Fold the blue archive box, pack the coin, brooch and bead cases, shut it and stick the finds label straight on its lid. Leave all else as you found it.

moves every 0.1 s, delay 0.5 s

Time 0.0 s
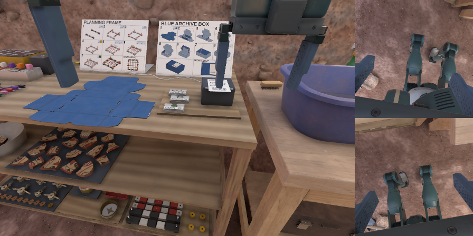C533 R535529320499600500600501492110e591487271 L456517296500600501600500492110e397483254 E504533

hold
R500498500 L500498500
R500494500e500493500 L500493500e500493500
R500487500e500486500 L500487500e500486500
R500481500e500480500 L500481500e500480500
R500476500e499479500 L500476500e501478500
R500472500e499478500 L500472500e502477500
R500475500e499478500 L500475500e501478500
R500479500e500478500 L500479500e500479500
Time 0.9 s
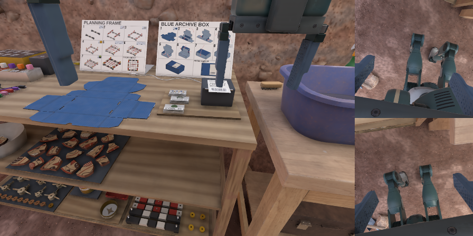C533 R535529320499600500600501492110e591487271 L456517296500600501600500492110e397484254 E504533

R500480500e500479500 L500480500e500479500
R500479500e500479500 L500479500e500479500
R500480500e500479500 L500480500e500479500
R500480500e500479500 L500480500e499479500
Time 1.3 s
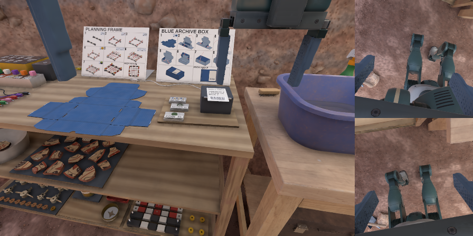C533 R535527320499600500600501492110e590487271 L456515296500600501600500492110e398484254 E504533

R500479500e500479500 L500479500e500479500
R500479500e500479500 L500479500e500479500
R500480500e500479500 L500480500e500479500
R500480500e500479500 L500480500e500479500
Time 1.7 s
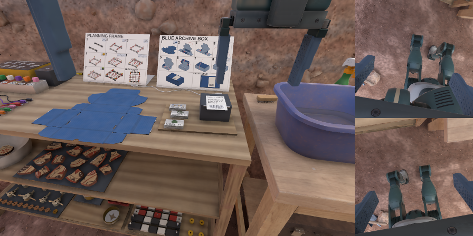C533 R535527320499600500600501492110e590487271 L456515296500600501600500492110e398484254 E504533

R500479500e500479500 L500479500e500479500
R500481500e501480501 L500482500e499480500
R500487500e502482501 L500487500e498482501
R500495500 L500494500
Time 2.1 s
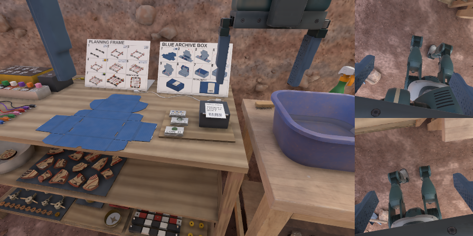C533 R535527320499600500600501492110e590487271 L456516296500600501600500492110e398484254 E504533

hold
R500500500
hold
hold
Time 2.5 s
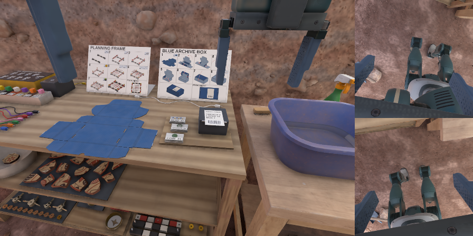C533 R535528320499600500600501492110e590487271 L456516296500600501600500492110e398484254 E504533

hold
L499500500
L497500501500499500500
L493499501501497499500
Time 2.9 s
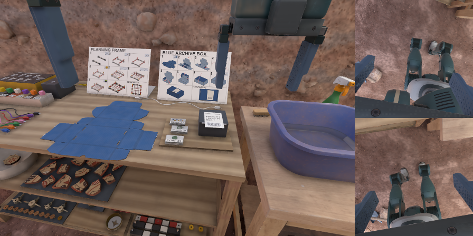C533 R535529320499600500600501492110e591487271 L456517296500600501600500492110e397483254 E504533

L489499502502495499500e494502491
L485500502502494499500e493503488
L482500503502493498500e490505487
L478501503502492497500e488508485
L475502503503491497500e486510483
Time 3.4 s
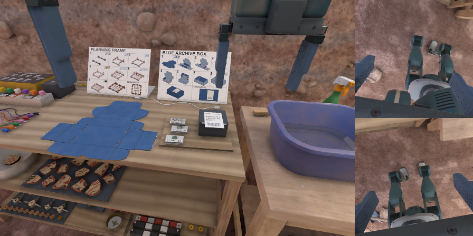C533 R534529320499600500600501492110e591487271 L455517296500600501600500493110e397483254 E504533

L472503502503490497500e484513482
L470504501502489496500e483515481
L469507500502489495500e482518481
L469510500502489494500e481522481
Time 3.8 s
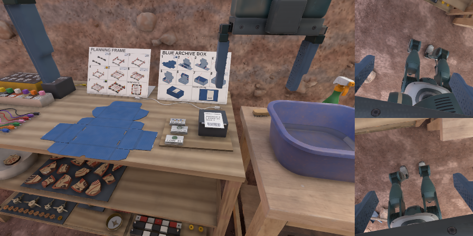C533 R534529320499600500600501492110e591487271 L448517298503600504600497502110e393485250 E504533

L469513500502489493500e481525482
L470516500501490492500e481528483
L473520500500491492500e482530486
L476524500499492492500e483533490
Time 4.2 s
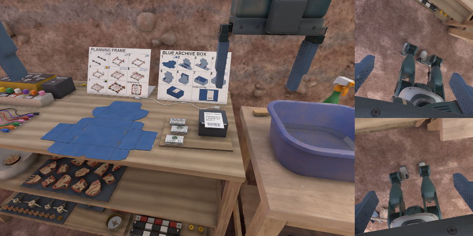C533 R534529320499600500600501492110e591487271 L436519298508599508598491517110e387491242 E504533

L481526501499493491500e484535494
L487528503498495491500e485536498
L493530504498497492500e487536504
L500532506497500492500e489535508
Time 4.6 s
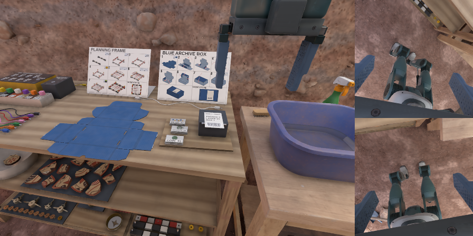C533 R535529320499600500600501492110e591487271 L423525298518598512593479531110e378501235 E504533

L507532507497502493500e491534513
L513531508497504494500e493533518
L518528509498505495500e495531522
L523526509498507496500e497527527
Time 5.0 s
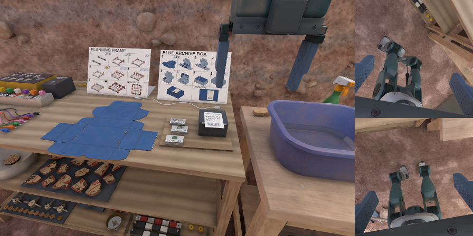C533 R535529320499600500600501492110e591487271 L417537299530595512586468540110e371516232 E504533

L527524508498508498500e501523530
L529522507498509500500e503519532
Re500499500 L530520506499510502500e505513533
Re500500499 L530517505500511503500e507506533
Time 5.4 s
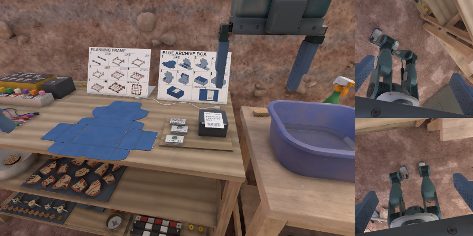C533 R535529320499600500600501492110e591487271 L420550302540592507584461538110e367531237 E504533

L531514503501511505500e508501534
Re500499500 L529513502501511506500e510497533
Re500501500 L525513501501510507500e511493530
L522511500502510508500e512490527
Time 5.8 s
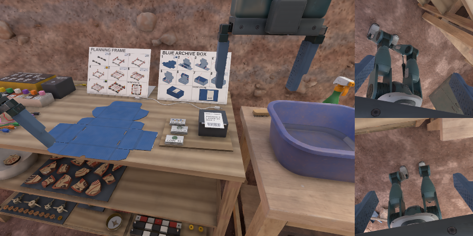C533 R534529320499600500600501492110e591487271 L432560306542591500587460528110e368542249 E504533

L519509499502509509500e511487524
L515509499502508509500e512486522
L512508499503507509500e511485518
L509507499503506509500e512483516
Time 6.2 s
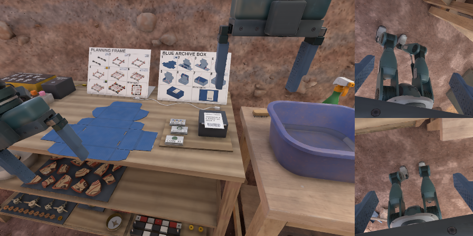C533 R535529320499600500600501492110e591486271 L444566307534594495593467513110e371543263 E504533

L507506499503506508500e511484513
L505505500503505508500e509486511
L503504500502504507500e508487509
L502503500502503506500e507488507
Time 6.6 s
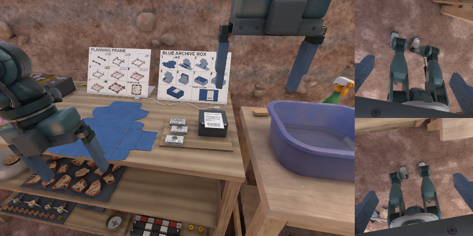C533 R534529320499600500600501492110e591487271 L452570307520598494598480500110e376538274 E504533

L501502500502502505500
L500502500502502504500e504493503
hold
hold
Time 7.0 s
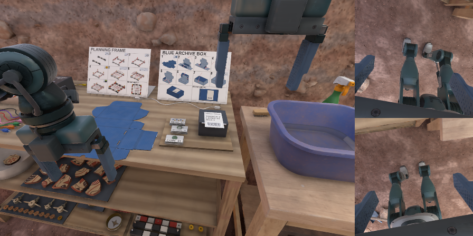C533 R535529320499600500600501492110e591486271 L454572307507600497599492492110e380531280 E504533

L500500500500500501500
hold
L500500500500500500500
hold
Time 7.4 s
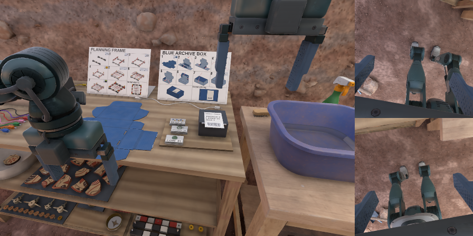C533 R535529320499600500600501492110e591486271 L454573307501600500599499489110e383527282 E504533

L500500500
B501502500
B502505499
B504509499
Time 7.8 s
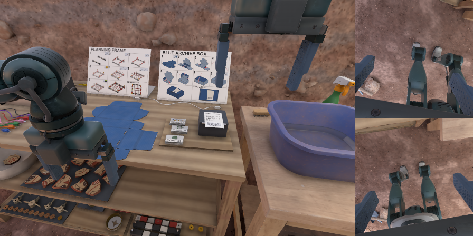C533 R534529320499600500600501492110e591486271 L454573307500600500599500489110e384526283 E504533

B505512499
B507515499
B508518498
B509521498
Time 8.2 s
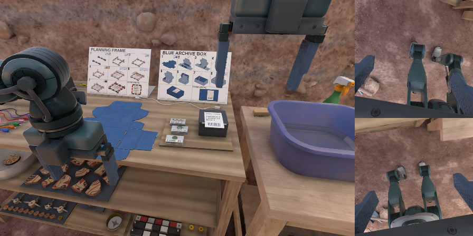C533 R534529320499600500600501492110e591486271 L454573307500600500599500489110e383526283 E504533

B510524498
B511526498
B512528497
B513530497
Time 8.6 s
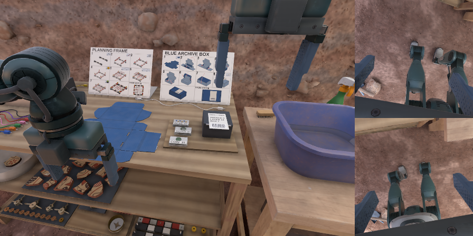C533 R534529320499600500600501492110e591486271 L454573307500600500599500489110e384526282 E504533

B514533497
B515535497
B516536497
B516537497
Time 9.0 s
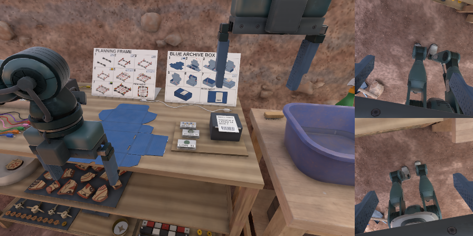C533 R535529320499600500600501492110e592486270 L455573307500600500599500489110e385526282 E504533

B517539496
B517540496
B518540496
B518540496
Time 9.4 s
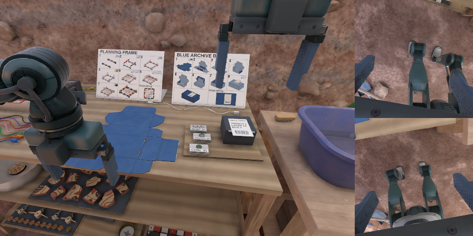C533 R535529320499600500600501492110e593486270 L455573307500600500599500489110e385526282 E504533

B518540496
B517540496
B517540497
B517540497
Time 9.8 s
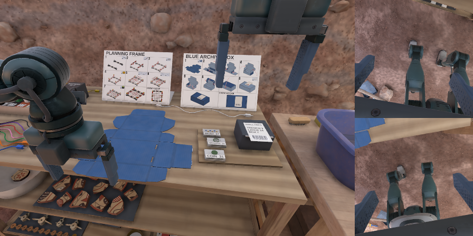C533 R535529320499600500600501492110e593486270 L455573307500600500599500489110e385526281 E504533

B517539496
B516538496
B516536497
B515534497
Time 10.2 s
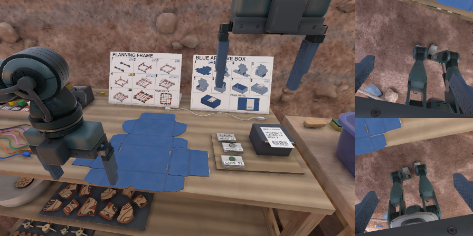C533 R535529320499600500600501492110e593486270 L454573307500600500599500489110e385526281 E504533

B514532497
B513531497
B512528497
B511526497
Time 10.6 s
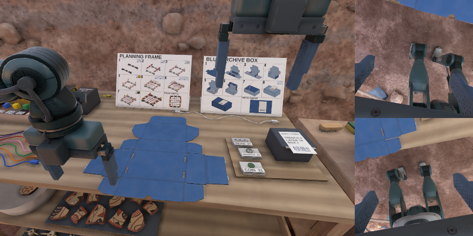C533 R535529320499600500600501492110e593486270 L454573307500600500599500489110e385526282 E504533

B510523498
B509521498
B508518499
B506515499
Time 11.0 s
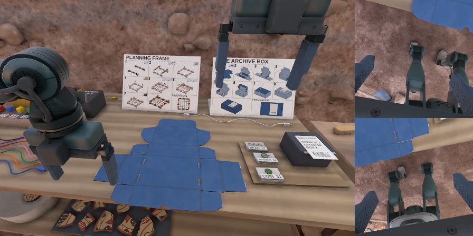C533 R535529320499600500600501492110e592486270 L455573307500600500599500489110e385526282 E504533

B505511499
B504508499
B502505499
hold
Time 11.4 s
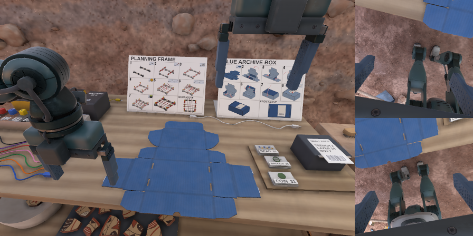C533 R535529320499600500600501492110e592486270 L455573307500600500599500489110e384526282 E505533

hold
hold
hold
hold
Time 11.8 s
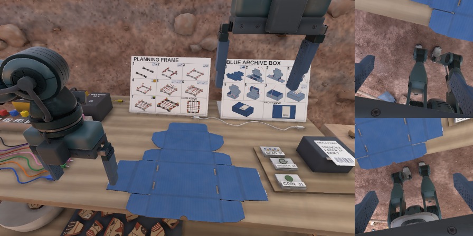C533 R535529320499600500600501492110e591486271 L455573307500600500599500489110e384526282 E505533

hold
hold
E498501
E482512
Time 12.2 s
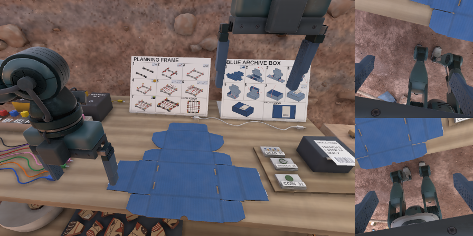C533 R534529320499600500600501492110e591486271 L454573307500600500599500489110e383526283 E504533

E457528
E436542
E433543
E452531
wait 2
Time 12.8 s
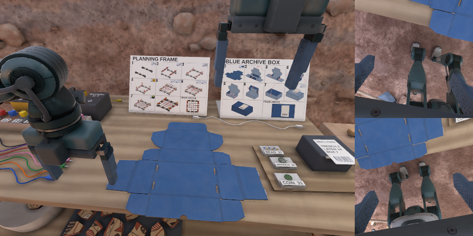C534 R533529320499600500600501493110e590486272 L453573306500600500600500490110e383526281 E504534

hold
hold
hold
hold
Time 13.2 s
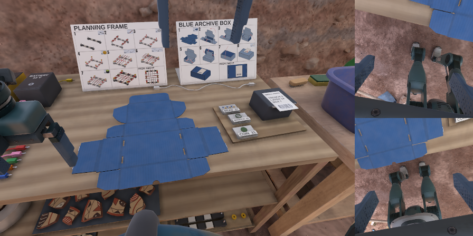C543 R509525327499600500598501518110e576483295 L435569293500600500599500515110e373522251 E489543

R501520506500500500460 L501514518500500500460
R501539513500500500460 L503528535500500500460
R502549518500500500460e504515514 L504535544499500500460
R502548517500501500460e503515513 L503534544500500500460
R502547515500501500460e501516513 L503534543501499500460
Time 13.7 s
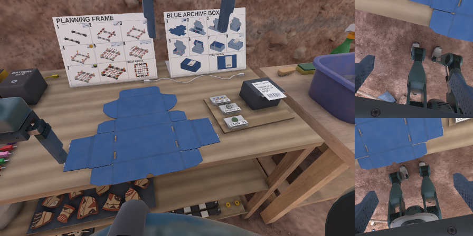C544 R506525328499600500598501522110e574482298 L433569291500600500598500519110e372522247 E487544

R501547515500500500460e500517514 L504534543501499500460
R502548516500500500460e499518514 L504534544500500500460
R502548516500500500460e498518514 L503534544501500500460
R502547516500501501460e497519514 L503535544501500500460
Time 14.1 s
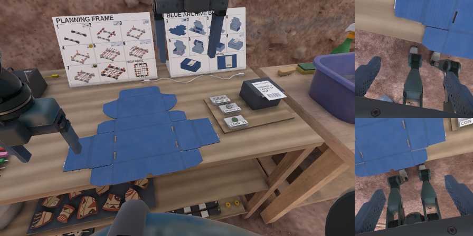C544 R506540333500600500598501521082e575487301 L434580305500600499598500519088e375525256 E487544

R501547516500501500460 L503532541501500500460
R501547516500500500467 L502520526501500500462
R501547516 L501507510
R502547515501500500500
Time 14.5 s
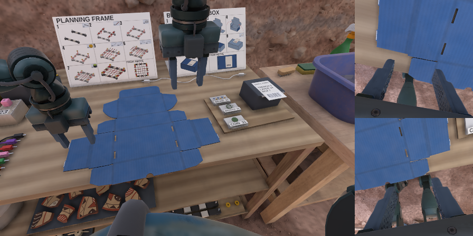C544 R507561339500600499598500521046e575494308 L436594324500600499598500519052e382530269 E487544

R501547515501501500500e490522512 L500500500
R501547516
R501543515e496531511
R501528509e500524507
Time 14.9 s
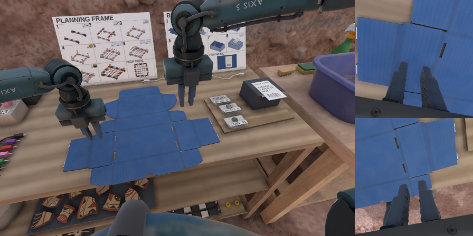C544 R508581346500600499598500520010e573503314 L437604337500600500598500519016e391536278 E487544

Re501511503
hold
R500499500
R500502500
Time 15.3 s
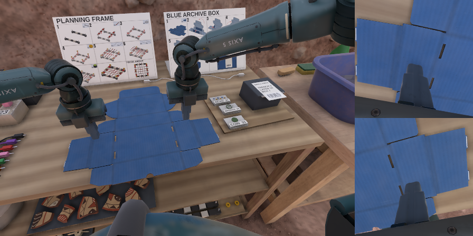C544 R508601352500600500598500520000e569513319 L437605337500600500598500519000e391536279 E487544

R502513501
R503524501 L500503500
R502528501 L500518501
R500525501 L500535502
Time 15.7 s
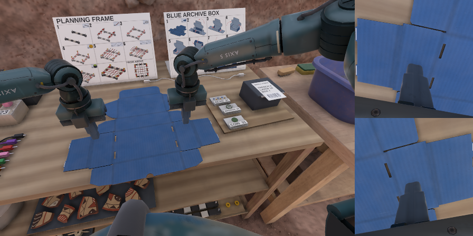C544 R509606354500600500598500520000e569520321 L437605337500600500598500519000e391536279 E487544

R500521500 L500538501
R499517499 L498529500
R493514493 L492515496
R485514486e487503502 L483515491
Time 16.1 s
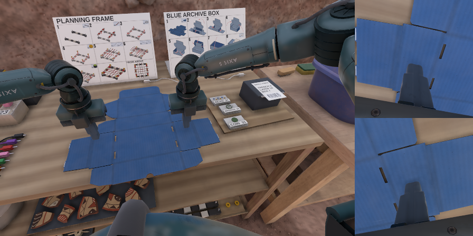C544 R509613354500600500598500519000e569523322 L437606337500600500598500519000e391537279 E487544

R477515479e484503502 L475515486
R475515476e484504502 L472515484
R482515481e488506502 L478515488497499502500
L487515493
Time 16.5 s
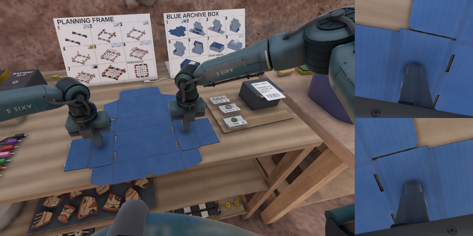C544 R509618356500600501598500519000e567527324 L437616339501600502598499519000e392543281 E487544

hold
hold
R496503494 L497501489501499502500
R493493494498500501540 L503490481504499503500e489487489
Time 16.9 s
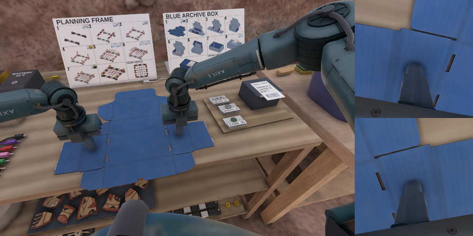C544 R502618350501600502598499519000e562525324 L430616335502600502598498519000e387542276 E487544

R484489496499500501540 L517487471507500502500
R475487498500500501540 L529488463508500502500
R469492499500500500540 L533495457508500502500
R467496500500500500540 L532498457507500502500
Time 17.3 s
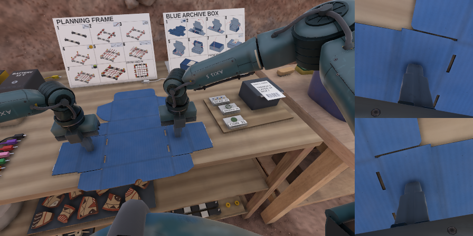C544 R501618349501600502598499519000e561525324 L429616334501600502598499519000e386542275 E487544

R472502499500500500540 L532498457507500501500
R480508499500500500540 L532499458507500501500
R488516500500500500534e484509500 L528503464508500502500
R495521501 L522508473508500502500
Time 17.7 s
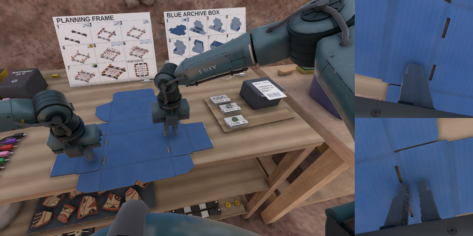C544 R494613347500600500598500519020e558524324 L438612321497599512598500520000e382538269 E487544

R500516500 L512519486506500501500
L503527498
L498521503
L500508503
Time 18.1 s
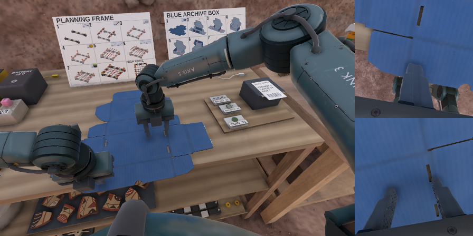C544 R484615347500600500598500519056e548526324 L451611303495597524598500519000e383539270 E487544

hold
L500501501
R502511500499500500500 L499501501
L497501503499499500500
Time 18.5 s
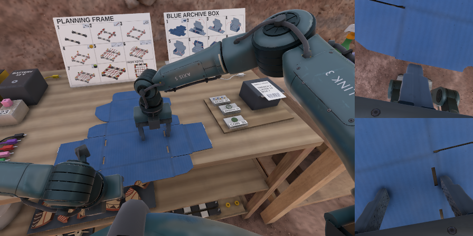C544 R483618347500600501598500519076e546528324 L455619298494595531598500519000e387545275 E487544

L496500505
L497496506
L498490504
L498483506502500500500
L498480509
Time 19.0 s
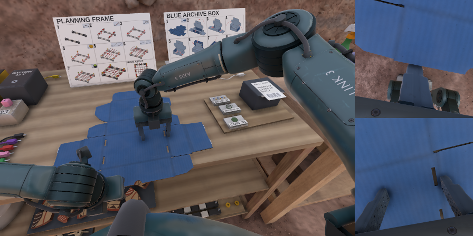C544 R483618347500600500598500519076e545528324 L455620298494595531598500519000e387546275 E487544

L500478515504500501500
L501477520505500501500e503483505
L503478525505500501500
L503481530
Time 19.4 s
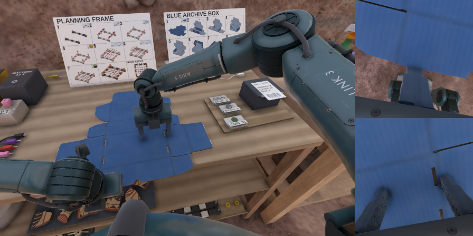C544 R483618347500600500598500519076e545528324 L454618299494595530598500520000e386545274 E487544

L503489531502500500500
L503495530502500500500
L503501529
L503505527
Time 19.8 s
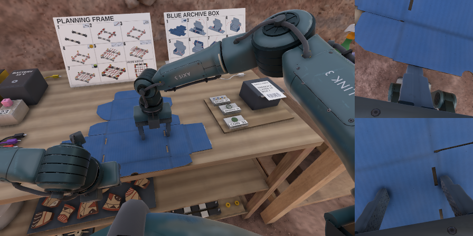C544 R483618348500600500598500518076e545528324 L454610303493594533598500520000e386540274 E487544

L501508522
L500508518
L500506512
L498503505
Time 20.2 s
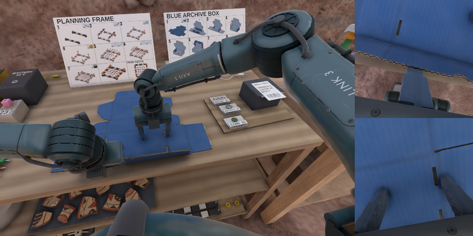C544 R482618348500600501598500518076e545529324 L455605314492593536598500520000e388536277 E487544

L490498492501500500500
L480495481502500500500
L473499474504500501500
L470506472504500501500
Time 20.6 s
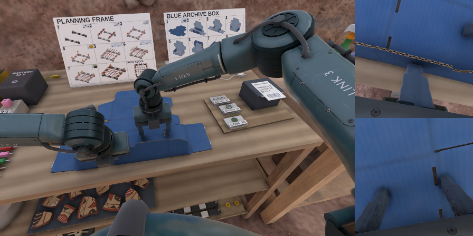C544 R482618348500600501598500518076e545529324 L456607322492593536598500520000e391538279 E487544

L468514476503500501500
L466518484502500500500
L468513496502500499500
L472506507500499497500
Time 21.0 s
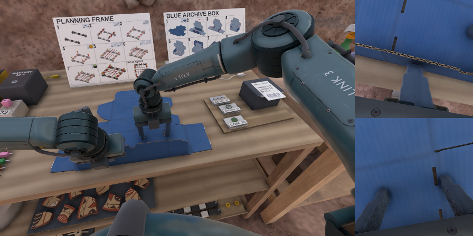C544 R482618348500600501598500518076e545529324 L452607319492592538598500520000e387537275 E487544

L485499518494499495500
Re501506501 L499493526487500493500e506485513
L512492531484501492500
L522495531482501491500
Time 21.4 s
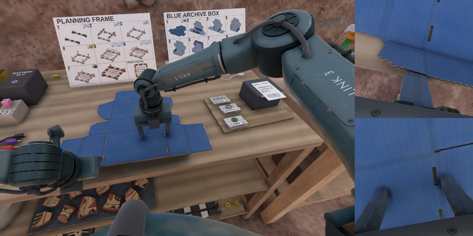C544 R482618348500600501598500518076e545529324 L439611309492590543598499520000e376540260 E487544

L529500528481502493500
L532504523481502494500
L532508510485502496500
L535511500491501497500
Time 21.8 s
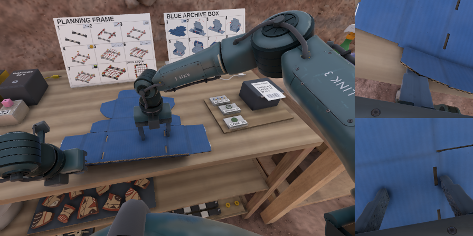C544 R483618348500600501598500518076e545529324 L432610314498593536598494520000e373537255 E487544

L530513492495501498500
L522513489
L514506493
L508503496
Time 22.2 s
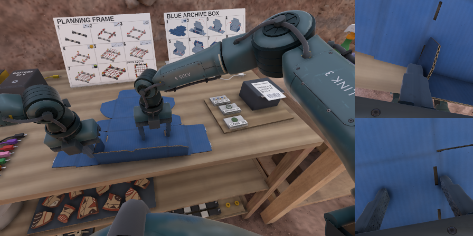C544 R483618348500600501598500519076e546529324 L441607324507599511597491521000e382535270 E487544

L504502499
hold
hold
L497495519500501500500
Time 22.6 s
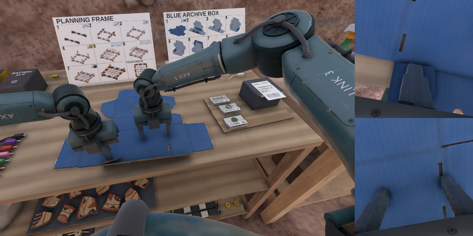C544 R482618347500600500598500519076e545529324 L452611321510599501597490520000e388537277 E487544

L492490537500502500500e513494512
L482491544499501504500
L473497539499501508500
L465501533499500507500
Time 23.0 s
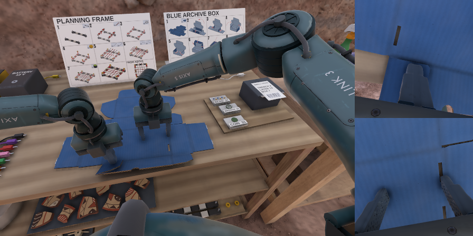C544 R483618347500600500598500519076e545529324 L454612320510599502597490520000e389537277 E487544

L460503528499500505500
L457505524
L457508521
L460511520
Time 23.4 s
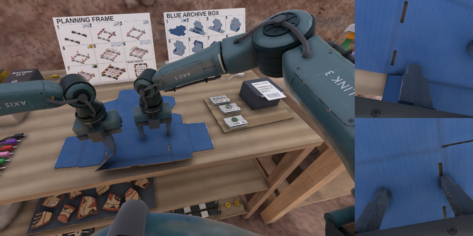C544 R483618347500600500598500519076e545529324 L450609332508600501598492518000e393535281 E487544

L466514520
L478516517
L489517513
L502511509
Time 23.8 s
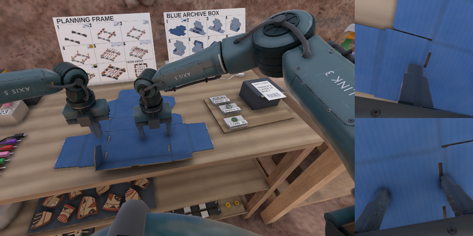C544 R483618347500600500598500519076e545529324 L434609344500600499598500518000e395536283 E487544

L510505506501500500500
L511502505502500495500
L510499504502500490500
L505495502503499486500
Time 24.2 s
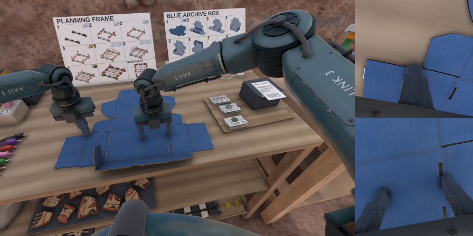C544 R483618347500600500598500519076e545529324 L420614351501600499598500518000e396541283 E487544

L502492501503499484500
L503490501503500484500
L506488503503500484500
L510486504503500487500
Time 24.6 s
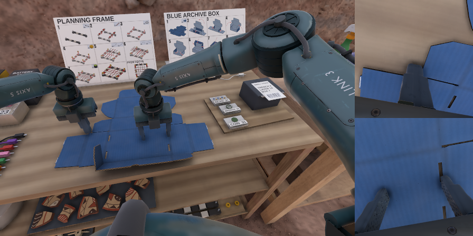C544 R483618348500600500598500519076e545529324 L422616354502600500598498518000e398543285 E487544

L514487504502500492500
L520488504
L525491505499500502500
L526497506498500506500e516489515
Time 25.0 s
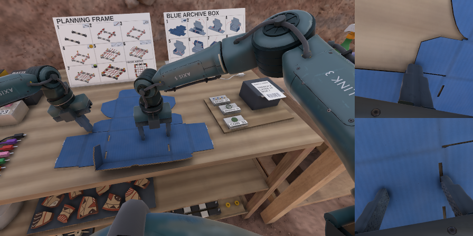C544 R483618348500600500598500519076e545529324 L424613354523597504595476518000e392545280 E487544

L525503506498500509500
L523507506498500511500
L522511505498500511500
L519514505498500510500
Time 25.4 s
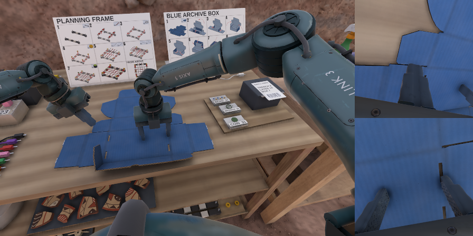C544 R483618348500600500598500519076e545529324 L429607355536593507592464517000e391545279 E487544

L516517504498500510500
L513516503498500508500
L511514503499500505500
L507509502
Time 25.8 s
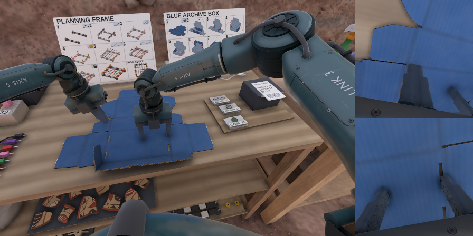C544 R483618348500600500598500519076e545529324 L440607357525597504595475518000e399541286 E487544

L503505501500500501500
L501502501
hold
hold
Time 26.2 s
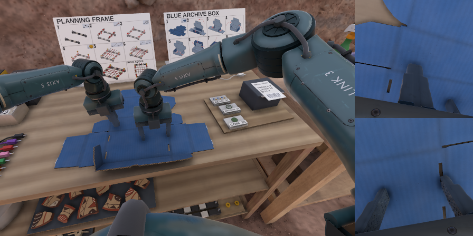C544 R483618347500600500598500519076e545529324 L447613358511599502598489518000e409542292 E487544

hold
hold
hold
L499501502
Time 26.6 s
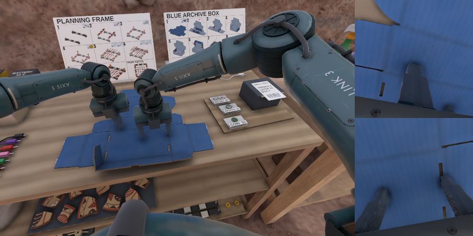C544 R483618348500600500598500519076e545529324 L449615359508600502598491518000e411543293 E487544

hold
L500502502
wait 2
R502513498 L500489501
R502515499 L496479500
R502517499 L478483499499501501500
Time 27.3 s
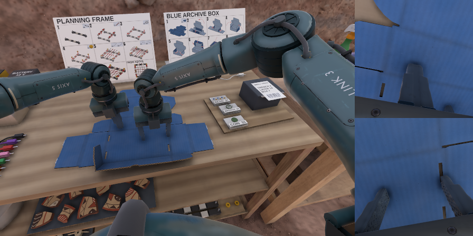C544 R483618348500600500598500519076e545529324 L449615359508600502598491518000e411543293 E487544

R502519499 L458496496499502502500
L447502496499502503500
L447504496499502504500
L454508499499502505500
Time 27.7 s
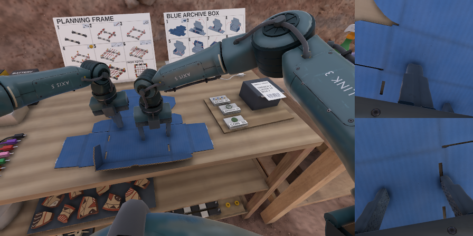C544 R483618348500600501598500519076e545529324 L449612359508600502598491518000e411542293 E487544

L464513502499502504500
L479519504499501503500
L492522505
L499516504
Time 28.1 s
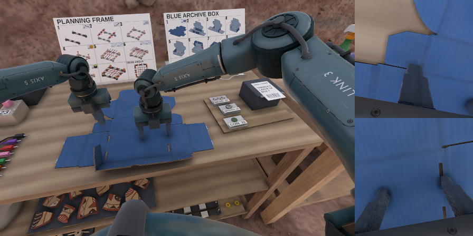C544 R482618348500600501598500519076e545529324 L432609357505600501599495516000e403540289 E487544

hold
hold
L505503504
L510503506499500499500
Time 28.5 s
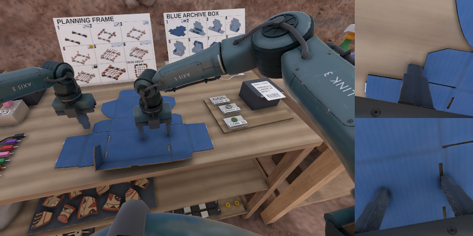C544 R482618348500600501598500519076e545529324 L419615357500600500599500514000e400542287 E487544

L511500505500500495500
L507497503501500490500
L507493503502500485500
L508491504503500483500
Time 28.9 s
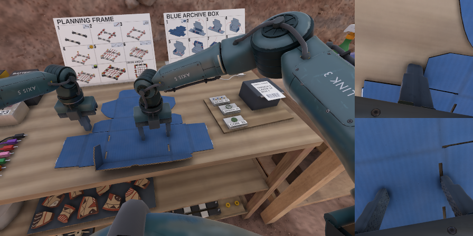C544 R482618348500600501598500519076e545529325 L419617358500600500599500514000e401544288 E487544

L510489504503501482500
L512488504503501482500
R502519498 L517488505502500485500
L522488505501500490500
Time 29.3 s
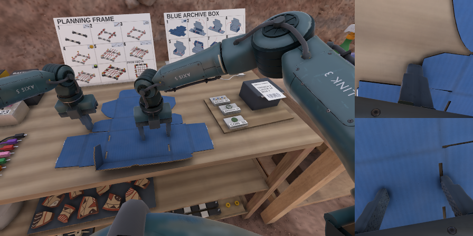C544 R483618348500600501598500519076e545529324 L421616358508600501599492514000e401544287 E487544

L528490506500501496500
L528493507499500502500e510492508
L527497506499500506500e514489512
L525503505499500508500
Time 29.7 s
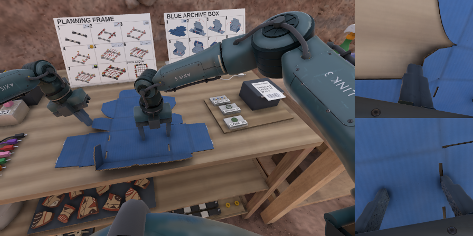C544 R483618348500600501598500519076e545529325 L423610359530595504594469513000e396546284 E487544

L524508505498500510500
L521512505498500511500
L519515505498500510500
L516517504498500509500
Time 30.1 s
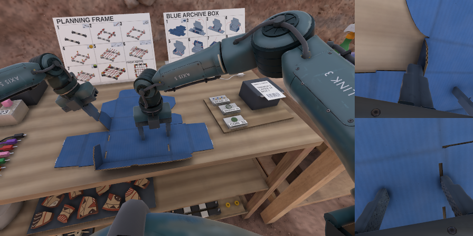C544 R482617348500600501598500519076e545529324 L434605360533594504593467513000e398544285 E487544

L514517504499500507500
L512515503499500505500
L507510503499500503500
hold
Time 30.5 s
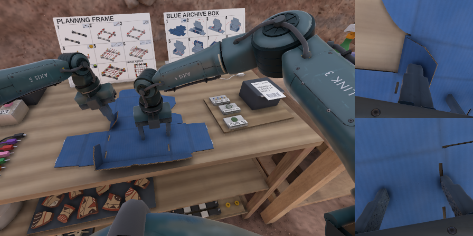C544 R482617348500600501598500519076e545529324 L443608362518598503597481514000e406542291 E487544

L502504502
hold
hold
L504494490500501504540
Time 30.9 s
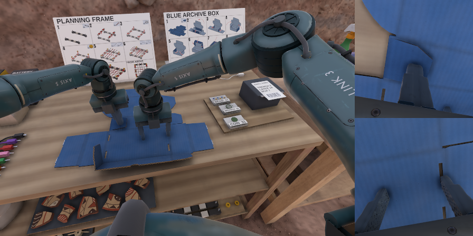C544 R482617348500600501598500519076e545529324 L449614362509600501599491514000e414543295 E487544

L507485478501501508540
L506485475505500508540
R503516499499500500460 L505492478508500504540
R506497501499503500460 L506499480509500501540
R512476502500506500460 L509503482508500500540
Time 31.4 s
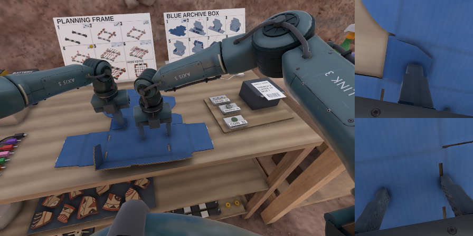C544 R483617348500600501598500519076e545529324 L449614362507600501599493514000e416543295 E487544

R521460496506505501460e527462495 L510507484507500501533
R529459484511502502460e536453490 L509511486506500501500
R534471472512501502460e538457487 L506516491
R534481466512500502462e534463484 L502521496501500500500
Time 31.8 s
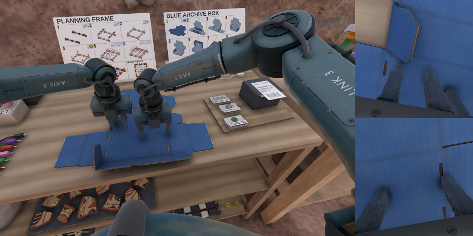C544 R483617348500600501598500519070e545529324 L452609351498599510599501513032e408535291 E487544

R530491459512500501500e528476487 L500521499
R526497454513500501500e521489492 L500520498
R522503453514500501500 L500522498
R519506456514500502500
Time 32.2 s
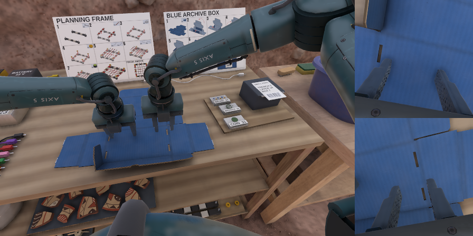C544 R492603344498599511599500513033e556516322 L456612345497598520599500513068e403533288 E487544

R516509464515500502500
R513513476516501502500
R507524493517501502500
R501534508517500503500
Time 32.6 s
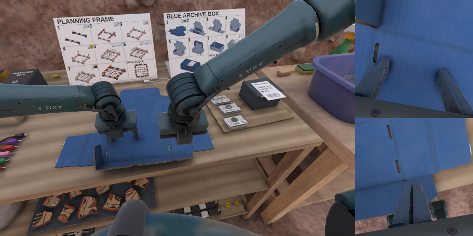C544 R504599326496595530599500514000e568505317 L456616345497597522599500513070e403536289 E487544

R494532520513500504500
R490524525509500505500
R492513519505500504500
hold
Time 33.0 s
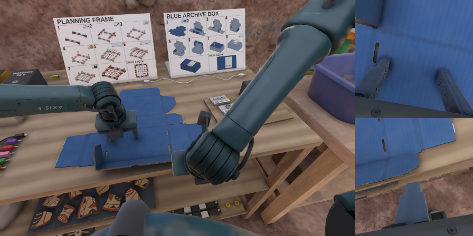C544 R510603312493586551599500513000e561506318 L456616345497597522599500513070e403536289 E487544

hold
L500522498
hold
hold
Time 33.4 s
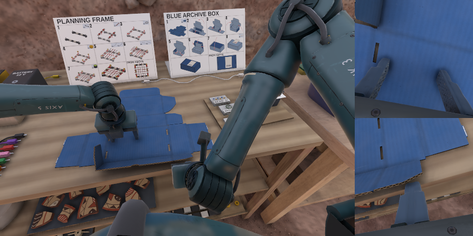C544 R508615319489575566599503513000e550520323 L456616345497598522599500513070e403535289 E487544

R499501503
R499502505
hold
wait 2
R505496510e517495500 L498521497
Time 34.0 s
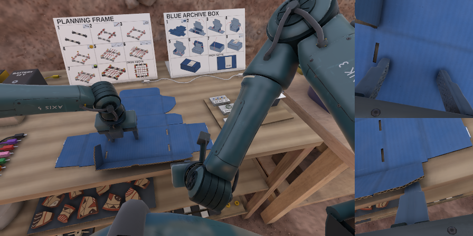C544 R508615319488574566599504513000e550522324 L456616345497598522599500513070e403536289 E487544

R509490518498500500500e534492498 L497521496
R503488521493500501500e542489495
R492488519488499501500e539490493
R483490516485499501500e530493494
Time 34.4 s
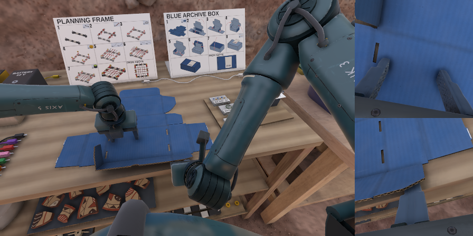C544 R508615320488574566599504513000e551522324 L456616345497598522599500513070e403536289 E487544

R478491514484499501500e518496496
R474494514482498501500e505494497
R473497515481498500500e495493499
R473501512481498498500e487498502
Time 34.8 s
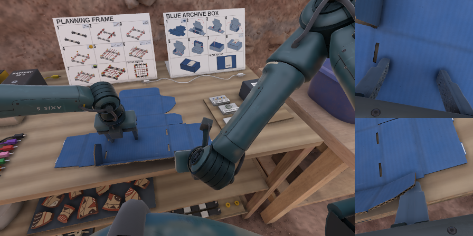C544 R509611326488578561599505513000e562519323 L456615345497597522599500513070e403535289 E487544

R473504507481498498500e482504504
R475509499481498498500
R479513492483498498500
R481517487485498498500
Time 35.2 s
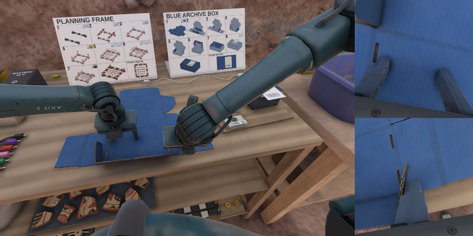C544 R501607332486590541599510513000e570516321 L456615345497597523599500513070e403535289 E487544

R483517486488498498500
R488513489492499499500
R494506497495500499500
R498497517
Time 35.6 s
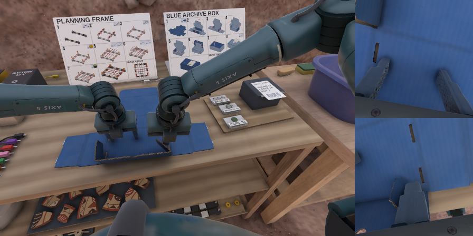C544 R491609333488598515599511513000e564517322 L456615345497597523599500513070e403535289 E487544

R501490536
R508490547501500497500
R515496549501500493500
R521500546501500493500e497503501
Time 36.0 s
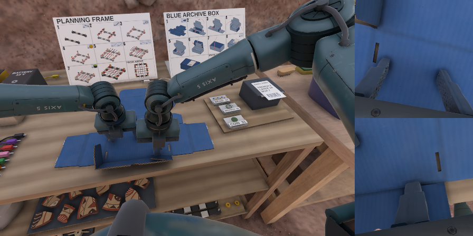C544 R485614328489599500599511513000e557524324 L456615345497597522599500513070e403535289 E487544

R527502542501500494500e503501500
R533505539
R534508536
R531511534
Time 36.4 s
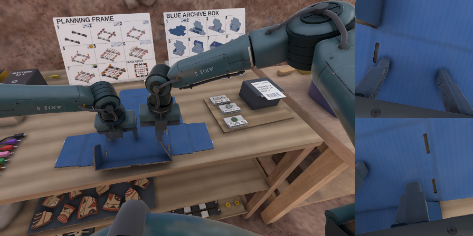C544 R487610342493600499599507513000e558525324 L456615345497597523599500513070e403535289 E487544

R526514532
R516517526
R506517518
R499512509
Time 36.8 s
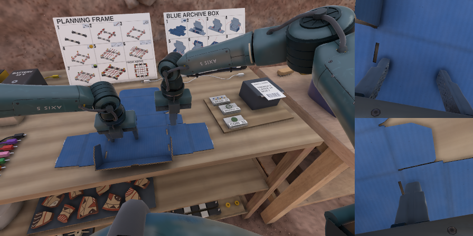C544 R500611359500600500599500513000e559527325 L456615345497597523599500513070e403535289 E487544

R499506504
hold
hold
R495502501
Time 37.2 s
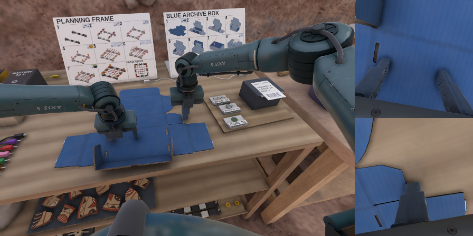C544 R510617370500600500599500513000e563533325 L456615345497597522599500513070e403535289 E487544

R491502500500500501500
R490499500499500505500
R491496500498500510500
R491493500498499514500
R490491500498499517500
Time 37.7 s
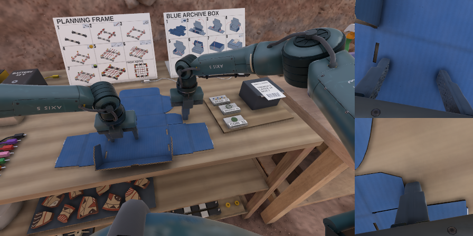C544 R510618371500600500599500513000e561535325 L456615345497597523599500513070e403535289 E487544

R489489500497500518500
R486487499497500518500
R481486498498500515500
R477487497499500510500
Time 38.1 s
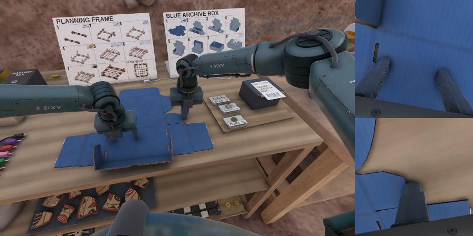C544 R508618371494600499599506513000e563535325 L456615345497597523599500514070e402535289 E487544

R471490496499499504500e489495502
R472493497500500498500e478491505
R473497498501500494500e472492505
R474503499501500492500e468495504
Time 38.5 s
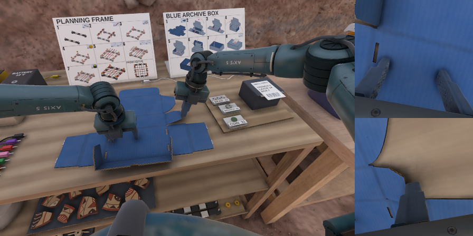C544 R507613371472596496595528512000e573537324 L455615345497597523599500514070e402535289 E487544

R476509499501500490500
R477512499501500489500
R480516499501500489500
R483517499501500490500
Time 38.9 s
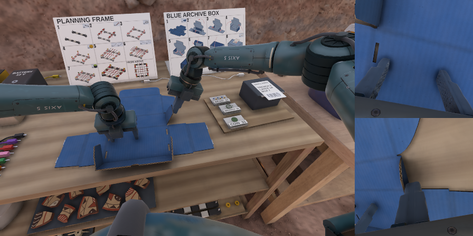C544 R497608369466594496593535513000e570535324 L456615345497597523599500514070e403535289 E487544

R485516500501500492500
R487515500501500495500
R492511501500500497500
R496506502
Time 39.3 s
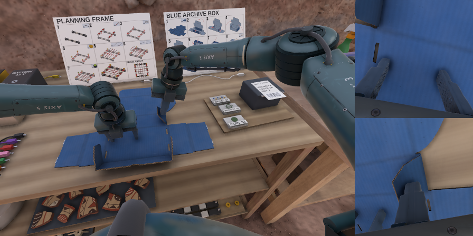C544 R487609368479598497597521513000e555534325 L456615345497597523599500514070e403535289 E487544

hold
hold
R500491502499515500530
R503479503498530500500
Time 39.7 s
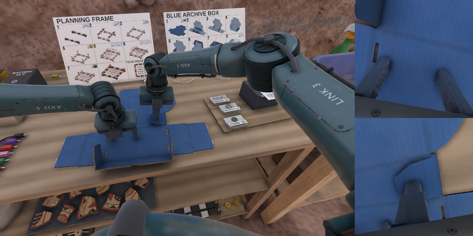C544 R481615367490600499599510514000e543537325 L456615345497597523599500514070e403535289 E487544

R506474504497536500500
R508477503496537500540
R508482503496537500540e508483500
R510486503496537500540e510483499
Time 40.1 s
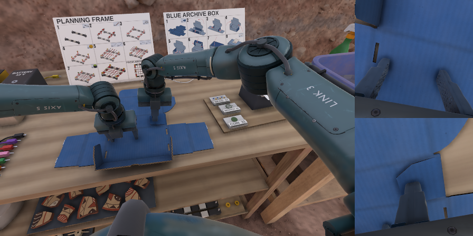C544 R480616367492600499599508513000e541538324 L456615345497597523599500514070e403535289 E487544

R512489503496536499540
R512491503496536499540
R511495503497537499540
R510500502497537500500
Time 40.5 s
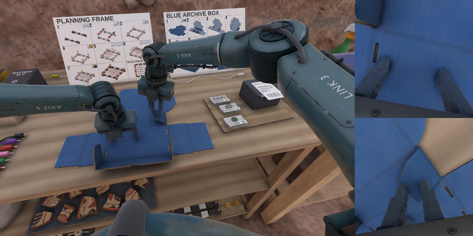C544 R483606367491600499594508467025e544531324 L456615345497597523599500514070e403535289 E487544

R507508500496535500500
R505517499496530500500
R502528499498518499500
R501533499499507499500e496511501
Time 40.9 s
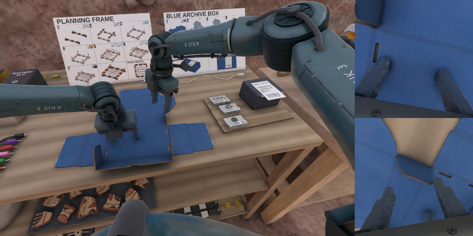C544 R488601368491600499564505423061e548525324 L456615345497597523599500514070e403535289 E487544

R499523500500501500500
hold
hold
hold
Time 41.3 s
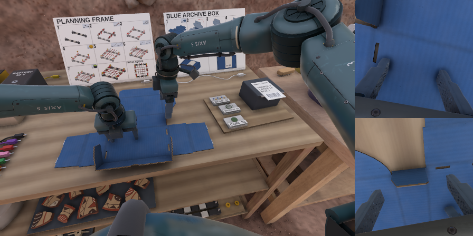C544 R491603368491600499519501402092e551524324 L456615345497597523599500514070e403535289 E487544

R500501497
R501500491499500500508
R502495488
R502490485498499499511
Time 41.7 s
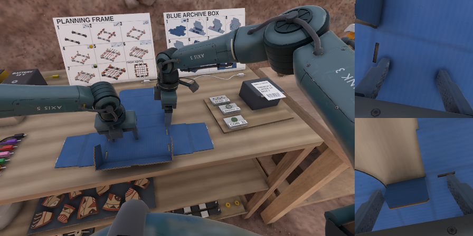C544 R491611367491600499513500401092e550527325 L456615345497597523599500514070e403535289 E487544

R502485482494499498500
R502483479489499498503
R503485475486498498500
R503487473484498498500 L497521497
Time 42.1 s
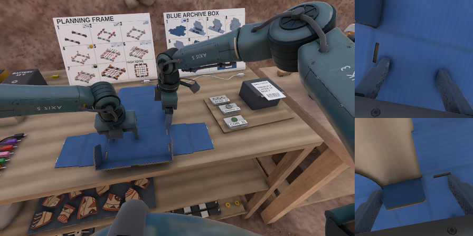C544 R492611364491600499513500401100e551526324 L456615345497597522599500514070e403535289 E487544

R504493472486498497500
R504499472490499497500
R504506473492499498500
R504510474
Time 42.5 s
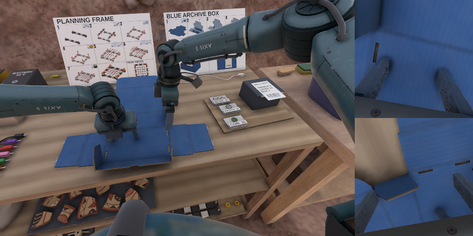C544 R493603358492599492514493401110e555521324 L456615345497597522599500513069e403535289 E487544

R504514478498500499500
R504517484502501500495
R503517493504501500500e503495498
R502515500503500499486
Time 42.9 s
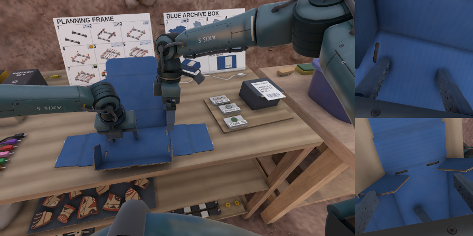C544 R494597349494598481515482403110e557519323 L456615345497597522599500513069e403535289 E487544

R500513505501500499500
R499513505500500499486
R499513505501500499500
R499514504501500499483
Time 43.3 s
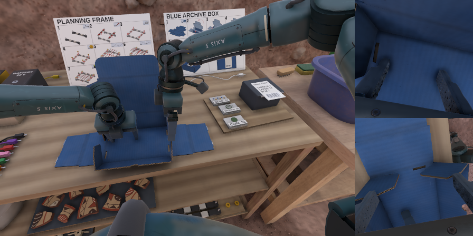C544 R495599342492599486515487402104e562516322 L456615345497597523599500513069e403535289 E487544

R498514503501500500500
R498514502502500500484
R499515502504501500500
R499514501506501500484e501502501
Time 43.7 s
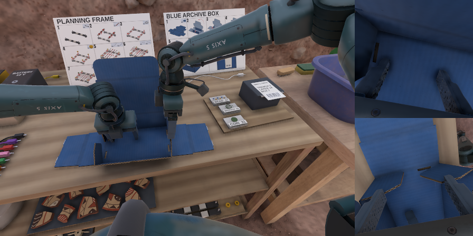C544 R495600343492599490514491401082e561514322 L456615345497597523599500513069e403535289 E487544

R499515499506500500500
R499514498505500500500
R500513497503500500500
hold
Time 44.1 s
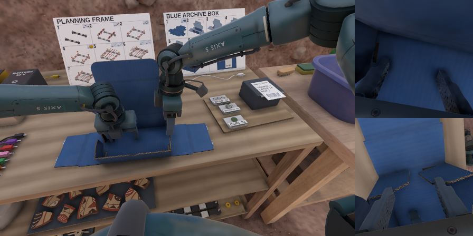C544 R494601345491599494514495401055e561514322 L456615345497597522599500513069e403535289 E487544

hold
R500515495497501498509 L496499496496500499460
R501516495496501498500 L493478493495500499460
R502517496496501498500 L487458493496500499460
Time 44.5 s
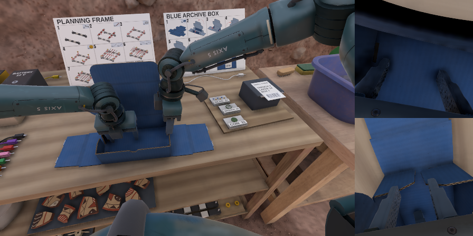C544 R494602346490599504513505401041e561513321 L456616345497597522599500513069e403535289 E487544

L480454490496500499460e481474483
L468467488495500499460e476481478
L457481487495500499462e473488474
L451494488495500499500e472499473
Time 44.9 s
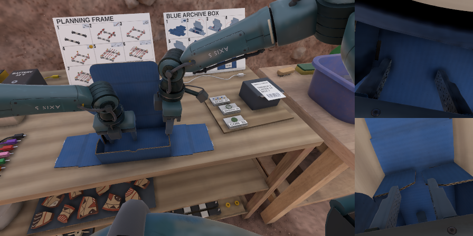C544 R493602345490599504512505401045e562513320 L455614343497598519599500512061e402535288 E487544

L448502491494500499500e475505475
L447509492494500500500e478507476
L448512493495500500500e482507479
L450517493495500500500
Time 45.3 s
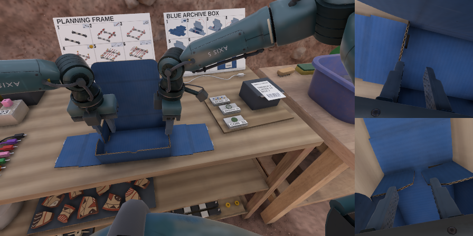C544 R493602346490599503512504401047e562513321 L445598338498599514599500513025e394526281 E487544

L451523494496500500500
L458530495497500500500
L466533497497500500500
L481532499
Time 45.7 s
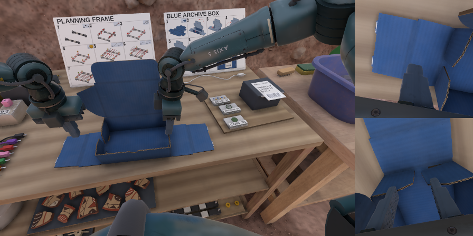C544 R494602346490599503512504401047e562513321 L423598334499600507599500513000e384527270 E487544

L495526500
L501516501
hold
hold
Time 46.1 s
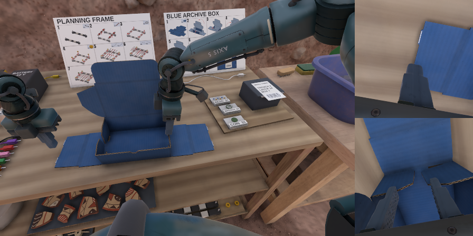C544 R494602346490599503512504401047e562513321 L404608331500600501599500513000e378532263 E487544

L507502503
L514502504
L513497503500501498500
L506491502500501495500
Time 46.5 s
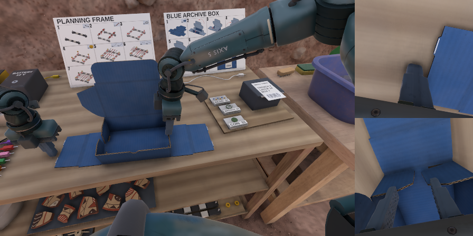C544 R493602346490599503511504401047e562513321 L401617330500600500599500512000e378537264 E487544

L505487502501500490500
L506486502501500487500
L508487503502500485500
R502518497498499499497e496509503 L512488503502500485500e495500492
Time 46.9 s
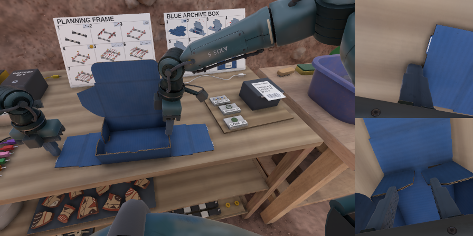C544 R494602346490599503511504401047e562513321 L404617331500600500599500512000e379537265 E487544

R502519497500500499500e497509503 L516490504502500485500
R502519499503500499493e498509503 L519490505502500485500
R503518500505501499500e500506502 L523493505502500485500
R502517501506501500500e500506502 L524498505501500486500
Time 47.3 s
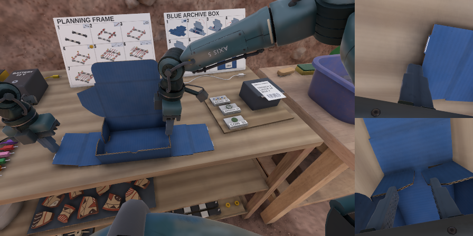C544 R494602346490599503511504401047e562513321 L405611331513599501598487512000e377537262 E487544

R502517501503500500500 L526504505501500488500
L521506505501500490500
L515509503501500492500
R503517499498500498500 L511512503501500495514
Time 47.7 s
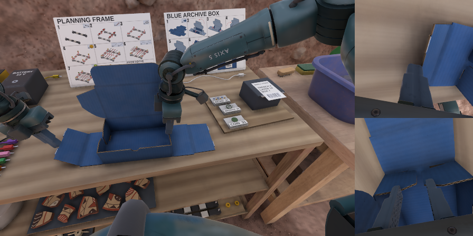C544 R494603346490599508511509401036e562513321 L410606332533594504594467512000e375537259 E487544

L507507504502499498500
L503497504504497500528
L501492504507496501500
L502489504508495501524
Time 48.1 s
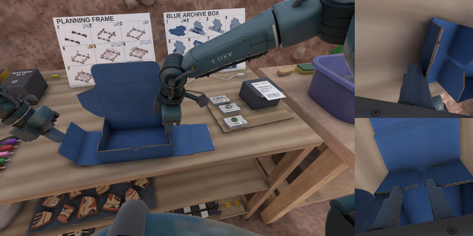C544 R493603346488598514510515402036e563513321 L418607333547588506588453511000e375540259 E487544

L507488504508495501500
L511488504508495500520
L513491504508495500500
L515493505508495499512
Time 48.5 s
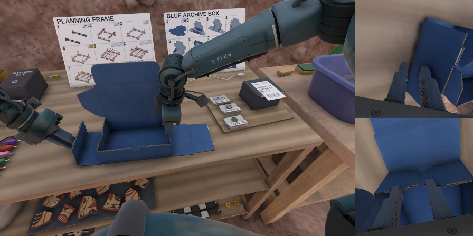C544 R493603346489598514510516402036e563512321 L420608333549587511586450511022e375542258 E487544

L518495506508495499500
L520497507508495499500
L522498507507496499500
L523498508506496501500e503495507
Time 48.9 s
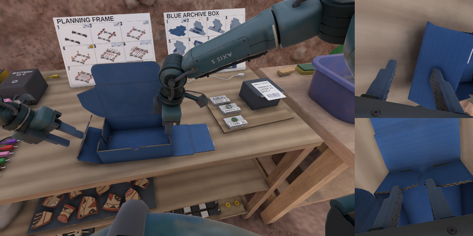C544 R493603346489598514510516402035e563512321 L423603334547585525586450511054e372540252 E487544

L523499508505497505500e505490513
L522499508505497509496e508488518
L520500508504497513500
L517501508503497516493
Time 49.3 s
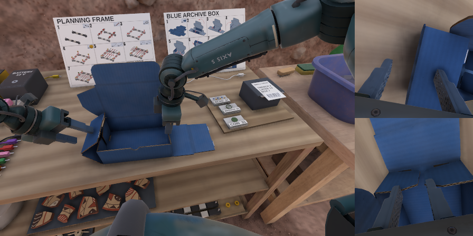C544 R493603346489598515510516402035e563512321 L431600336545580539584447510062e371539250 E487544

L514503509504497518500
L510507508505497518500
L504509507505498518496
L500511507504499519494
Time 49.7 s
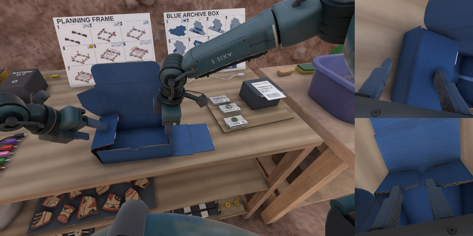C544 R493602346489598515510516402035e563512321 L440598338537580547588454510062e373535255 E487544

L497512507503499518500
L496514506502500518494
L494514506502500517500
L495515505503500515493
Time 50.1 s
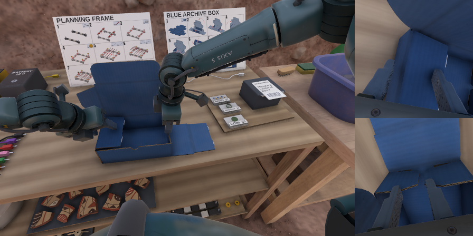C544 R493602346489598514510516402035e563512321 L446599340514583554597477512052e380532266 E487544

L493516505502500512500
L493514504501501509490
L494508503501500507500
L492504502501500507490
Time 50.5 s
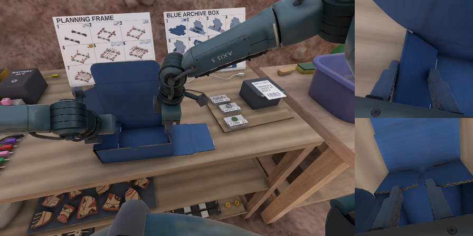C544 R493602346489598514510516402035e563512321 L445603342492581558599502512044e387532276 E487544

L490501502500500507490
L490500501499499506500
L491499501499498505500
hold
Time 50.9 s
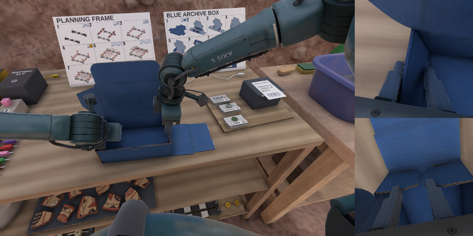C544 R493602346488598514510516402035e563512321 L443607344480576561598517511030e393533281 E487544

L492501502499499502494
L492501502
hold
hold
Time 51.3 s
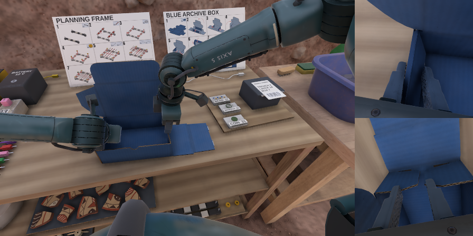C544 R493602346488598514510516402035e563512320 L442607343475574562597523511024e393533282 E487544

hold
hold
hold
hold
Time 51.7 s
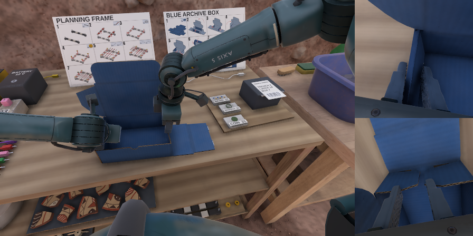C544 R493602346488598514510516402035e563512320 L442607343475575562597524510022e394533282 E487544

hold
hold
L494500502500498502496
L494500502500498502509
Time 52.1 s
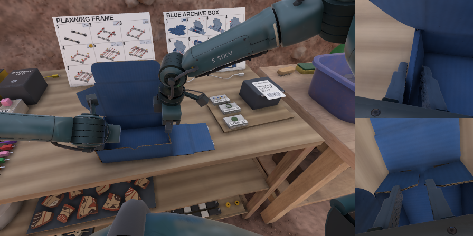C544 R493602346488598514510516402035e563512320 L441607343475575562597524510020e394533282 E487544

hold
hold
hold
hold
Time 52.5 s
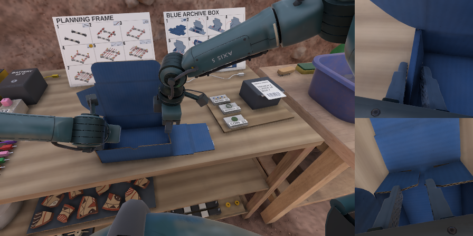C544 R493602346488598514510516402035e563512320 L441607343475575562596524510020e394533282 E487544

hold
hold
hold
hold
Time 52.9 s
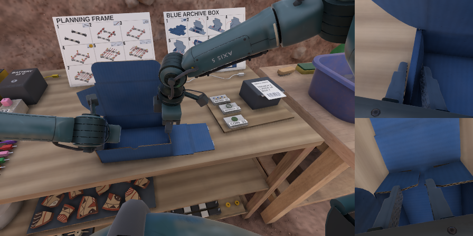C544 R493602346489598514510516402035e563512320 L441607343473574561596525511020e394533282 E487544

L496501504500500501505
L496501505500501501500
L495503505500501500505
L495505504500500501505
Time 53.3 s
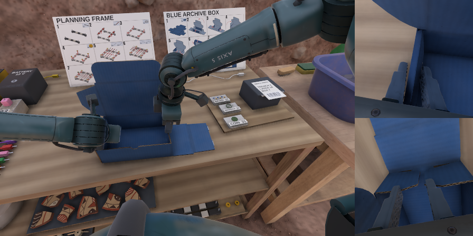C544 R493602346489598514510516402035e563512320 L441607343473574561596525511020e394533282 E487544

L495509503
L495511502500498502505
L495515502
L494519502
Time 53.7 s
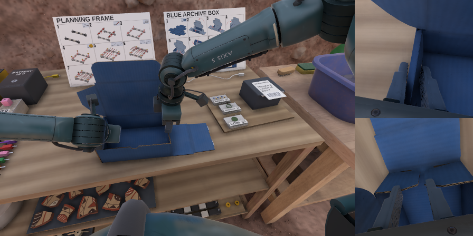C544 R493602346489598515510516402035e563512321 L441607344475574562596525509018e394533282 E487544

L494523501498499502500
L494525501497499502505
L494525500
L494525500497499503510
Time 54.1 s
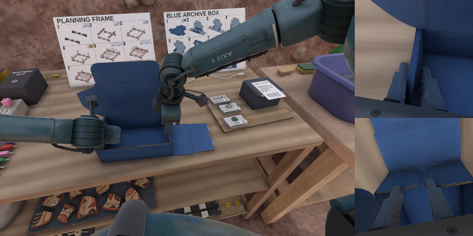C544 R493602347488598515510516402035e563512321 L441608344475574563597524509018e393534282 E487544

L494524500497499503506
L496519502
hold
hold
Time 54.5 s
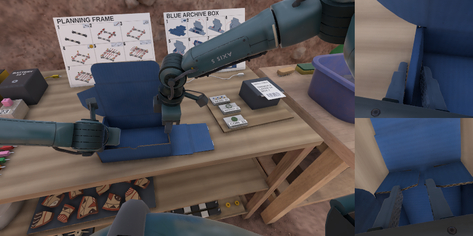C544 R493602347488598515510516402035e562512321 L440610345476573564597523510020e393535282 E487544

L496517503
hold
hold
R509500495490496496465 L496515503
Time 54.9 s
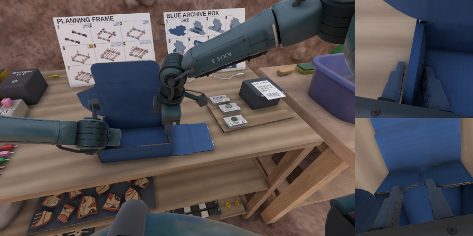C544 R493602347488598515510516402035e562512321 L440612344474576560596526510026e394535283 E487544

R516486491484490494500 L497512503
R526483491488482493500 L496509503
R535487495497475493500e524492494 L496507504
R538496500501471494500e526495494
R535501503501470496500e525499494
R530507504500470498500
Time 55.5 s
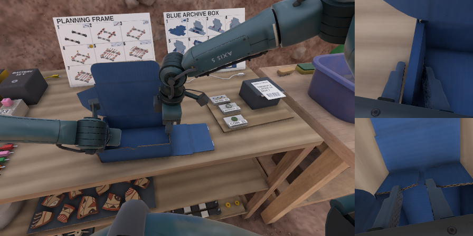C544 R495602346490599511512512401031e564513321 L440612344474576559596526509027e394535283 E487544

R527509504500470499500
R525512505499470500500
R524514504499470500500
R523515504500470500500
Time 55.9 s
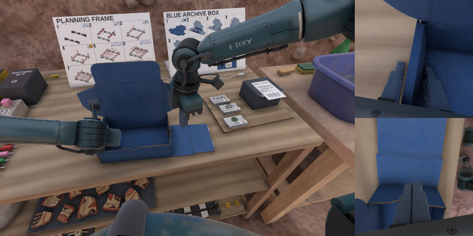C544 R508597343498600500544501410000e573512319 L440612344474576560596526509027e394535282 E487544

R522515504500470500500
R521517506500470500500e517518496
R521520507500470500500
R517522506500472500500
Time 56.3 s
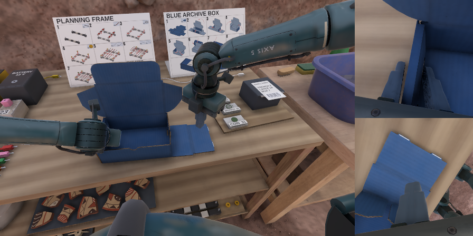C544 R520600344500600500578500437000e584515316 L440612344474575560596526509027e394535282 E487544

R510522505500475500500
R503523503500485499500
R499522502
R498515501500499500500
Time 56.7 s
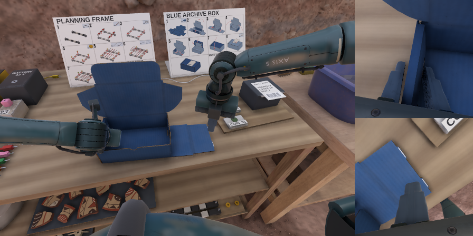C544 R530606345500600500597500476000e592522314 L440612344474575560596526509027e394535282 E487544

hold
hold
hold
hold
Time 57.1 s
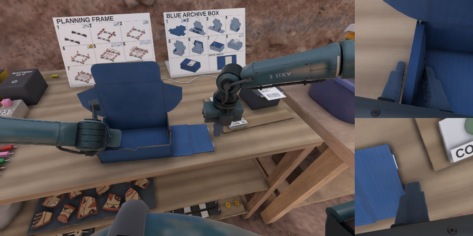C544 R535615347500600500600500510000e594527314 L440612344474575560596526509027e394535282 E487544

R494502499 L497510501
R489501497500501500500 L497511500
R489497497499501502500 L497512500
R495491500499501504500
R495486500499500509500
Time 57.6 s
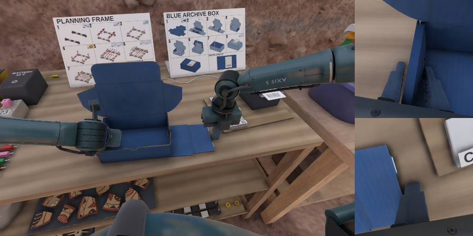C544 R535618347500600500599500511000e594529315 L440612344474575560596526510027e394535283 E487544

R493485500499500513500
R491487500498500515500
R487488500498500516500
R483489499499500516500
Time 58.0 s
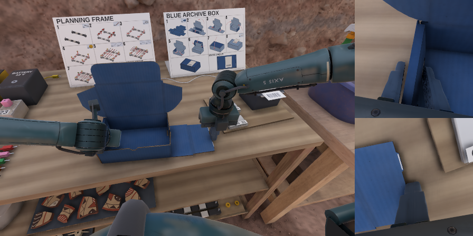C544 R533618346499600500600501509000e592529315 L440612344474575560596526509027e394535282 E487544

R481490499499500515500
R477493498498499514500e503505498
R476497498498499513500e501506500
R478500499499500512500e501507500
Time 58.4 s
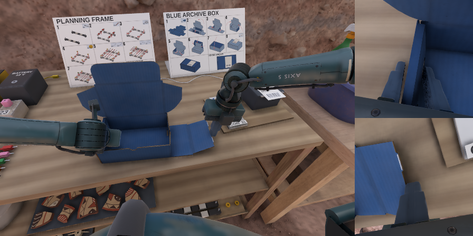C544 R531612346482598498598518509000e599529311 L440612344474575560596526509027e394535282 E487544

R481504499499501511500
R485510499499500507500
R486511500500500505514
R490505501502501503500
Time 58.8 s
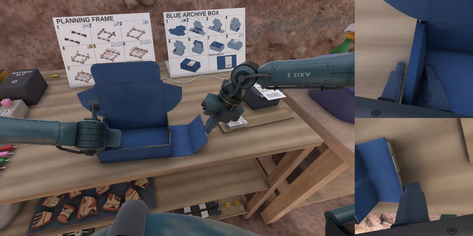C544 R524608345463593496592537509000e604532308 L440612344474576560596526509027e394535282 E487544

R497497503504503501528
R498492503507504501500
R496490502508505501526
R492488501508505501500
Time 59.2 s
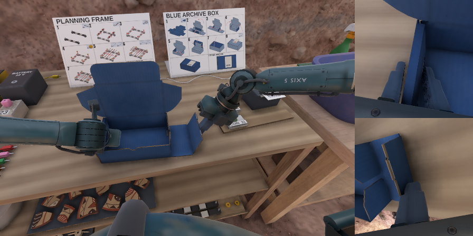C544 R518610344452587495587549508000e603535308 L439612344474576560596526509026e394535282 E487544

R489488500508505501522
R486491500508505501500
R483494500508505502512
R480495501508504503500
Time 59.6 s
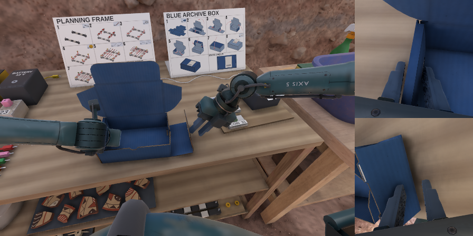C544 R517608345450586504586550508029e604535308 L440612344473576560596526510026e394535282 E487544

R478496501507504503500e490497508
R477497501506504502500e485499511
R476497502506504500500e482501513
R476498502506504497500e478501515
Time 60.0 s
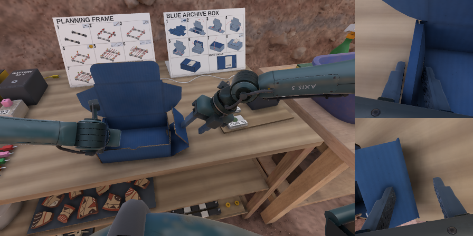C544 R512604344449584518586550508060e605532307 L440612344473576560596526510026e394535282 E487544

R478499503507504493496e471498517
R479500504507503488500
R482501505508503485496
R485504505509503483500
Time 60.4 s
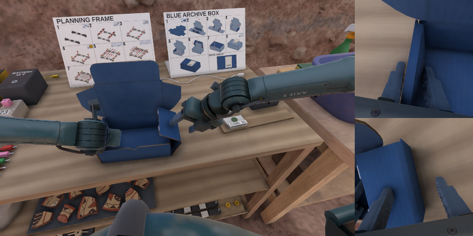C544 R503601344447579530584553508062e601531310 L440612344473576560596526510026e394536282 E487544

R488506505509503483500
R493509506508502483497
R498511506508501483494
R502512507508501483500
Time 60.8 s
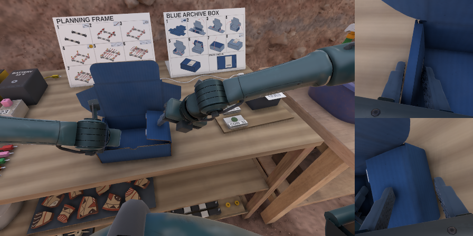C544 R494600345459582541591541509055e589529317 L440612344473576560596526510026e394535282 E487544

R503512507507501483494
R504514507506500484500
R505516506506500485494
R505516506505500489500
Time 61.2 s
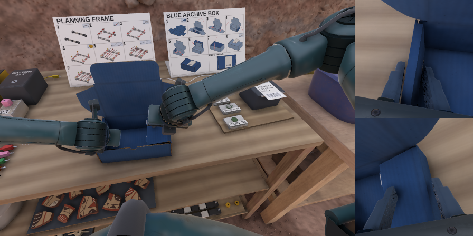C544 R490602347480583552598517510049e571526323 L440612344473576560596526510026e394535282 E487544

R504513506503500492490
R505507504502500493500
R507502503503500492490
R510501504502500492490
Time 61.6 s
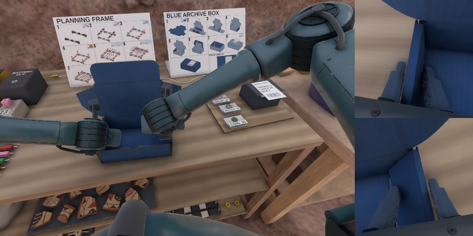C544 R491607349500580561599493510039e558526324 L440612344473576560596526510026e394535282 E487544

R511500504501501493490
R508501503500502495500
hold
hold
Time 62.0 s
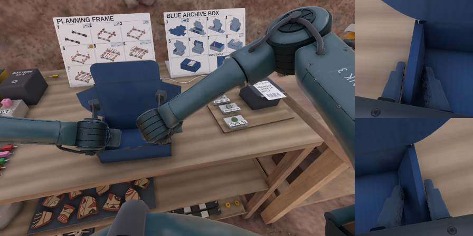C544 R492610350507576565598482510030e551527325 L440612344473576560596526510026e395535283 E487544

R505501505500501498495 L497511500503500500500
R505502506500500498500
R505504506 L497511500
R505507505
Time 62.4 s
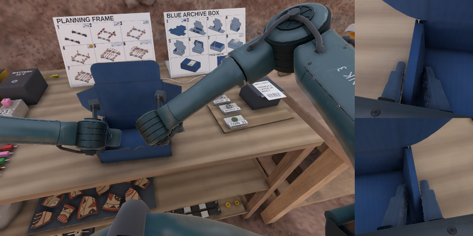C544 R494609350511574566596476511020e550526324 L440612344474576560596526510026e395535283 E487544

R505511505500502498495
R506515505
R507519505
R507522505
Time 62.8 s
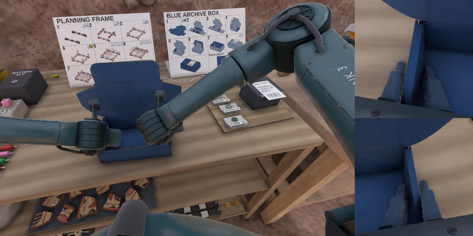C544 R494609350510574566596476512018e550526324 L440612344474575560596526510026e394535283 E487544

R507523504499502496505
R508524503498502496500
R507523503
R507524503498502496510
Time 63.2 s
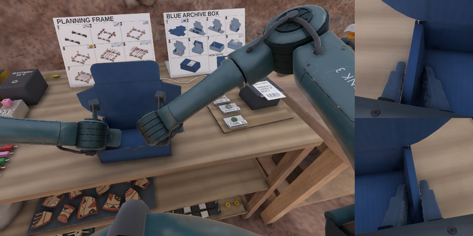C544 R494610351510574567597477512019e550527325 L440612344473575560596526510026e394536283 E487544

R507523503499502496506
hold
hold
hold
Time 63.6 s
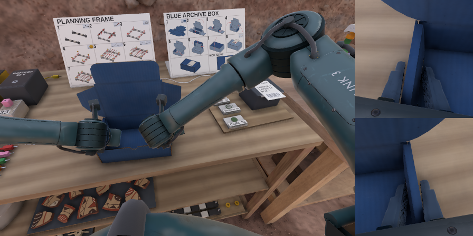C544 R494613351509574567597477512021e550529325 L440612344473575560596526510026e394536283 E487544

hold
R504517505504500499500
hold
hold
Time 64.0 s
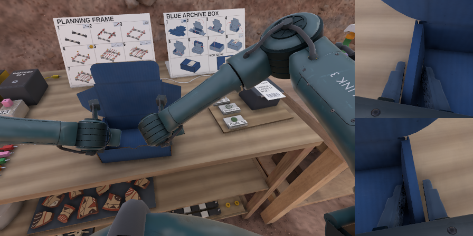C544 R495614351512576564596475511027e549530325 L440612344473575560596526510026e394536283 E487544

R502512505 L498509502
R501506504504500499503 L499506503502500500503
R501498504504500501500 L499498503503500498500
R501489503503501504504 L499489503502500496504
R502477499499501506500 L498476498499499493500
R501468492494501508500 L501468492496499490500
R501466488491501509500 L502466489494498489500
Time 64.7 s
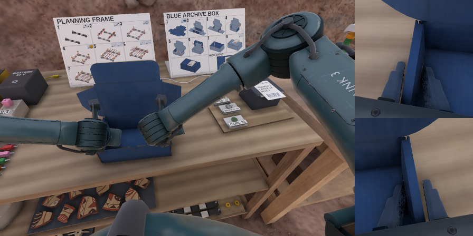C544 R495614351512577563596475512028e549529325 L440612344473575560596526510028e394535283 E487544

R504470489490501508540 L499470489492499489466
R520477491487499504540 L485478486489499490500
R537484492485497501540e550485487 L470485481486500490500
R547490494484496500539e555493484 L463488479485500490500
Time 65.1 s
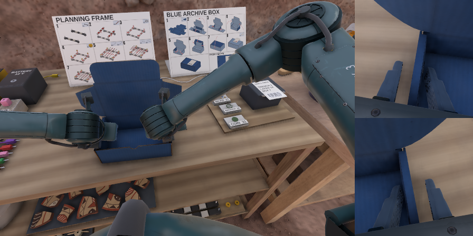C544 R496607349509578562598481511034e553526324 L440605342478578559598519511033e392532279 E487544

R549495497485496499500e554500482 L462489479485501490500
R550499502487496499500e550505480 L461489480485501491500
R550502505490497499500e545507478 L461489479485501491500
R549503508492498499500e541509478 L461488479484500491500
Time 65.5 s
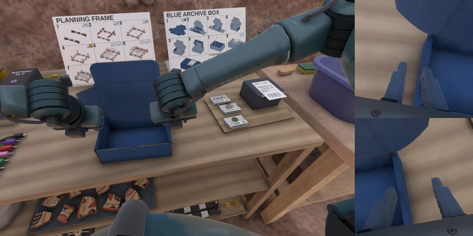C544 R501595345501588548599491513056e567518321 L436594337490588547599506511018e384525270 E487544

R549504509492498499500e536511478 L464489480485500491500
R549505511492498499500e530510479 L478493488491500494500
R547507514491498499500 L492499495
R540512519490497499500
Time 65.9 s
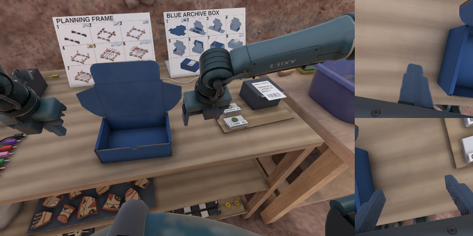C544 R522594345499596529598494521091e590517314 L419589328503596527599494510000e375525254 E487544

R532519525489497499500
R521527531490497499500
R511529532492497499500
R504520521
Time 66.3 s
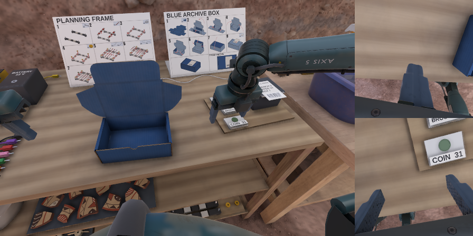C544 R543595348499598518597496524091e606521304 L407585321514599510598485511000e371526246 E487544

R501507508 L500500500
hold
R500500500
R500501500500500500500
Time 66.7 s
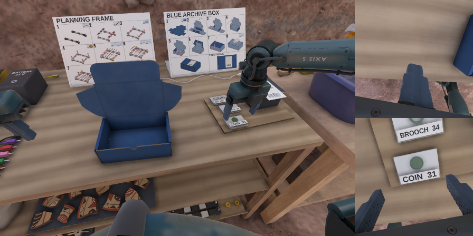C544 R556604359500600502596500528091e606526305 L407585321513599510598486511000e371526246 E487544

hold
R500505499500501500491
R500514499500503500500
R500519498500504500500
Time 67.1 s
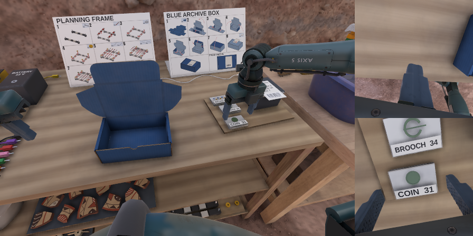C544 R556607363500600500596500529091e602528308 L407585321513599510598486511000e371526246 E487544

R500518499
R499513500
R500506500
R500502500e499496500
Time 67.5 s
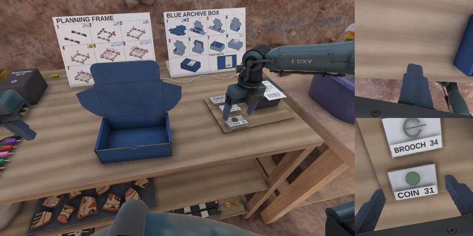C544 R557609363500600500596500528083e602529308 L407585321513599510598486511000e371526246 E487544

Re499496500
R499500500500500500490
hold
R500499500
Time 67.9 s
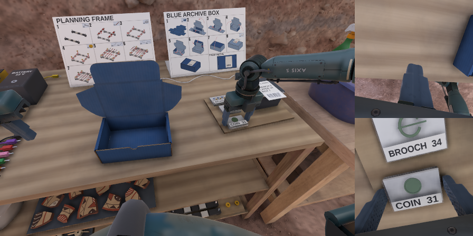C544 R556616362500600500597500525082e602532309 L407585321513599510598486511000e371526246 E487544

hold
hold
R500500500500500500496
hold
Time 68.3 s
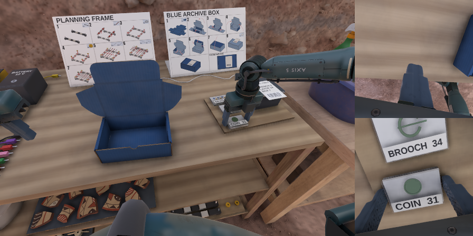C544 R556615362500600500597500525076e601531310 L407585321513599510598486511000e371526246 E487544

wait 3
R501500498
hold
hold
R500499500
hold
hold
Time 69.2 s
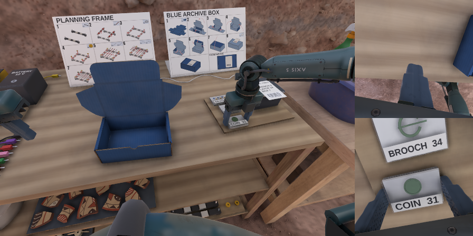C544 R556615362500600500597500526074e601530310 L407585321513599510598486511000e371526246 E487544

R500489500
R500473499500501500500
R497462489500509500500
R494462474500519500500
R486469469499526500500
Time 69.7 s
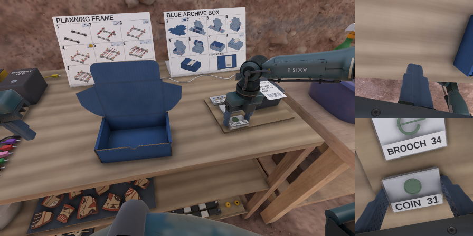C544 R557615362500600500597500525074e602530309 L407585321513599510598486511000e371526246 E487544

R478477472499530500500
R467485479499531500500e488487507
R456491486499530500500e477485515
R449495490500529500500e466486521
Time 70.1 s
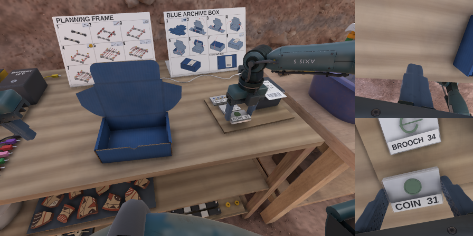C544 R556606360500600500598500521074e604527307 L407585321513599510598486511000e371526246 E487544

R446497491500528500500e462489522
R445497492500527500500e458491521
R444498492500527501500e455492519
R444499493500525501500e453495517
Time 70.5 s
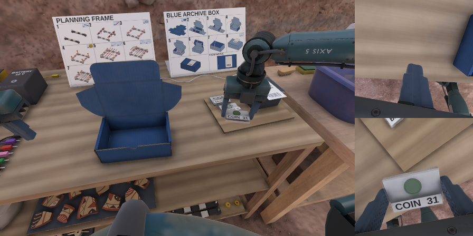C544 R547595349500600500598500480074e605522305 L407585321513599510598486511000e371526246 E487544

R444500494500522500500e451495514
R444501495500520500500
R444501495501520500500
R444500496501520501500
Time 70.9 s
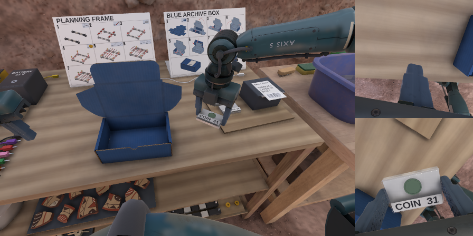C544 R524593345501600500582499443074e589517314 L407585321513599510598486511000e371526246 E487544

R444501496500520501500
R444502496500521500500
R444502496501522500500
R445508495501518501500e447511491
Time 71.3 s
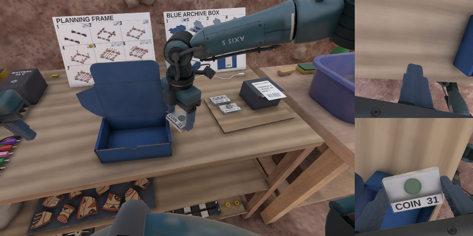C544 R500593343501600499559499419074e568515320 L407585321513599510598486511000e371526246 E487544

R450517495501513501500e450517489
R465533496500507500500e462525491
R482546499e477529495
R494546501e488529499
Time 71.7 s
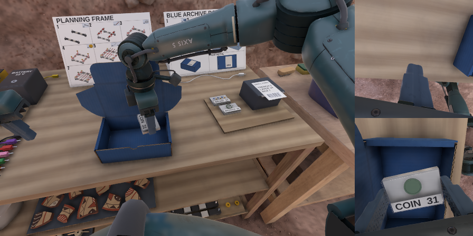C544 R477594341501600499532499405074e545517321 L407585321513599510598486511000e371526246 E487544

R499536501e495520499
R501521501e499512500
R501508501
hold
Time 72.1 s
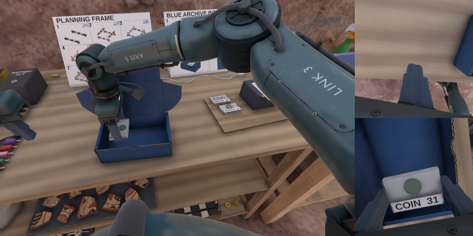C544 R456601338501600499512499401074e525524317 L407585321513599510598486511000e371526246 E487544

hold
hold
R500500500500500501510
R500500500500500501508
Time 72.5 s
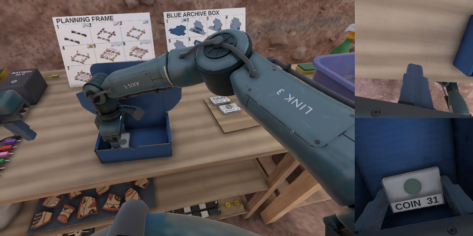C544 R455617338501600500512499401074e521534316 L407586321513599510598486511000e371526246 E487544

R500499500
R500484500
R501462500
R509450501
R520452502500500499509
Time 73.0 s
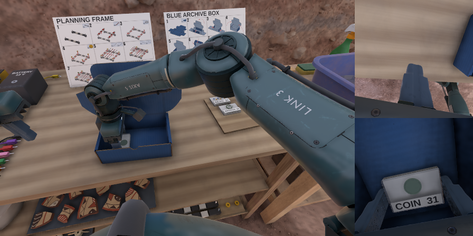C544 R455617339500600500512500401079e521534317 L407586321513599510598486511000e371526246 E487544

R535467504500494499500
R547483505500485500500
R554493505500480500500
R556496505500479500500e552490505
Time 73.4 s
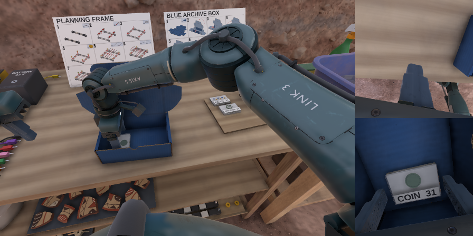C544 R455610339500600500512500401082e523530317 L407586321513599510598486511000e371526246 E487544

R555498504499479499500e551492501
R555499504499480499500e551495498
R555499504499480500500
R555499504500480500500
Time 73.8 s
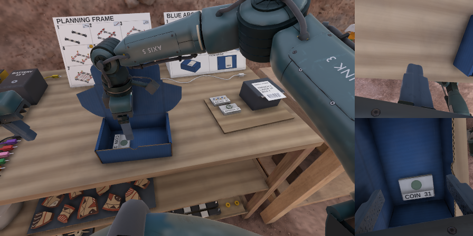C544 R468595340500600500522500402091e538519320 L407586321513599510598486511000e371526246 E487544

R555499506500479499500
R555500507500478499500
R554501511499477500500e543505485
R552502517500476500500
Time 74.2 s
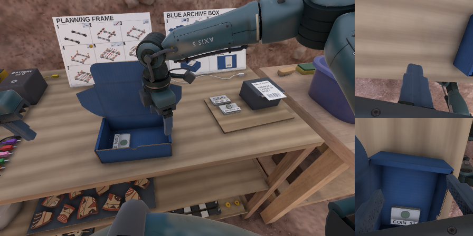C544 R492593342500600500550500413091e560515321 L407585321513599510598486511000e371526246 E487544

R549502523500475500500
R547503528500475499500
R544504533500475499500
R541506536500473500500
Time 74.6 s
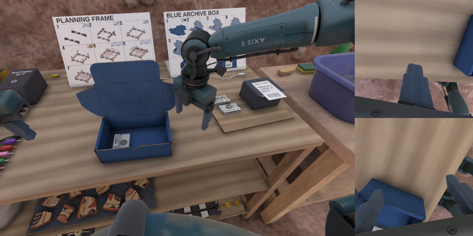C544 R515593344500600500574500433091e582516317 L407585321513599510598486511000e371526246 E487544

R534509538501471500500e501509502
R526514539501470500500e492508507
R517522540501471500500
R511531541501472499500
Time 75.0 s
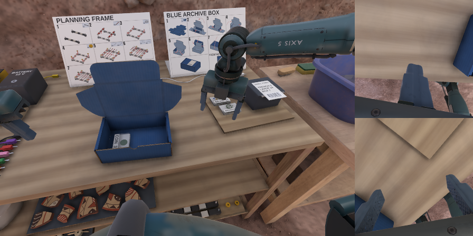C544 R537594353499600500593500463091e596520311 L407585321513599510598486511000e371526246 E487544

R505525530501480499500
R501512513501491500500
hold
hold
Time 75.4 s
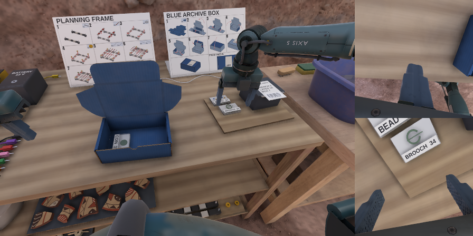C544 R552598369499600500600501502091e597525311 L407585321513599510598486511000e371526246 E487544

hold
R499500501
R500502500500501500491
R500511500500503500500
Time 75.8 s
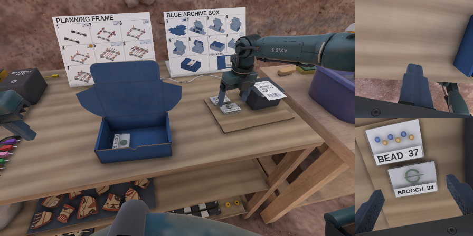C544 R556607380500600500595500530091e590531316 L407585321513599510598486511000e371526246 E487544

R500518500500504500500
R500519500
R500515500
R500508500
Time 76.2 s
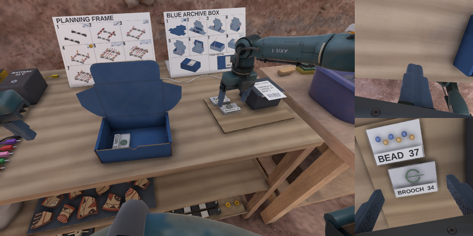C544 R555607380500600500595500530091e590531316 L407585321513599510598486511000e371526246 E487544

hold
hold
R499500500500500500489
hold
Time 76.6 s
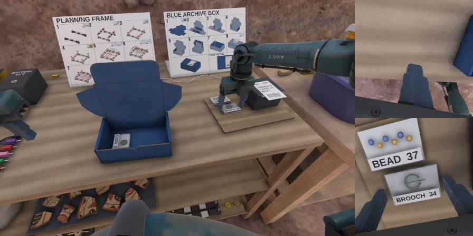C544 R556613380500600500597500526082e589534317 L407585321513599510598486511000e371526246 E487544

R500500500
hold
hold
R500500500500500500496
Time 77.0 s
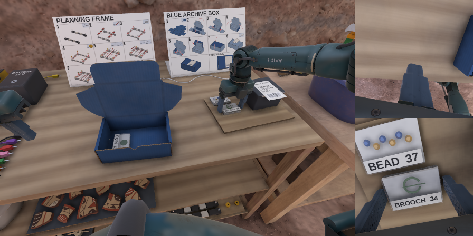C544 R556615380500600500597500526082e589535317 L407585321513599510598486511000e371526246 E487544

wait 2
R500484500
R499469498500502500500
R497462487500511500500
R494465474499520500500
R489471464499525500500e519477485
R483479459499526500500
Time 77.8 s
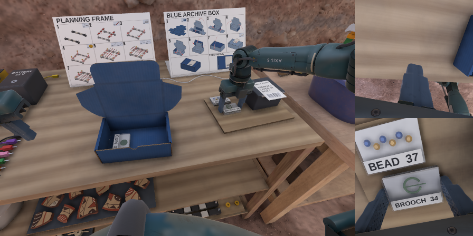C544 R556615380500600500597500526074e589535317 L407585321513599510598486511000e371526246 E487544

R474486459499526500500
R467492461499526500500
R461495465499525500500
R458497469499524500500
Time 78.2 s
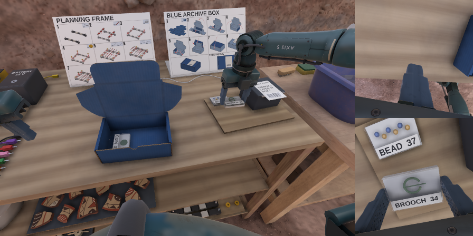C544 R554602375500600500599500511074e594528314 L407585321513599510598486511000e371526246 E487544

R455497473500523500500e476489511
R453498476500523500500e469488513
R451499482500525500500e463490514
R449500488500526500500e459493514
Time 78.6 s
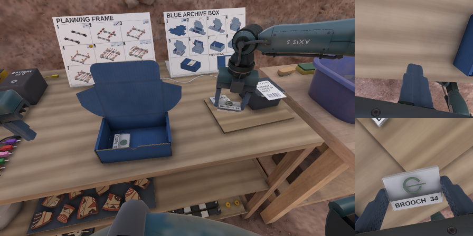C544 R544595359500600500596500474074e598521310 L407585321513599510598486511000e371526246 E487544

R447500493500526501500e455495513
R447500495500526501500e453497511
R447501496500526500500e451500509
R448502497500526500500e449501506
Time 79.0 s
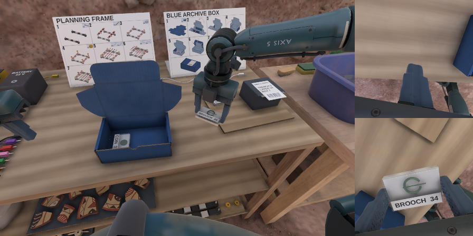C544 R524593347501600500582500443074e589517314 L407585321513599510598486511000e371526246 E487544

R448502497500526501500e451501502
R449504496501526501500
R453514496501519500500
R461525497500509500500
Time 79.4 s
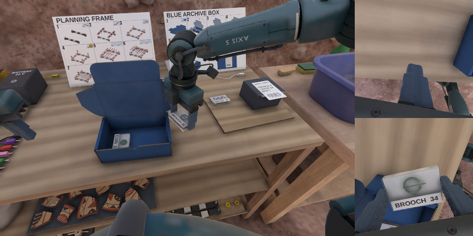C544 R502593343500600500555500417074e570514320 L407585321513599510598486511000e371526246 E487544

R476539498500503501500
R490546499
R499541500
R501529501
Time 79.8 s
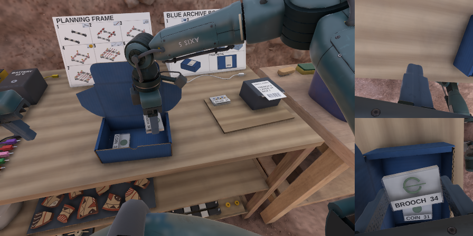C544 R480594342500600500520500402074e548515321 L407585321513599510598486511000e371526246 E487544

R501514501
R500504500
hold
hold
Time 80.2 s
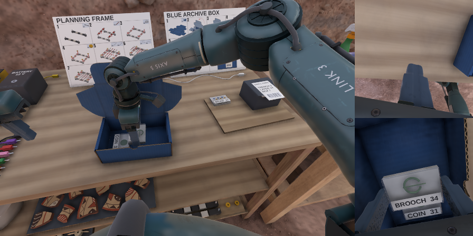C544 R469609340500600500512500401074e536525321 L407585321513599510598486511000e371526246 E487544

R500500500500500500510
R500500500500500500508
hold
hold
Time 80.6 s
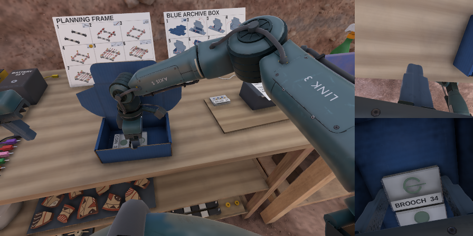C544 R469617341500600500512500401074e535530321 L407585321513599510598486511000e371526246 E487544

R500489500
R500468499
R506454500
R515452502e519469498
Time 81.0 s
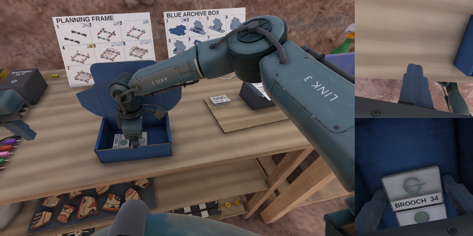C544 R469617341500600500512500401082e535530321 L407585321513599510598486511000e371526246 E487544

R527463503500495499509e527473499
R538478504501487498500e536480500
R547490504502480498500
R552495504503476498500
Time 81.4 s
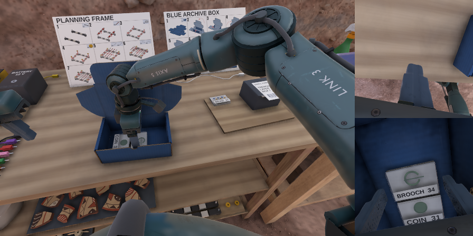C544 R469608340500600500512500401082e536527321 L407585321513599510598486511000e371526246 E487544

R553497503504474497500
R553498503504474497500
R551498503503474497500
R551499505503474497500e547498487
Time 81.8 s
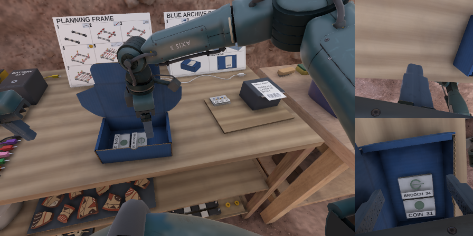C544 R482595342501600502524501403091e547516321 L407586321513599510598486511000e371526246 E487544

R551500509504473497500e545500485
R549501515504473498500e544504483
R547502521503474498500e539508484
R545503526503474497500
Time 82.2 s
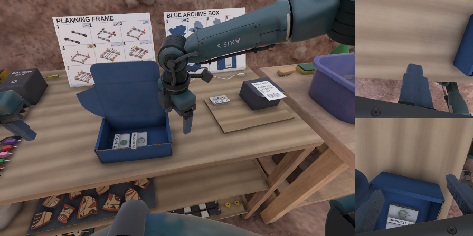C544 R504594343502600508558505419091e568513319 L407586321513599510598486511000e371526246 E487544

R540504531504474497500
R536506534504473497500
R530507538504473497500e515519495
R522509542504474498500
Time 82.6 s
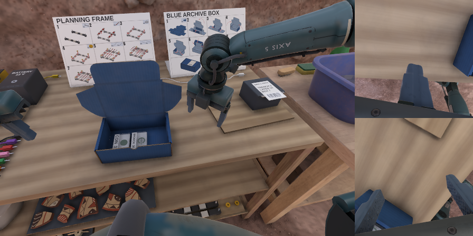C544 R525593348501599515585507447091e588513313 L407585321513599510598486511000e371526246 E487544

R515512545504477498500
R509515548504479498500
R504518549503482498500
R499520550503483498500
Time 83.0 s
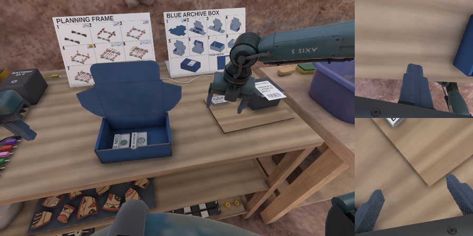C544 R542596361499598520598505483091e600518308 L407586321513599510598486511000e371526246 E487544

R497516539503487499500
R497508519
R498501504
hold
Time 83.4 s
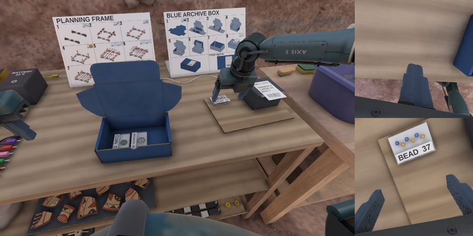C544 R549601380494597523599502516091e599526310 L407585321513599510598486511000e371526246 E487544

hold
hold
hold
R499499501
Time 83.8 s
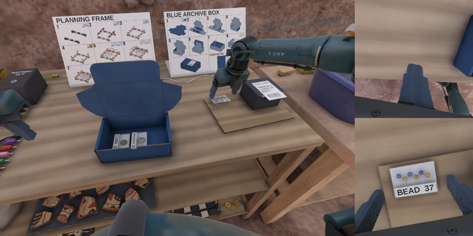C544 R549607392492597524595500530091e589532317 L407585321513599510598486511000e371526246 E487544

hold
hold
hold
R500510502500502500491
R500519504500504500500
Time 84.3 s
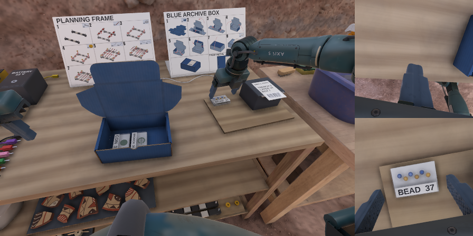C544 R548607392492597525595500530091e589532317 L407585321513599510598486511000e371526246 E487544

R499521504
R500516502
R500509500
hold
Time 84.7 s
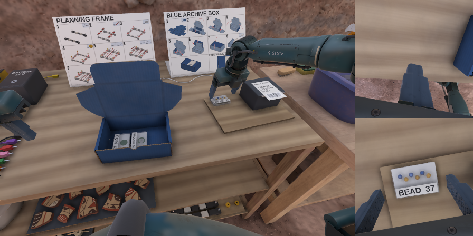C544 R548607393492597525596500529090e589532317 L407585321513599510598486511000e371526246 E487544

hold
R500500500500500500489
hold
hold
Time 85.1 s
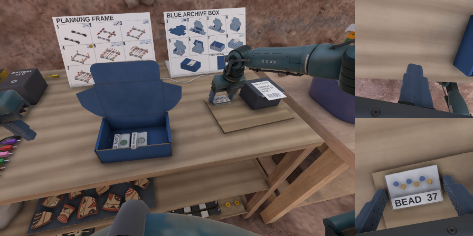C544 R548615394493597525596500526082e587536318 L407585321513599510598486511000e371526246 E487544

hold
hold
R500500500500500500496
hold
hold
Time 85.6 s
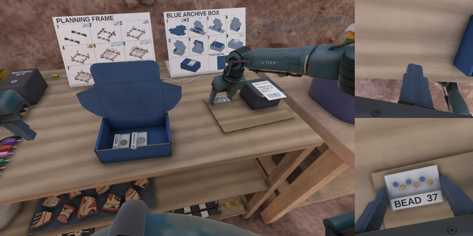C544 R548615394493597525596500526075e587536318 L407585321513599510598486511000e371526246 E487544

R500484499
R500469496500502500500e506480496
R500464481500509500500
R500472463499515499500
R499479452499517500500
R497484448499516500500
R492488447499517500500
R487490450499520500500
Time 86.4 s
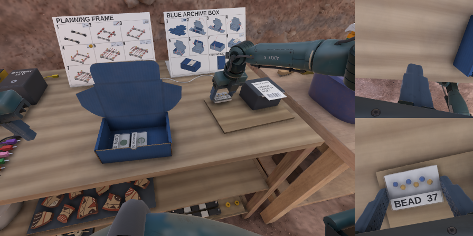C544 R548608393493596525597500525074e588532317 L407585321513599510598486511000e371526246 E487544

R478493455499524500500
R468495460500527499500e479485510
R460496464500527499500e467484516
R457496468499526500500e459487518
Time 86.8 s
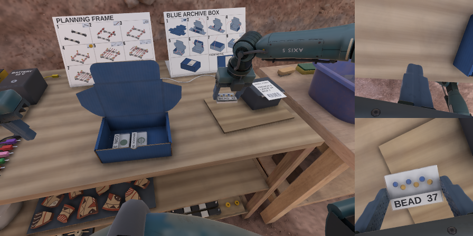C544 R547598376499597526600500503074e598523310 L407585321513599510598486511000e371526246 E487544

R455497474499527500500e455490518
R453498479500528500500e450493517
R455499486500529500500e449496514
R458500493500529500500
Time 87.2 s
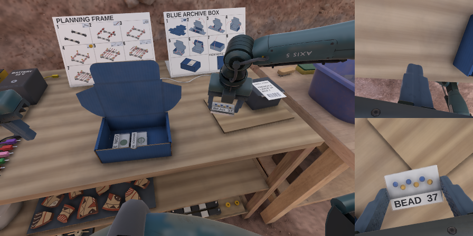C544 R538595357508597525596500471074e596518310 L407585321513599510598486511000e371526246 E487544

R461501498500530501500
R463501500501530501500
R464501500501530500500
R464503499500528500500
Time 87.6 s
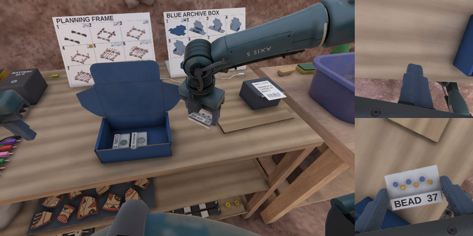C544 R519593346517597520577499436074e577513317 L407585321513599510598486511000e371526246 E487544

R462511497500520500500
R464522496501512500500
R475537497501505501500
R488547499
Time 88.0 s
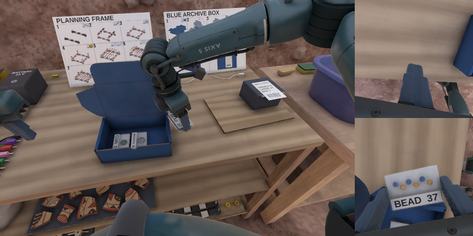C544 R502593344524597511543500410074e557515321 L407585321513599510598486511000e371526246 E487544

R497543501
R500531501
R500515500
hold
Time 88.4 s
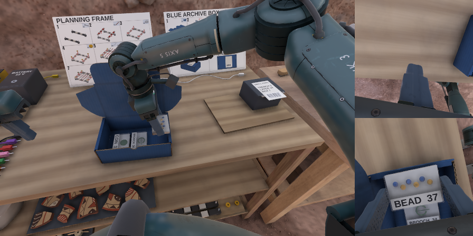C544 R486598342527596503513499401074e540521321 L407585321513599510598486511000e371526246 E487544

hold
hold
R500501500500500500510
R500501500500500500508
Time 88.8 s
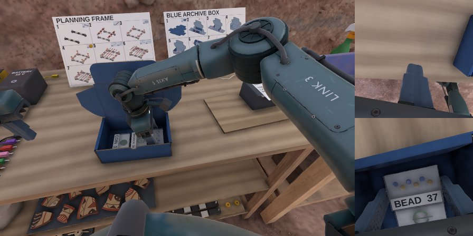C544 R483615342526597503512500401074e535531322 L407585321513599510598486511000e371526246 E487544

hold
hold
R501487500
R501466500
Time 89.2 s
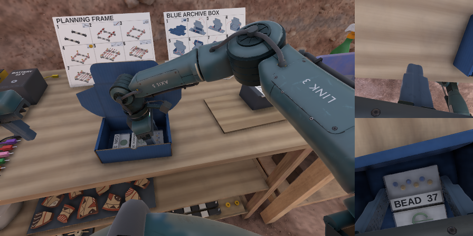C544 R483616342526597503512500401075e535532322 L407585321513599510598486511000e371526246 E487544

R499449499500500503460e513467498 L511501502499501499500
R498444496501500508460 L530504504499501496500
R497445494502499513460 L545506507499500493500
R496446492503499515460 L550507508499500492500e510499523
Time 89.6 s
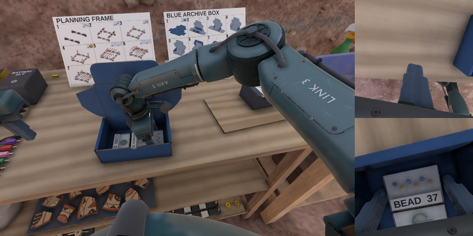C544 R483616342526597503512500401082e535532322 L407585321513599510598486511000e371526246 E487544

R495445492503500513464 L550508508498500491500e511501524
R494445496502500510500 L549509507498500489500e512503524
R493446504501500506500 L542512506498500488500
R493447512501500503500 L531514504498501488500
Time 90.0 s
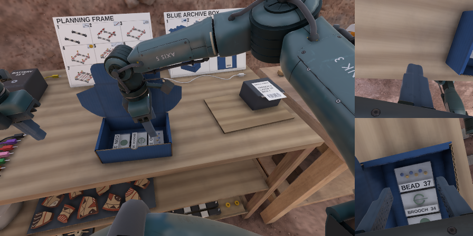C544 R482595341518598505512502401060e540520321 L415587323517598509598482511000e372526249 E487544

R492449520 L518516502499501491500
R491454528 L507516501
R490466538501500500500 L501516500
R490483548 L500517500
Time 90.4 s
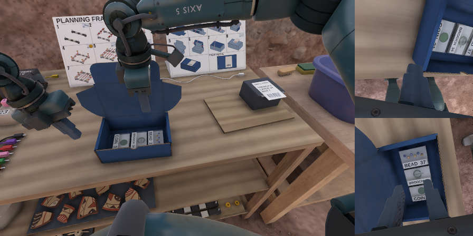C544 R480572339500600509512509401024e552508319 L436590326531595506594469511000e377526259 E487544

R493496542 L499513500
R498501523 L499508500
hold
hold
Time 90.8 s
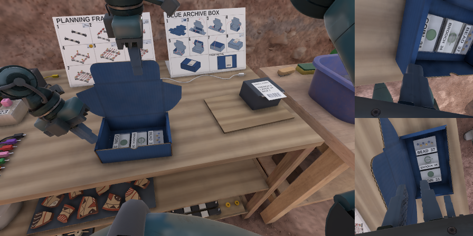C544 R477551349499600509512509401020e548503316 L443597327540592505591460511000e378531263 E487544

hold
R499501501
hold
R499502502
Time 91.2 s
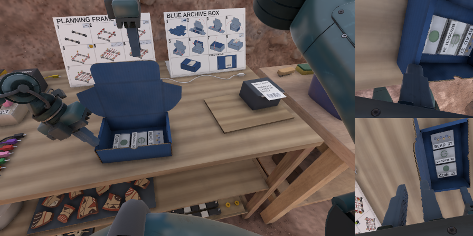C544 R475549362499600510512510401020e537506316 L443599327541591505591459510000e378533264 E487544

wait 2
R499501501
hold
R499502501
R499507503 L499509500
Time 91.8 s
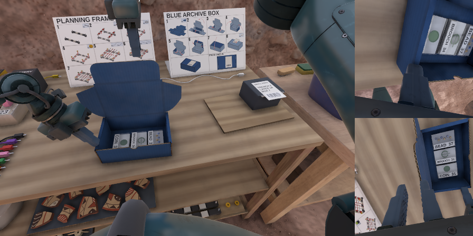C544 R475549362499599510512510401020e537506316 L443599327541591506591459510000e378533264 E487544

R500512505500499500500 L499510499
R500512504 L499511499
R500507501
R500504493502500500500e509493499
R502506485504500500512
R503508477507500500500
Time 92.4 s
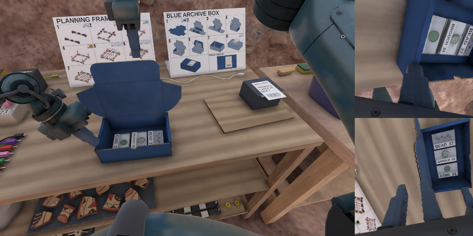C544 R475550363499599510512510401020e537507316 L443599327541591506591459510000e378533264 E487544

R504512475509500501521 L499511499498500501500
R504518476509500501500
R504524479507500500520
R503530488505500500500
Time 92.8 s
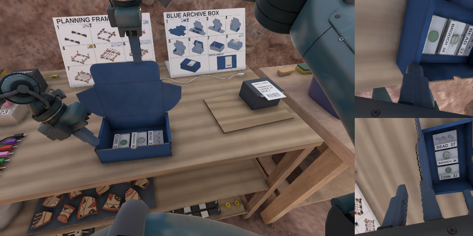C544 R475553362498599512512512401019e539507316 L443599327541591506590459510000e378533264 E487544

R502533497503500500515
R501533504500500500500
R500533508497500499495
R499531511
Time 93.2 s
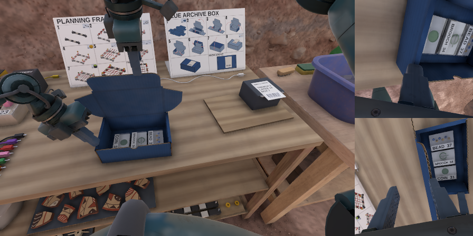C544 R476554352496597524512524404046e549501316 L443599327541591506590458510000e378533264 E487544

R499527510499500499481
R499522508499500499500
R500519506497500499479
R499516506496500499500
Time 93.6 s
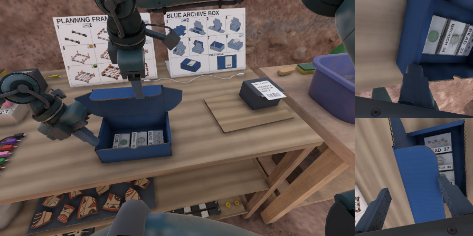C544 R477565348496596528512528405070e551503317 L443599327541591506590458510000e378533264 E487544

R499514507497500500482
R499511508
R499509509500500500490
R499507509500500499490
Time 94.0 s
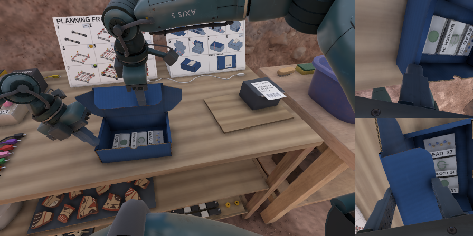C544 R476575351497597525512525404048e549509319 L443599327541591506590458510000e378533264 E487544

R499506508500500499491
hold
R499504504
R499504504501500500495
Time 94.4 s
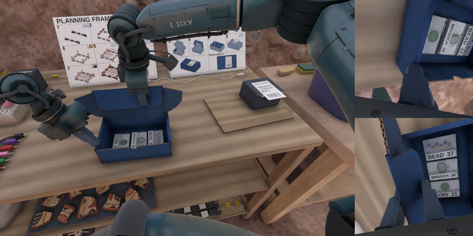C544 R476580353497598520512521403022e548513321 L443599327541591506590458510000e378533264 E487544

R499504503501500500495
R499504504501500500495
R499504504501500500495
R500504502501500500505
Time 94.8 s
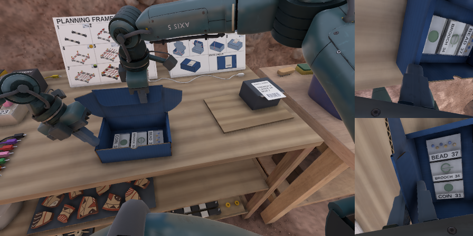C544 R476581355498598520512520403011e547514321 L443599327541591506590458510000e378533264 E487544

R500504499
R500503495501500500518
R501502493501500500500
R501500493501500500518
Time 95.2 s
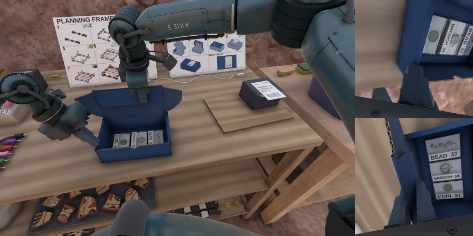C544 R476581355498598519512520403009e547514321 L443599327541591506590458510000e378533264 E487544

R501498494
R500495494500500500519e502491497
R500491493
R500484494500500500518
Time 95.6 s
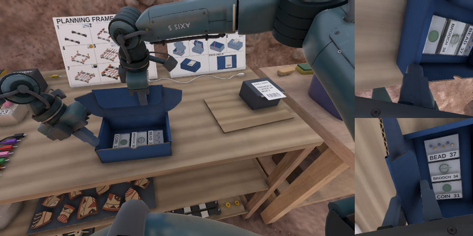C544 R476582353498598520512520403024e548514321 L443599327541591506590458510000e378533264 E487544

R500474496
R500466498
R499461501
R499468503
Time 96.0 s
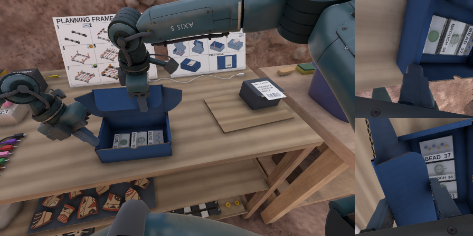C544 R477581350498598520512521403052e549512320 L443599327541591506590458510000e378533263 E487544

R499484503
R500497502
hold
hold
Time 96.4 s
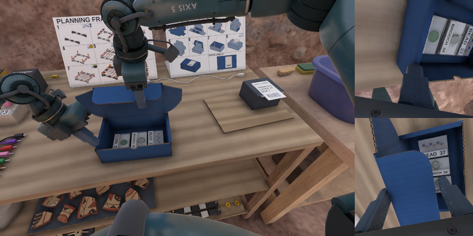C544 R477570348497598521512521403070e550507318 L443599327541591506590458510000e378533264 E487544

R506499506502486500513 L492489497498500501540
R512496510505472501500 L486468495499500501540
R516495511506466502500 L487450498501501501540e495479487
R515495509506466502500 L491446499501504502540
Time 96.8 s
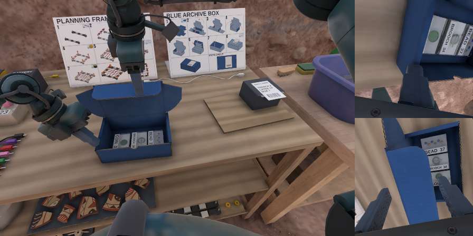C544 R477562348497598520512521403070e550503317 L443599327541591506590458510000e378533264 E487544

R512497510505466501500 L493446502501505502540
R510499510505466501500 L494448505502506502540
R508498509506466502500e523511500 L495452512504507502540
R508499508506466502500e520511500 L499460520505508501536e512483512
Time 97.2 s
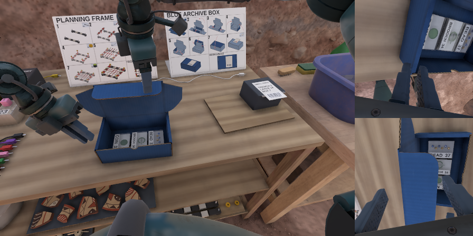C544 R480560351491597523536525410083e556504317 L439591325541591505591459511015e377531260 E487544

R506499508506466501500 L506477534506506500500
R505501509506466501500 L512493547506504499500
R504503509506466501500 L516502553506503499500
R504504509506466501500 L517505551507503499500
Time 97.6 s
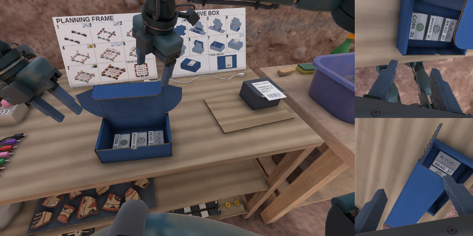C544 R485559355477594523573533440083e568509318 L436568327538592505592462503051e377523258 E487544

R502505507506465501500 L512518535506503499500
R501509504505467502500 L505530516504502499500
R500522502504478501500 L500525505e498508500
R500531501502489500500 Le498501498
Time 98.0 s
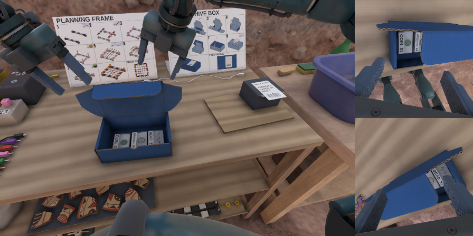C544 R488559358465592517591538485083e575514318 L439560342539592509592461492083e384518267 E487544

R500523499501496500500 L500500500501499500500
R500509499
hold
hold
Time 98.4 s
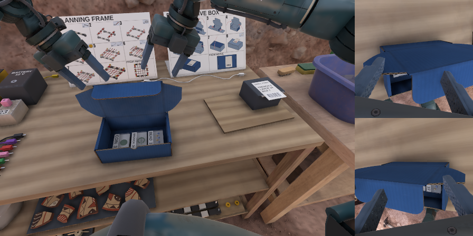C544 R489562361457590505587540531083e576521320 L444568354541590513591461486083e392523278 E487544

hold
hold
R501499500 L500500499
hold
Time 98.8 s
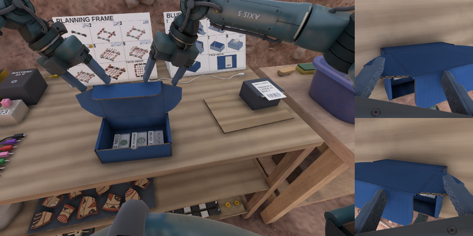C544 R489570361457590504585539536083e577526321 L443569354541590514591461486083e391523277 E487544

hold
L501500500
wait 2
R500507499 L500506499
R500513499500501500500 L500512500500500500497
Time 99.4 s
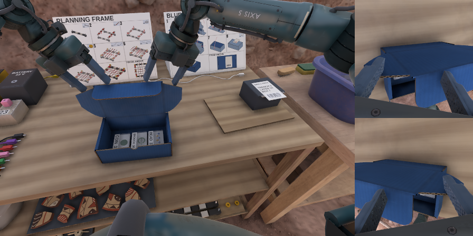C544 R489570361457590504585539536083e577526321 L443569354541590514591461486083e391523277 E487544

R500513504500506501500 L499513504500495499500
R499508508499511502487 L499509508500489498490
R498507505499514502500e502497499 L500508505499486499500
R498506500499515502500 L499509500499484499500
R500507497499516501500 L500509496499484499500
R501507496498516500500 L501508496498484499500
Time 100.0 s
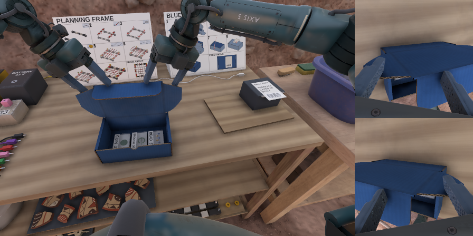C544 R489573360457590504585539536083e578527321 L444571354541590514591461486080e391524277 E487544

R501507496498516500500 L501508496498484500500
R500507495498517501490 L502508496498484499490
R499507494498517501500 L503507495499483498500
R500508495499517501500 L504507495499482498500e497490493
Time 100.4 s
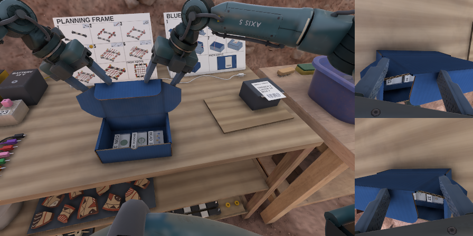C544 R488573362454588512588543520071e579527321 L444571356542588523590457501071e389524276 E487544

R499507495499518502500 L502508495499482498500
R499507495499518502500 L503507495499482498500
R498506495498518502500 L504507495499483498500
R498506494499517502497 L504506494499483497497
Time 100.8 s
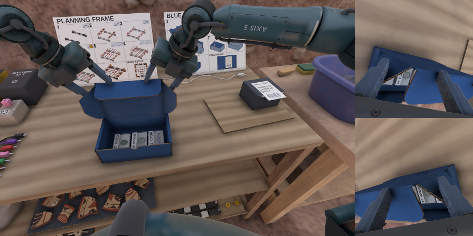C544 R487573360454586522588547501064e582525319 L445571354539586532586453520070e386523272 E487544

R499505487499514503500e498493499 L505505487500486497500
R501505480499509503500 L505504480500491497497
R503506476497500503500 L505506476497500496500
R503507477495492504496 L504507477495508494497
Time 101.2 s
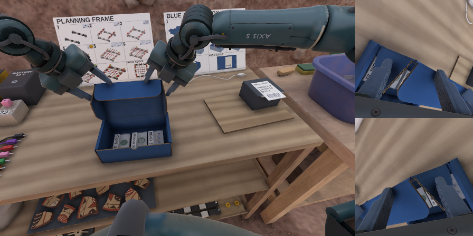C544 R487573358456583534583552480062e582522319 L447571353534583543576449539062e384519268 E487544

R502507483494489505500 L503507483496511494500e490511489
R501508489495489505500 L502507489498512494500e492511492
R501508492497489505500 L502507492498512494500
R500508492497488505500 L501508493498511494500
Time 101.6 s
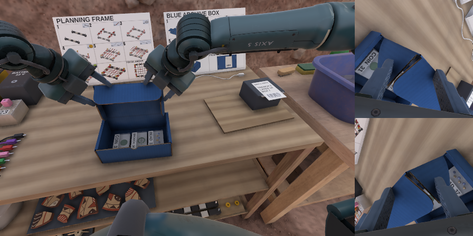C544 R486573353459581542575556466060e582520318 L448571347529581551565444551059e382516264 E487544

R500508492496488504500 L501508493498512494500
R500509493496487504500 L501509494498513495500
R500509493496487504500 L501509494498513495500
R500510492496487503500 L502510493497513496497
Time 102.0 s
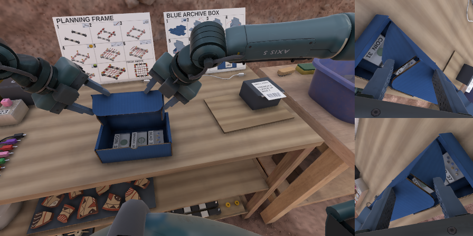C544 R487574346448579532575560472056e589524316 L449573340542579544567440545056e378520259 E487544

R500513490498485501497 L502513491498514498500
R500516489499485500496 L501516489498514499500
R500512493499490500500 L501512492499510500500
R500506498 L501506498
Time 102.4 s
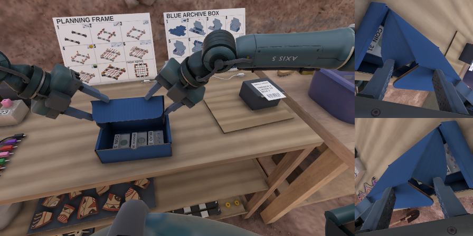C544 R487577342438576519574565483056e594529314 L450575337556576533568435534057e375527257 E487544

hold
R500502501500500499500
hold
R500501501500500499503
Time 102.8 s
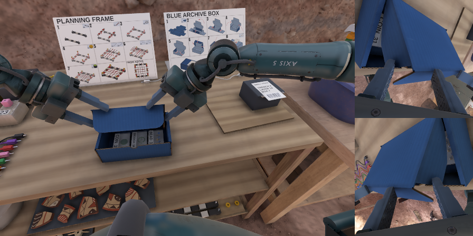C544 R488581338433574504574567497053e596534313 L450579332564574520571433521054e375533258 E487544

hold
hold
R499501500500500501497
hold
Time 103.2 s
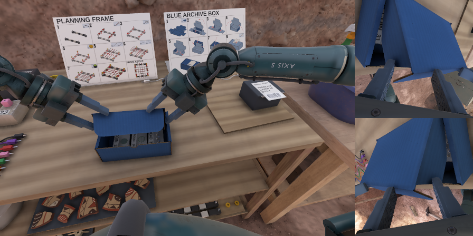C544 R488582337433574501574567499053e596535314 L450580332565574517572433519054e375533258 E487544

hold
R501502503499500499509 L496502511499503502515
R501504506 L494505521499506504530
L498512526498504507500
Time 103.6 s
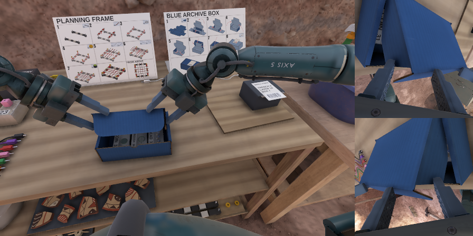C544 R488582337433575501575567499056e596535314 L450580332565574517572433519054e375533258 E487544

R501503503 L504518524498501510524e521494530
L505522517498500511500
R500498499501500499489e500494500 L504523511498500509500
R501490490505500492500e496478501 L502521504
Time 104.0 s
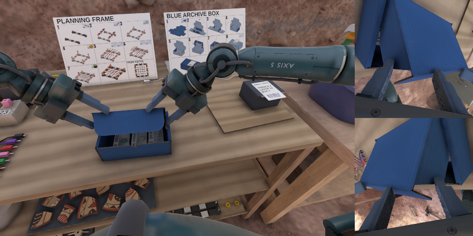C544 R488582338433574501574567499063e596536314 L449581334564576515574435517062e376533260 E487544

R502484481510500484500e489467503 L500518501
R501489477513501481500e480465505 L499517499
R499498479515502481500 L500515499
R495505483515502481500 L500516499
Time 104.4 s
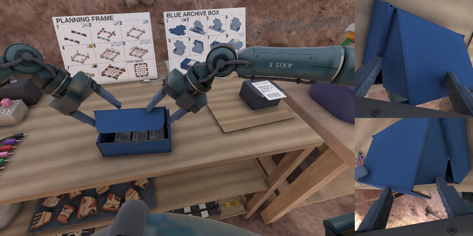C544 R489583338433575501575567498063e596536313 L450587343554583511582445517090e383532270 E487544

R491507487515502481500
R488509492513502481500
R486513497511501481500
R482524501507500480500
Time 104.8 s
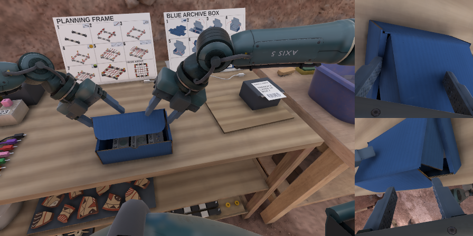C544 R489578331451586513587549506052e591525315 L451592344553584511583446517089e385534274 E487544

R481532505504500481500
R486526511501500488500
R493515517 L500514499500501500500
R497507517 L500515499500501501500
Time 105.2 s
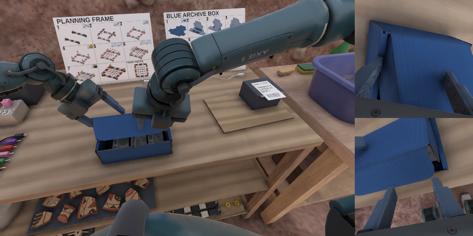C544 R485581326476591533597522511052e573514319 L451593344552585511583447518088e385534274 E487544

R498504512 L500515499499501502500
R499505506 L501517499498501506500
R500508501 L502518499498501510500
R500510498 L502519499497501512500
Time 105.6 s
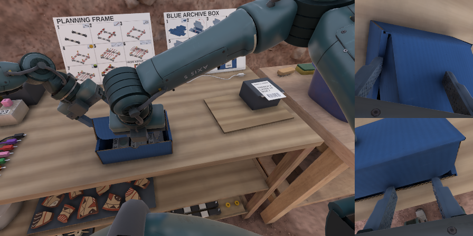C544 R478591328496593537599499512052e550514321 L451593344551585511583447518088e386533274 E487544

R499511496 L502520499497501512500
R500509494 L501520499497501511500
R501507494 L501519499497501510500
R500504497
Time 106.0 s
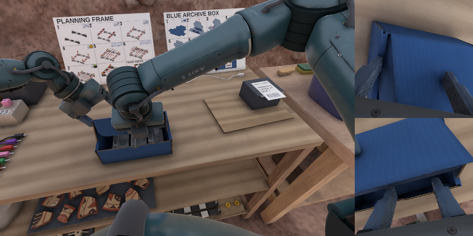C544 R478593332496593537599500512052e550516322 L451593344545589510587454519088e387532275 E487544

L500516499
L500515499499501499500
hold
hold
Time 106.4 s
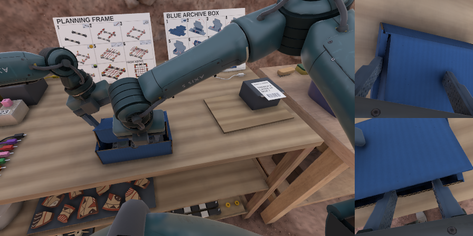C544 R478597329496593537599500512052e549518322 L452595345528596507594471520088e393527280 E487544

hold
hold
R499502503
hold
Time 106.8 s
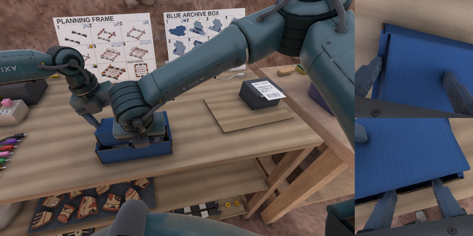C544 R478597328496593537599500512052e549518322 L452596345524597506595475520089e396526282 E487544

R499502503
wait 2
R508490497499503506478 L500516499499501502500
R519480494497507514500e543490498 L500518499498501506500
R531479500495511522500 L501519499497500509500
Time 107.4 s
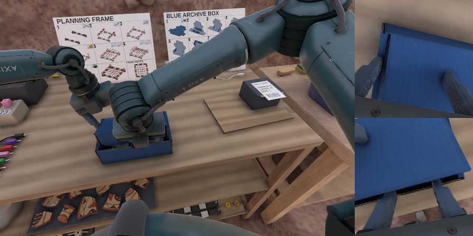C544 R478598329496593537599500512052e549518322 L452596345524597506595475520089e396526282 E487544

R537485509494513527500 L501519499497500509500
R541491515494513529500 L500518499497500509500e516498510
R542493518494514529500 L500517499497500509500
R542495523495517528500 L500516499497500510500
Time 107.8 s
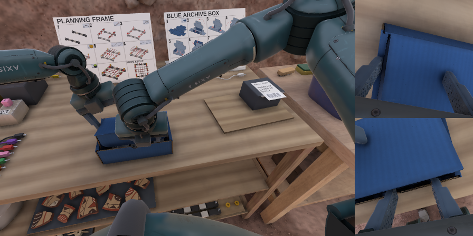C544 R481595327491593536599506510045e551518322 L452596344521598505596478520089e397526283 E487544

R542495529496519528500 L500515499497500509500
R542496531497520528500 L500513499498500506500
R544496531498521527500
R547497525499519524500
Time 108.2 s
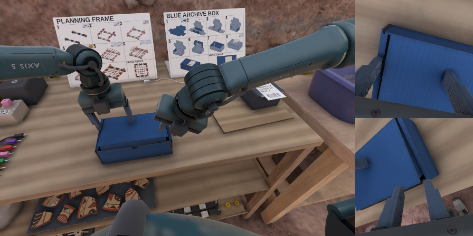C544 R497589331462586534590543490030e585521317 L452598344505600502598494520089e403523287 E487544

R550497518501516521500
R552498512502515518500
R553499510503514517500
R550499511504511514500
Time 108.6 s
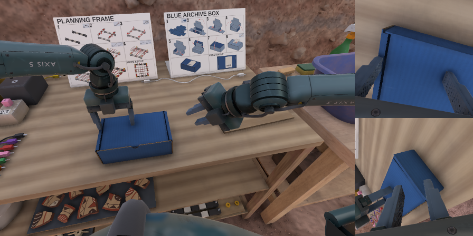C544 R515587342441568544559573466030e615534298 L453599345495600501598504520089e409521290 E487544

R547501512504508511500
R538502511503506507500
R527502509502504504500e501488491 Le506504504
R519502507502502502500e500485498 Le506504504
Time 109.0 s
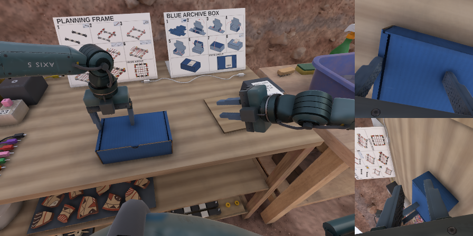C544 R537585348436548560526587458030e629540274 L453599345496600501598503520089e409521290 E487544

R517503507502502502500e499487500
R517503507
R516503507501501502500
R523504508502502502500
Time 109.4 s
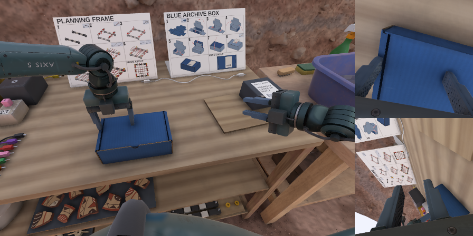C544 R555585351438536570509592461030e632539259 L453599345497600501598503520089e409521290 E487544

R537505512504503503500
R548507516505501502500
R552510517504499500500
R551511517503497498500
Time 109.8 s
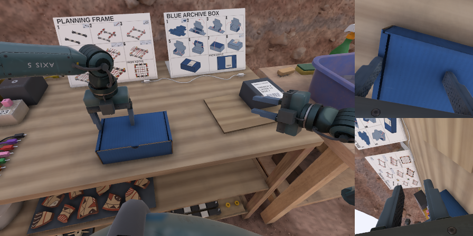C544 R563586353438532572506593463030e632533259 L453599345497600501598503520089e409521290 E487544

R550511518503497497500
R540509516503497497500
R521506509
R506502504
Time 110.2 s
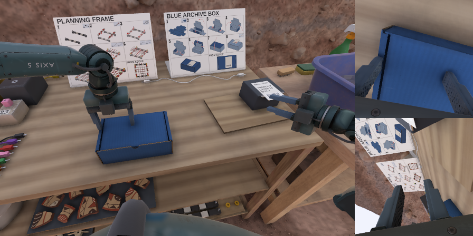C544 R579587358439526575503595469030e632531258 L453599345497600501598503520089e409521290 E487544

hold
hold
R503509513501501501494 L499504499497500503500
R506516523503502501500 L499494499
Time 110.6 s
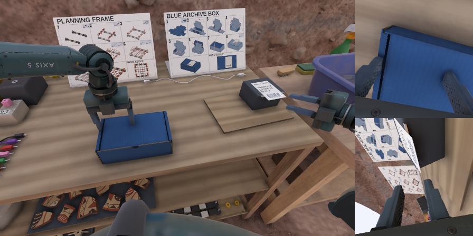C544 R597591363436525573508596473030e632533262 L453599345497600501598503520089e408521290 E487544

R504517528504502501500 L500482499
R500511525503502501500 L501473500500500501460
R492505520 L502477502503497496460
R488503516501501500486 L503486506506494491460
R491499510 L504490508508492487460
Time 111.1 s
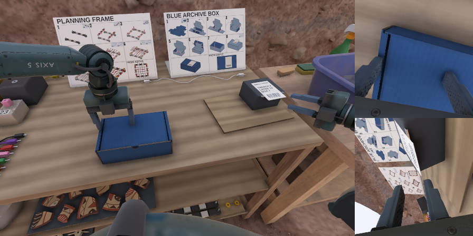C544 R599592365437525573508596474025e632535264 L453599345497600501598503520090e409521290 E487544

R497498503500500500485 L504490507508492487460
R500497499 L505490507508492487460
L504490507507493488468
R500502499 L502494505505495492500e490499492
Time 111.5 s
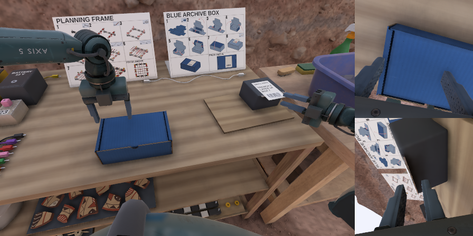C544 R598597375438521575506597478024e629545271 L453591344497600501598503522079e408517288 E487544

L501498502
hold
hold
hold
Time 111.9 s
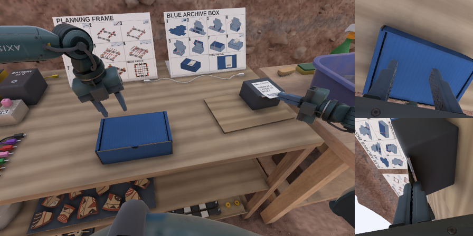C544 R596596377438520576505598479000e629546272 L455586347515598513593482532043e400518283 E487544

hold
R501496496
R502489492
R504481487499500500500
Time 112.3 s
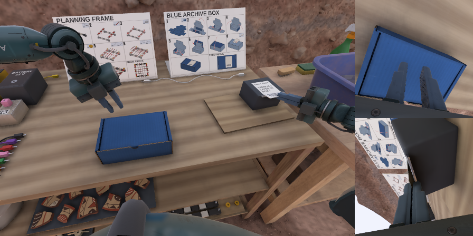C544 R596596377438520576505598479000e629546272 L456584348521596518590474535020e398517281 E487544

R504477486498500499500
R501476484498500499500
R494478481498500500500
R476484480499501500500
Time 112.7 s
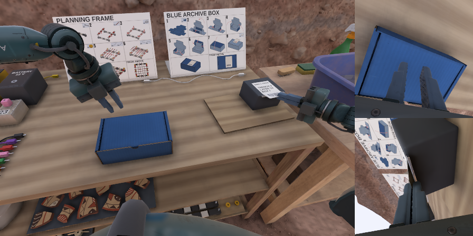C544 R596596377438520576506598479000e629545272 L456585348521596518590474535020e398517281 E487544

R458492482501501500500e502492487
R449497484e502502491
R449498486501500501500
R453498487501501500500
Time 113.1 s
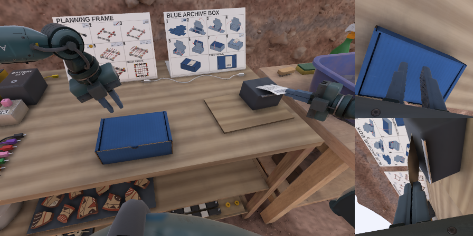C544 R597587371438523575507597476000e631537265 L455585348521596518590474535020e398517281 E487544

R458499488501501500500
R461499489
R465500490501500500500
R467500490
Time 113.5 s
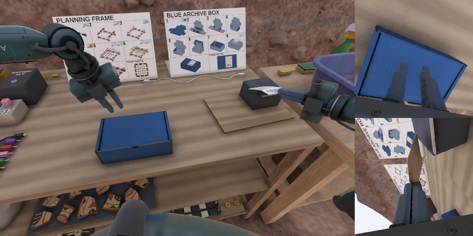C544 R582582364439522576506597476000e632532259 L456584348521596518590474535020e398517281 E487544

R466500490501501500500
R462499489501501500500
R458500489501501500500
R454500488501501500500
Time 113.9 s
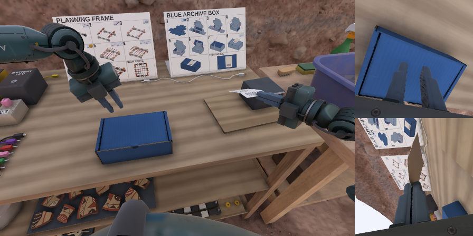C544 R564582359440521577505597478000e632536260 L456584348521596518590474535020e398517281 E487544

R450501487e486517537
R449502487501501499500
R448501489
R448504489501501500500
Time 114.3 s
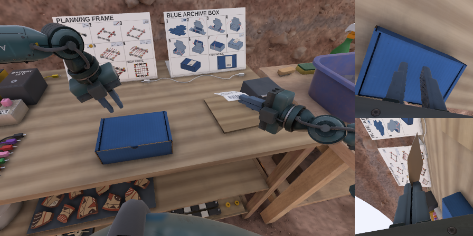C544 R549581355440520578504598479000e631539265 L455584348521596518590474535020e398517281 E487544

R448504490501501500500
R448505489501501500500e455521547
R448505488501502500500e446512549
R449505484e440504547
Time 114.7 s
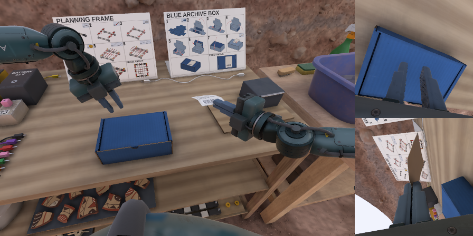C544 R528582350442518579504598481000e625547280 L455585349521596518590474535020e398518281 E487544

R451506480501501500500e435498542
R454507476502501500500e431497535
R456507473e428495527
R470505480501501500500e449496516
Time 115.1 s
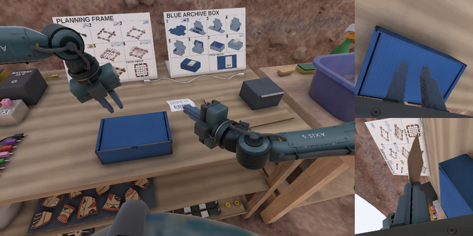C544 R505583345443517580504598482000e610557300 L455585348521596518590474535020e398518281 E487544

R488502491
hold
R501500500
hold
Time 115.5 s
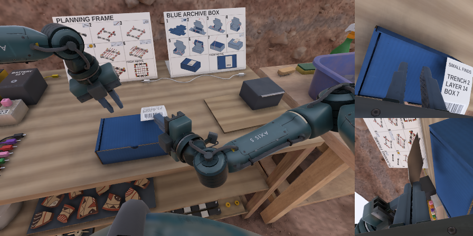C544 R484586337444515582503599484000e583557318 L455584348521596518590474535020e398517281 E487544

hold
hold
R501499499
hold
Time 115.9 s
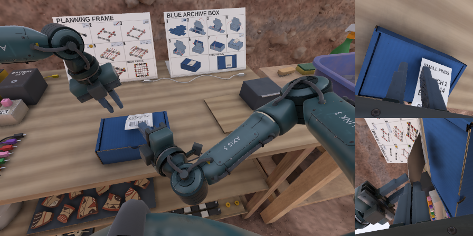C544 R476587332445514582503599485000e569556322 L455584348521596518590474535020e398517281 E487544

hold
hold
R500508500 L518509506499500503500
R499516500 L534518511499500506500
R500519501 L539524510498501511500
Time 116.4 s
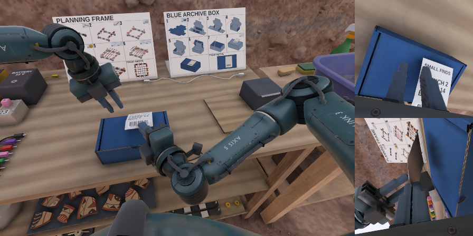C544 R477587332445514582503599485000e570556321 L455585348521596518590474535020e398517281 E487544

R500517501 L530522506498500513500
R500515499 L518519501498500511500
R500513499 L506516500499500508500
R499508500 L500515500499500506500
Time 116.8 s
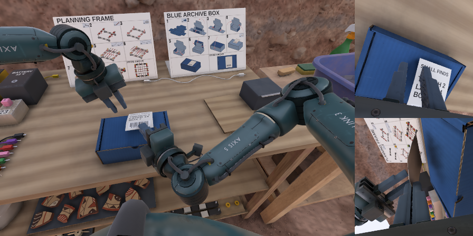C544 R477589332445514582503599485000e570557322 L460587350518597517591477535020e401518283 E487544

L500514500500500504500
R500500500 L500509500500500502500
hold
hold
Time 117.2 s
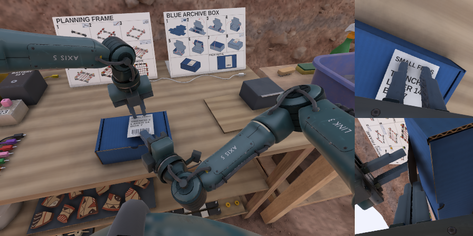C544 R477596332445514582503599485000e569561320 L471596352503599514593492535020e417520293 E487544

R500498499500499500512
R501496498 L500507500
R503496491
R506497484 L500505500
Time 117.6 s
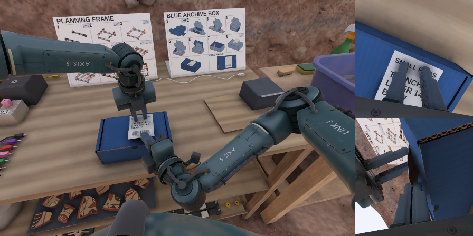C544 R476597332445514582503599485000e568562320 L471599352497599514594498535020e421521295 E487544

R511498484502500501500 L500496500
R517497490505501501500 L500487497
R530495502506501501500 L504485480e492481492
R542494513505500501500 L506493464
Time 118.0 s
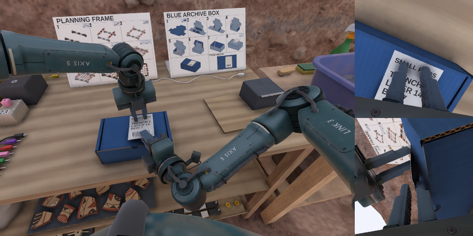C544 R477596332445514582503599485012e569561320 L471599352497599514593498535020e422521294 E487544

R547494519501499501500 L505510471
R546494520498499500500e555467484 L502521488
R545494521497499499500e555468476 L501518497
R545493521496499499500e562478461 L500505499
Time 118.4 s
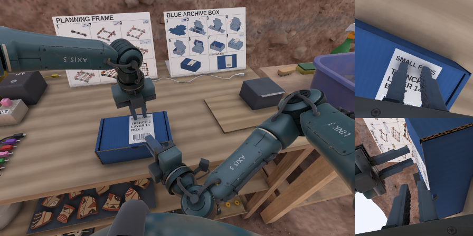C544 R482595326445510583502599489012e571563319 L471595351498599514594497535020e421520294 E487544

R545493521496499500500e562488449 L500495499
R545492522496499500500e554488445 L501486496
R544491522497499499500e543488446 L504485482
R544491522497499499500 L506494467
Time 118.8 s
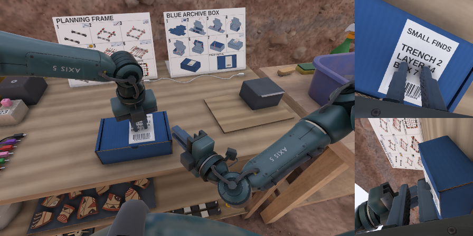C544 R502592333443509582502600490012e592553314 L473599342498599514594497535020e418516292 E487544

R545492522496498499500 L505511472
R542492521496498500500 L501522488
R526495514 L500518498
R509499505 L500507500
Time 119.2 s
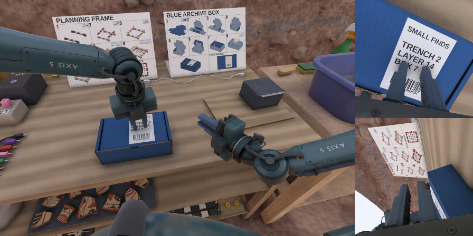C544 R521589342442514580503599484012e616546295 L473596340498599514594497535020e418515291 E487544

hold
hold
hold
hold
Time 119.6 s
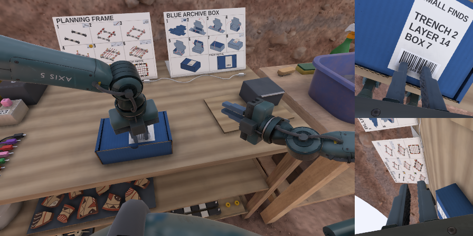C544 R539586351441519578504598479012e628542274 L474600331498599514594497535020e416513290 E487544

hold
R499500501
hold
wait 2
L500494500
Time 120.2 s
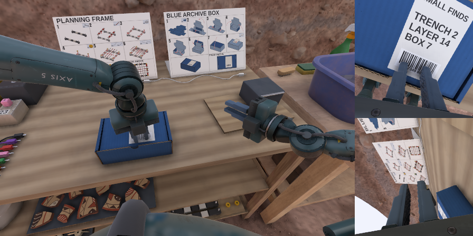C544 R540586351441519578504598479012e629541273 L474599331497599514594497535020e416513290 E487544

R500501501 L497482499499500500540
L483473497498501498500e481486486
L467473492497502497500
L457475491496502496500
L456476490496502496500
L457476490496502496500
L457475490496502496500
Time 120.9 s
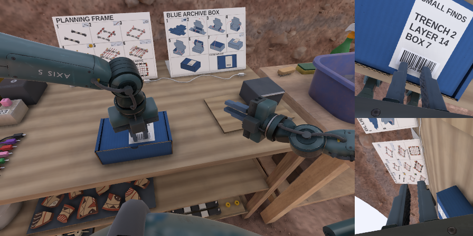C544 R540586351441519578504598479012e629541272 L474596331497599513594498535020e415512289 E487544

L457476490495502497500e472499470
L460478491496501497500e478499473
R500500500 L475486495497501498500
L490495498
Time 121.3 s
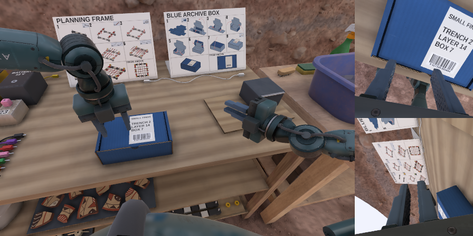C544 R540586351441519578504598479012e629541273 L458586327503600508594495533056e400509278 E487544

hold
hold
hold
hold
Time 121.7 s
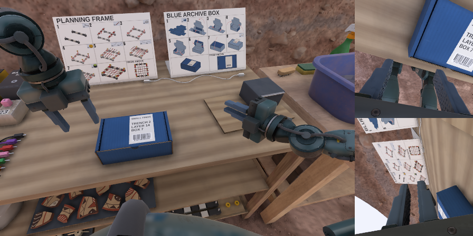C544 R540586352441519578504598479012e629541273 L440575323508600503595491531060e387509266 E487544

hold
hold
hold
hold
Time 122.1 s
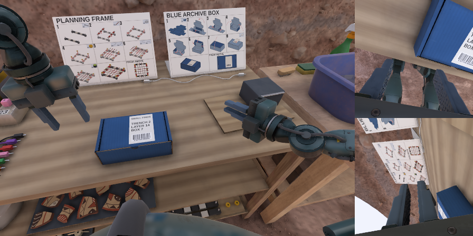C544 R540586351441519578504598479012e629541273 L438574322509600501595491530060e386509264 E487544

hold
hold
hold
hold
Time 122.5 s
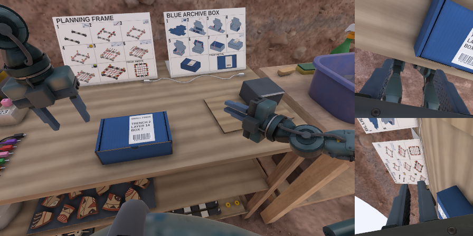C544 R540586351441519578504598479012e629541273 L438574322509600501595491530060e386509264 E487544

hold
hold
hold
hold
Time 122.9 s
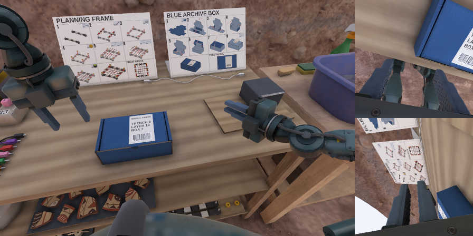C544 R540586352441519578504598479012e629541273 L438574322509600501595491530060e386509264 E487544

done
